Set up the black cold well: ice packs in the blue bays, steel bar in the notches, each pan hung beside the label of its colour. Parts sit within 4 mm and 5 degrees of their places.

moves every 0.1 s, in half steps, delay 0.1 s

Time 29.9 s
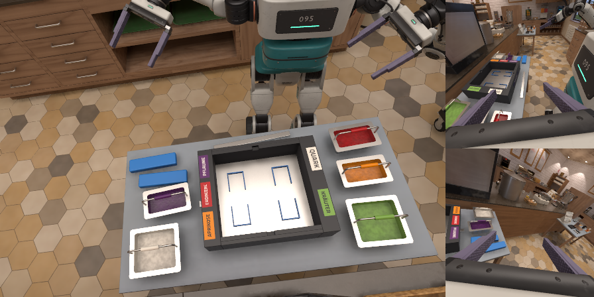C563 R413659420450545426414471541128e435672531 L596674415418551473464492593128e686703455

hold
B505500506
B518500520
B534501536
R502504489 B545502547
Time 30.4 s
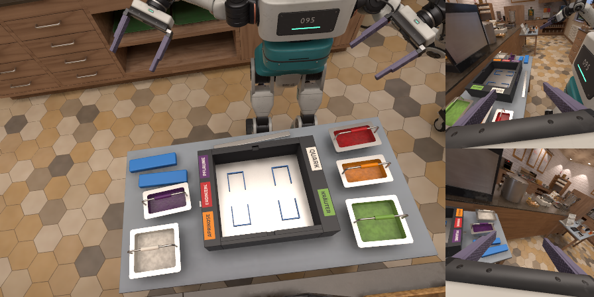C563 R416658410453544424412471538128e434672524 L599673412420551469460493592128e687703455

R503502492 L503502495 B547502548
B539501541
B524501526
hold
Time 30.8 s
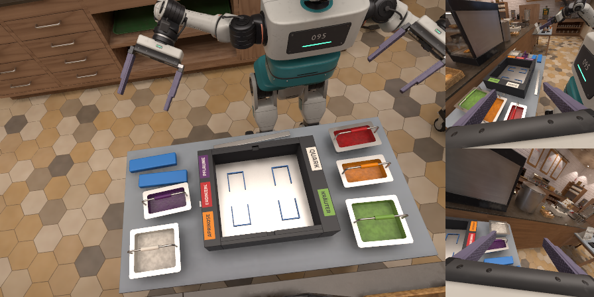C563 R431659371463545418408471525128e432671487 L612674398424551459449492585128e692703454

R498496510 L496498506
hold
hold
R500502496 L502502496
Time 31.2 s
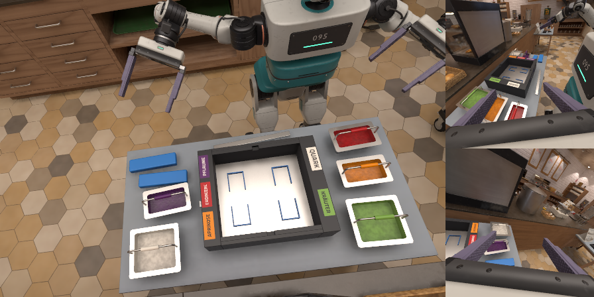C563 R431659371464544418408471525128e433671484 L612674399424551459448492585128e693703454

hold
hold
hold
R498502500500502498460
R494504500500506498460
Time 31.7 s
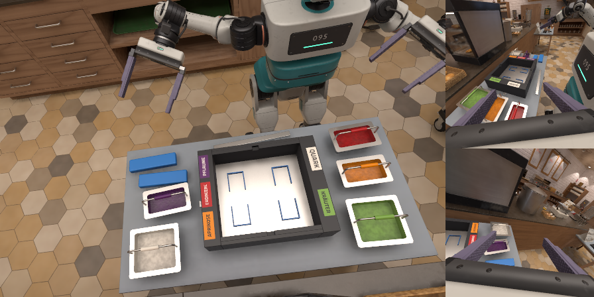C563 R431659371464545418408471525128e433672484 L612674398425551459448492585128e693703454

R488508498500514494460
R482510496500520492460
R476514498502526490472
R474518498502530488500
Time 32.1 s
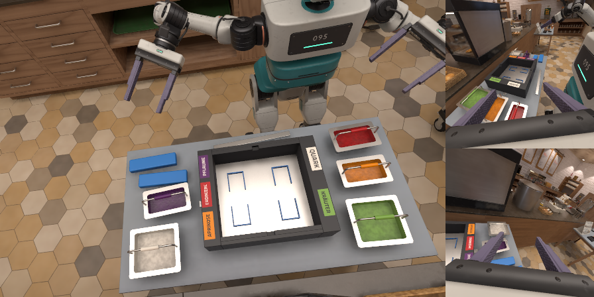C563 R429660371458546422409475534088e432670482 L612674398424551459448492585128e693703454

R472520496502532486500
R470520498502532486500
R472520498500532486500
R472520498500534486500
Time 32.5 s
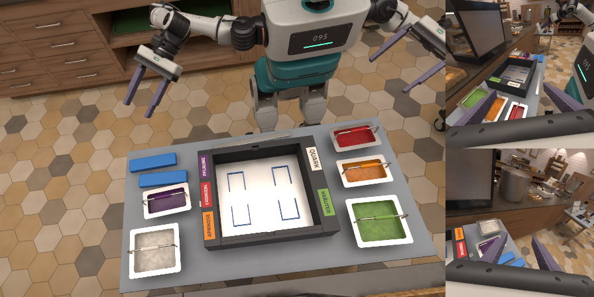C563 R423665370446552434417483554066e430666474 L612674398425551459448492585128e693703454

R472524498502534486500
R472528498502532486500
R474534500502532488500
R474540500502534488500
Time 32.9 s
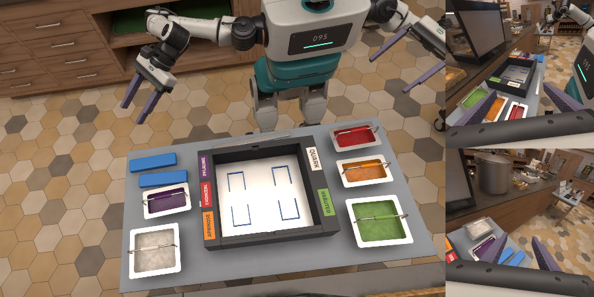C563 R416670370438559449432492573066e428664464 L612674398425551459448492585128e693703454

R474548500502534486500
R474558500502532486500
R476572500502532486500
R478586498502532486500
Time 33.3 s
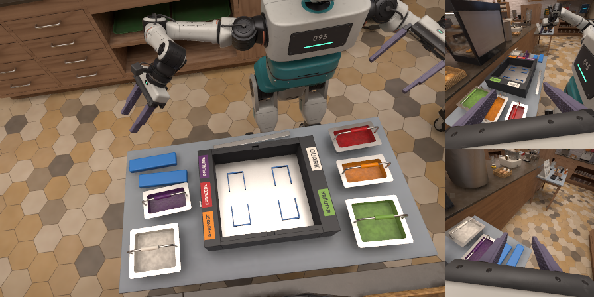C563 R411681370433566466452497588066e428665456 L612674398425551459448492585128e693703454

R480596498500528488500
R482602500500524490500
R486602502500520492500
R490604498500516494500
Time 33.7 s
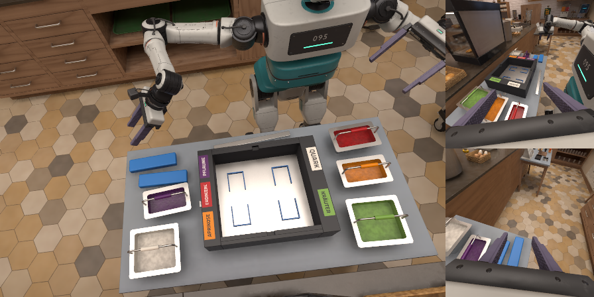C563 R406701370434573481472500596066e427665453 L612674398425551459448492585128e693703454

R492604498502512494500e498512490
R494604500502508496500
R496600500500506496500
R498598500
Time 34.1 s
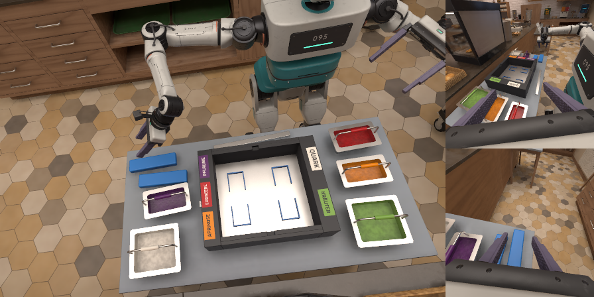C563 R404724370436576489483500598066e427667449 L612674398424551459448492585128e693703454

R498584500500502498500
R500568500
R502548500
R502528500
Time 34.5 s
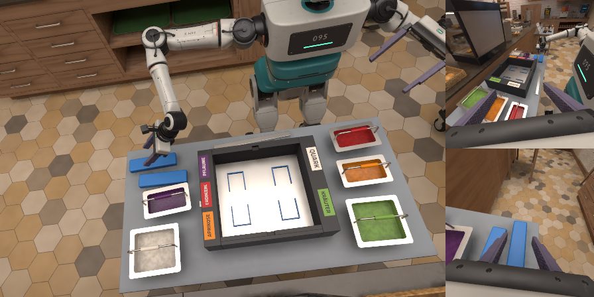C563 R403743370436577490485500599066e428669445 L612674398424551459448492585128e693703454

R500512500
hold
hold
hold
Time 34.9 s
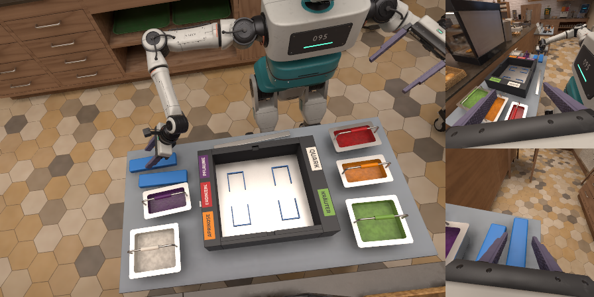C563 R403747370436577490484500599066e428670445 L612674398425551459448492585128e693703454

R502506500
R502514500
R502528500
R500538500
R500542500
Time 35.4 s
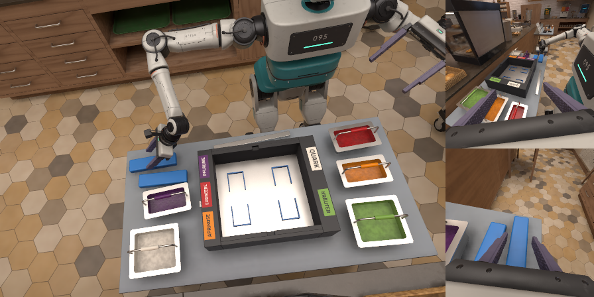C563 R404750370437577490484500599066e428671444 L612674398424551459448492585128e693703454

R502538500498500500500
R500528500
R500518500
R500508500
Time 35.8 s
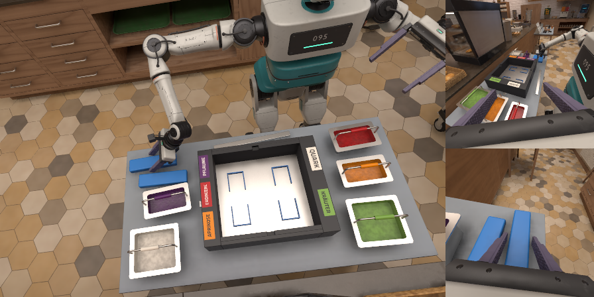C563 R404758370436576490485501599066e428673441 L612674398425551459448492585128e693703454

hold
hold
R500500500500500500460
R500500500500500500460
R500500500500500500460
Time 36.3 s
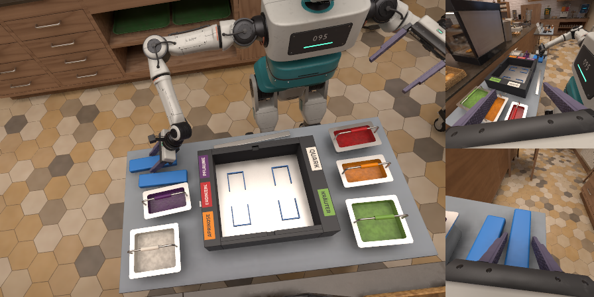C563 R404760370436576490485501599066e428673441 L612674398424551459448492585128e693703454

hold
R500500500500500500490
R500500500500500500490
R500498500500500500490
R500490500
R502478500
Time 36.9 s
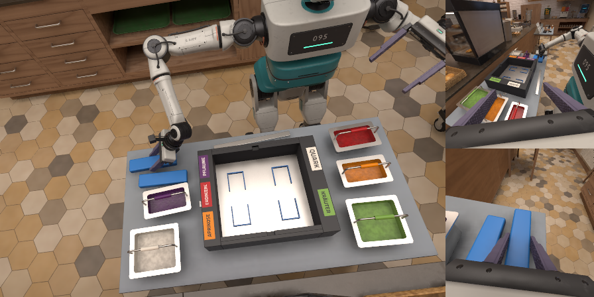C563 R404759370436577490484500599055e428673441 L612674398425551459448492585128e693703454

R504454498
R506434496500498500500
R514416494500492500500
R526406488500486500500
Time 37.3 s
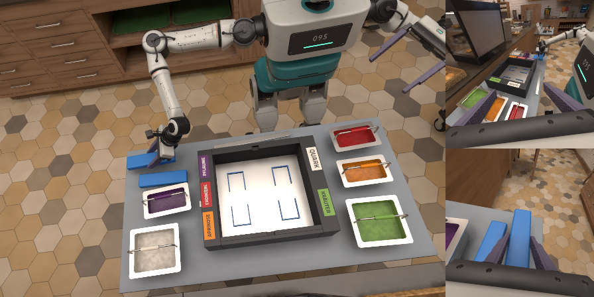C563 R405748369437577489483500599055e428671444 L612674398425551459448492585128e693703454

R542408479500480502500
R556420471500472502500
R566442465500466500500
R570462463500466500500
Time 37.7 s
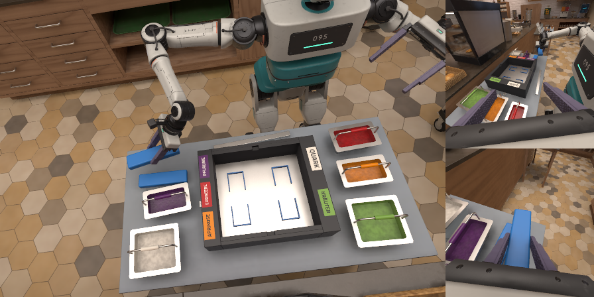C563 R415730364440577477465500594055e428667448 L612674398425551459448492585128e693703454

R574480463500464500500
R576490463500464500500
R576496463500464500500
R576496463500464500500
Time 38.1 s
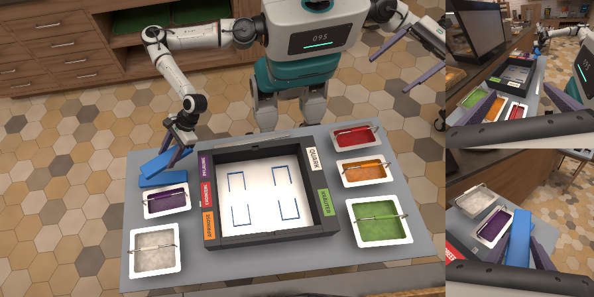C563 R431726356448577462441500581055e428668446 L612674398425551459448492585128e693703454

R576496465500464500500
R576496465500464500500
R578496465498462500500
R578496465498462500500
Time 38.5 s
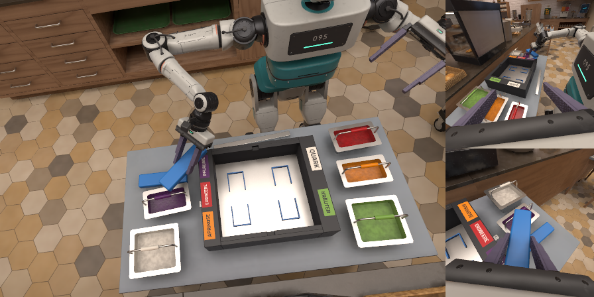C563 R448725348460577449421500561055e428671442 L612674398425551459448492585128e693703454

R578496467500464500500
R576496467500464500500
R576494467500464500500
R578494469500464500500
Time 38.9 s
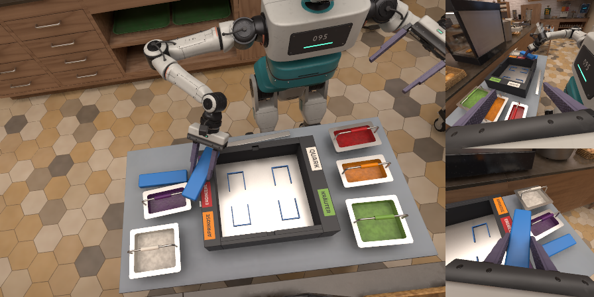C563 R465725340476576440407499537055e429674436 L612674398425551459448492585128e693703454

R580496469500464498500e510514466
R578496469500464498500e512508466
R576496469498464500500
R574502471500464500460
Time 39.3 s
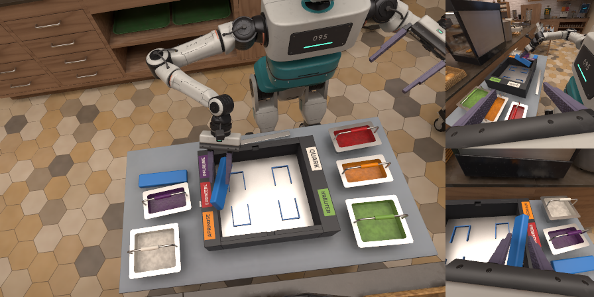C563 R482724333493577436401500510045e431677428 L612674398425551459448492585128e693703454

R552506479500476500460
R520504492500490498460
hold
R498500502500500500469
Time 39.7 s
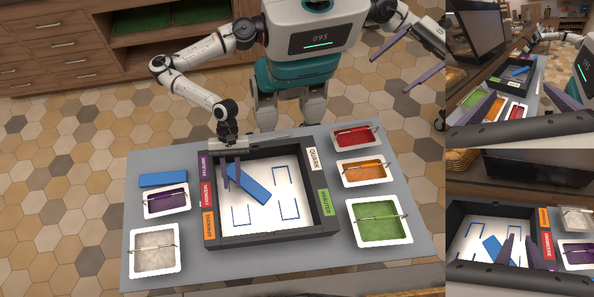C563 R491724330503577436400500495020e434680423 L612674398425551459448492585128e693703454

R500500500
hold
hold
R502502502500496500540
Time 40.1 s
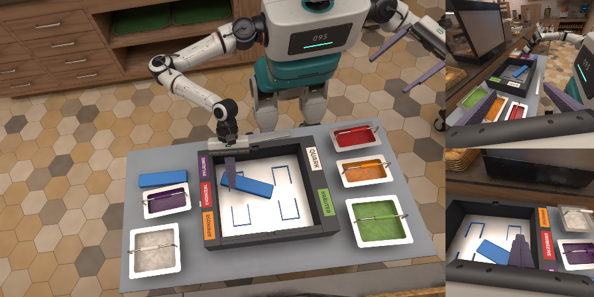C563 R491724330503577436400500495000e434680423 L612674398424551459448492585128e693703454

R504504502500492500540
R506508504502486502540
R510512506502478502540
R512514506502470502540
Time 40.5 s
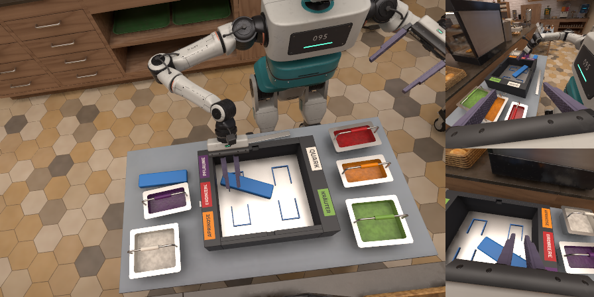C563 R492726330507577437401499487036e433679425 L612674398424551459448492585128e693703454

R514516508502466504540
R516518510502464504521
R516518510504462504500
R514518510504462504500
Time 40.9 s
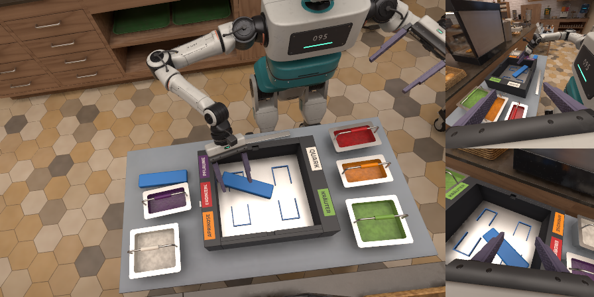C563 R495729332521579442408497462085e432678428 L612674398424551459448492585128e693703454

R514518510504464504500
R516518512504464504500
R516518512502462502500
R514520512502462502500
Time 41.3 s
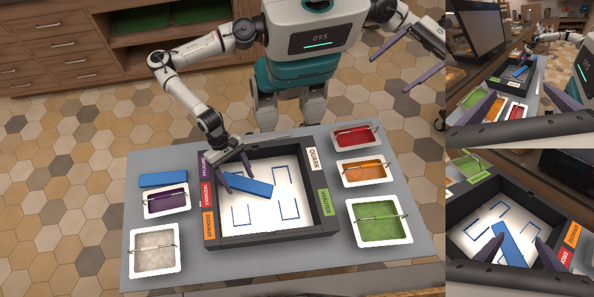C563 R499733335534581452422496437085e432679428 L612674398424551459448492585128e693703454

R512520512504464504500
R514518512504464504500
R514518512502462504500
R512518512502462504500
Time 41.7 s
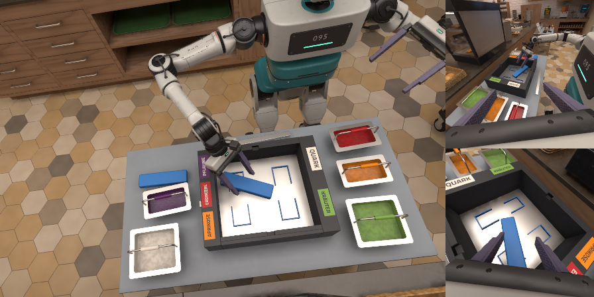C563 R502738337544583465443496418085e433680425 L612674398424551459448492585128e693703454

R512520514502464504500
R512530512502466504500
R510542510502470504500
R506552508502482502500
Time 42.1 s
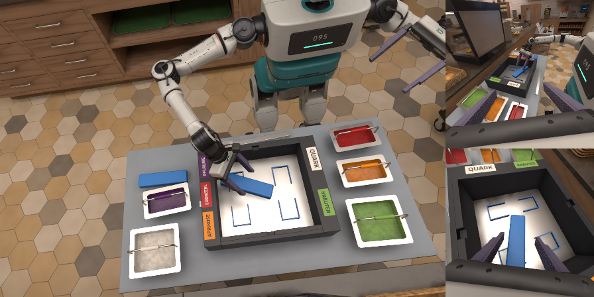C563 R505743340549584479467496406085e435684421 L612674398425551459448492585128e693703454

R500556504
R498544500500498500500
R500528498
R500514500
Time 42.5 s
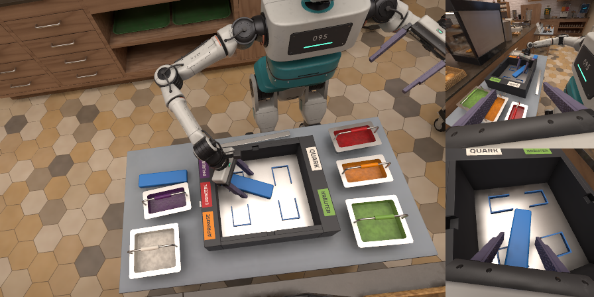C563 R505754340550585483473496404085e437687419 L612674398425551459448492585128e693703454

hold
hold
hold
R500498500500500502460
R500498500500500502460
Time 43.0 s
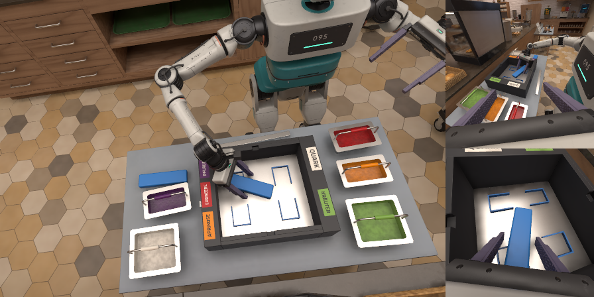C563 R505755340550585482473496404085e437688419 L612674398425551459448492585128e693703454

R502500500500500500460
hold
hold
R500500500500500500460
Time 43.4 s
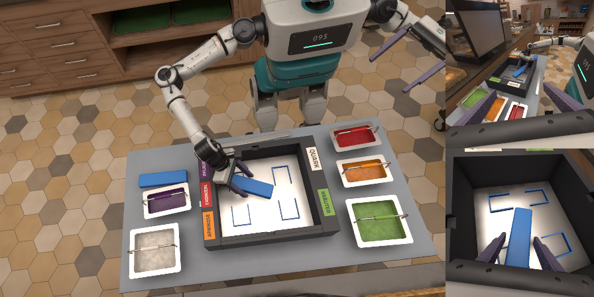C563 R505755340549585482473496404064e437688419 L612674398424551459448492585128e693703454

R500500500500500500490
R500500500500500500490
R500494500500500500490
R500484500
R506468498500506500500
R514456496500514498500
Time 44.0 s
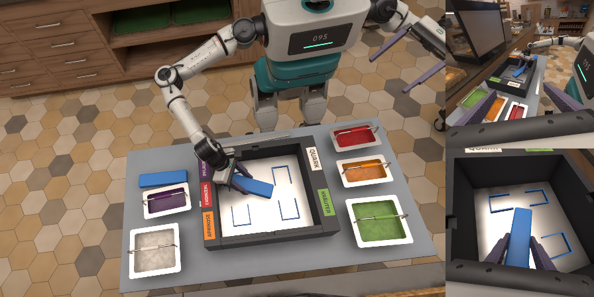C563 R505753340549585483473496404055e437688419 L612674398424551459448492585128e693703454

R524458494498522498500
R534472492498530498500
R538486491500534496500e502492494
R540490491498536494500
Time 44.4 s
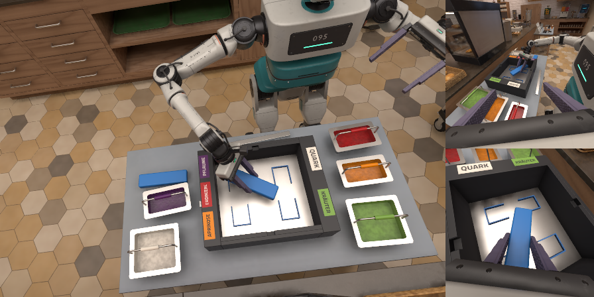C563 R510746339546585474457496410055e436686419 L612674398424551459448492585128e693703454

R540488491498538496500
R540488493500538496500
R540488491500536496500
R538488493498536496500
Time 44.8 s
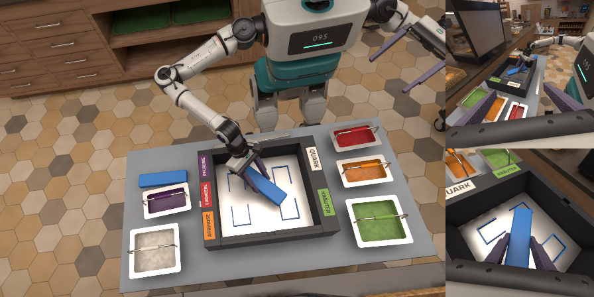C563 R519744337539583461433496425055e438686416 L612674398425551459448492585128e693703454

R538488493498538496500
R540488493500538496500
R540488493500536498500
R538488493498536498500
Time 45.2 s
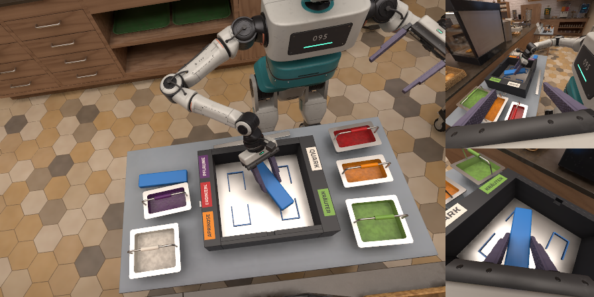C563 R527742336528582451415498447055e444690409 L612674398425551459448492585128e693703454

R536488494498538496500
R536488496500538496500
R534494496500534496500
R530506496498528498500
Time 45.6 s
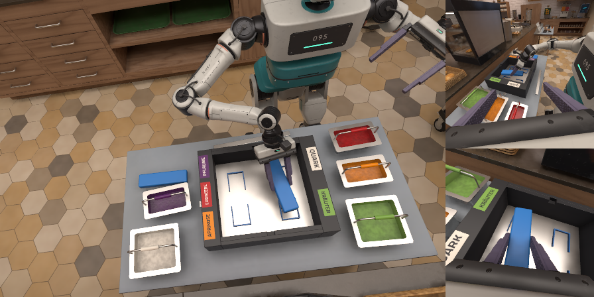C563 R535739334515581444404499473055e455695398 L612674398425551459448492585128e693703454

R520514498498518498500
R508520500500508500500
R502516502500502500500
R500508502
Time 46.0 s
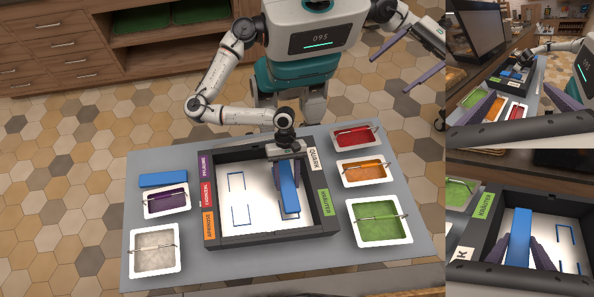C563 R540742333507581442401500488055e463698393 L612674398425551459448492585128e693703454

hold
hold
hold
R500508500500502500500
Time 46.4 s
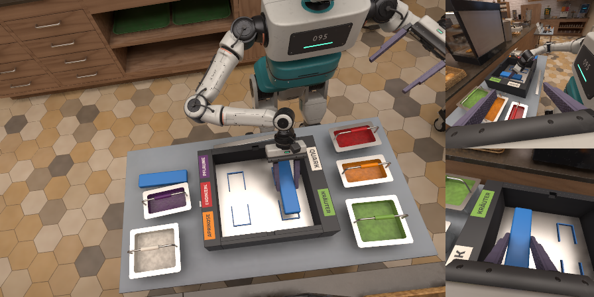C563 R540743334507581442401500488055e463699393 L612674398425551459448492585128e693703454

R500522500
R502540500498500500500
R502548500e498514508
R500542500
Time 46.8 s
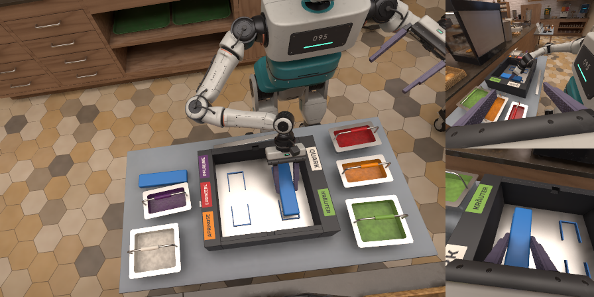C563 R540750333507581441401500489055e464701394 L612674398424551459448492585128e693703454

R500530500
R500522502
R500514502
R500506500
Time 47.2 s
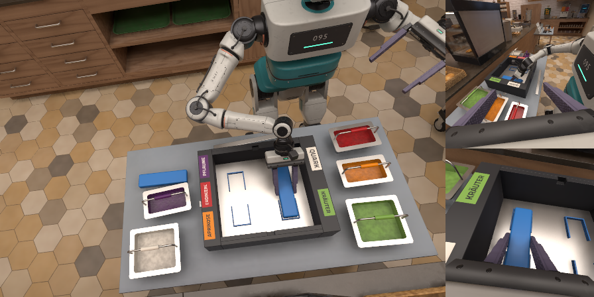C563 R540756333507580441401500489055e464703396 L612674398425551459448492585128e693703454

hold
hold
R500500500500500500512
hold
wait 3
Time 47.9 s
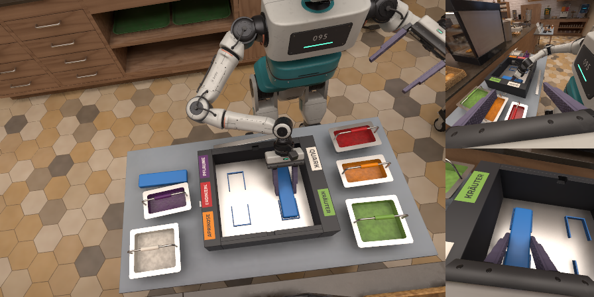C563 R540757333507580441401500489055e464704396 L612674398424551459448492585128e693703454

hold
hold
R500490500
R500478500
R496456502500502500500
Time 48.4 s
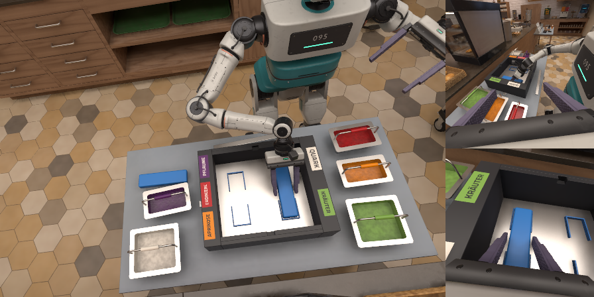C563 R540757333507580441401500489067e464704396 L612674398424551459448492585128e693703454

R490436502500504500500
R476418502500508500500
R460410505500514500500
R440416507498522498500
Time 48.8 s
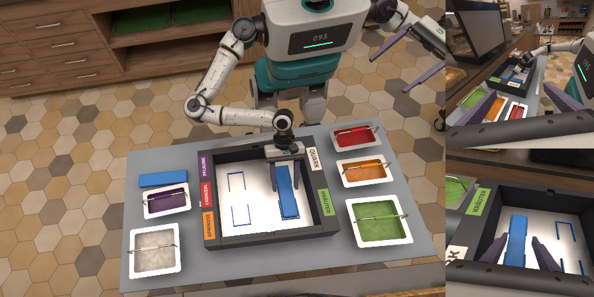C563 R537743334505580440400500492067e462699394 L612674398424551459448492585128e693703454

R420430509498530498500e466462512
R408454513498534500500
R402472513498536500500
R398488513498538500500
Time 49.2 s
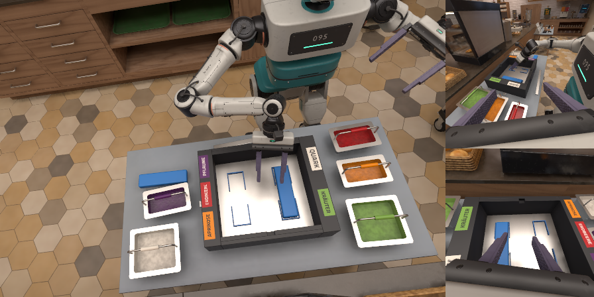C563 R521727336494579439401501512067e455691397 L612674398424551459448492585128e693703454

R398498515496538500500
R400502515496538500500
R398502515496538498500
R400502515498538498500
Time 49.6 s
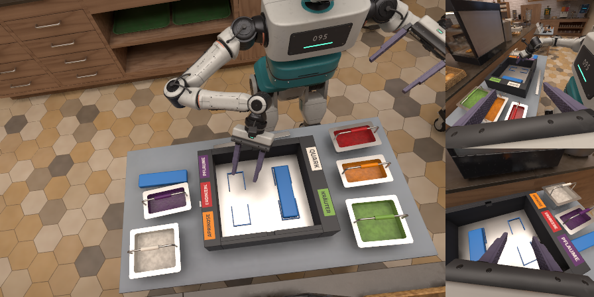C563 R499726339477578441408503540067e446689406 L612674398424551459448492585128e693703454

R400500517498538500500
R400500517498538500500
R400500517496536500500
R400502517496536500500
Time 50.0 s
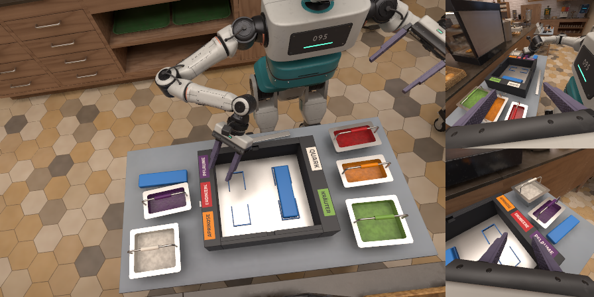C563 R477726343462577448424505564067e438686416 L612674398424551459448492585128e693703454

R400502517498538498500
R402502519498538498500
R402500519496538500500
R402500519496536500500
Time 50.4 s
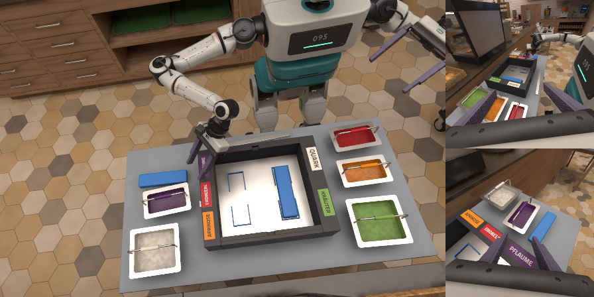C563 R455727347450576459445508583067e433681425 L612674398424551459448492585128e693703454

R402502519498536500500
R404506519498538498500
R406516517496536498500
R414540513496532500500
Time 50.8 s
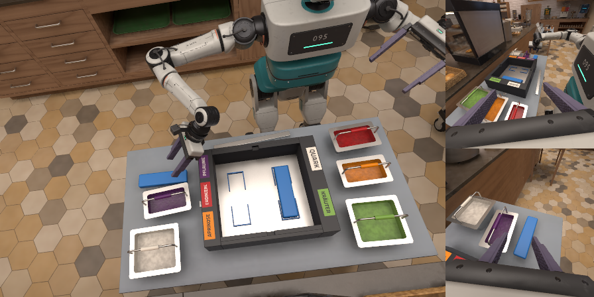C563 R433727351441576473470511595067e430677431 L612674398424551459448492585128e693703454

R428562509498528500500
R454572503498518500500
R478568496498508500500
R492550496
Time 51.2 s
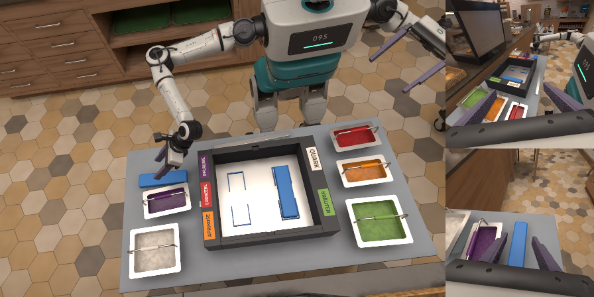C563 R417739353437576484491513599067e430678432 L612674398425551459448492585128e693703454

R500530496500500500500
R502514498
hold
hold
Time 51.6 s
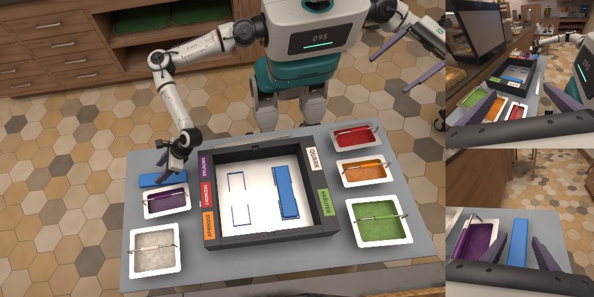C563 R416747352437576485492513599067e431681431 L612674398425551459448492585128e693703454

R500506500
R500516498
R500530496500498502500
R502538494e506510486
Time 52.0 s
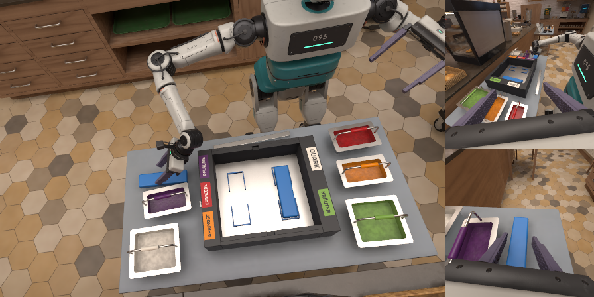C563 R416749352437576485492513599067e431681431 L612674398425551459448492585128e693703454

R502538496504500500500e508512482
R500530500508500500500e508514484
R500526504514500502500e510514480
R498518504516500502500e510516482
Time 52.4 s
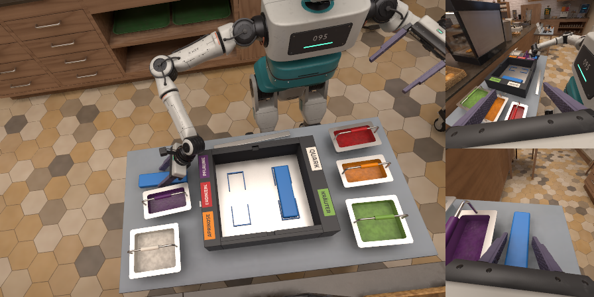C563 R417757352436576488491508599067e432684427 L612674398425551459448492585128e693703454

R500510502512500500500e508512486
R500508504508500500500
hold
hold
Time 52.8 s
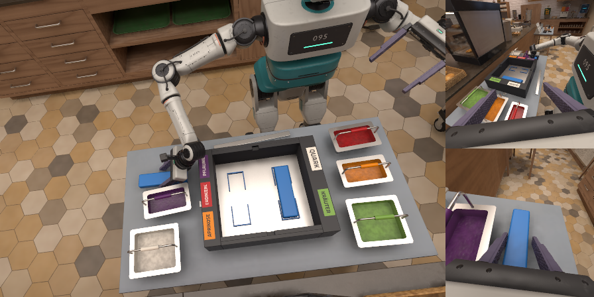C563 R416759352436577494491500600067e434686424 L612674398425551459448492585128e693703454

hold
R500500500500500500460
R500500500500500500460
R500500500500500500460
hold
R500500500500500500460
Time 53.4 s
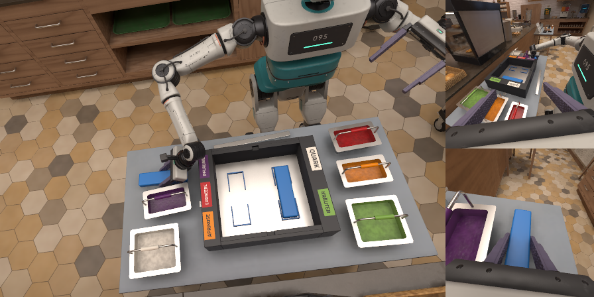C563 R416759352436577494491500600054e434687424 L612674398424551459448492585128e693703454

R500500500500500500490
R500494500500500500490
R500486500500500500490
R500466500
R502446500
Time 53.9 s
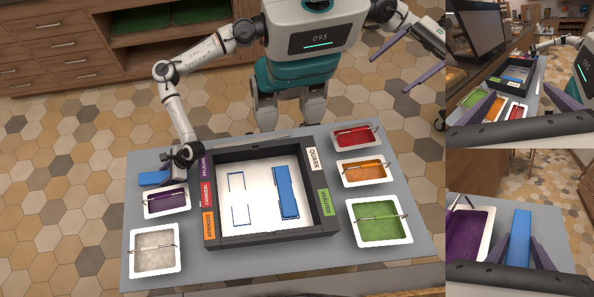C563 R417758353436577494491500600055e434686424 L612674398425551459448492585128e693703454

R508426498500496502500
R516410494500490502500
R526404490500484500500
R540408483500476500500
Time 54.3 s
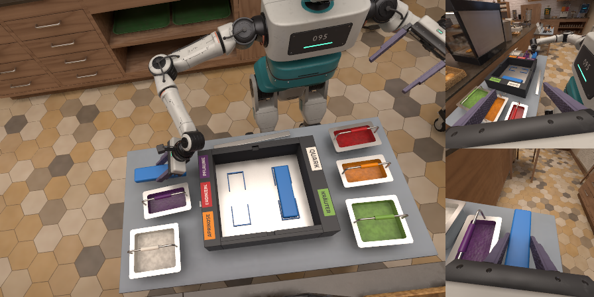C563 R419741352436576491486500599055e433682426 L612674398425551459448492585128e693703454

R550424481500470500500
R556446479500466500500
R558466479500466500500
R560480477500466500500
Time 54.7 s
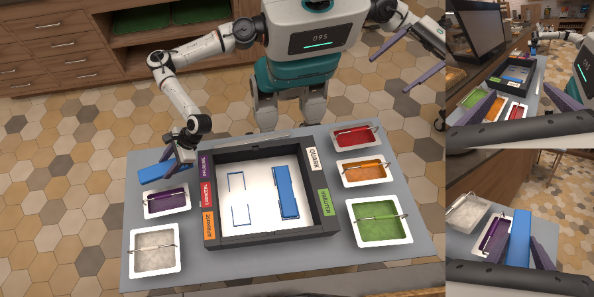C563 R430726347440576476463500593055e432679428 L612674398424551459448492585128e693703454

R560488477500464500500
R560490479500464500500
R560492481500464500500
R562492479500464500500
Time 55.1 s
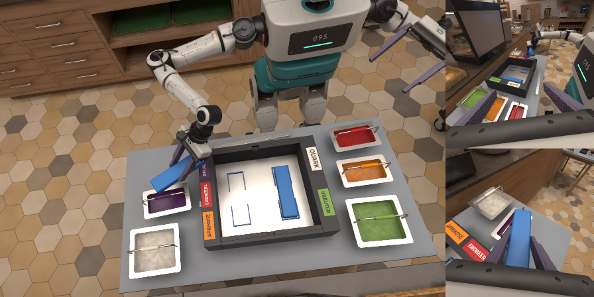C563 R443723343449576461439500579055e432678428 L612674398425551459448492585128e693703454

R562492479500464500500
R562490481500464500500
R564490481500464500500
R564490481498466498500
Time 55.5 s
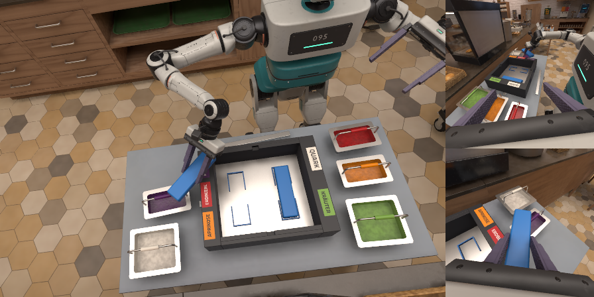C563 R457722338461576448420499560055e432678428 L612674398425551459448492585128e693703454

R564492481498466498500
R562492483500464500500
R564490483500464500500
R564490483500464500500
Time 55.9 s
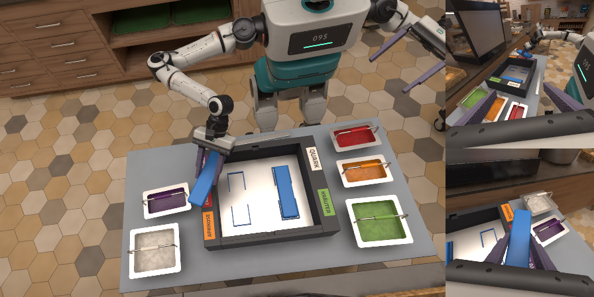C563 R471720334477576440407500536055e432679426 L612674398425551459448492585128e693703454

R562490483500464500500
R562490483500464500500e504496488
R564494485500464500500
R562500485498466500500
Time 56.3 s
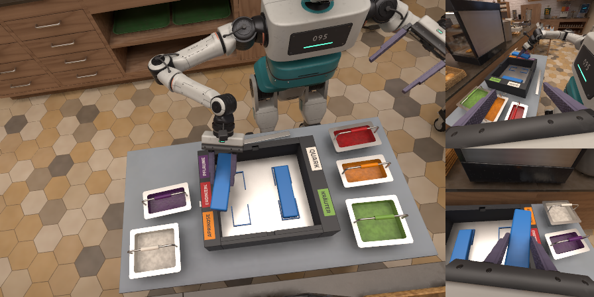C563 R485718330494577436400500509055e434679424 L612674398425551459448492585128e693703454

R552520487498472498500
R536542492500480498500
R518546498500488500500
R508534500
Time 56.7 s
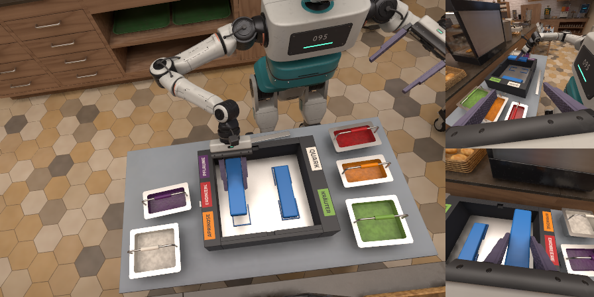C563 R495725328507576436401500490055e435681421 L612674398425551459448492585128e693703454

R502518502
hold
hold
R500498500
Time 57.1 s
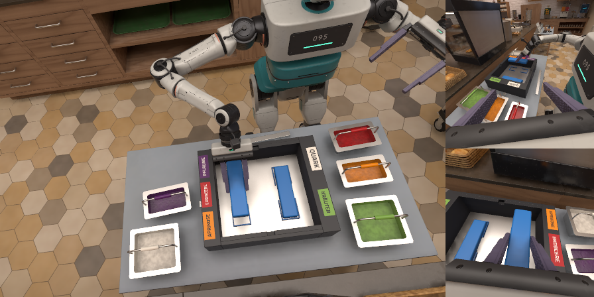C563 R495728328507576436401500489055e435682422 L612674398425551459448492585128e693703454

hold
R500502500
R500512500
R500528500
R500546500
R500562500
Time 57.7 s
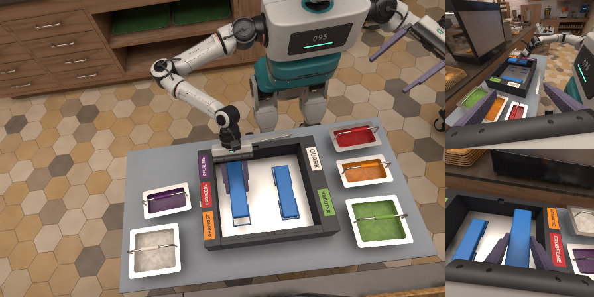C563 R495732328507576436401500489055e435683422 L612674398425551459448492585128e693703454

R500574500
R500574502
R500562502
R498544502
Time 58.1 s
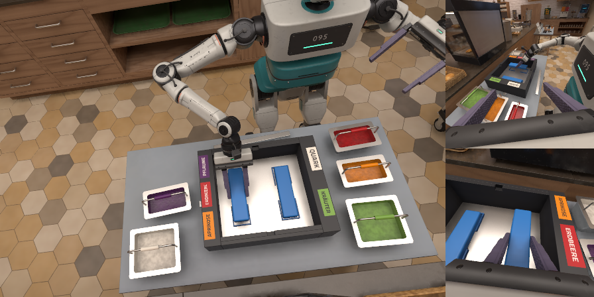C563 R495747328507576436401500489055e435687422 L612674398425551459448492585128e693703454

R500528502
R500520500
R500514500
R500510500
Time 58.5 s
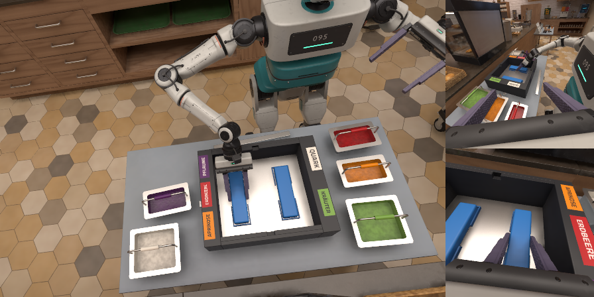C563 R495755328507576436401500489055e436690421 L612674398425551459448492585128e693703454

hold
hold
hold
R500500502500498500512
hold
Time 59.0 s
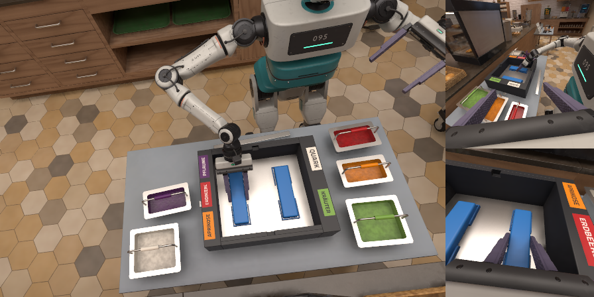C563 R495756328507576436401500489055e436690421 L612674398425551459448492585128e693703454

R500500500500500500500
R500500500
hold
hold
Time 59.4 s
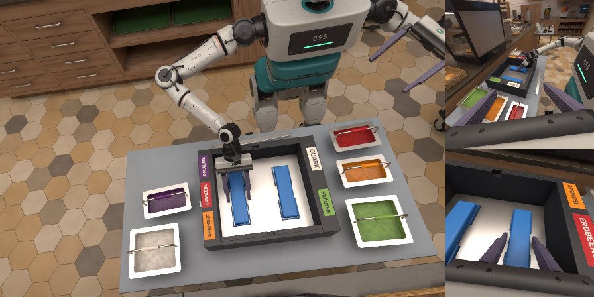C563 R495756328508576436401500488067e436690421 L612674398424551459448492585128e693703454

R500496500
R500486500
R500466502
R500446504500498500500
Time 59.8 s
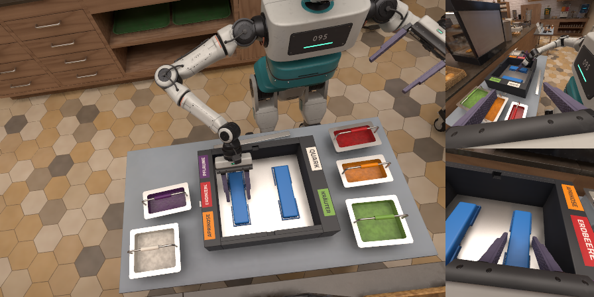C563 R495754328508576436401500488067e436690422 L612674398424551459448492585128e693703454

R502426506502494502500
R506408514502488502500
R508406526504480504485
R511420538506472506500
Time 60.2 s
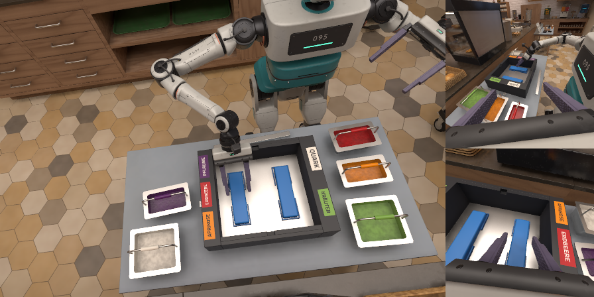C563 R496737330511577437402499482067e434684424 L612674398424551459448492585128e693703454

R515442544506468508500
R517466548506464508500
R515484548506464508500
R515494548506464508500
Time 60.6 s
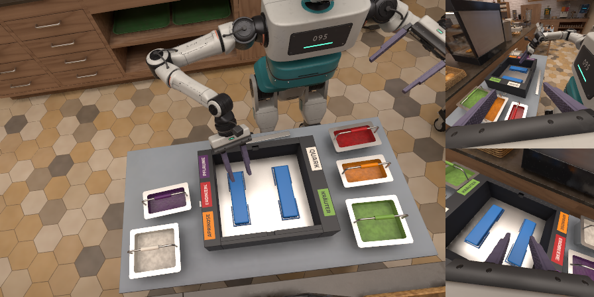C563 R499726340521581445410494458052e431678429 L612674398424551459448492585128e693703454

R515498550506464508500
R515500550506464508500
R513500550508464508500
R513500550508464508500
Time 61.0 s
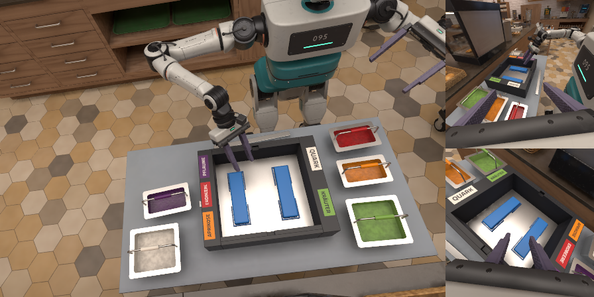C563 R502725351529584455425491434052e430675434 L612674398424551459448492585128e693703454

R513500550506464508500
R511500550506466508500
R511500550508466508500
R513502552508464508500
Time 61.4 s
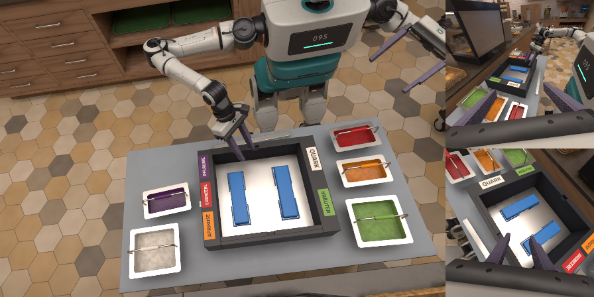C563 R505725362534588468446491417052e429673437 L612674398424551459448492585128e693703454

R513502552506464508500
R511500550506464508500
R509498550508464508500
R509500550508464508500
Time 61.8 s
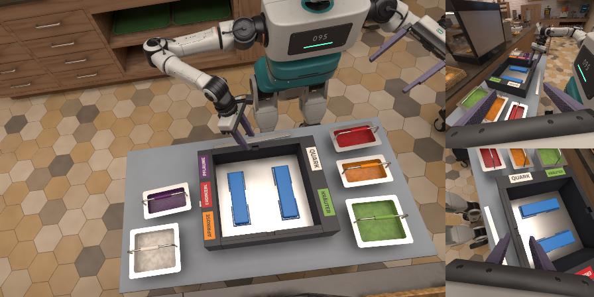C563 R507725374536592482471492405052e429673437 L612674398424551459448492585128e693703454

R511500550506464508500
R509500550506466508500
R509508550506466508500
R509524550508464508500
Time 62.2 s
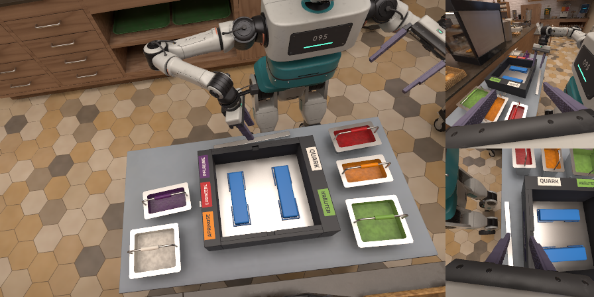C563 R509725385533594495498496400052e429674435 L612674398424551459448492585128e693703454

R507550544506470508500
R504580526504482504500
R502592512502492502500
R500584504
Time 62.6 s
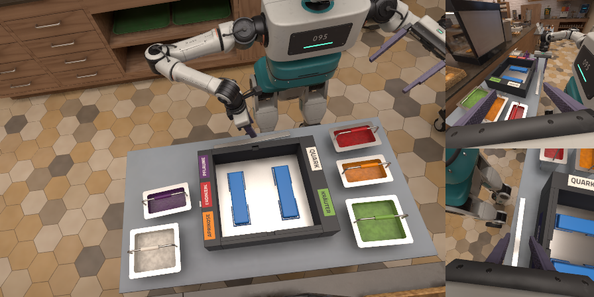C563 R511738393529596505517500401052e430676433 L612674398425551459448492585128e693703454

R500562502500500500500
R500538500
R498520500
R498508500
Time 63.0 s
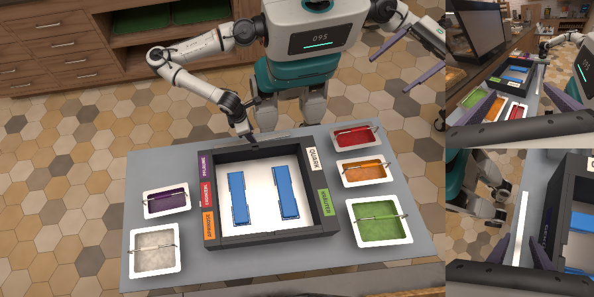C563 R511750393529596506518500402052e430679432 L612674398425551459448492585128e693703454

hold
hold
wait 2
R502510500
R502520500500498500500
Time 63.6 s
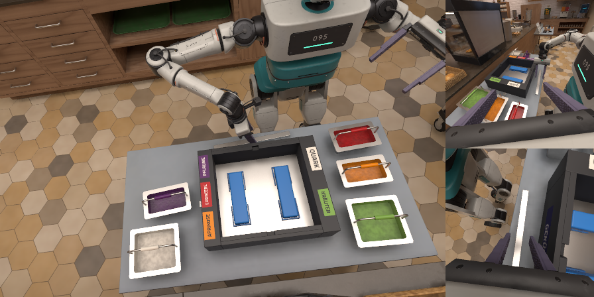C563 R511751393529596505517500402052e430679433 L612674398425551459448492585128e693703454

R500532500
R500542500
R502536500e500502494
R500524500
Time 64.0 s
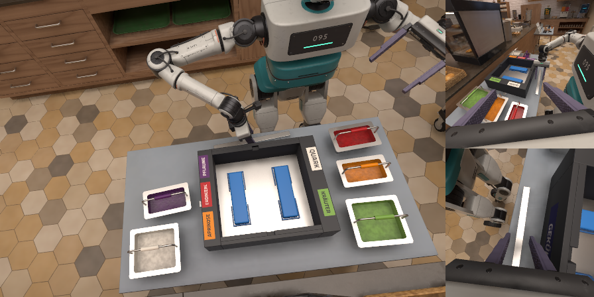C563 R511758393529596506518500402052e431681431 L612674398424551459448492585128e693703454

R498512500
R500504502
hold
hold
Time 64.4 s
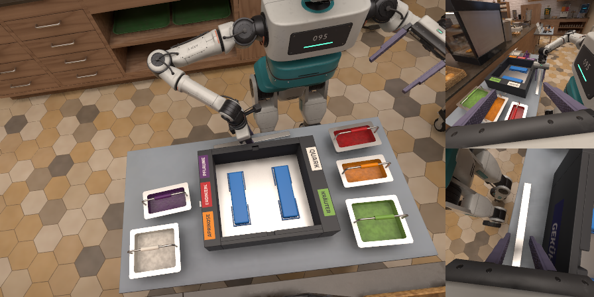C563 R511761393529596506518500402052e431681431 L612674398424551459448492585128e693703454

R500500500500500500460
R500500500500500500460
R500500500500500500460
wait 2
R500500500500500500471
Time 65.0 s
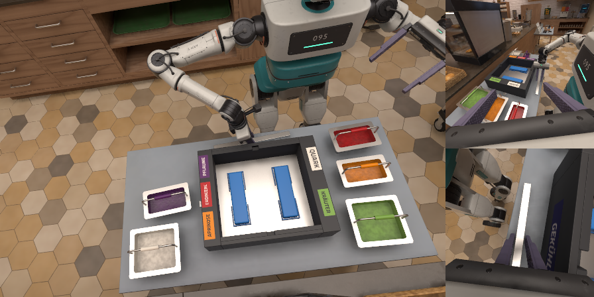C563 R511761393529596506518500402021e431681431 L612674398424551459448492585128e693703454

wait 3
R500490500
R500478500
R500456498500502500500
R500436496
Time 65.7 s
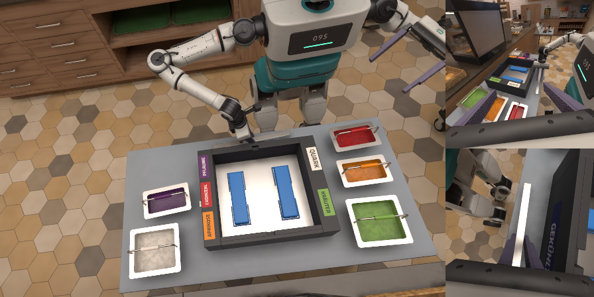C563 R511759393529596506518500402021e431680431 L612674398424551459448492585128e693703454

R502416492500506500500
R504404486500510500500
R504400476500518500500
R506406466500526500500
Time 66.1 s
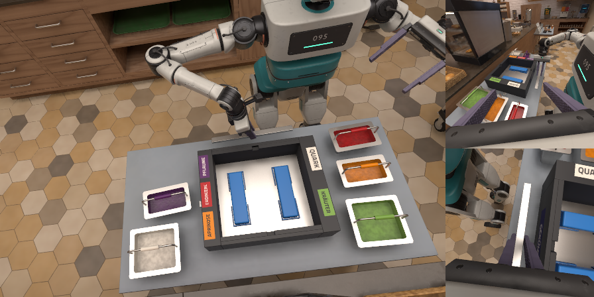C563 R511741391529596504513500401021e430677432 L612674398424551459448492585128e693703454

R507426458500530498500
R507448454500534498500
R507468452500536500500
R507482452500536500500
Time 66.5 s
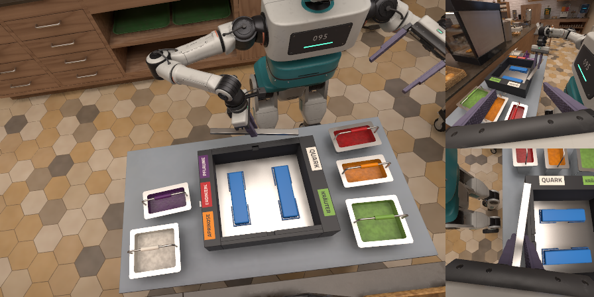C563 R512725382529596497491500400021e432677426 L612674398424551459448492585128e693703454

R507492452500536500500
R505500452498536500500
R505504452498536500500
R505504452498536500500
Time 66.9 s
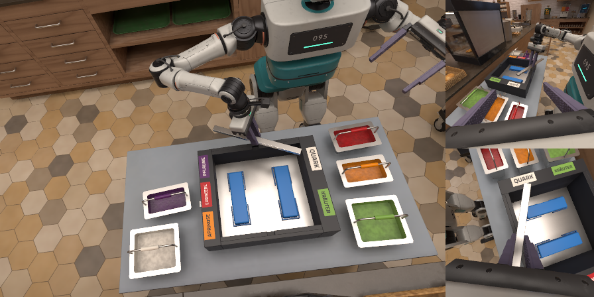C563 R514723372527596490464500407021e436679419 L612674398425551459448492585128e693703454

R505502452500536500500e514502474
R503502452500536500500
R503502452498536500500
R505504454498536500500
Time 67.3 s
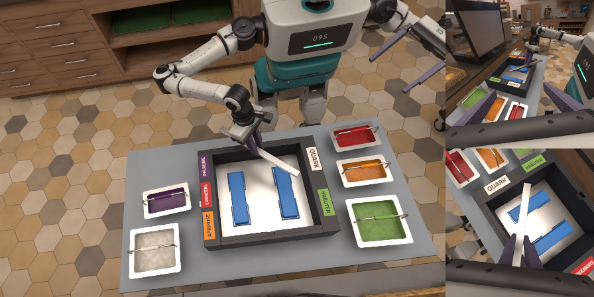C563 R515723361523596483439500421021e439680413 L612674398425551459448492585128e693703454

R505504454500536500500
R505502454500536500500
R503502454498534500500
R503502454498534500500
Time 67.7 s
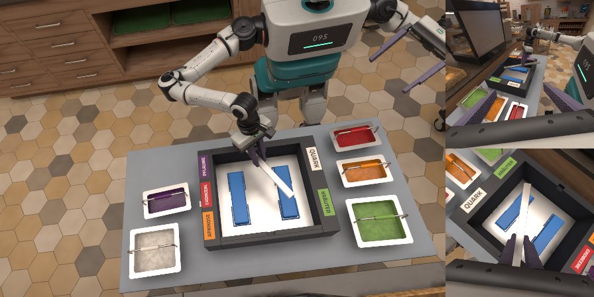C563 R516724351517596477419500441021e444682406 L612674398425551459448492585128e693703454

R503502454498536500500
R505502454500536502500
R505502456500536500500
R503504456498534500500
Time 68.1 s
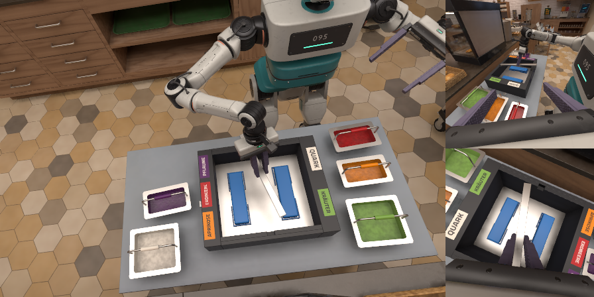C563 R517725341510596473406500465021e451683399 L612674398425551459448492585128e693703454

R502512464498528500500
R502520472498522500500
R502524484500514500500
R502520494
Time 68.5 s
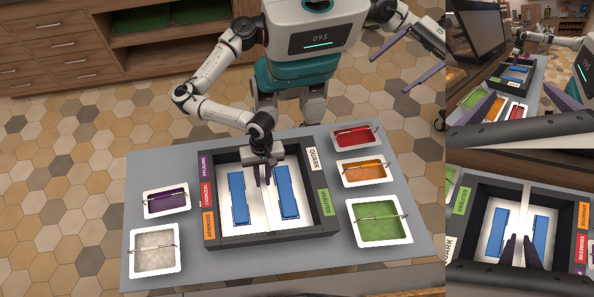C563 R517728332504596471401500487021e456685394 L612674398425551459448492585128e693703454

R500510500
hold
hold
hold
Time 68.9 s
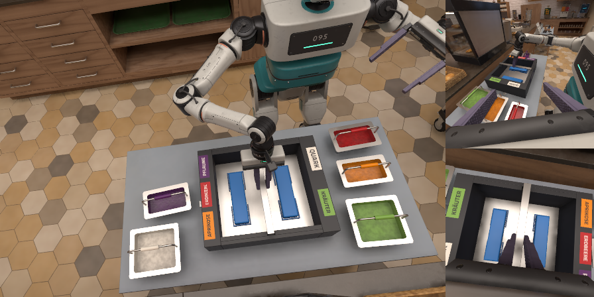C563 R517731332503596471401500489021e457686394 L612674398425551459448492585128e693703454

R502506500
R502512500
R502518502498498500500
R500518502
R500514500
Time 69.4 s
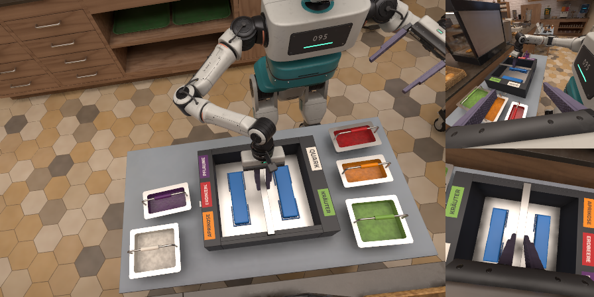C563 R518733332503596471401500488021e457687395 L612674398424551459448492585128e693703454

R500510500
R502506500
hold
R500500500
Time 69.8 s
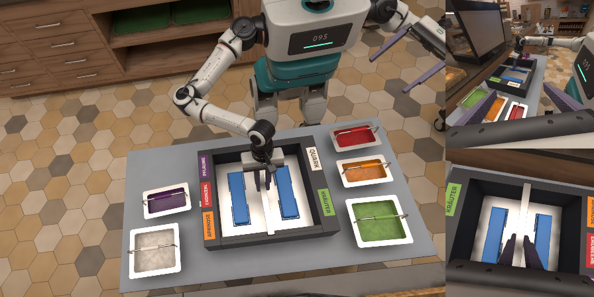C563 R518736332503596471401500488021e456688395 L612674398424551459448492585128e693703454

hold
R500500500500500500516
hold
hold
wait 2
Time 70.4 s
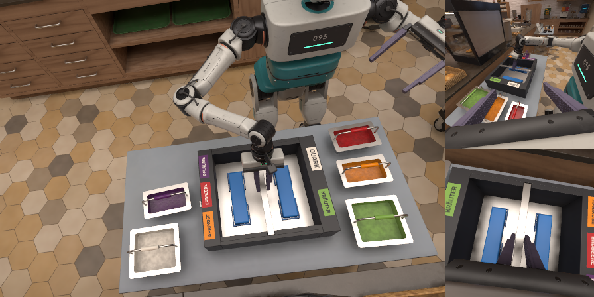C563 R518736332503596471401500488035e456688395 L612674398424551459448492585128e693703454

hold
R500498500
R500490500
R502478500500500500506
R510458498498496500500
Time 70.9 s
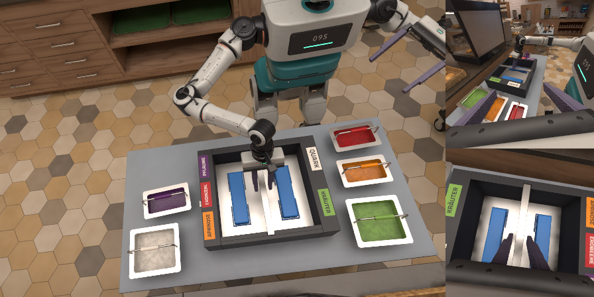C563 R518735332503595470401500488037e456687395 L612674398424551459448492585128e693703454

R520444496496490502500
R540450491492480506500
R556466487490472508500
R566482485488468510500
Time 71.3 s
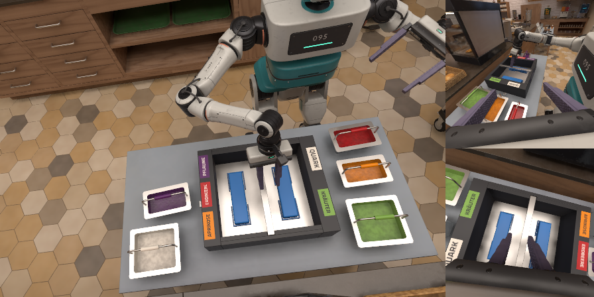C563 R524724330504594467403496477043e460684392 L612674398425551459448492585128e693703454

R568492483486468510500
R568496483484468508500
R568496485486466508500
R568496485486466510500
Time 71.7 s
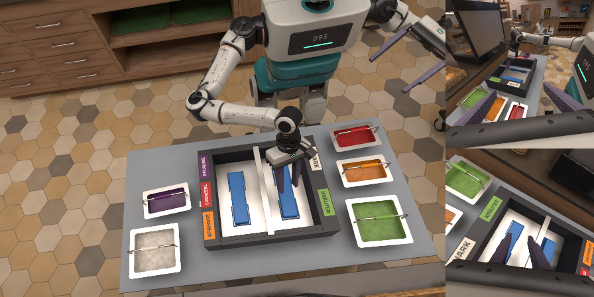C563 R539722327506591458412486455043e469683386 L612674398425551459448492585128e693703454

R568494485486468508500
R568494485486468508500
R568494485486468508500
R568496485486466508500
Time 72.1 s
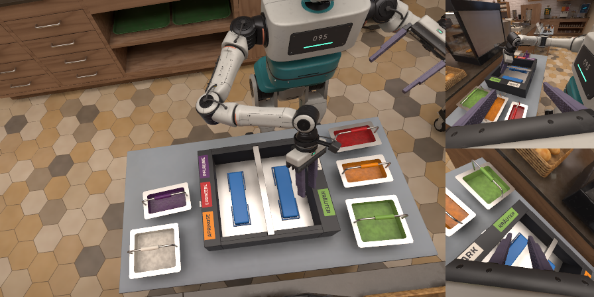C563 R554721323511587452427474437043e477682382 L612674398425551459448492585128e693703454

R568496485486466508500
R568494487486466508500
R570494487486468508500
R570494487484468508500
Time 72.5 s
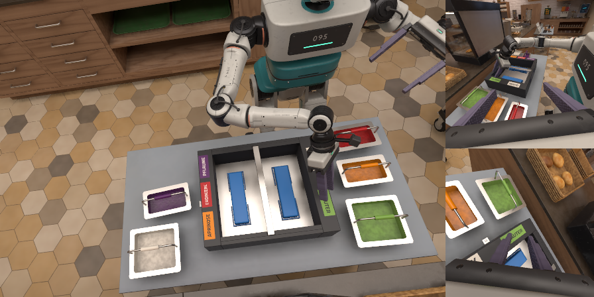C563 R569720320518583447448462424043e486681379 L612674398425551459448492585128e693703454

R570496487484466508500
R570494487486466508500
R570494487486468510500
R570494487486468510500
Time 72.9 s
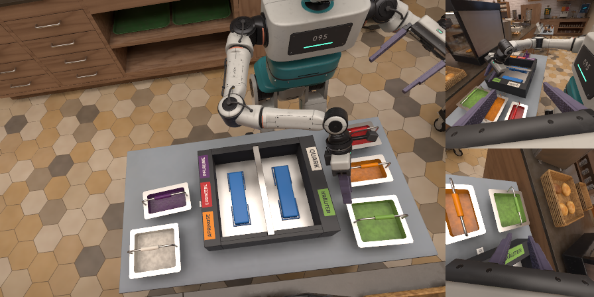C563 R585719317526578444471451418043e495680377 L612674398425551459448492585128e693703454

R568496487486466508500
R568496489486466508500
R568498487486470508500
R560512483490476506500
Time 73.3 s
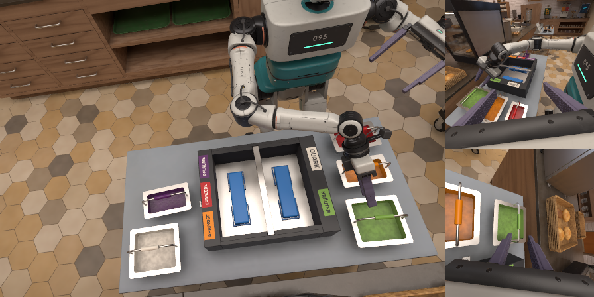C563 R600718314535575443496441420043e505679377 L612674398425551459448492585128e693703454

R548526479492482504500
R530528480496490500500
R514520486
R504512494
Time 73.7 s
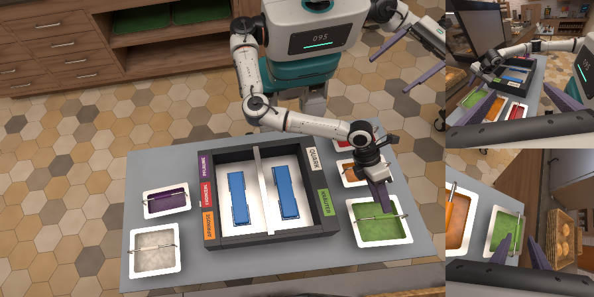C563 R609723310539573444506437422043e513680377 L612674398425551459448492585128e693703454

R500504498498500500500
hold
hold
R504508496
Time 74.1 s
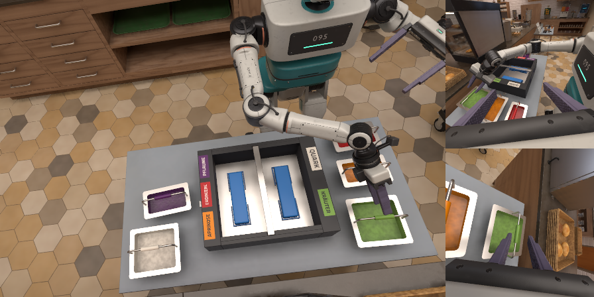C563 R609724310539573444507437423043e514681377 L612674398425551459448492585128e693703454

R508518490
R512532482502500500500
R518544476
R518548474
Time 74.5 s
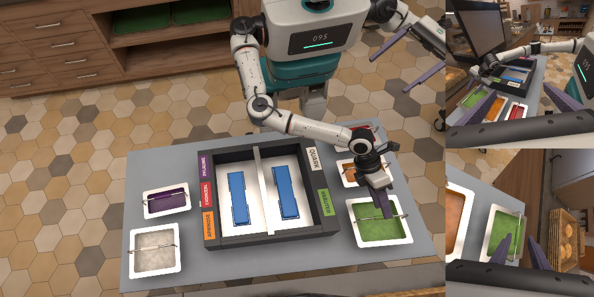C563 R611729307539573444506437422043e517683378 L612674398425551459448492585128e693703454

R516542476
R512532482
R510520490
R504508494
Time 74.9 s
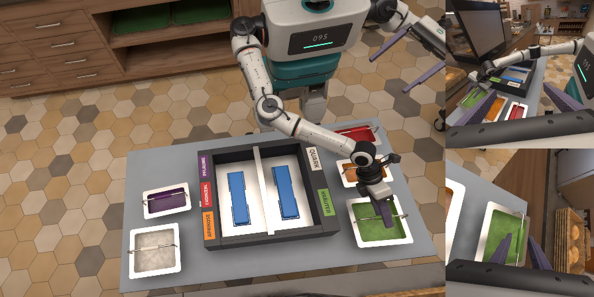C563 R614737302539573444507438422043e524686380 L612674398425551459448492585128e693703454

R500504498
hold
R500500500
R500498500500500500460
R500498500500500500460
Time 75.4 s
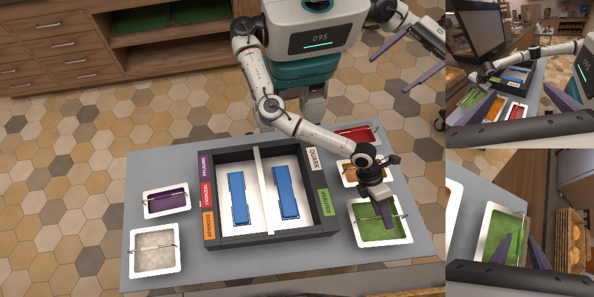C563 R615738302539573444506437422043e525687380 L612674398425551459448492585128e693703454

R500500500500500500460
hold
R500500500500500500477
hold
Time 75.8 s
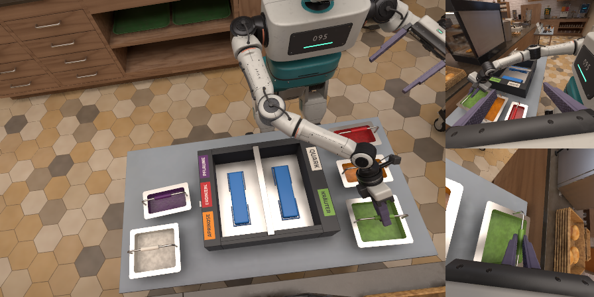C563 R615738302539573444506437422014e525687380 L612674398424551459448492585128e693703454

hold
R500490500
R500478500
R498452500
R494424502
R482402504
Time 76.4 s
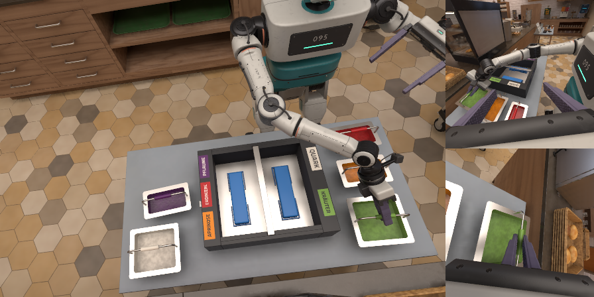C563 R614735302539574445507438422014e525685380 L612674398424551459448492585128e693703454

R468398504
R452402507
R436412511
R420426511
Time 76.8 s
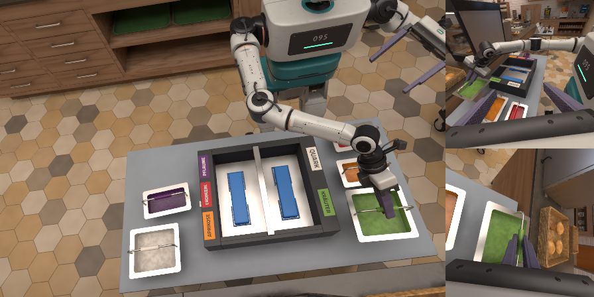C563 R606713303539574444507438422014e517676377 L612674398424551459448492585128e693703454

R410442513500498500500
R402458513
R398468515
R396476515
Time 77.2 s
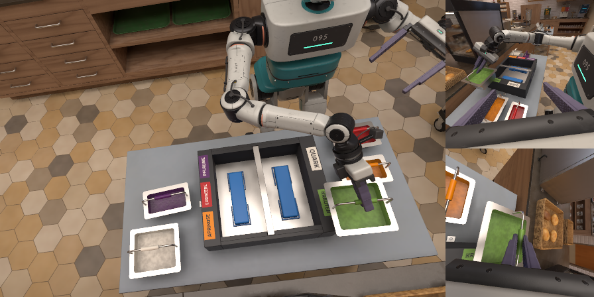C563 R586703306539574445508438422014e498672377 L612674398424551459448492585128e693703454

R394480515500498500500
R394482515
R394482515
R398488515
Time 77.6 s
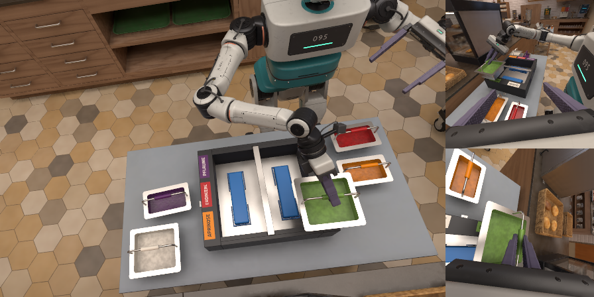C563 R563699309540574445509438422014e477672382 L612674398424551459448492585128e693703454

R404500513
R428522511500498498500
R456540507
R482536504500500500500
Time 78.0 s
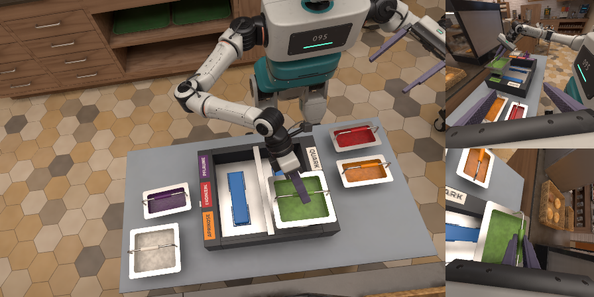C563 R545703311541573446509438422014e461675390 L612674398424551459448492585128e693703454

R494520502
R500506504
hold
hold
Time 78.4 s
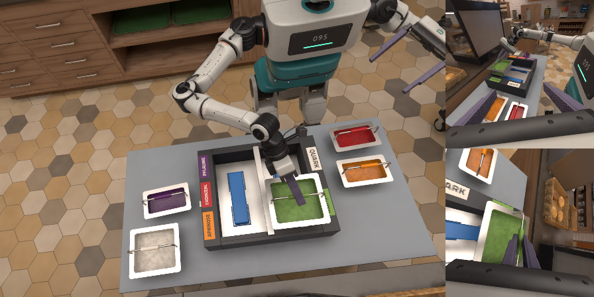C563 R544708312540574446509438422014e459678392 L612674398424551459448492585128e693703454

hold
hold
R500492502
R500490502
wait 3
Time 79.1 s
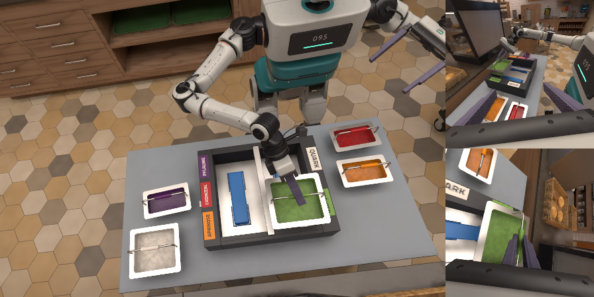C563 R544708312540574446509438422014e459678392 L612674398425551459448492585128e693703454

R500502502496500498500
R500514502
R498532504498498498500
R498544502
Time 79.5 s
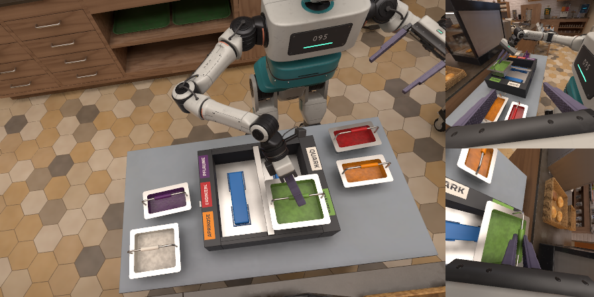C563 R544711312541572444509436423014e458679392 L612674398425551459448492585128e693703454

R498550502498500500500e492516508
R500546504e494510506
R500536504
R498522502
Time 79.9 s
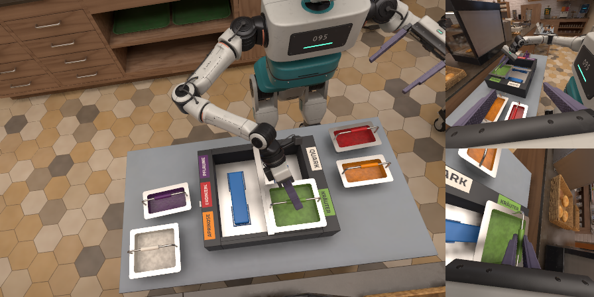C563 R544722312541572444509435424014e456683394 L612674398424551459448492585128e693703454

R498512502
R500508502
hold
hold
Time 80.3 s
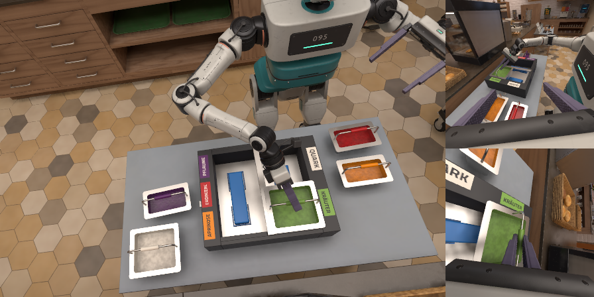C563 R544726312541571443509435424014e456685395 L612674398425551459448492585128e693703454

hold
R500502502502500500530
hold
hold
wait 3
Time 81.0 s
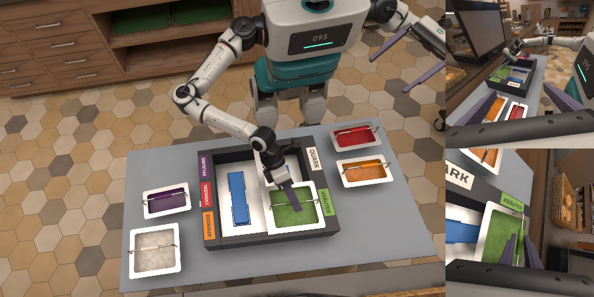C563 R544726312541572444509435424032e456685394 L612674398425551459448492585128e693703454

R498502500500500500500
hold
R498496504 L504500500
R496488508 L512500500
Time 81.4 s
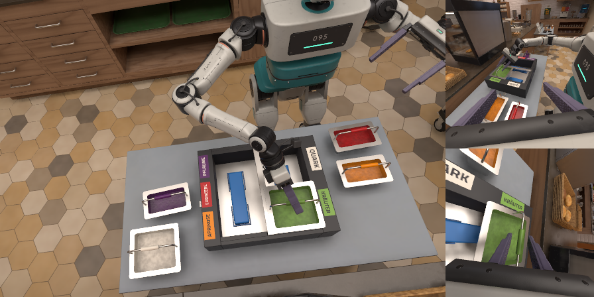C563 R544726312541572444509435424044e456685395 L612674398424551459448492585128e693703454

R496474518 L528500502500498500500
R498460534 L546500503500496500500
R521458548498502502500 L564500505500494500500
R551470559498504504500 L582500505500492500500
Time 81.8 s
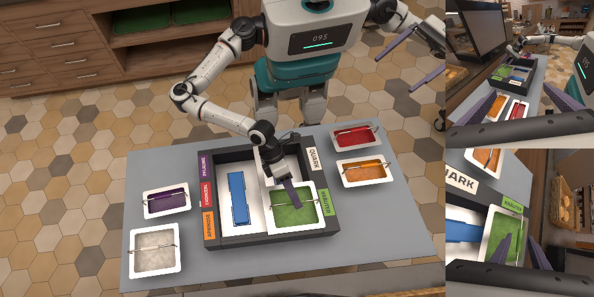C563 R543720316542572444509435424044e454683396 L618674399425551457447492584128e693705457

R577484561498504506500 L594502505500492500500
R587496559500504506500 L598502505500492498500e505502538
R591502557500504506500 L598500505502492498500e513486552
R591502557498504504500 L596500505502490498500e513482548
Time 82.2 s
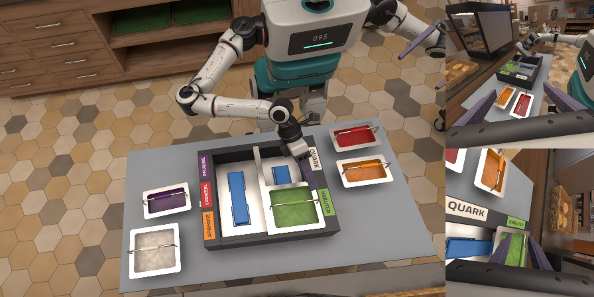C563 R558716329537572442509435425044e462681390 L638674400427550453442492581128e693708463

R591502557498504504500 L586500503500492498500e513480546
R591502557498504506500 L572500503500494498500e511480538
R591502557498504506500 L554500503500494498500e508480528
R591504557498504504500 L534500502e504488520
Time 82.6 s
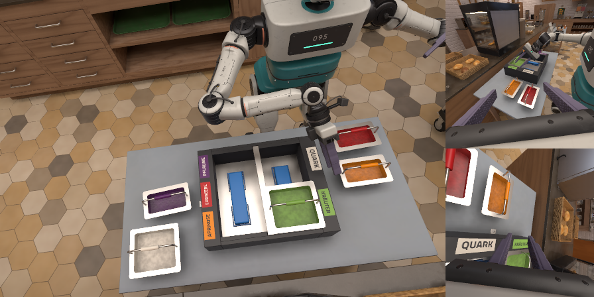C563 R578717341532573439509434425044e482681380 L657674401430550449438492578128e695704473

R589502557498502504500 L518500500e504490512
R589502557498502504500 L508500500502498500500
R581510545498504504500
R566524523498502504500
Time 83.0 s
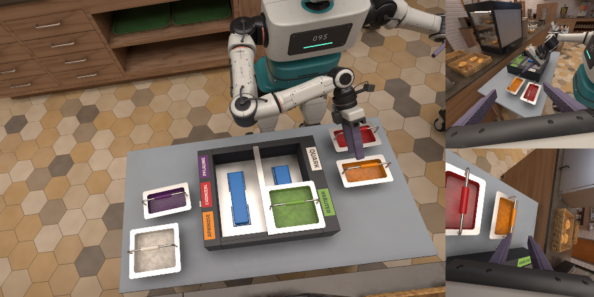C563 R598717354528573437509433426044e507680377 L662674401431551448436492577128e696702476

R546528505
R522526496500500500500 L498500498
R508518492
hold
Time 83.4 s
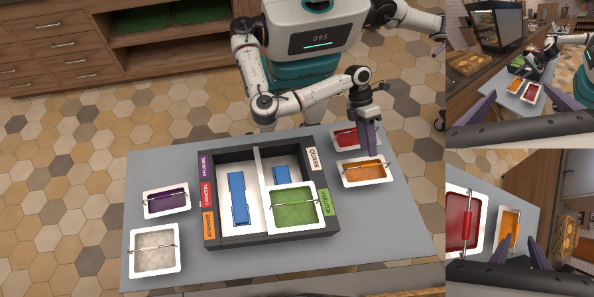C563 R608723357525573436509433427044e519681378 L662674401432551448436492576128e696702476

hold
hold
R502506496
R506518490
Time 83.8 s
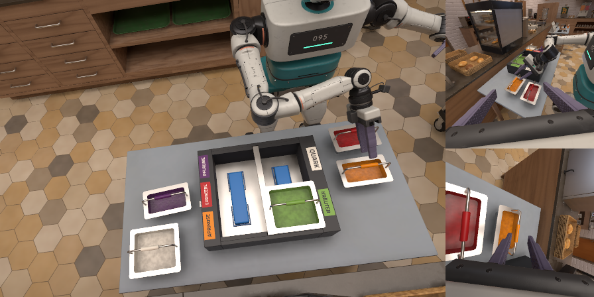C563 R609724356526573436509433427044e519682378 L662674401432551448436492576128e696702476

R510534478
R512544470
R512548470
R512542474
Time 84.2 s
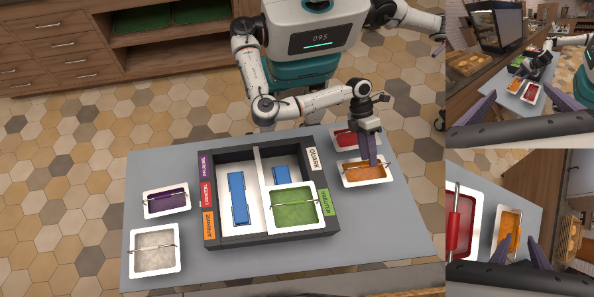C563 R611732351526573437509433427044e520685379 L662674401432551448436492576128e696702476

R508532480
R506520486
R502510494
hold
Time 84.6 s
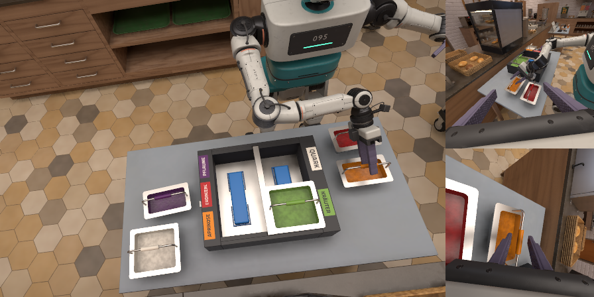C563 R613738347526573437509433427044e521688379 L662674401432551448436492576128e696702476

hold
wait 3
R500502498
hold
hold
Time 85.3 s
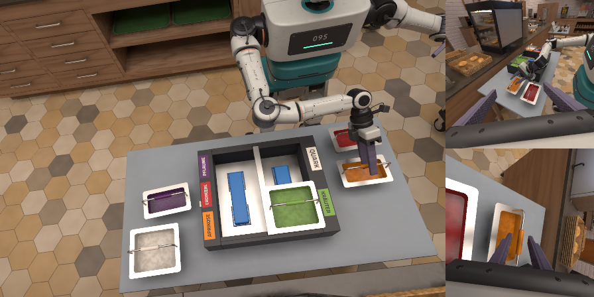C563 R613738346526573436509433427044e520688379 L662674401432551448436492576128e696702476

hold
R500500500500500500460
R500500500500500500460
R500500500500500500460
hold
R500500500500500500460
hold
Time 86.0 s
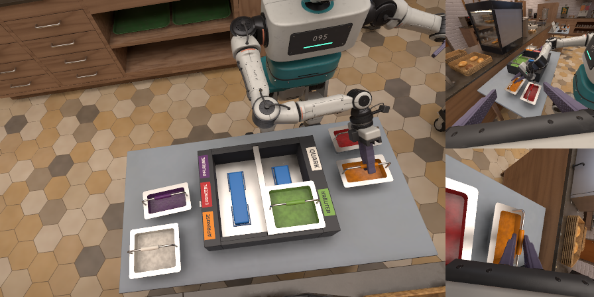C563 R612738346526573436509433427013e520688379 L662674401432551448436492576128e696702476

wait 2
R500496500
R498486500
R498464500
R498436498
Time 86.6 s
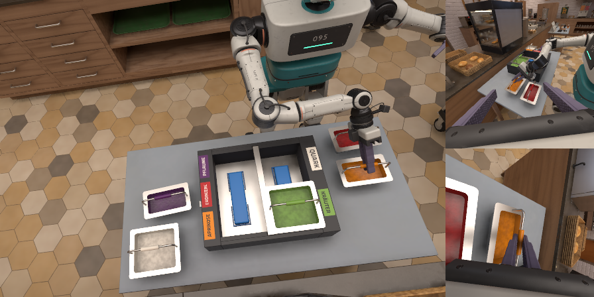C563 R612738346526573437510433426013e520688379 L662674401432551448436492576128e696702476

R490412498
R480398492
R468396486
R456400481
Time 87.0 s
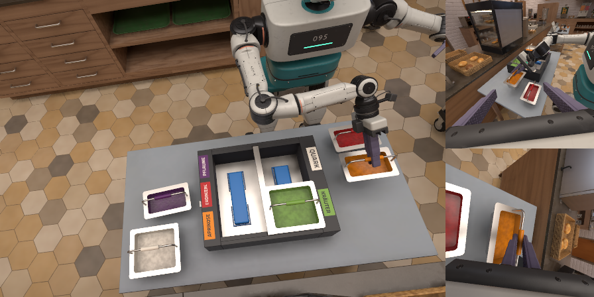C563 R609718345526573437510433426014e518679378 L662674401431551448436492576128e696702476

R440410475
R428422469
R418438465
R412450463
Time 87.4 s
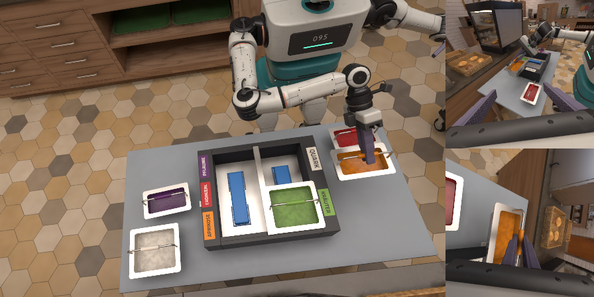C563 R595701339526573437510433426013e507670377 L662674401431551448436492576128e696702476

R405462461
R401472459
R401480459
R401484459
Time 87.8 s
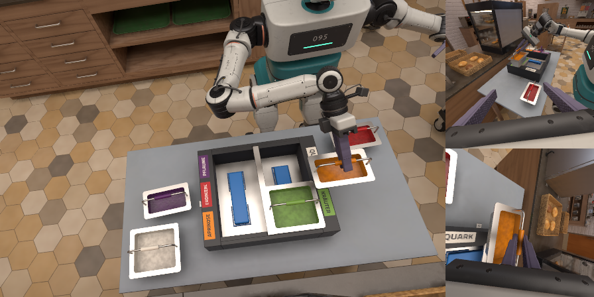C563 R574694330526573437510433426013e488668379 L662674401431551448436492576128e696702476

R399484459500502500500
R399484459
R399484459
R401484459
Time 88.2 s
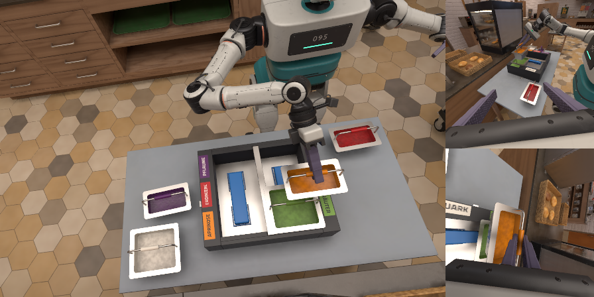C563 R552691321526573437509433426013e470670385 L661674401431551448436492576128e696702476

R401482459
R399482459
R399484459
R401486459
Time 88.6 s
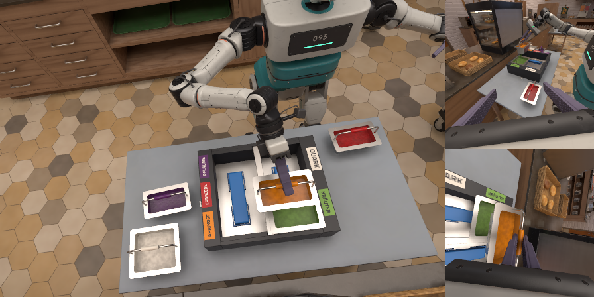C563 R530688312526573437509433426013e458671392 L661674401431551448436492576128e696702476

R403494459
R405506461
R418528467
R434550475
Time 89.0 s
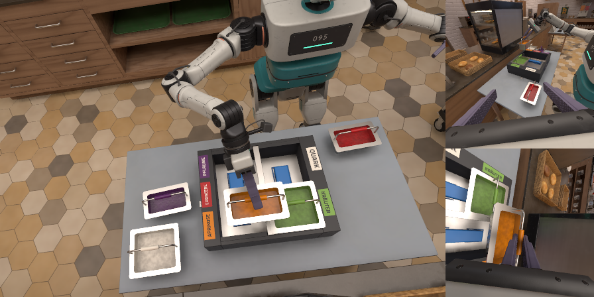C563 R509689303526573437509433426013e450672398 L661674401432551448436492576128e696702476

R454568485500502500500
R472568490
R488556498
R498536502
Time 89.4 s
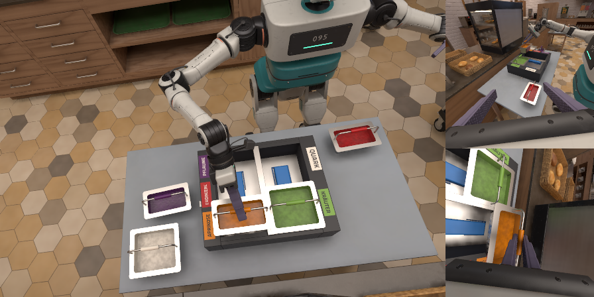C563 R500704299526573436508433427014e446678403 L661674401432551448436492576128e696702476

R500516502
R500502502
hold
hold
hold
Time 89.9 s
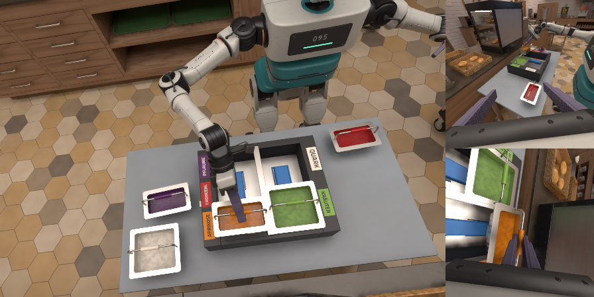C563 R499708299525573437508433426013e445679404 L661674401432551448436492576128e696702476

hold
R500494502
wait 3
R500502502498500500500
R502512502496500500500
R500532502496500500500
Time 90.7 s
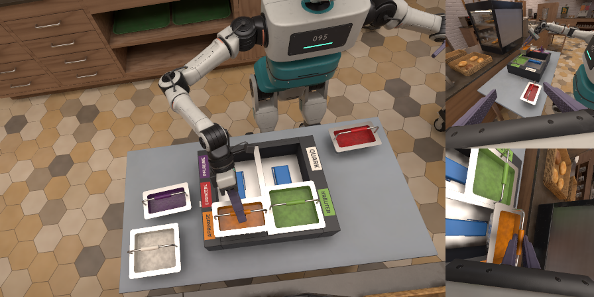C563 R500709299525572436508432427013e445680404 L661674401432551448436492576128e696702476

R500546502
R500550502
R502546502
R500536504
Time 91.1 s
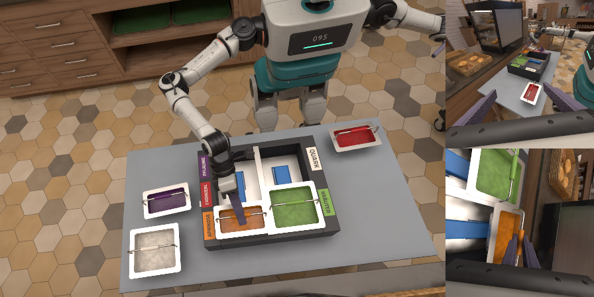C563 R500720299526571435508431428013e444683406 L661674401432551448436492576128e696702476

R498524502
R500514502
R500510502
hold
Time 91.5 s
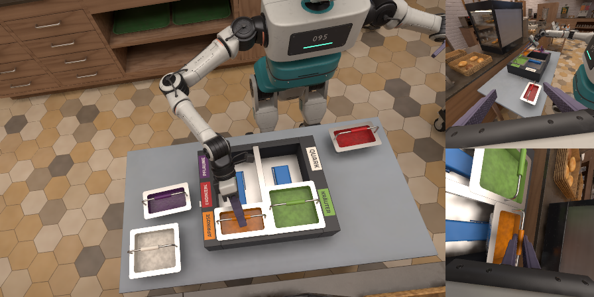C563 R500726299525572435508431428013e444685407 L661674401432551448436492576128e696702476

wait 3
R500498502
hold
hold
R500502500500500500530
hold
hold
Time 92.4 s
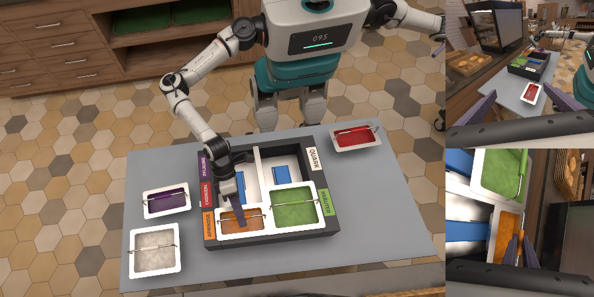C563 R500726299526571434508431428013e444685407 L661674401432551448436492576128e696702476

hold
hold
hold
R498496504
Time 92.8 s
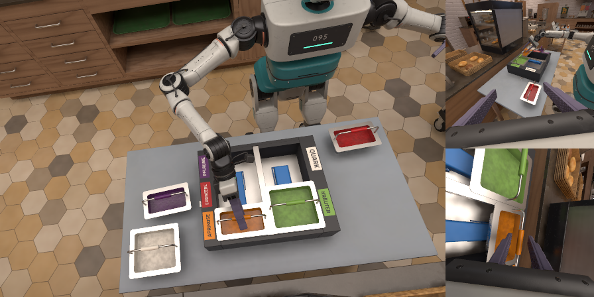C563 R500726299526571435508431428043e444685407 L662674401432551448436492576128e696702476

R496490508
R488478514
R478466520500502502500
R456460521500504506500
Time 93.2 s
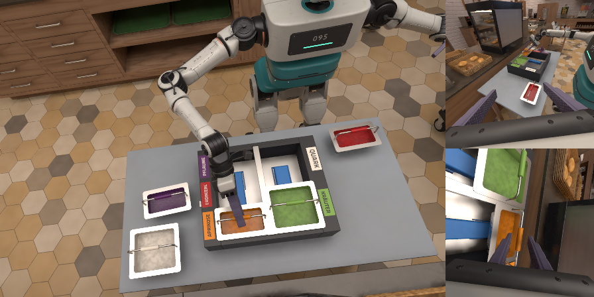C563 R498723301525571434508431428043e442684409 L662674401432551448436492576128e696702476

R428464515500508510500
R408472503498512514500
R398486491498516518500
R394496485498516518500e492484510
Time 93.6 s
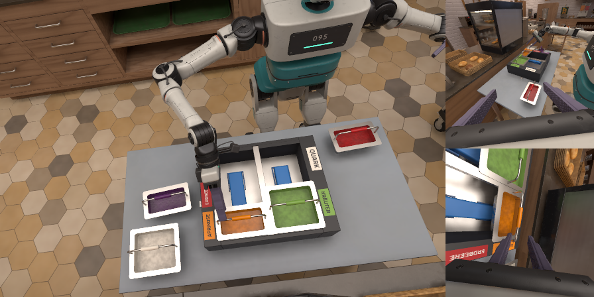C563 R481715304514572432509431428043e438680415 L661674401432551448436492576128e696702476

R394496483498516518500
R392494483498516518500
R392496483498516518500
R394496483498516518500
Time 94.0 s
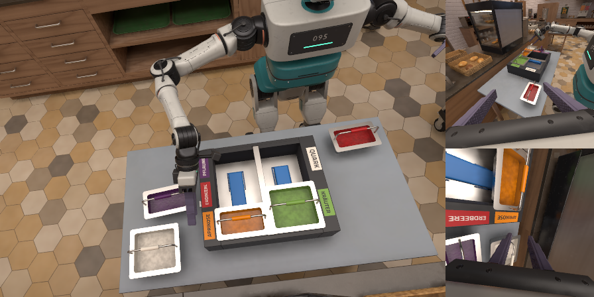C563 R457715300496572431510432428043e437678417 L662674401432551448436492576128e696702476

R394496483498516518500
R400504479498516518500
R408520469498514516500
R428534465498510512500
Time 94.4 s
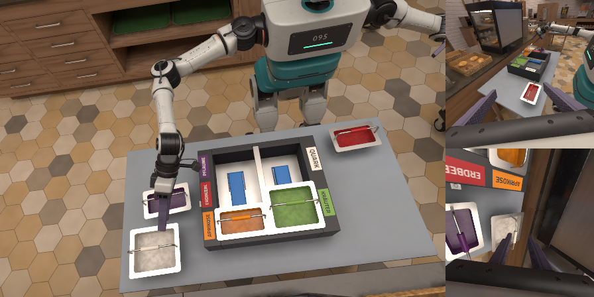C563 R435715296479570432510432427043e437678416 L662674401432551448436492576128e696702476

R452540465498506508500
R474534470
R488526480
R496516490
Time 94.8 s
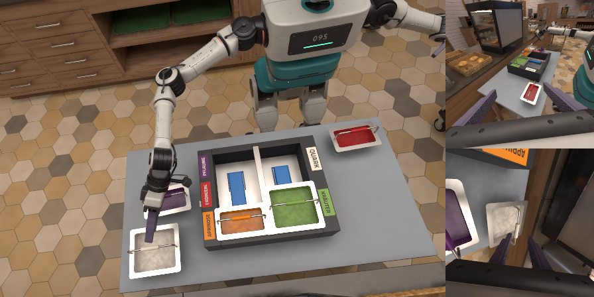C563 R425723289473568432511432427043e441681410 L662674401432551448436492576128e696702476

hold
hold
R500500500
hold
R498504496
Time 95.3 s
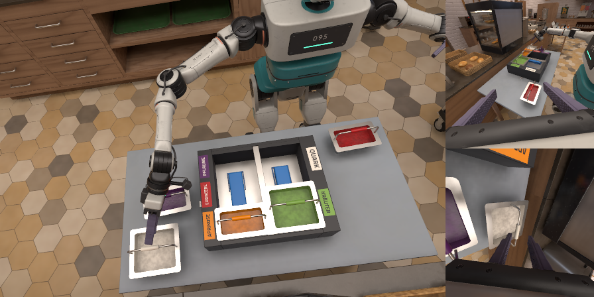C563 R425724288473568432511432427043e442682409 L662674401432551448436492576128e696702476

R496510492
R494524482500502500500
R490538470
R488546464
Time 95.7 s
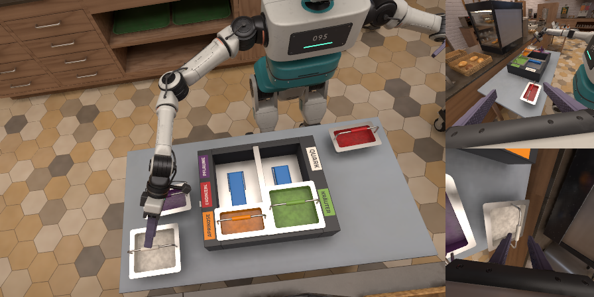C563 R423728285473568432510432427043e444683407 L661674401432551448436492576128e696702476

R486544466
R490536474
R494524482
R496514490
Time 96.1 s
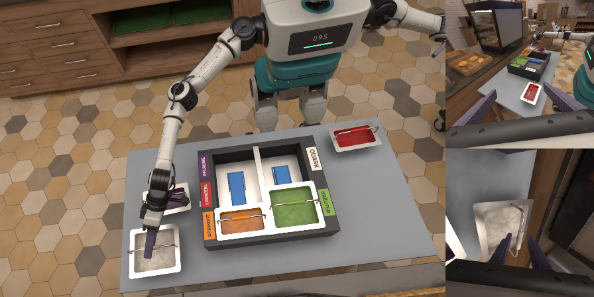C563 R421737278473568432510432427043e452686399 L662674401432551448436492576128e696702476

hold
hold
hold
R500500500500500500460
R500500500500500500460
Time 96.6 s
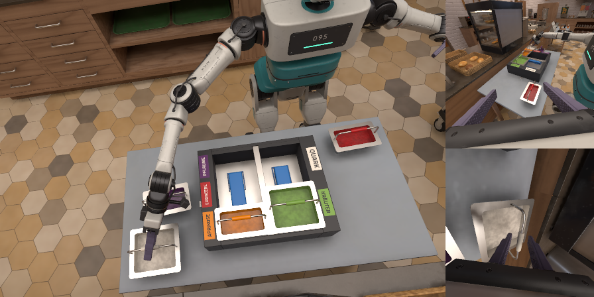C563 R420738278472568432510432427043e454687397 L662674401432551448436492576128e696702476

R500500500500500500460
R500500500500500500468
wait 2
R500494500
R500484500
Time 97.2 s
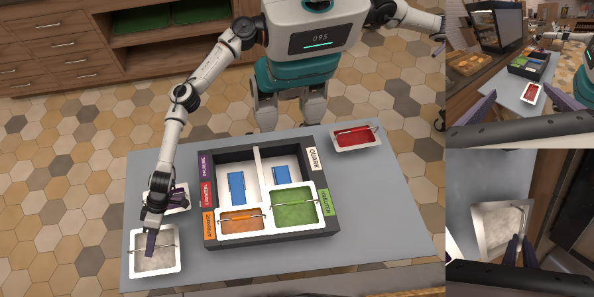C563 R420738278473568432510432427013e454687397 L662674401432551448436492576128e696702476

R500464500
R502434502
R510406504
R518390512
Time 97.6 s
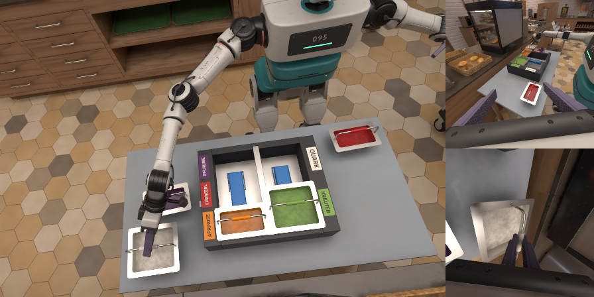C563 R420732278473569433510433427014e453684397 L661674400432551448436492576128e696702476

R528386518
R538390523
R550402531
R563412539
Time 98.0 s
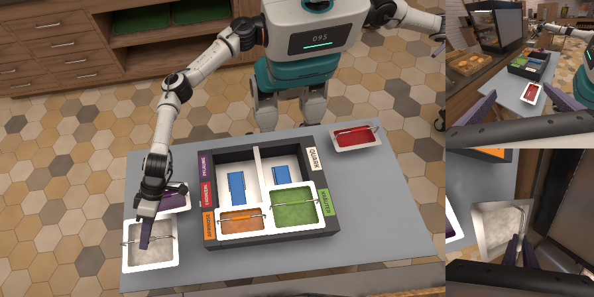C563 R426710281472569433510432427014e448677401 L661674401432551448436492576128e696702476

R575426547498500500500
R583440553
R587454555
R591466557
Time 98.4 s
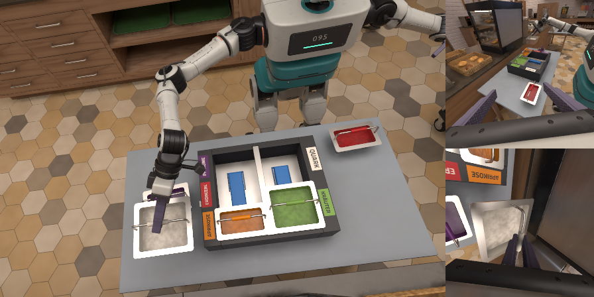C563 R441695291472568432510432427014e444673406 L661674401432551448436492576128e696702476

R595478559500500500500
R595486561e498492504
R595490561e500492500
R595494561e506496492
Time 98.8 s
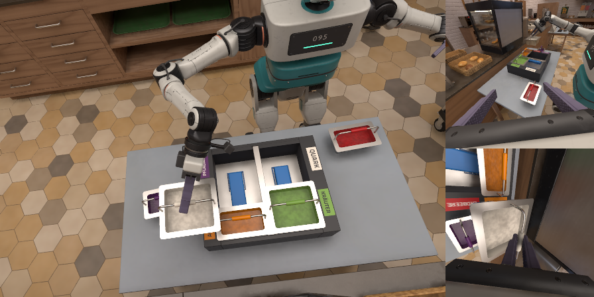C563 R461691304472568433510432427014e442672408 L661674401432551448436492576128e696702476

R597494561e514498482
R595494561500502500500e518498476
R595494561e528494468
R595494561e532494464
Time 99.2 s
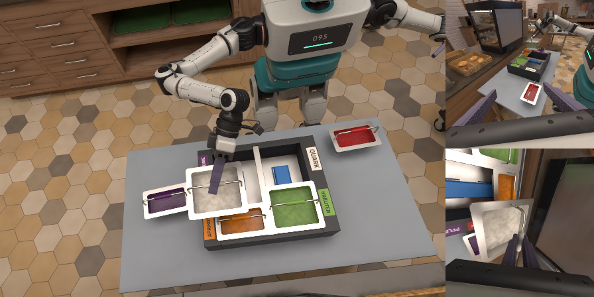C563 R481690317471568433509432427014e445672405 L661674401432551448436492576128e696702476

R597494561e537492459
R597494561e547472457
R597496561e549452461
R595494561e556436465
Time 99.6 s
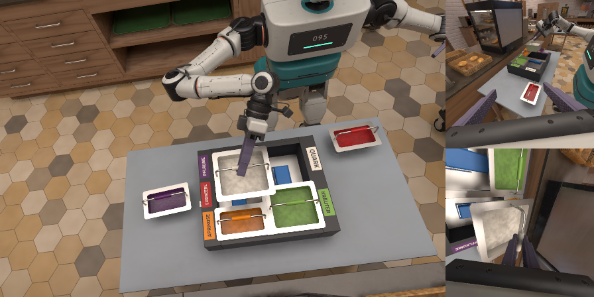C563 R502690330471569433509432427014e453668396 L661674401432551448436492576128e696702476

R595496561e564432467
R593498561e574430471
R587514557500502500500e576430477
R577534551e574440483
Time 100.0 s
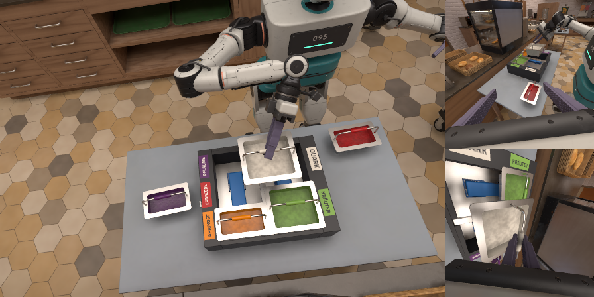C563 R522691343471568433509432427014e467654389 L661674401432551448436492576128e696702476

R557552539e562454489
R534562524e544468495
R516554512e528480498
R506536506e516488500
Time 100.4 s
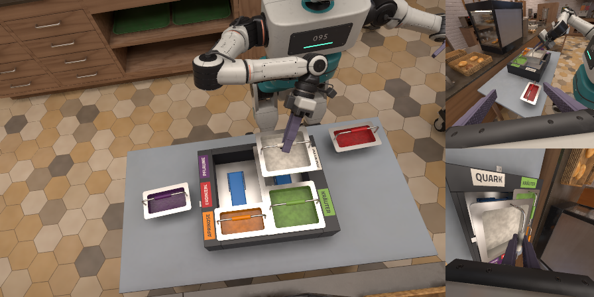C563 R535702351471568433508432427014e481644386 L662674401432551448436492576128e696702476

R502516504e508492502
Re502496502
hold
R502494502
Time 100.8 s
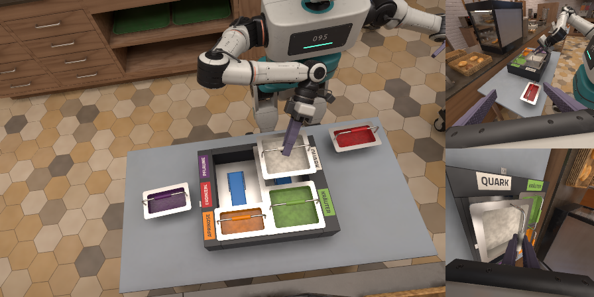C563 R535708352471569433508432427014e483643386 L661674401432551448436492576128e696702476

hold
R502498502498500500500
R502506502496500500500e506492500
R502520504496500500500e514488500
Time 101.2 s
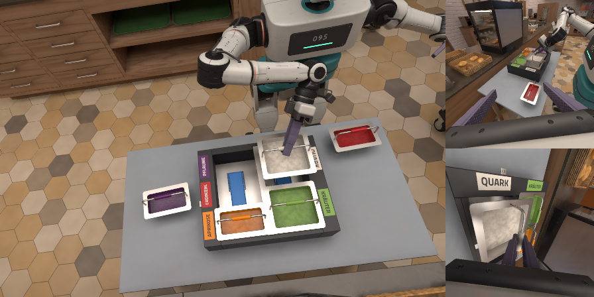C563 R536708351471568433508432427014e483643386 L661674401432551448436492576128e696702476

R500536504496500500500e518498496
R500548504e518514490
R500552504e516524486
R502542502e514522488
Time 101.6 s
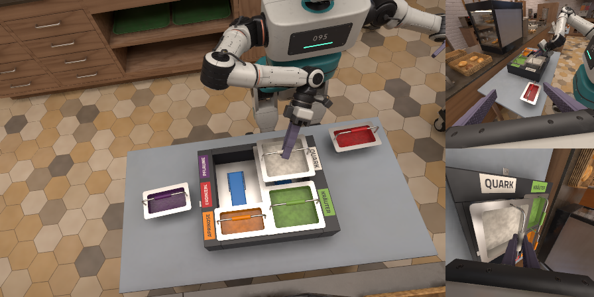C563 R536716352471566431508430429014e487644385 L662674401432551448436492576128e696702476

R500528502e508518492
R500516502e506510496
R500510502e506506498
R502504502e504502498
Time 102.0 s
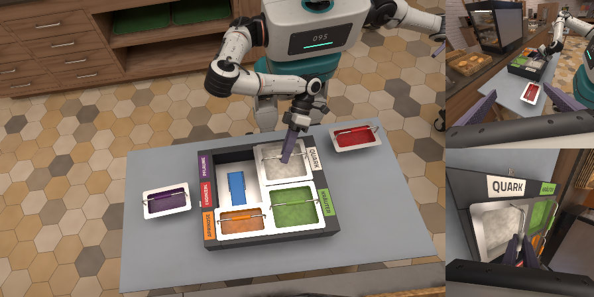C563 R536725352471567431508430429014e489648382 L661674401432551448436492576128e696702476

Re502500500
R500498504
hold
hold
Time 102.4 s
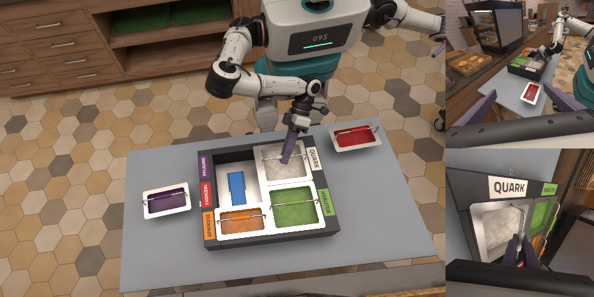C563 R536726352471567431508430429014e489649382 L662674401432551448436492576128e696702476

R500500500500500500530
hold
hold
hold
hold
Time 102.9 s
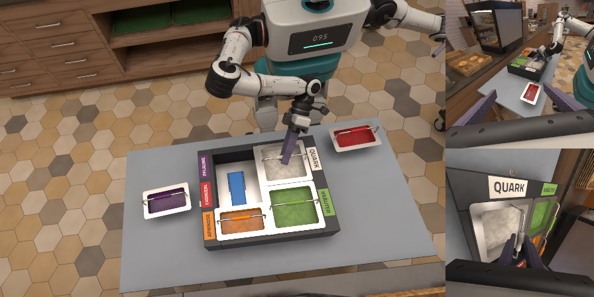C563 R536725352471566431508430429034e489649382 L662674401432551448436492576128e696702476

hold
R500498504
R502490510
R508474520
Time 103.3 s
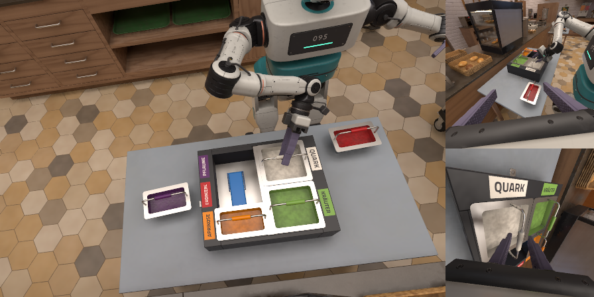C563 R536725352471567431508430429044e489649382 L661674401432551448436492576128e696702476

R516458532e522452514
R535458542504496494500e526444518
R563472547508488486500e520466512
R581490547514482480500e514488504
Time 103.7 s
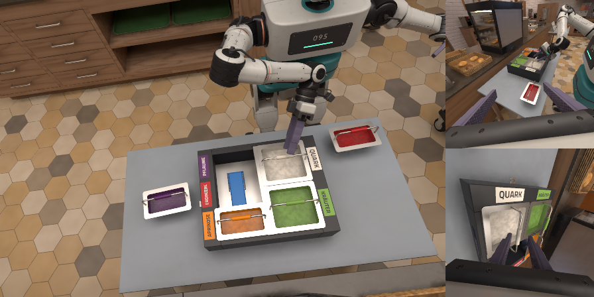C563 R540718359473568431508431428044e493641385 L662674401432551448436492576128e696702476

R591498547516478476500e512502498
R595502547516478474500
R595504547516478474500
R595502547516478474500e510530486
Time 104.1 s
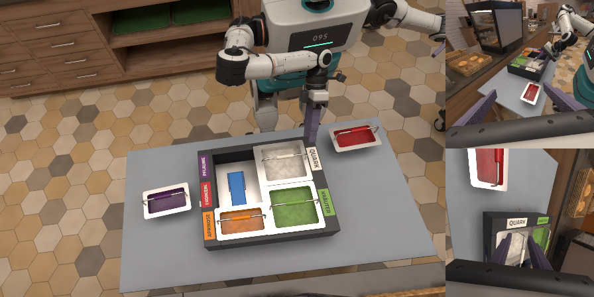C563 R562717370499578438508438422044e496640384 L661674401432551448436492576128e696702476

R593500547516478474500
R593502547516478472500
R595500547516478472500
R593500547516478474500
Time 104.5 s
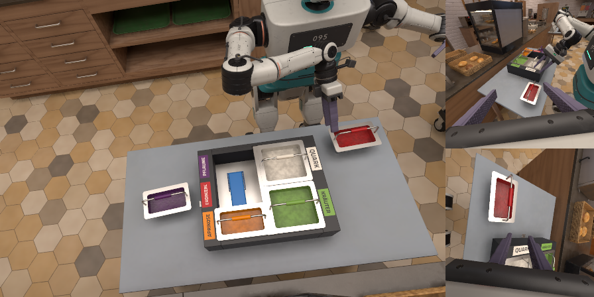C563 R582717381524583449509446416044e500646382 L661674401432551448436492576128e696702476

R591498547516478474500
R580506537514480478500e520530492
R562524519510486484500e522530494
R542532505e514530490
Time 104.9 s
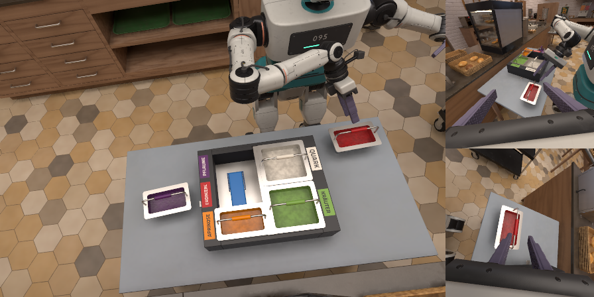C563 R601718390545582463513453413044e504652379 L661674401432551448436492576128e696702476

R522528496502498496500e510524494
R510518494500498498500
R502508498
hold
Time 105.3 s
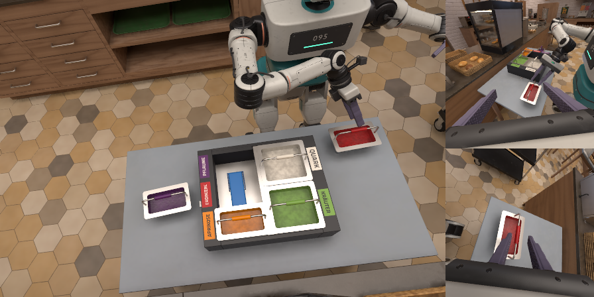C563 R606723389548581465514454412044e507657378 L662674401432551448436492576128e696702476

hold
hold
R504508496
R508518494
R516536488
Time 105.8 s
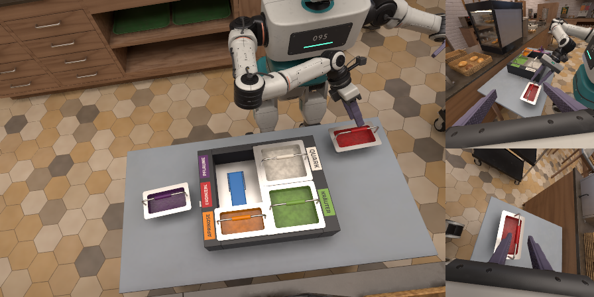C563 R606724389548581465514454412044e507658378 L661674401432551448436492576128e696702476

R522548484
R522550484
R520546486
R514534488
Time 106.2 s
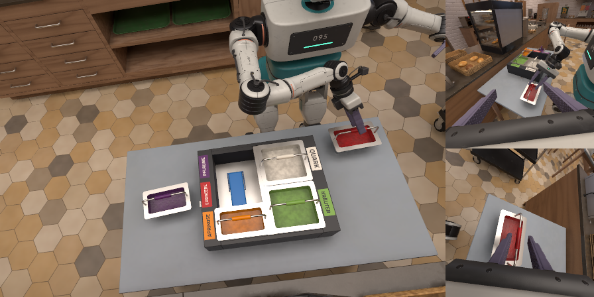C563 R610733386548581465514454412044e511664377 L662674401432551448436492576128e696702476

R510522492
hold
R502502500
hold
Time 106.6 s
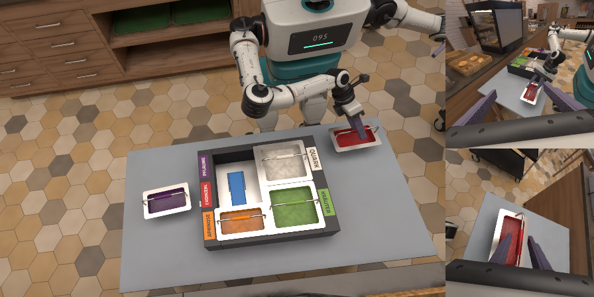C563 R612739384548581465514454412044e513668377 L662674401432551448436492576128e696702476

hold
R500500500500500500460
R500500500500500500460
R500500500500500500460
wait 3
R500500500500500500460
hold
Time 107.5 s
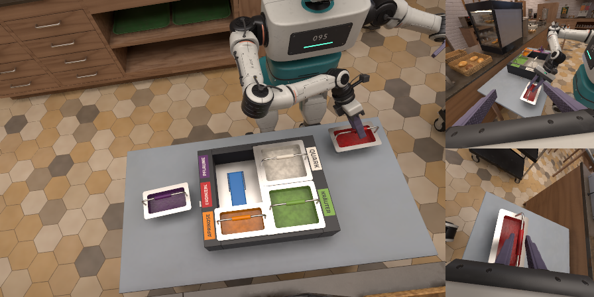C563 R612739384548581465514454412019e513668377 L662674401432551448436492576128e696702476

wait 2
R500494500
R500486500
R500466498
R498442496e492460504
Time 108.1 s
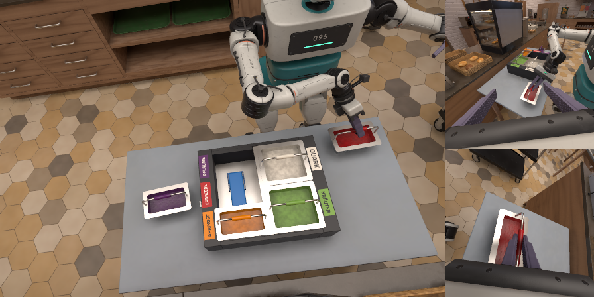C563 R612738384547581466515454412014e513668377 L662674401432551448436492576128e696702476

R492420496
R486404494
R476398490
R466400484500502498500
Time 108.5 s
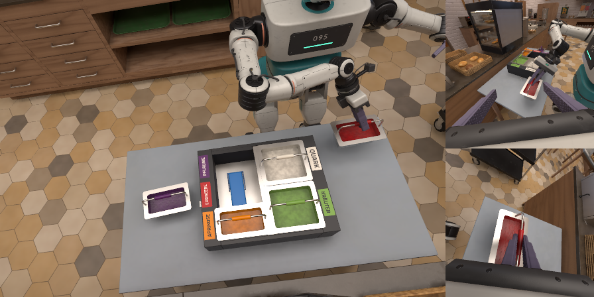C563 R610722383547581466514454412014e509658378 L662674401432551448436492576128e696702476

R454408477
R444416471
R432428465
R423440461e412486521
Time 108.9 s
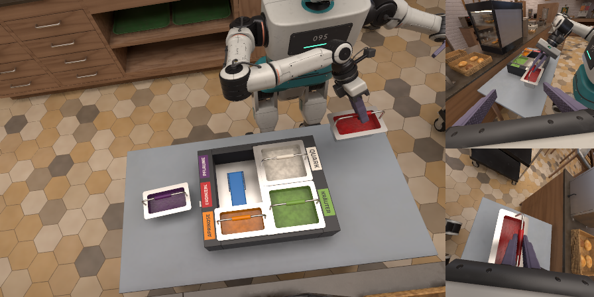C563 R601703379547581466514455412014e496650381 L662674401431551448436492576128e696702476

R415454457e408496525
R409464455498502500500e408510527
R407478453e410520531
R407486453500502500500e412526535
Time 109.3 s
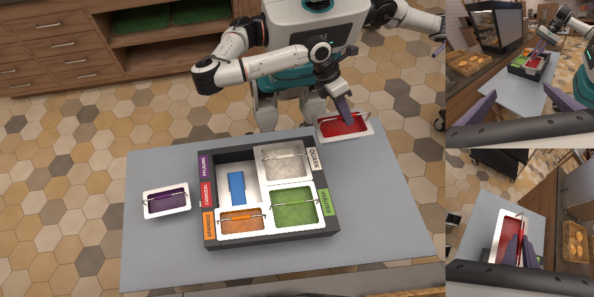C563 R583692370547581465514454412014e477649386 L662674401431551448436492576128e696702476

R405492453e415528541
R405496453e421528545
R405496453498502500500e431526547
R405496455500504500500
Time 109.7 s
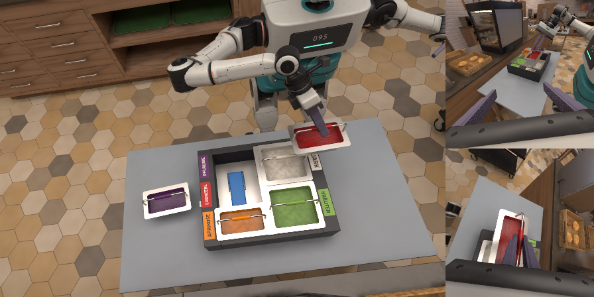C563 R562691359547581465513454412014e458655395 L661674401431551448436492576128e696702476

R407496455
R407496453
R405498453
R405496455498502500500
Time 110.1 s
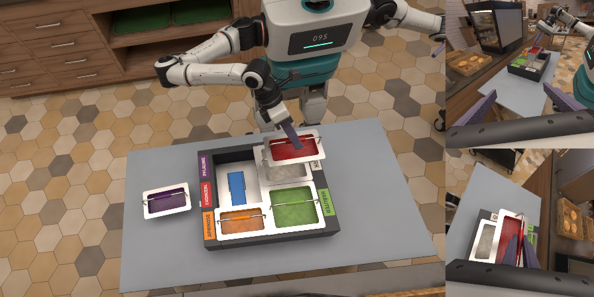C563 R541691349547581465512455412014e446661405 L662674401431551448436492576128e696702476

R407496455
R407496455
R407498455500502502500
R407502455e488504518
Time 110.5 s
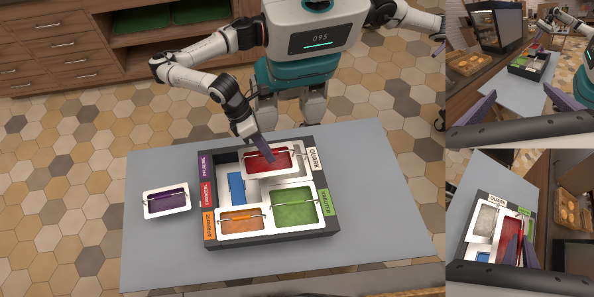C563 R520691339547581464511454412013e440666412 L661674401432551448436492576128e696702476

R415518459500502500500e486506522
R428538465
R448554477
R470560486
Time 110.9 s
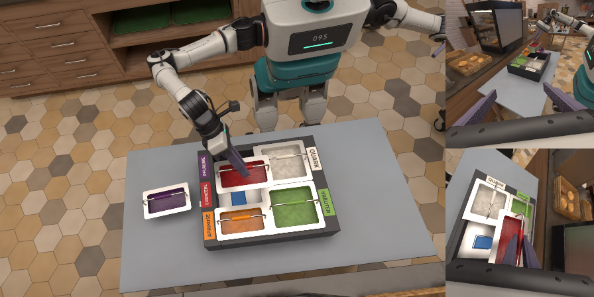C563 R502696330546581464511454412014e437668416 L661674401432551448436492576128e696702476

R486550494
R496532500
R498514502500502500500
R500502502
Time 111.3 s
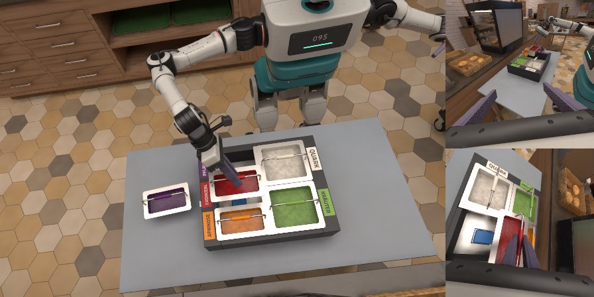C563 R497708328546581464510454412014e436671419 L661674401432551448436492576128e696702476

hold
hold
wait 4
R502502502
R502514504
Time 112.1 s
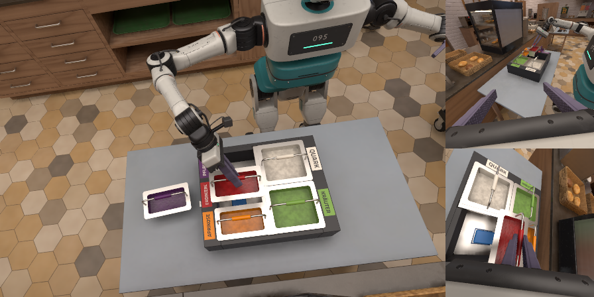C563 R497708328546581463510455411013e436671419 L661674401432551448436492576128e696702476

R500532504500498500500
R500544504
R500550504
R500548502
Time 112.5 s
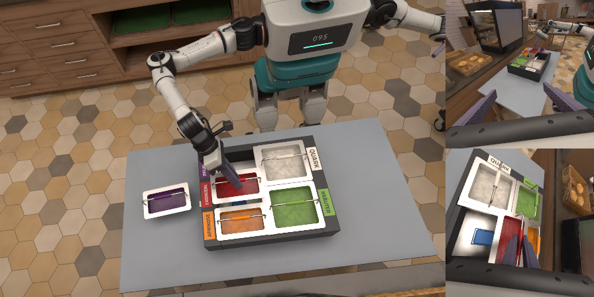C563 R498715328546581464511454412014e435672420 L661674401432551448436492576128e696702476

R498538502
R498524502
R500514502
R500508502
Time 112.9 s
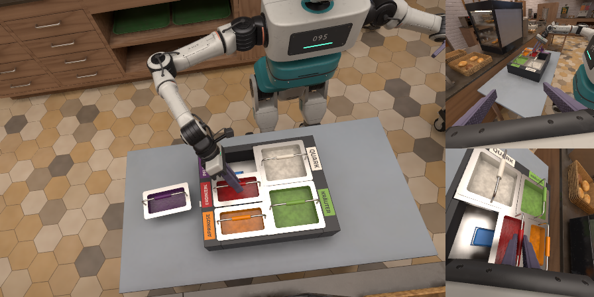C563 R498725328546581464510454412014e435674421 L661674401432551448436492576128e696702476

R500502500
R500498500
hold
hold
R500500502500500500530
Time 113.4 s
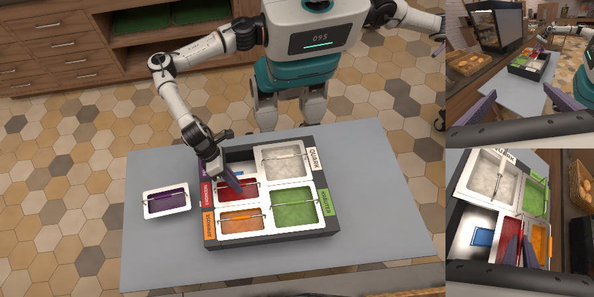C563 R498726328546581464510454412014e435675421 L661674401432551448436492576128e696702476

hold
hold
hold
hold
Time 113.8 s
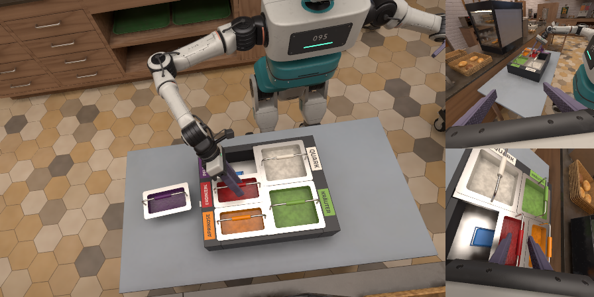C563 R498726328546581463510454412043e435675421 L662674401432551448436492576128e696702476

hold
R498496502
R494490504
R486476508500502502500
R474462512498502504500
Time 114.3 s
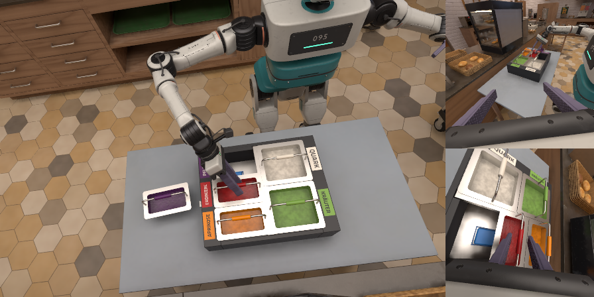C563 R497725329546581464510454412044e434674421 L662674401432551448436492576128e696702476

R454460515496504510500
R430466513496508520500
R416478509494512526500
R416492505492514530500
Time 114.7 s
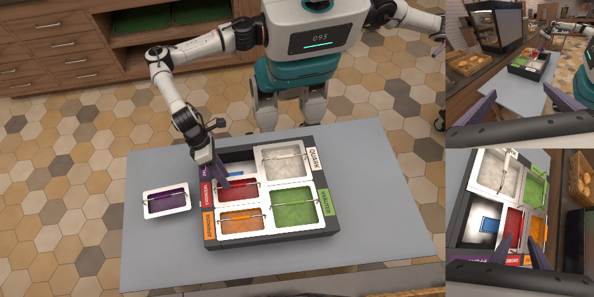C563 R485717332535584459511453413044e432673427 L661674401432551448436492576128e696702476

R418502503494514530500
R416504501494514530500
R416504501492514532500
R416502501492514532500
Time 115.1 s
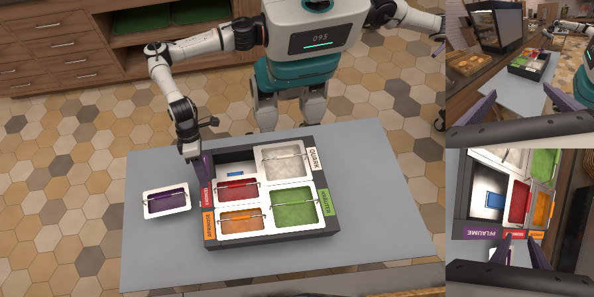C563 R466717332511587452513451414044e430672432 L662674401432551448436492576128e696702476

R416502501492514532500
R416502503492514532500
R418500503492514532500
R418500503492514530500
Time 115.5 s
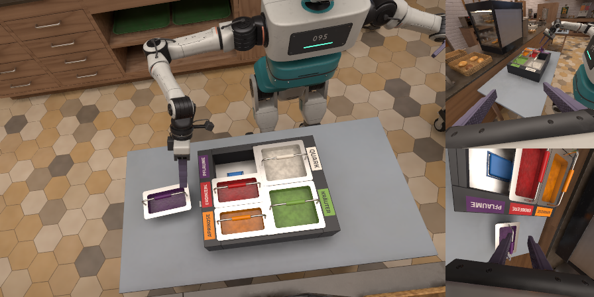C563 R448717333484583447516449415044e429673436 L662674401432551448436492576128e696702476

R428510497494512526500
R442524489496510518500
R462530485498506512500
R480524488
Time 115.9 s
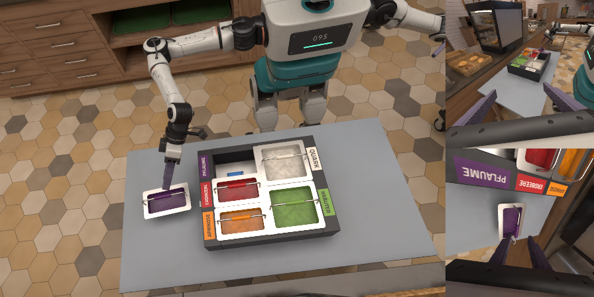C563 R433721332466577446518449416044e429673438 L662674401432551448436492576128e696702476

R492514492
hold
R500502500
hold
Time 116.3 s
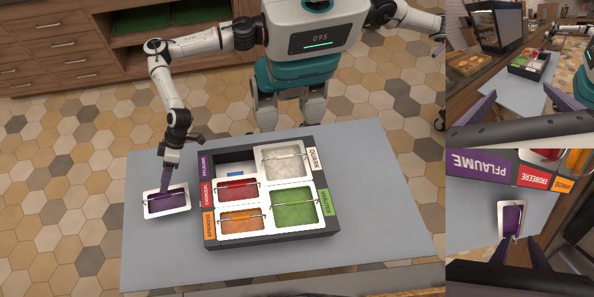C563 R431723330465577446518449416044e429673437 L662674401432551448436492576128e696702476

hold
hold
hold
R500502498
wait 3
R498508496
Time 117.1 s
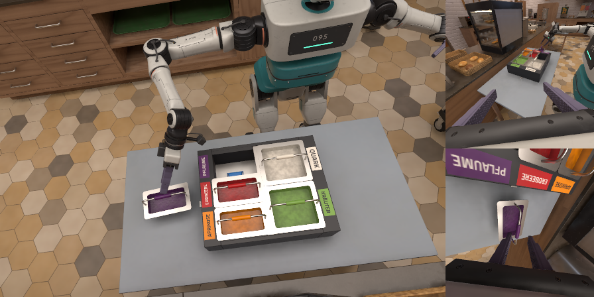C563 R431724330465577446518449416044e429673437 L662674401432551448436492576128e696702476

R494518490
R488534482 L500500500
R484544476
R482548476
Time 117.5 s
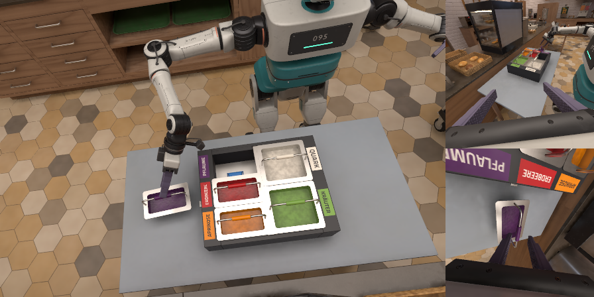C563 R430729327465577446518449416044e429674435 L662674401432551448436492576128e696702476

R484544478
R488532482
R494520488
R498510496
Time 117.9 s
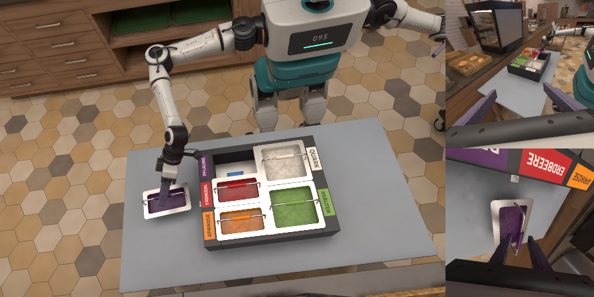C563 R426737322465577446518449416044e431676431 L662674401432551448436492576128e696702476

hold
R500500500
hold
R500500500500502500460
R500500500500502500460
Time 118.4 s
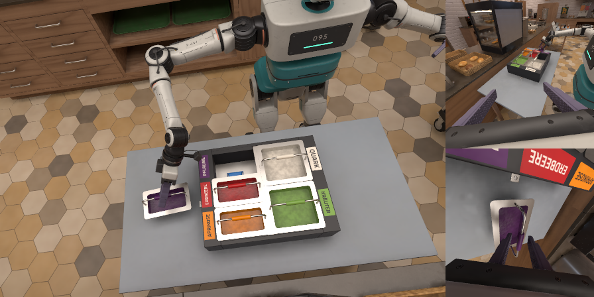C563 R426738322465577446518449416044e431676431 L662674401432551448436492576128e696702476

R500500500500500500460
R500500500500500500464
hold
hold
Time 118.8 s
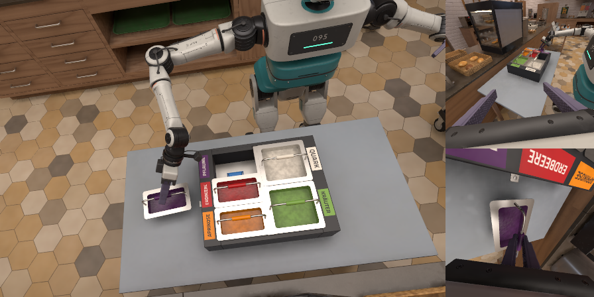C563 R426738322465577446518449416013e431676430 L662674401432551448436492576128e696702476

R500498500
R500490500
R500474500
R502446500
R506422502
R516402508
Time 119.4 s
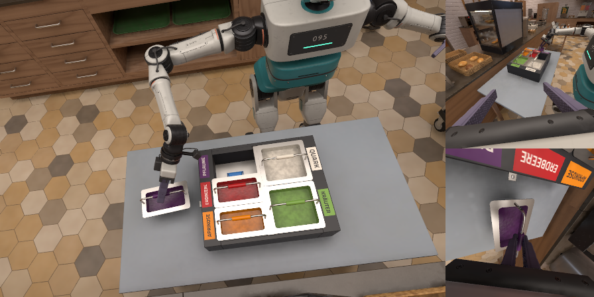C563 R426731322465577447517450415014e431675431 L661674401432551448436492576128e696702476

R524392512
R536394518
R550402523498502500500
R564414531498504500500
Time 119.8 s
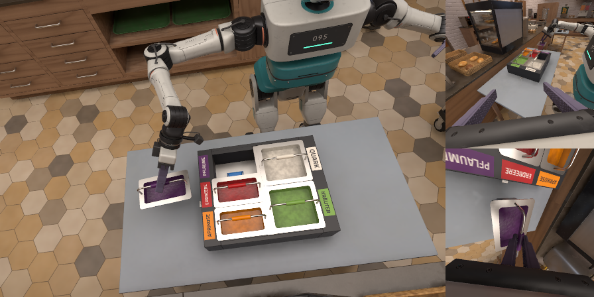C563 R433710326465577447517450415014e431673431 L661674401432551448436492576128e696702476

R577428539
R589446543498504500500
R595462547e514488472
R599478549500504500500e516484466
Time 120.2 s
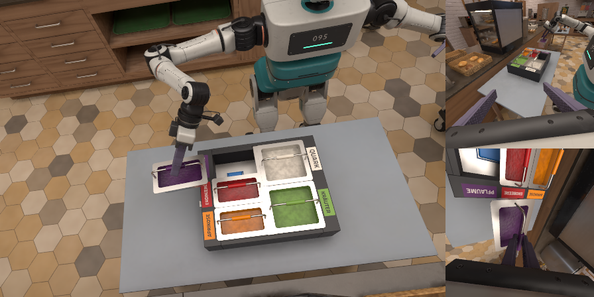C563 R450696334463577447514449415014e432672427 L661674401432551448436492576128e696702476

R601488549500504500500
R603498551500504500500
R601504551500504500500
R599514549500504500500e535486442
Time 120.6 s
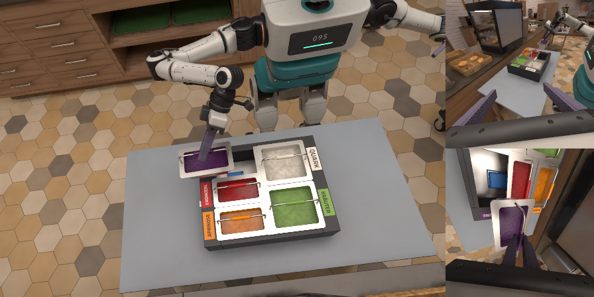C563 R471695345462577449512449415014e436669418 L661674401432551448436492576128e696702476

R593524545500504500500e535466450
R568540535500504500500e526464468
R540550521e514478484
R520546512e508490492
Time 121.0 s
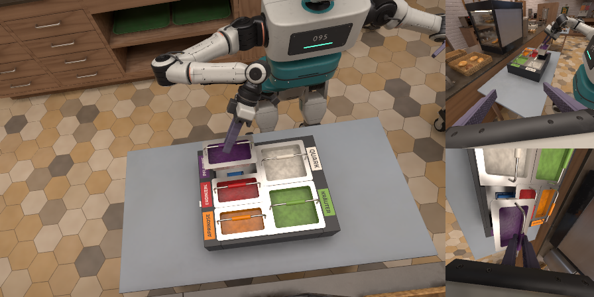C563 R488702353460576450510449415014e443663408 L662674401432551448436492576128e696702476

R508528506e502496498
R504512504e500498500
hold
hold
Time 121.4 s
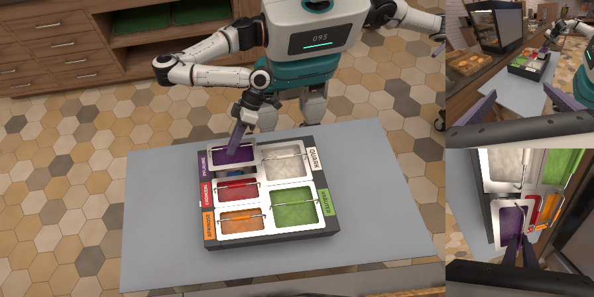C563 R490708354460577450509449414013e444662407 L661674401432551448436492576128e696702476

R500496500
R500498500
R500504502500500502500
R500514504502500502500
R502532504
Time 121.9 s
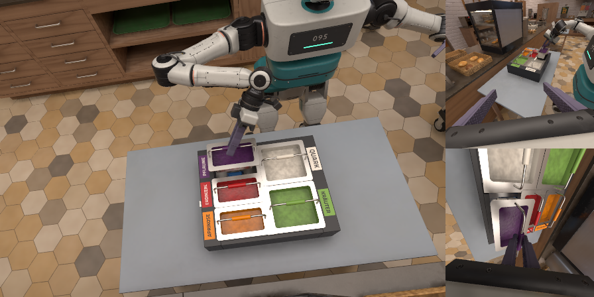C563 R490709354460577450510449414013e444663407 L661674401432551448436492576128e696702476

R502546502502500500500
R500550502
R500548502
R500538502
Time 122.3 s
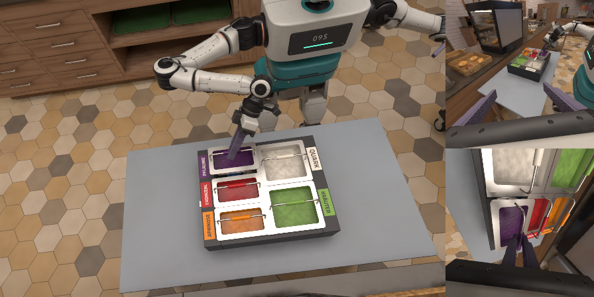C563 R490718355460577451510451414014e444666406 L661674401432551448436492576128e696702476

R502524502
R502514502
R502508502
hold
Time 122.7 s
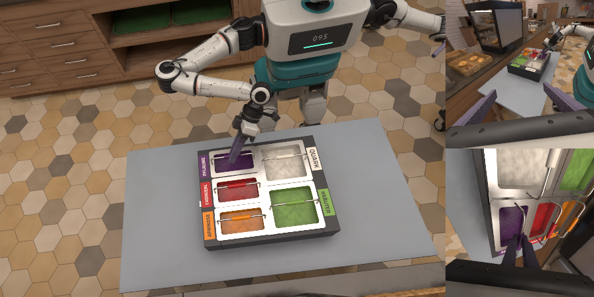C563 R490725355460577451510451413013e444669406 L661674401432551448436492576128e696702476

hold
R500502500500500500530
hold
hold
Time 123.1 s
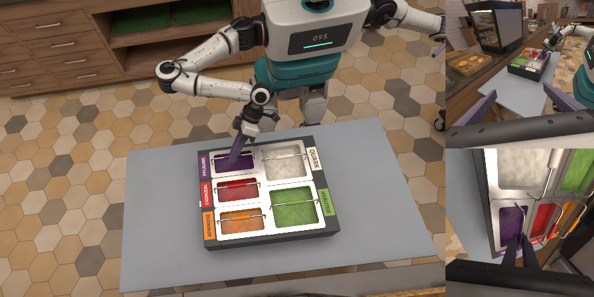C563 R490726355460577451510451413013e444669406 L662674401432551448436492576128e696702476

hold
hold
hold
R500498502
R502490504
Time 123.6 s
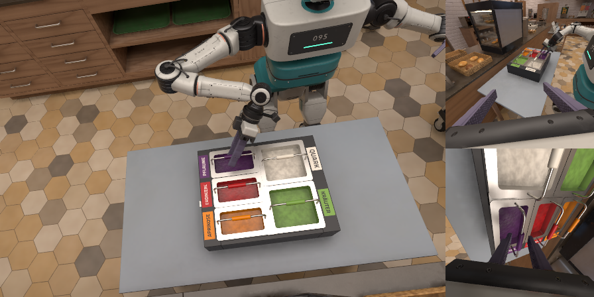C563 R490726355460577451510451413044e444669406 L662674401432551448436492576128e696702476

R504480508
R504460516
R498442524
R472430524
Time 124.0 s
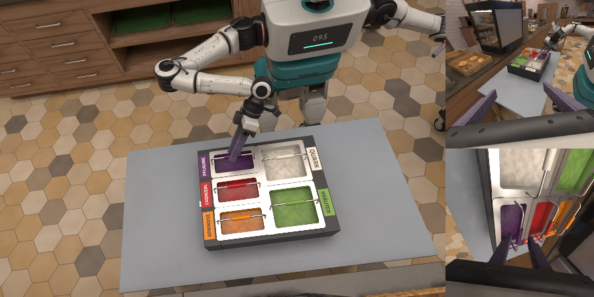C563 R490720357460577451510451414044e444668406 L662674401432551448436492576128e696702476

R446426521500500500540
R426430517500500500540
R416436513500500502540
R414438509500500502540
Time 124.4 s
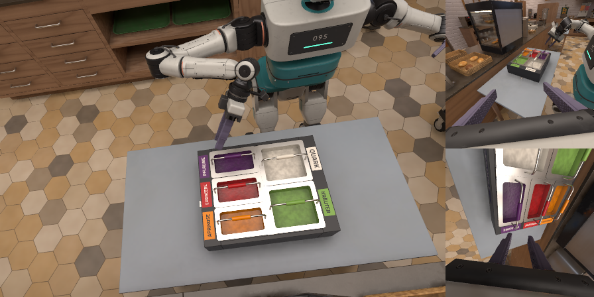C563 R478704362460578451510451414045e436665418 L662674401431551448436492576128e696702476

R416440509500502500540
R426448509500502500540
R440458507500500502540
R458470505500500502540
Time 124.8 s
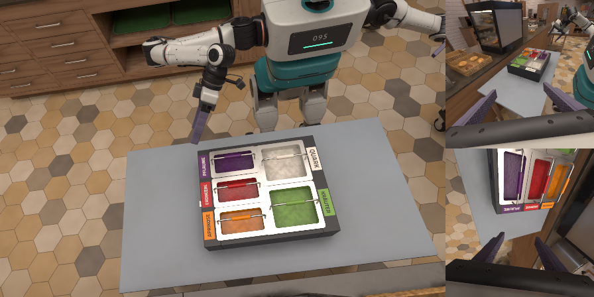C563 R461692364460578451510451414084e430669433 L661674401431551448436492576128e696702476

R474482502500502502537
R488492500
hold
hold
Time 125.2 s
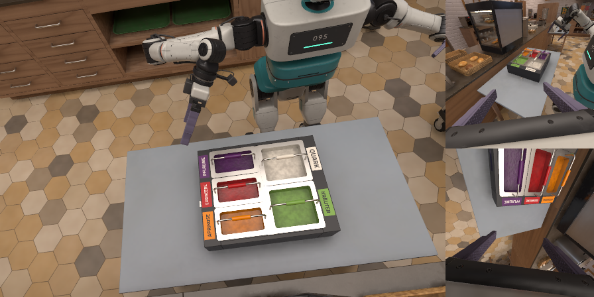C563 R456688364460577451510451413128e429670437 L662674401432551448436492576128e696702476

hold
hold
hold
hold
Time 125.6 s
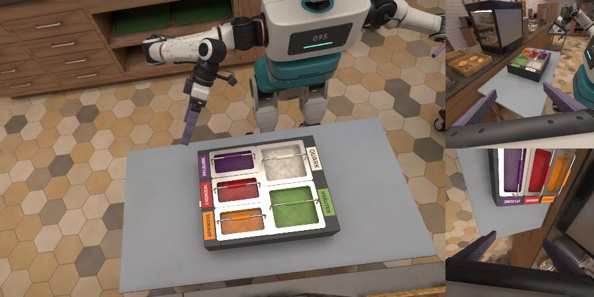C563 R456689364459577451510451413128e429670437 L662674401432551448436492576128e696702476

hold
hold
hold
hold
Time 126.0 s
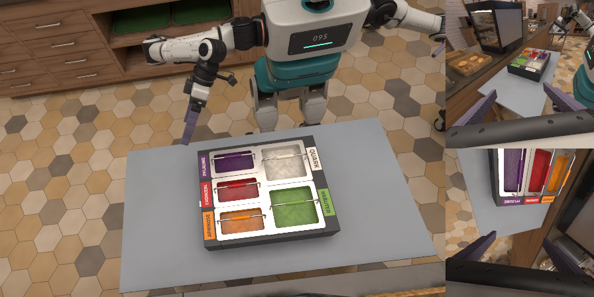C563 R456689364459577451510451413128e429670437 L662674401432551448436492576128e696702476

done
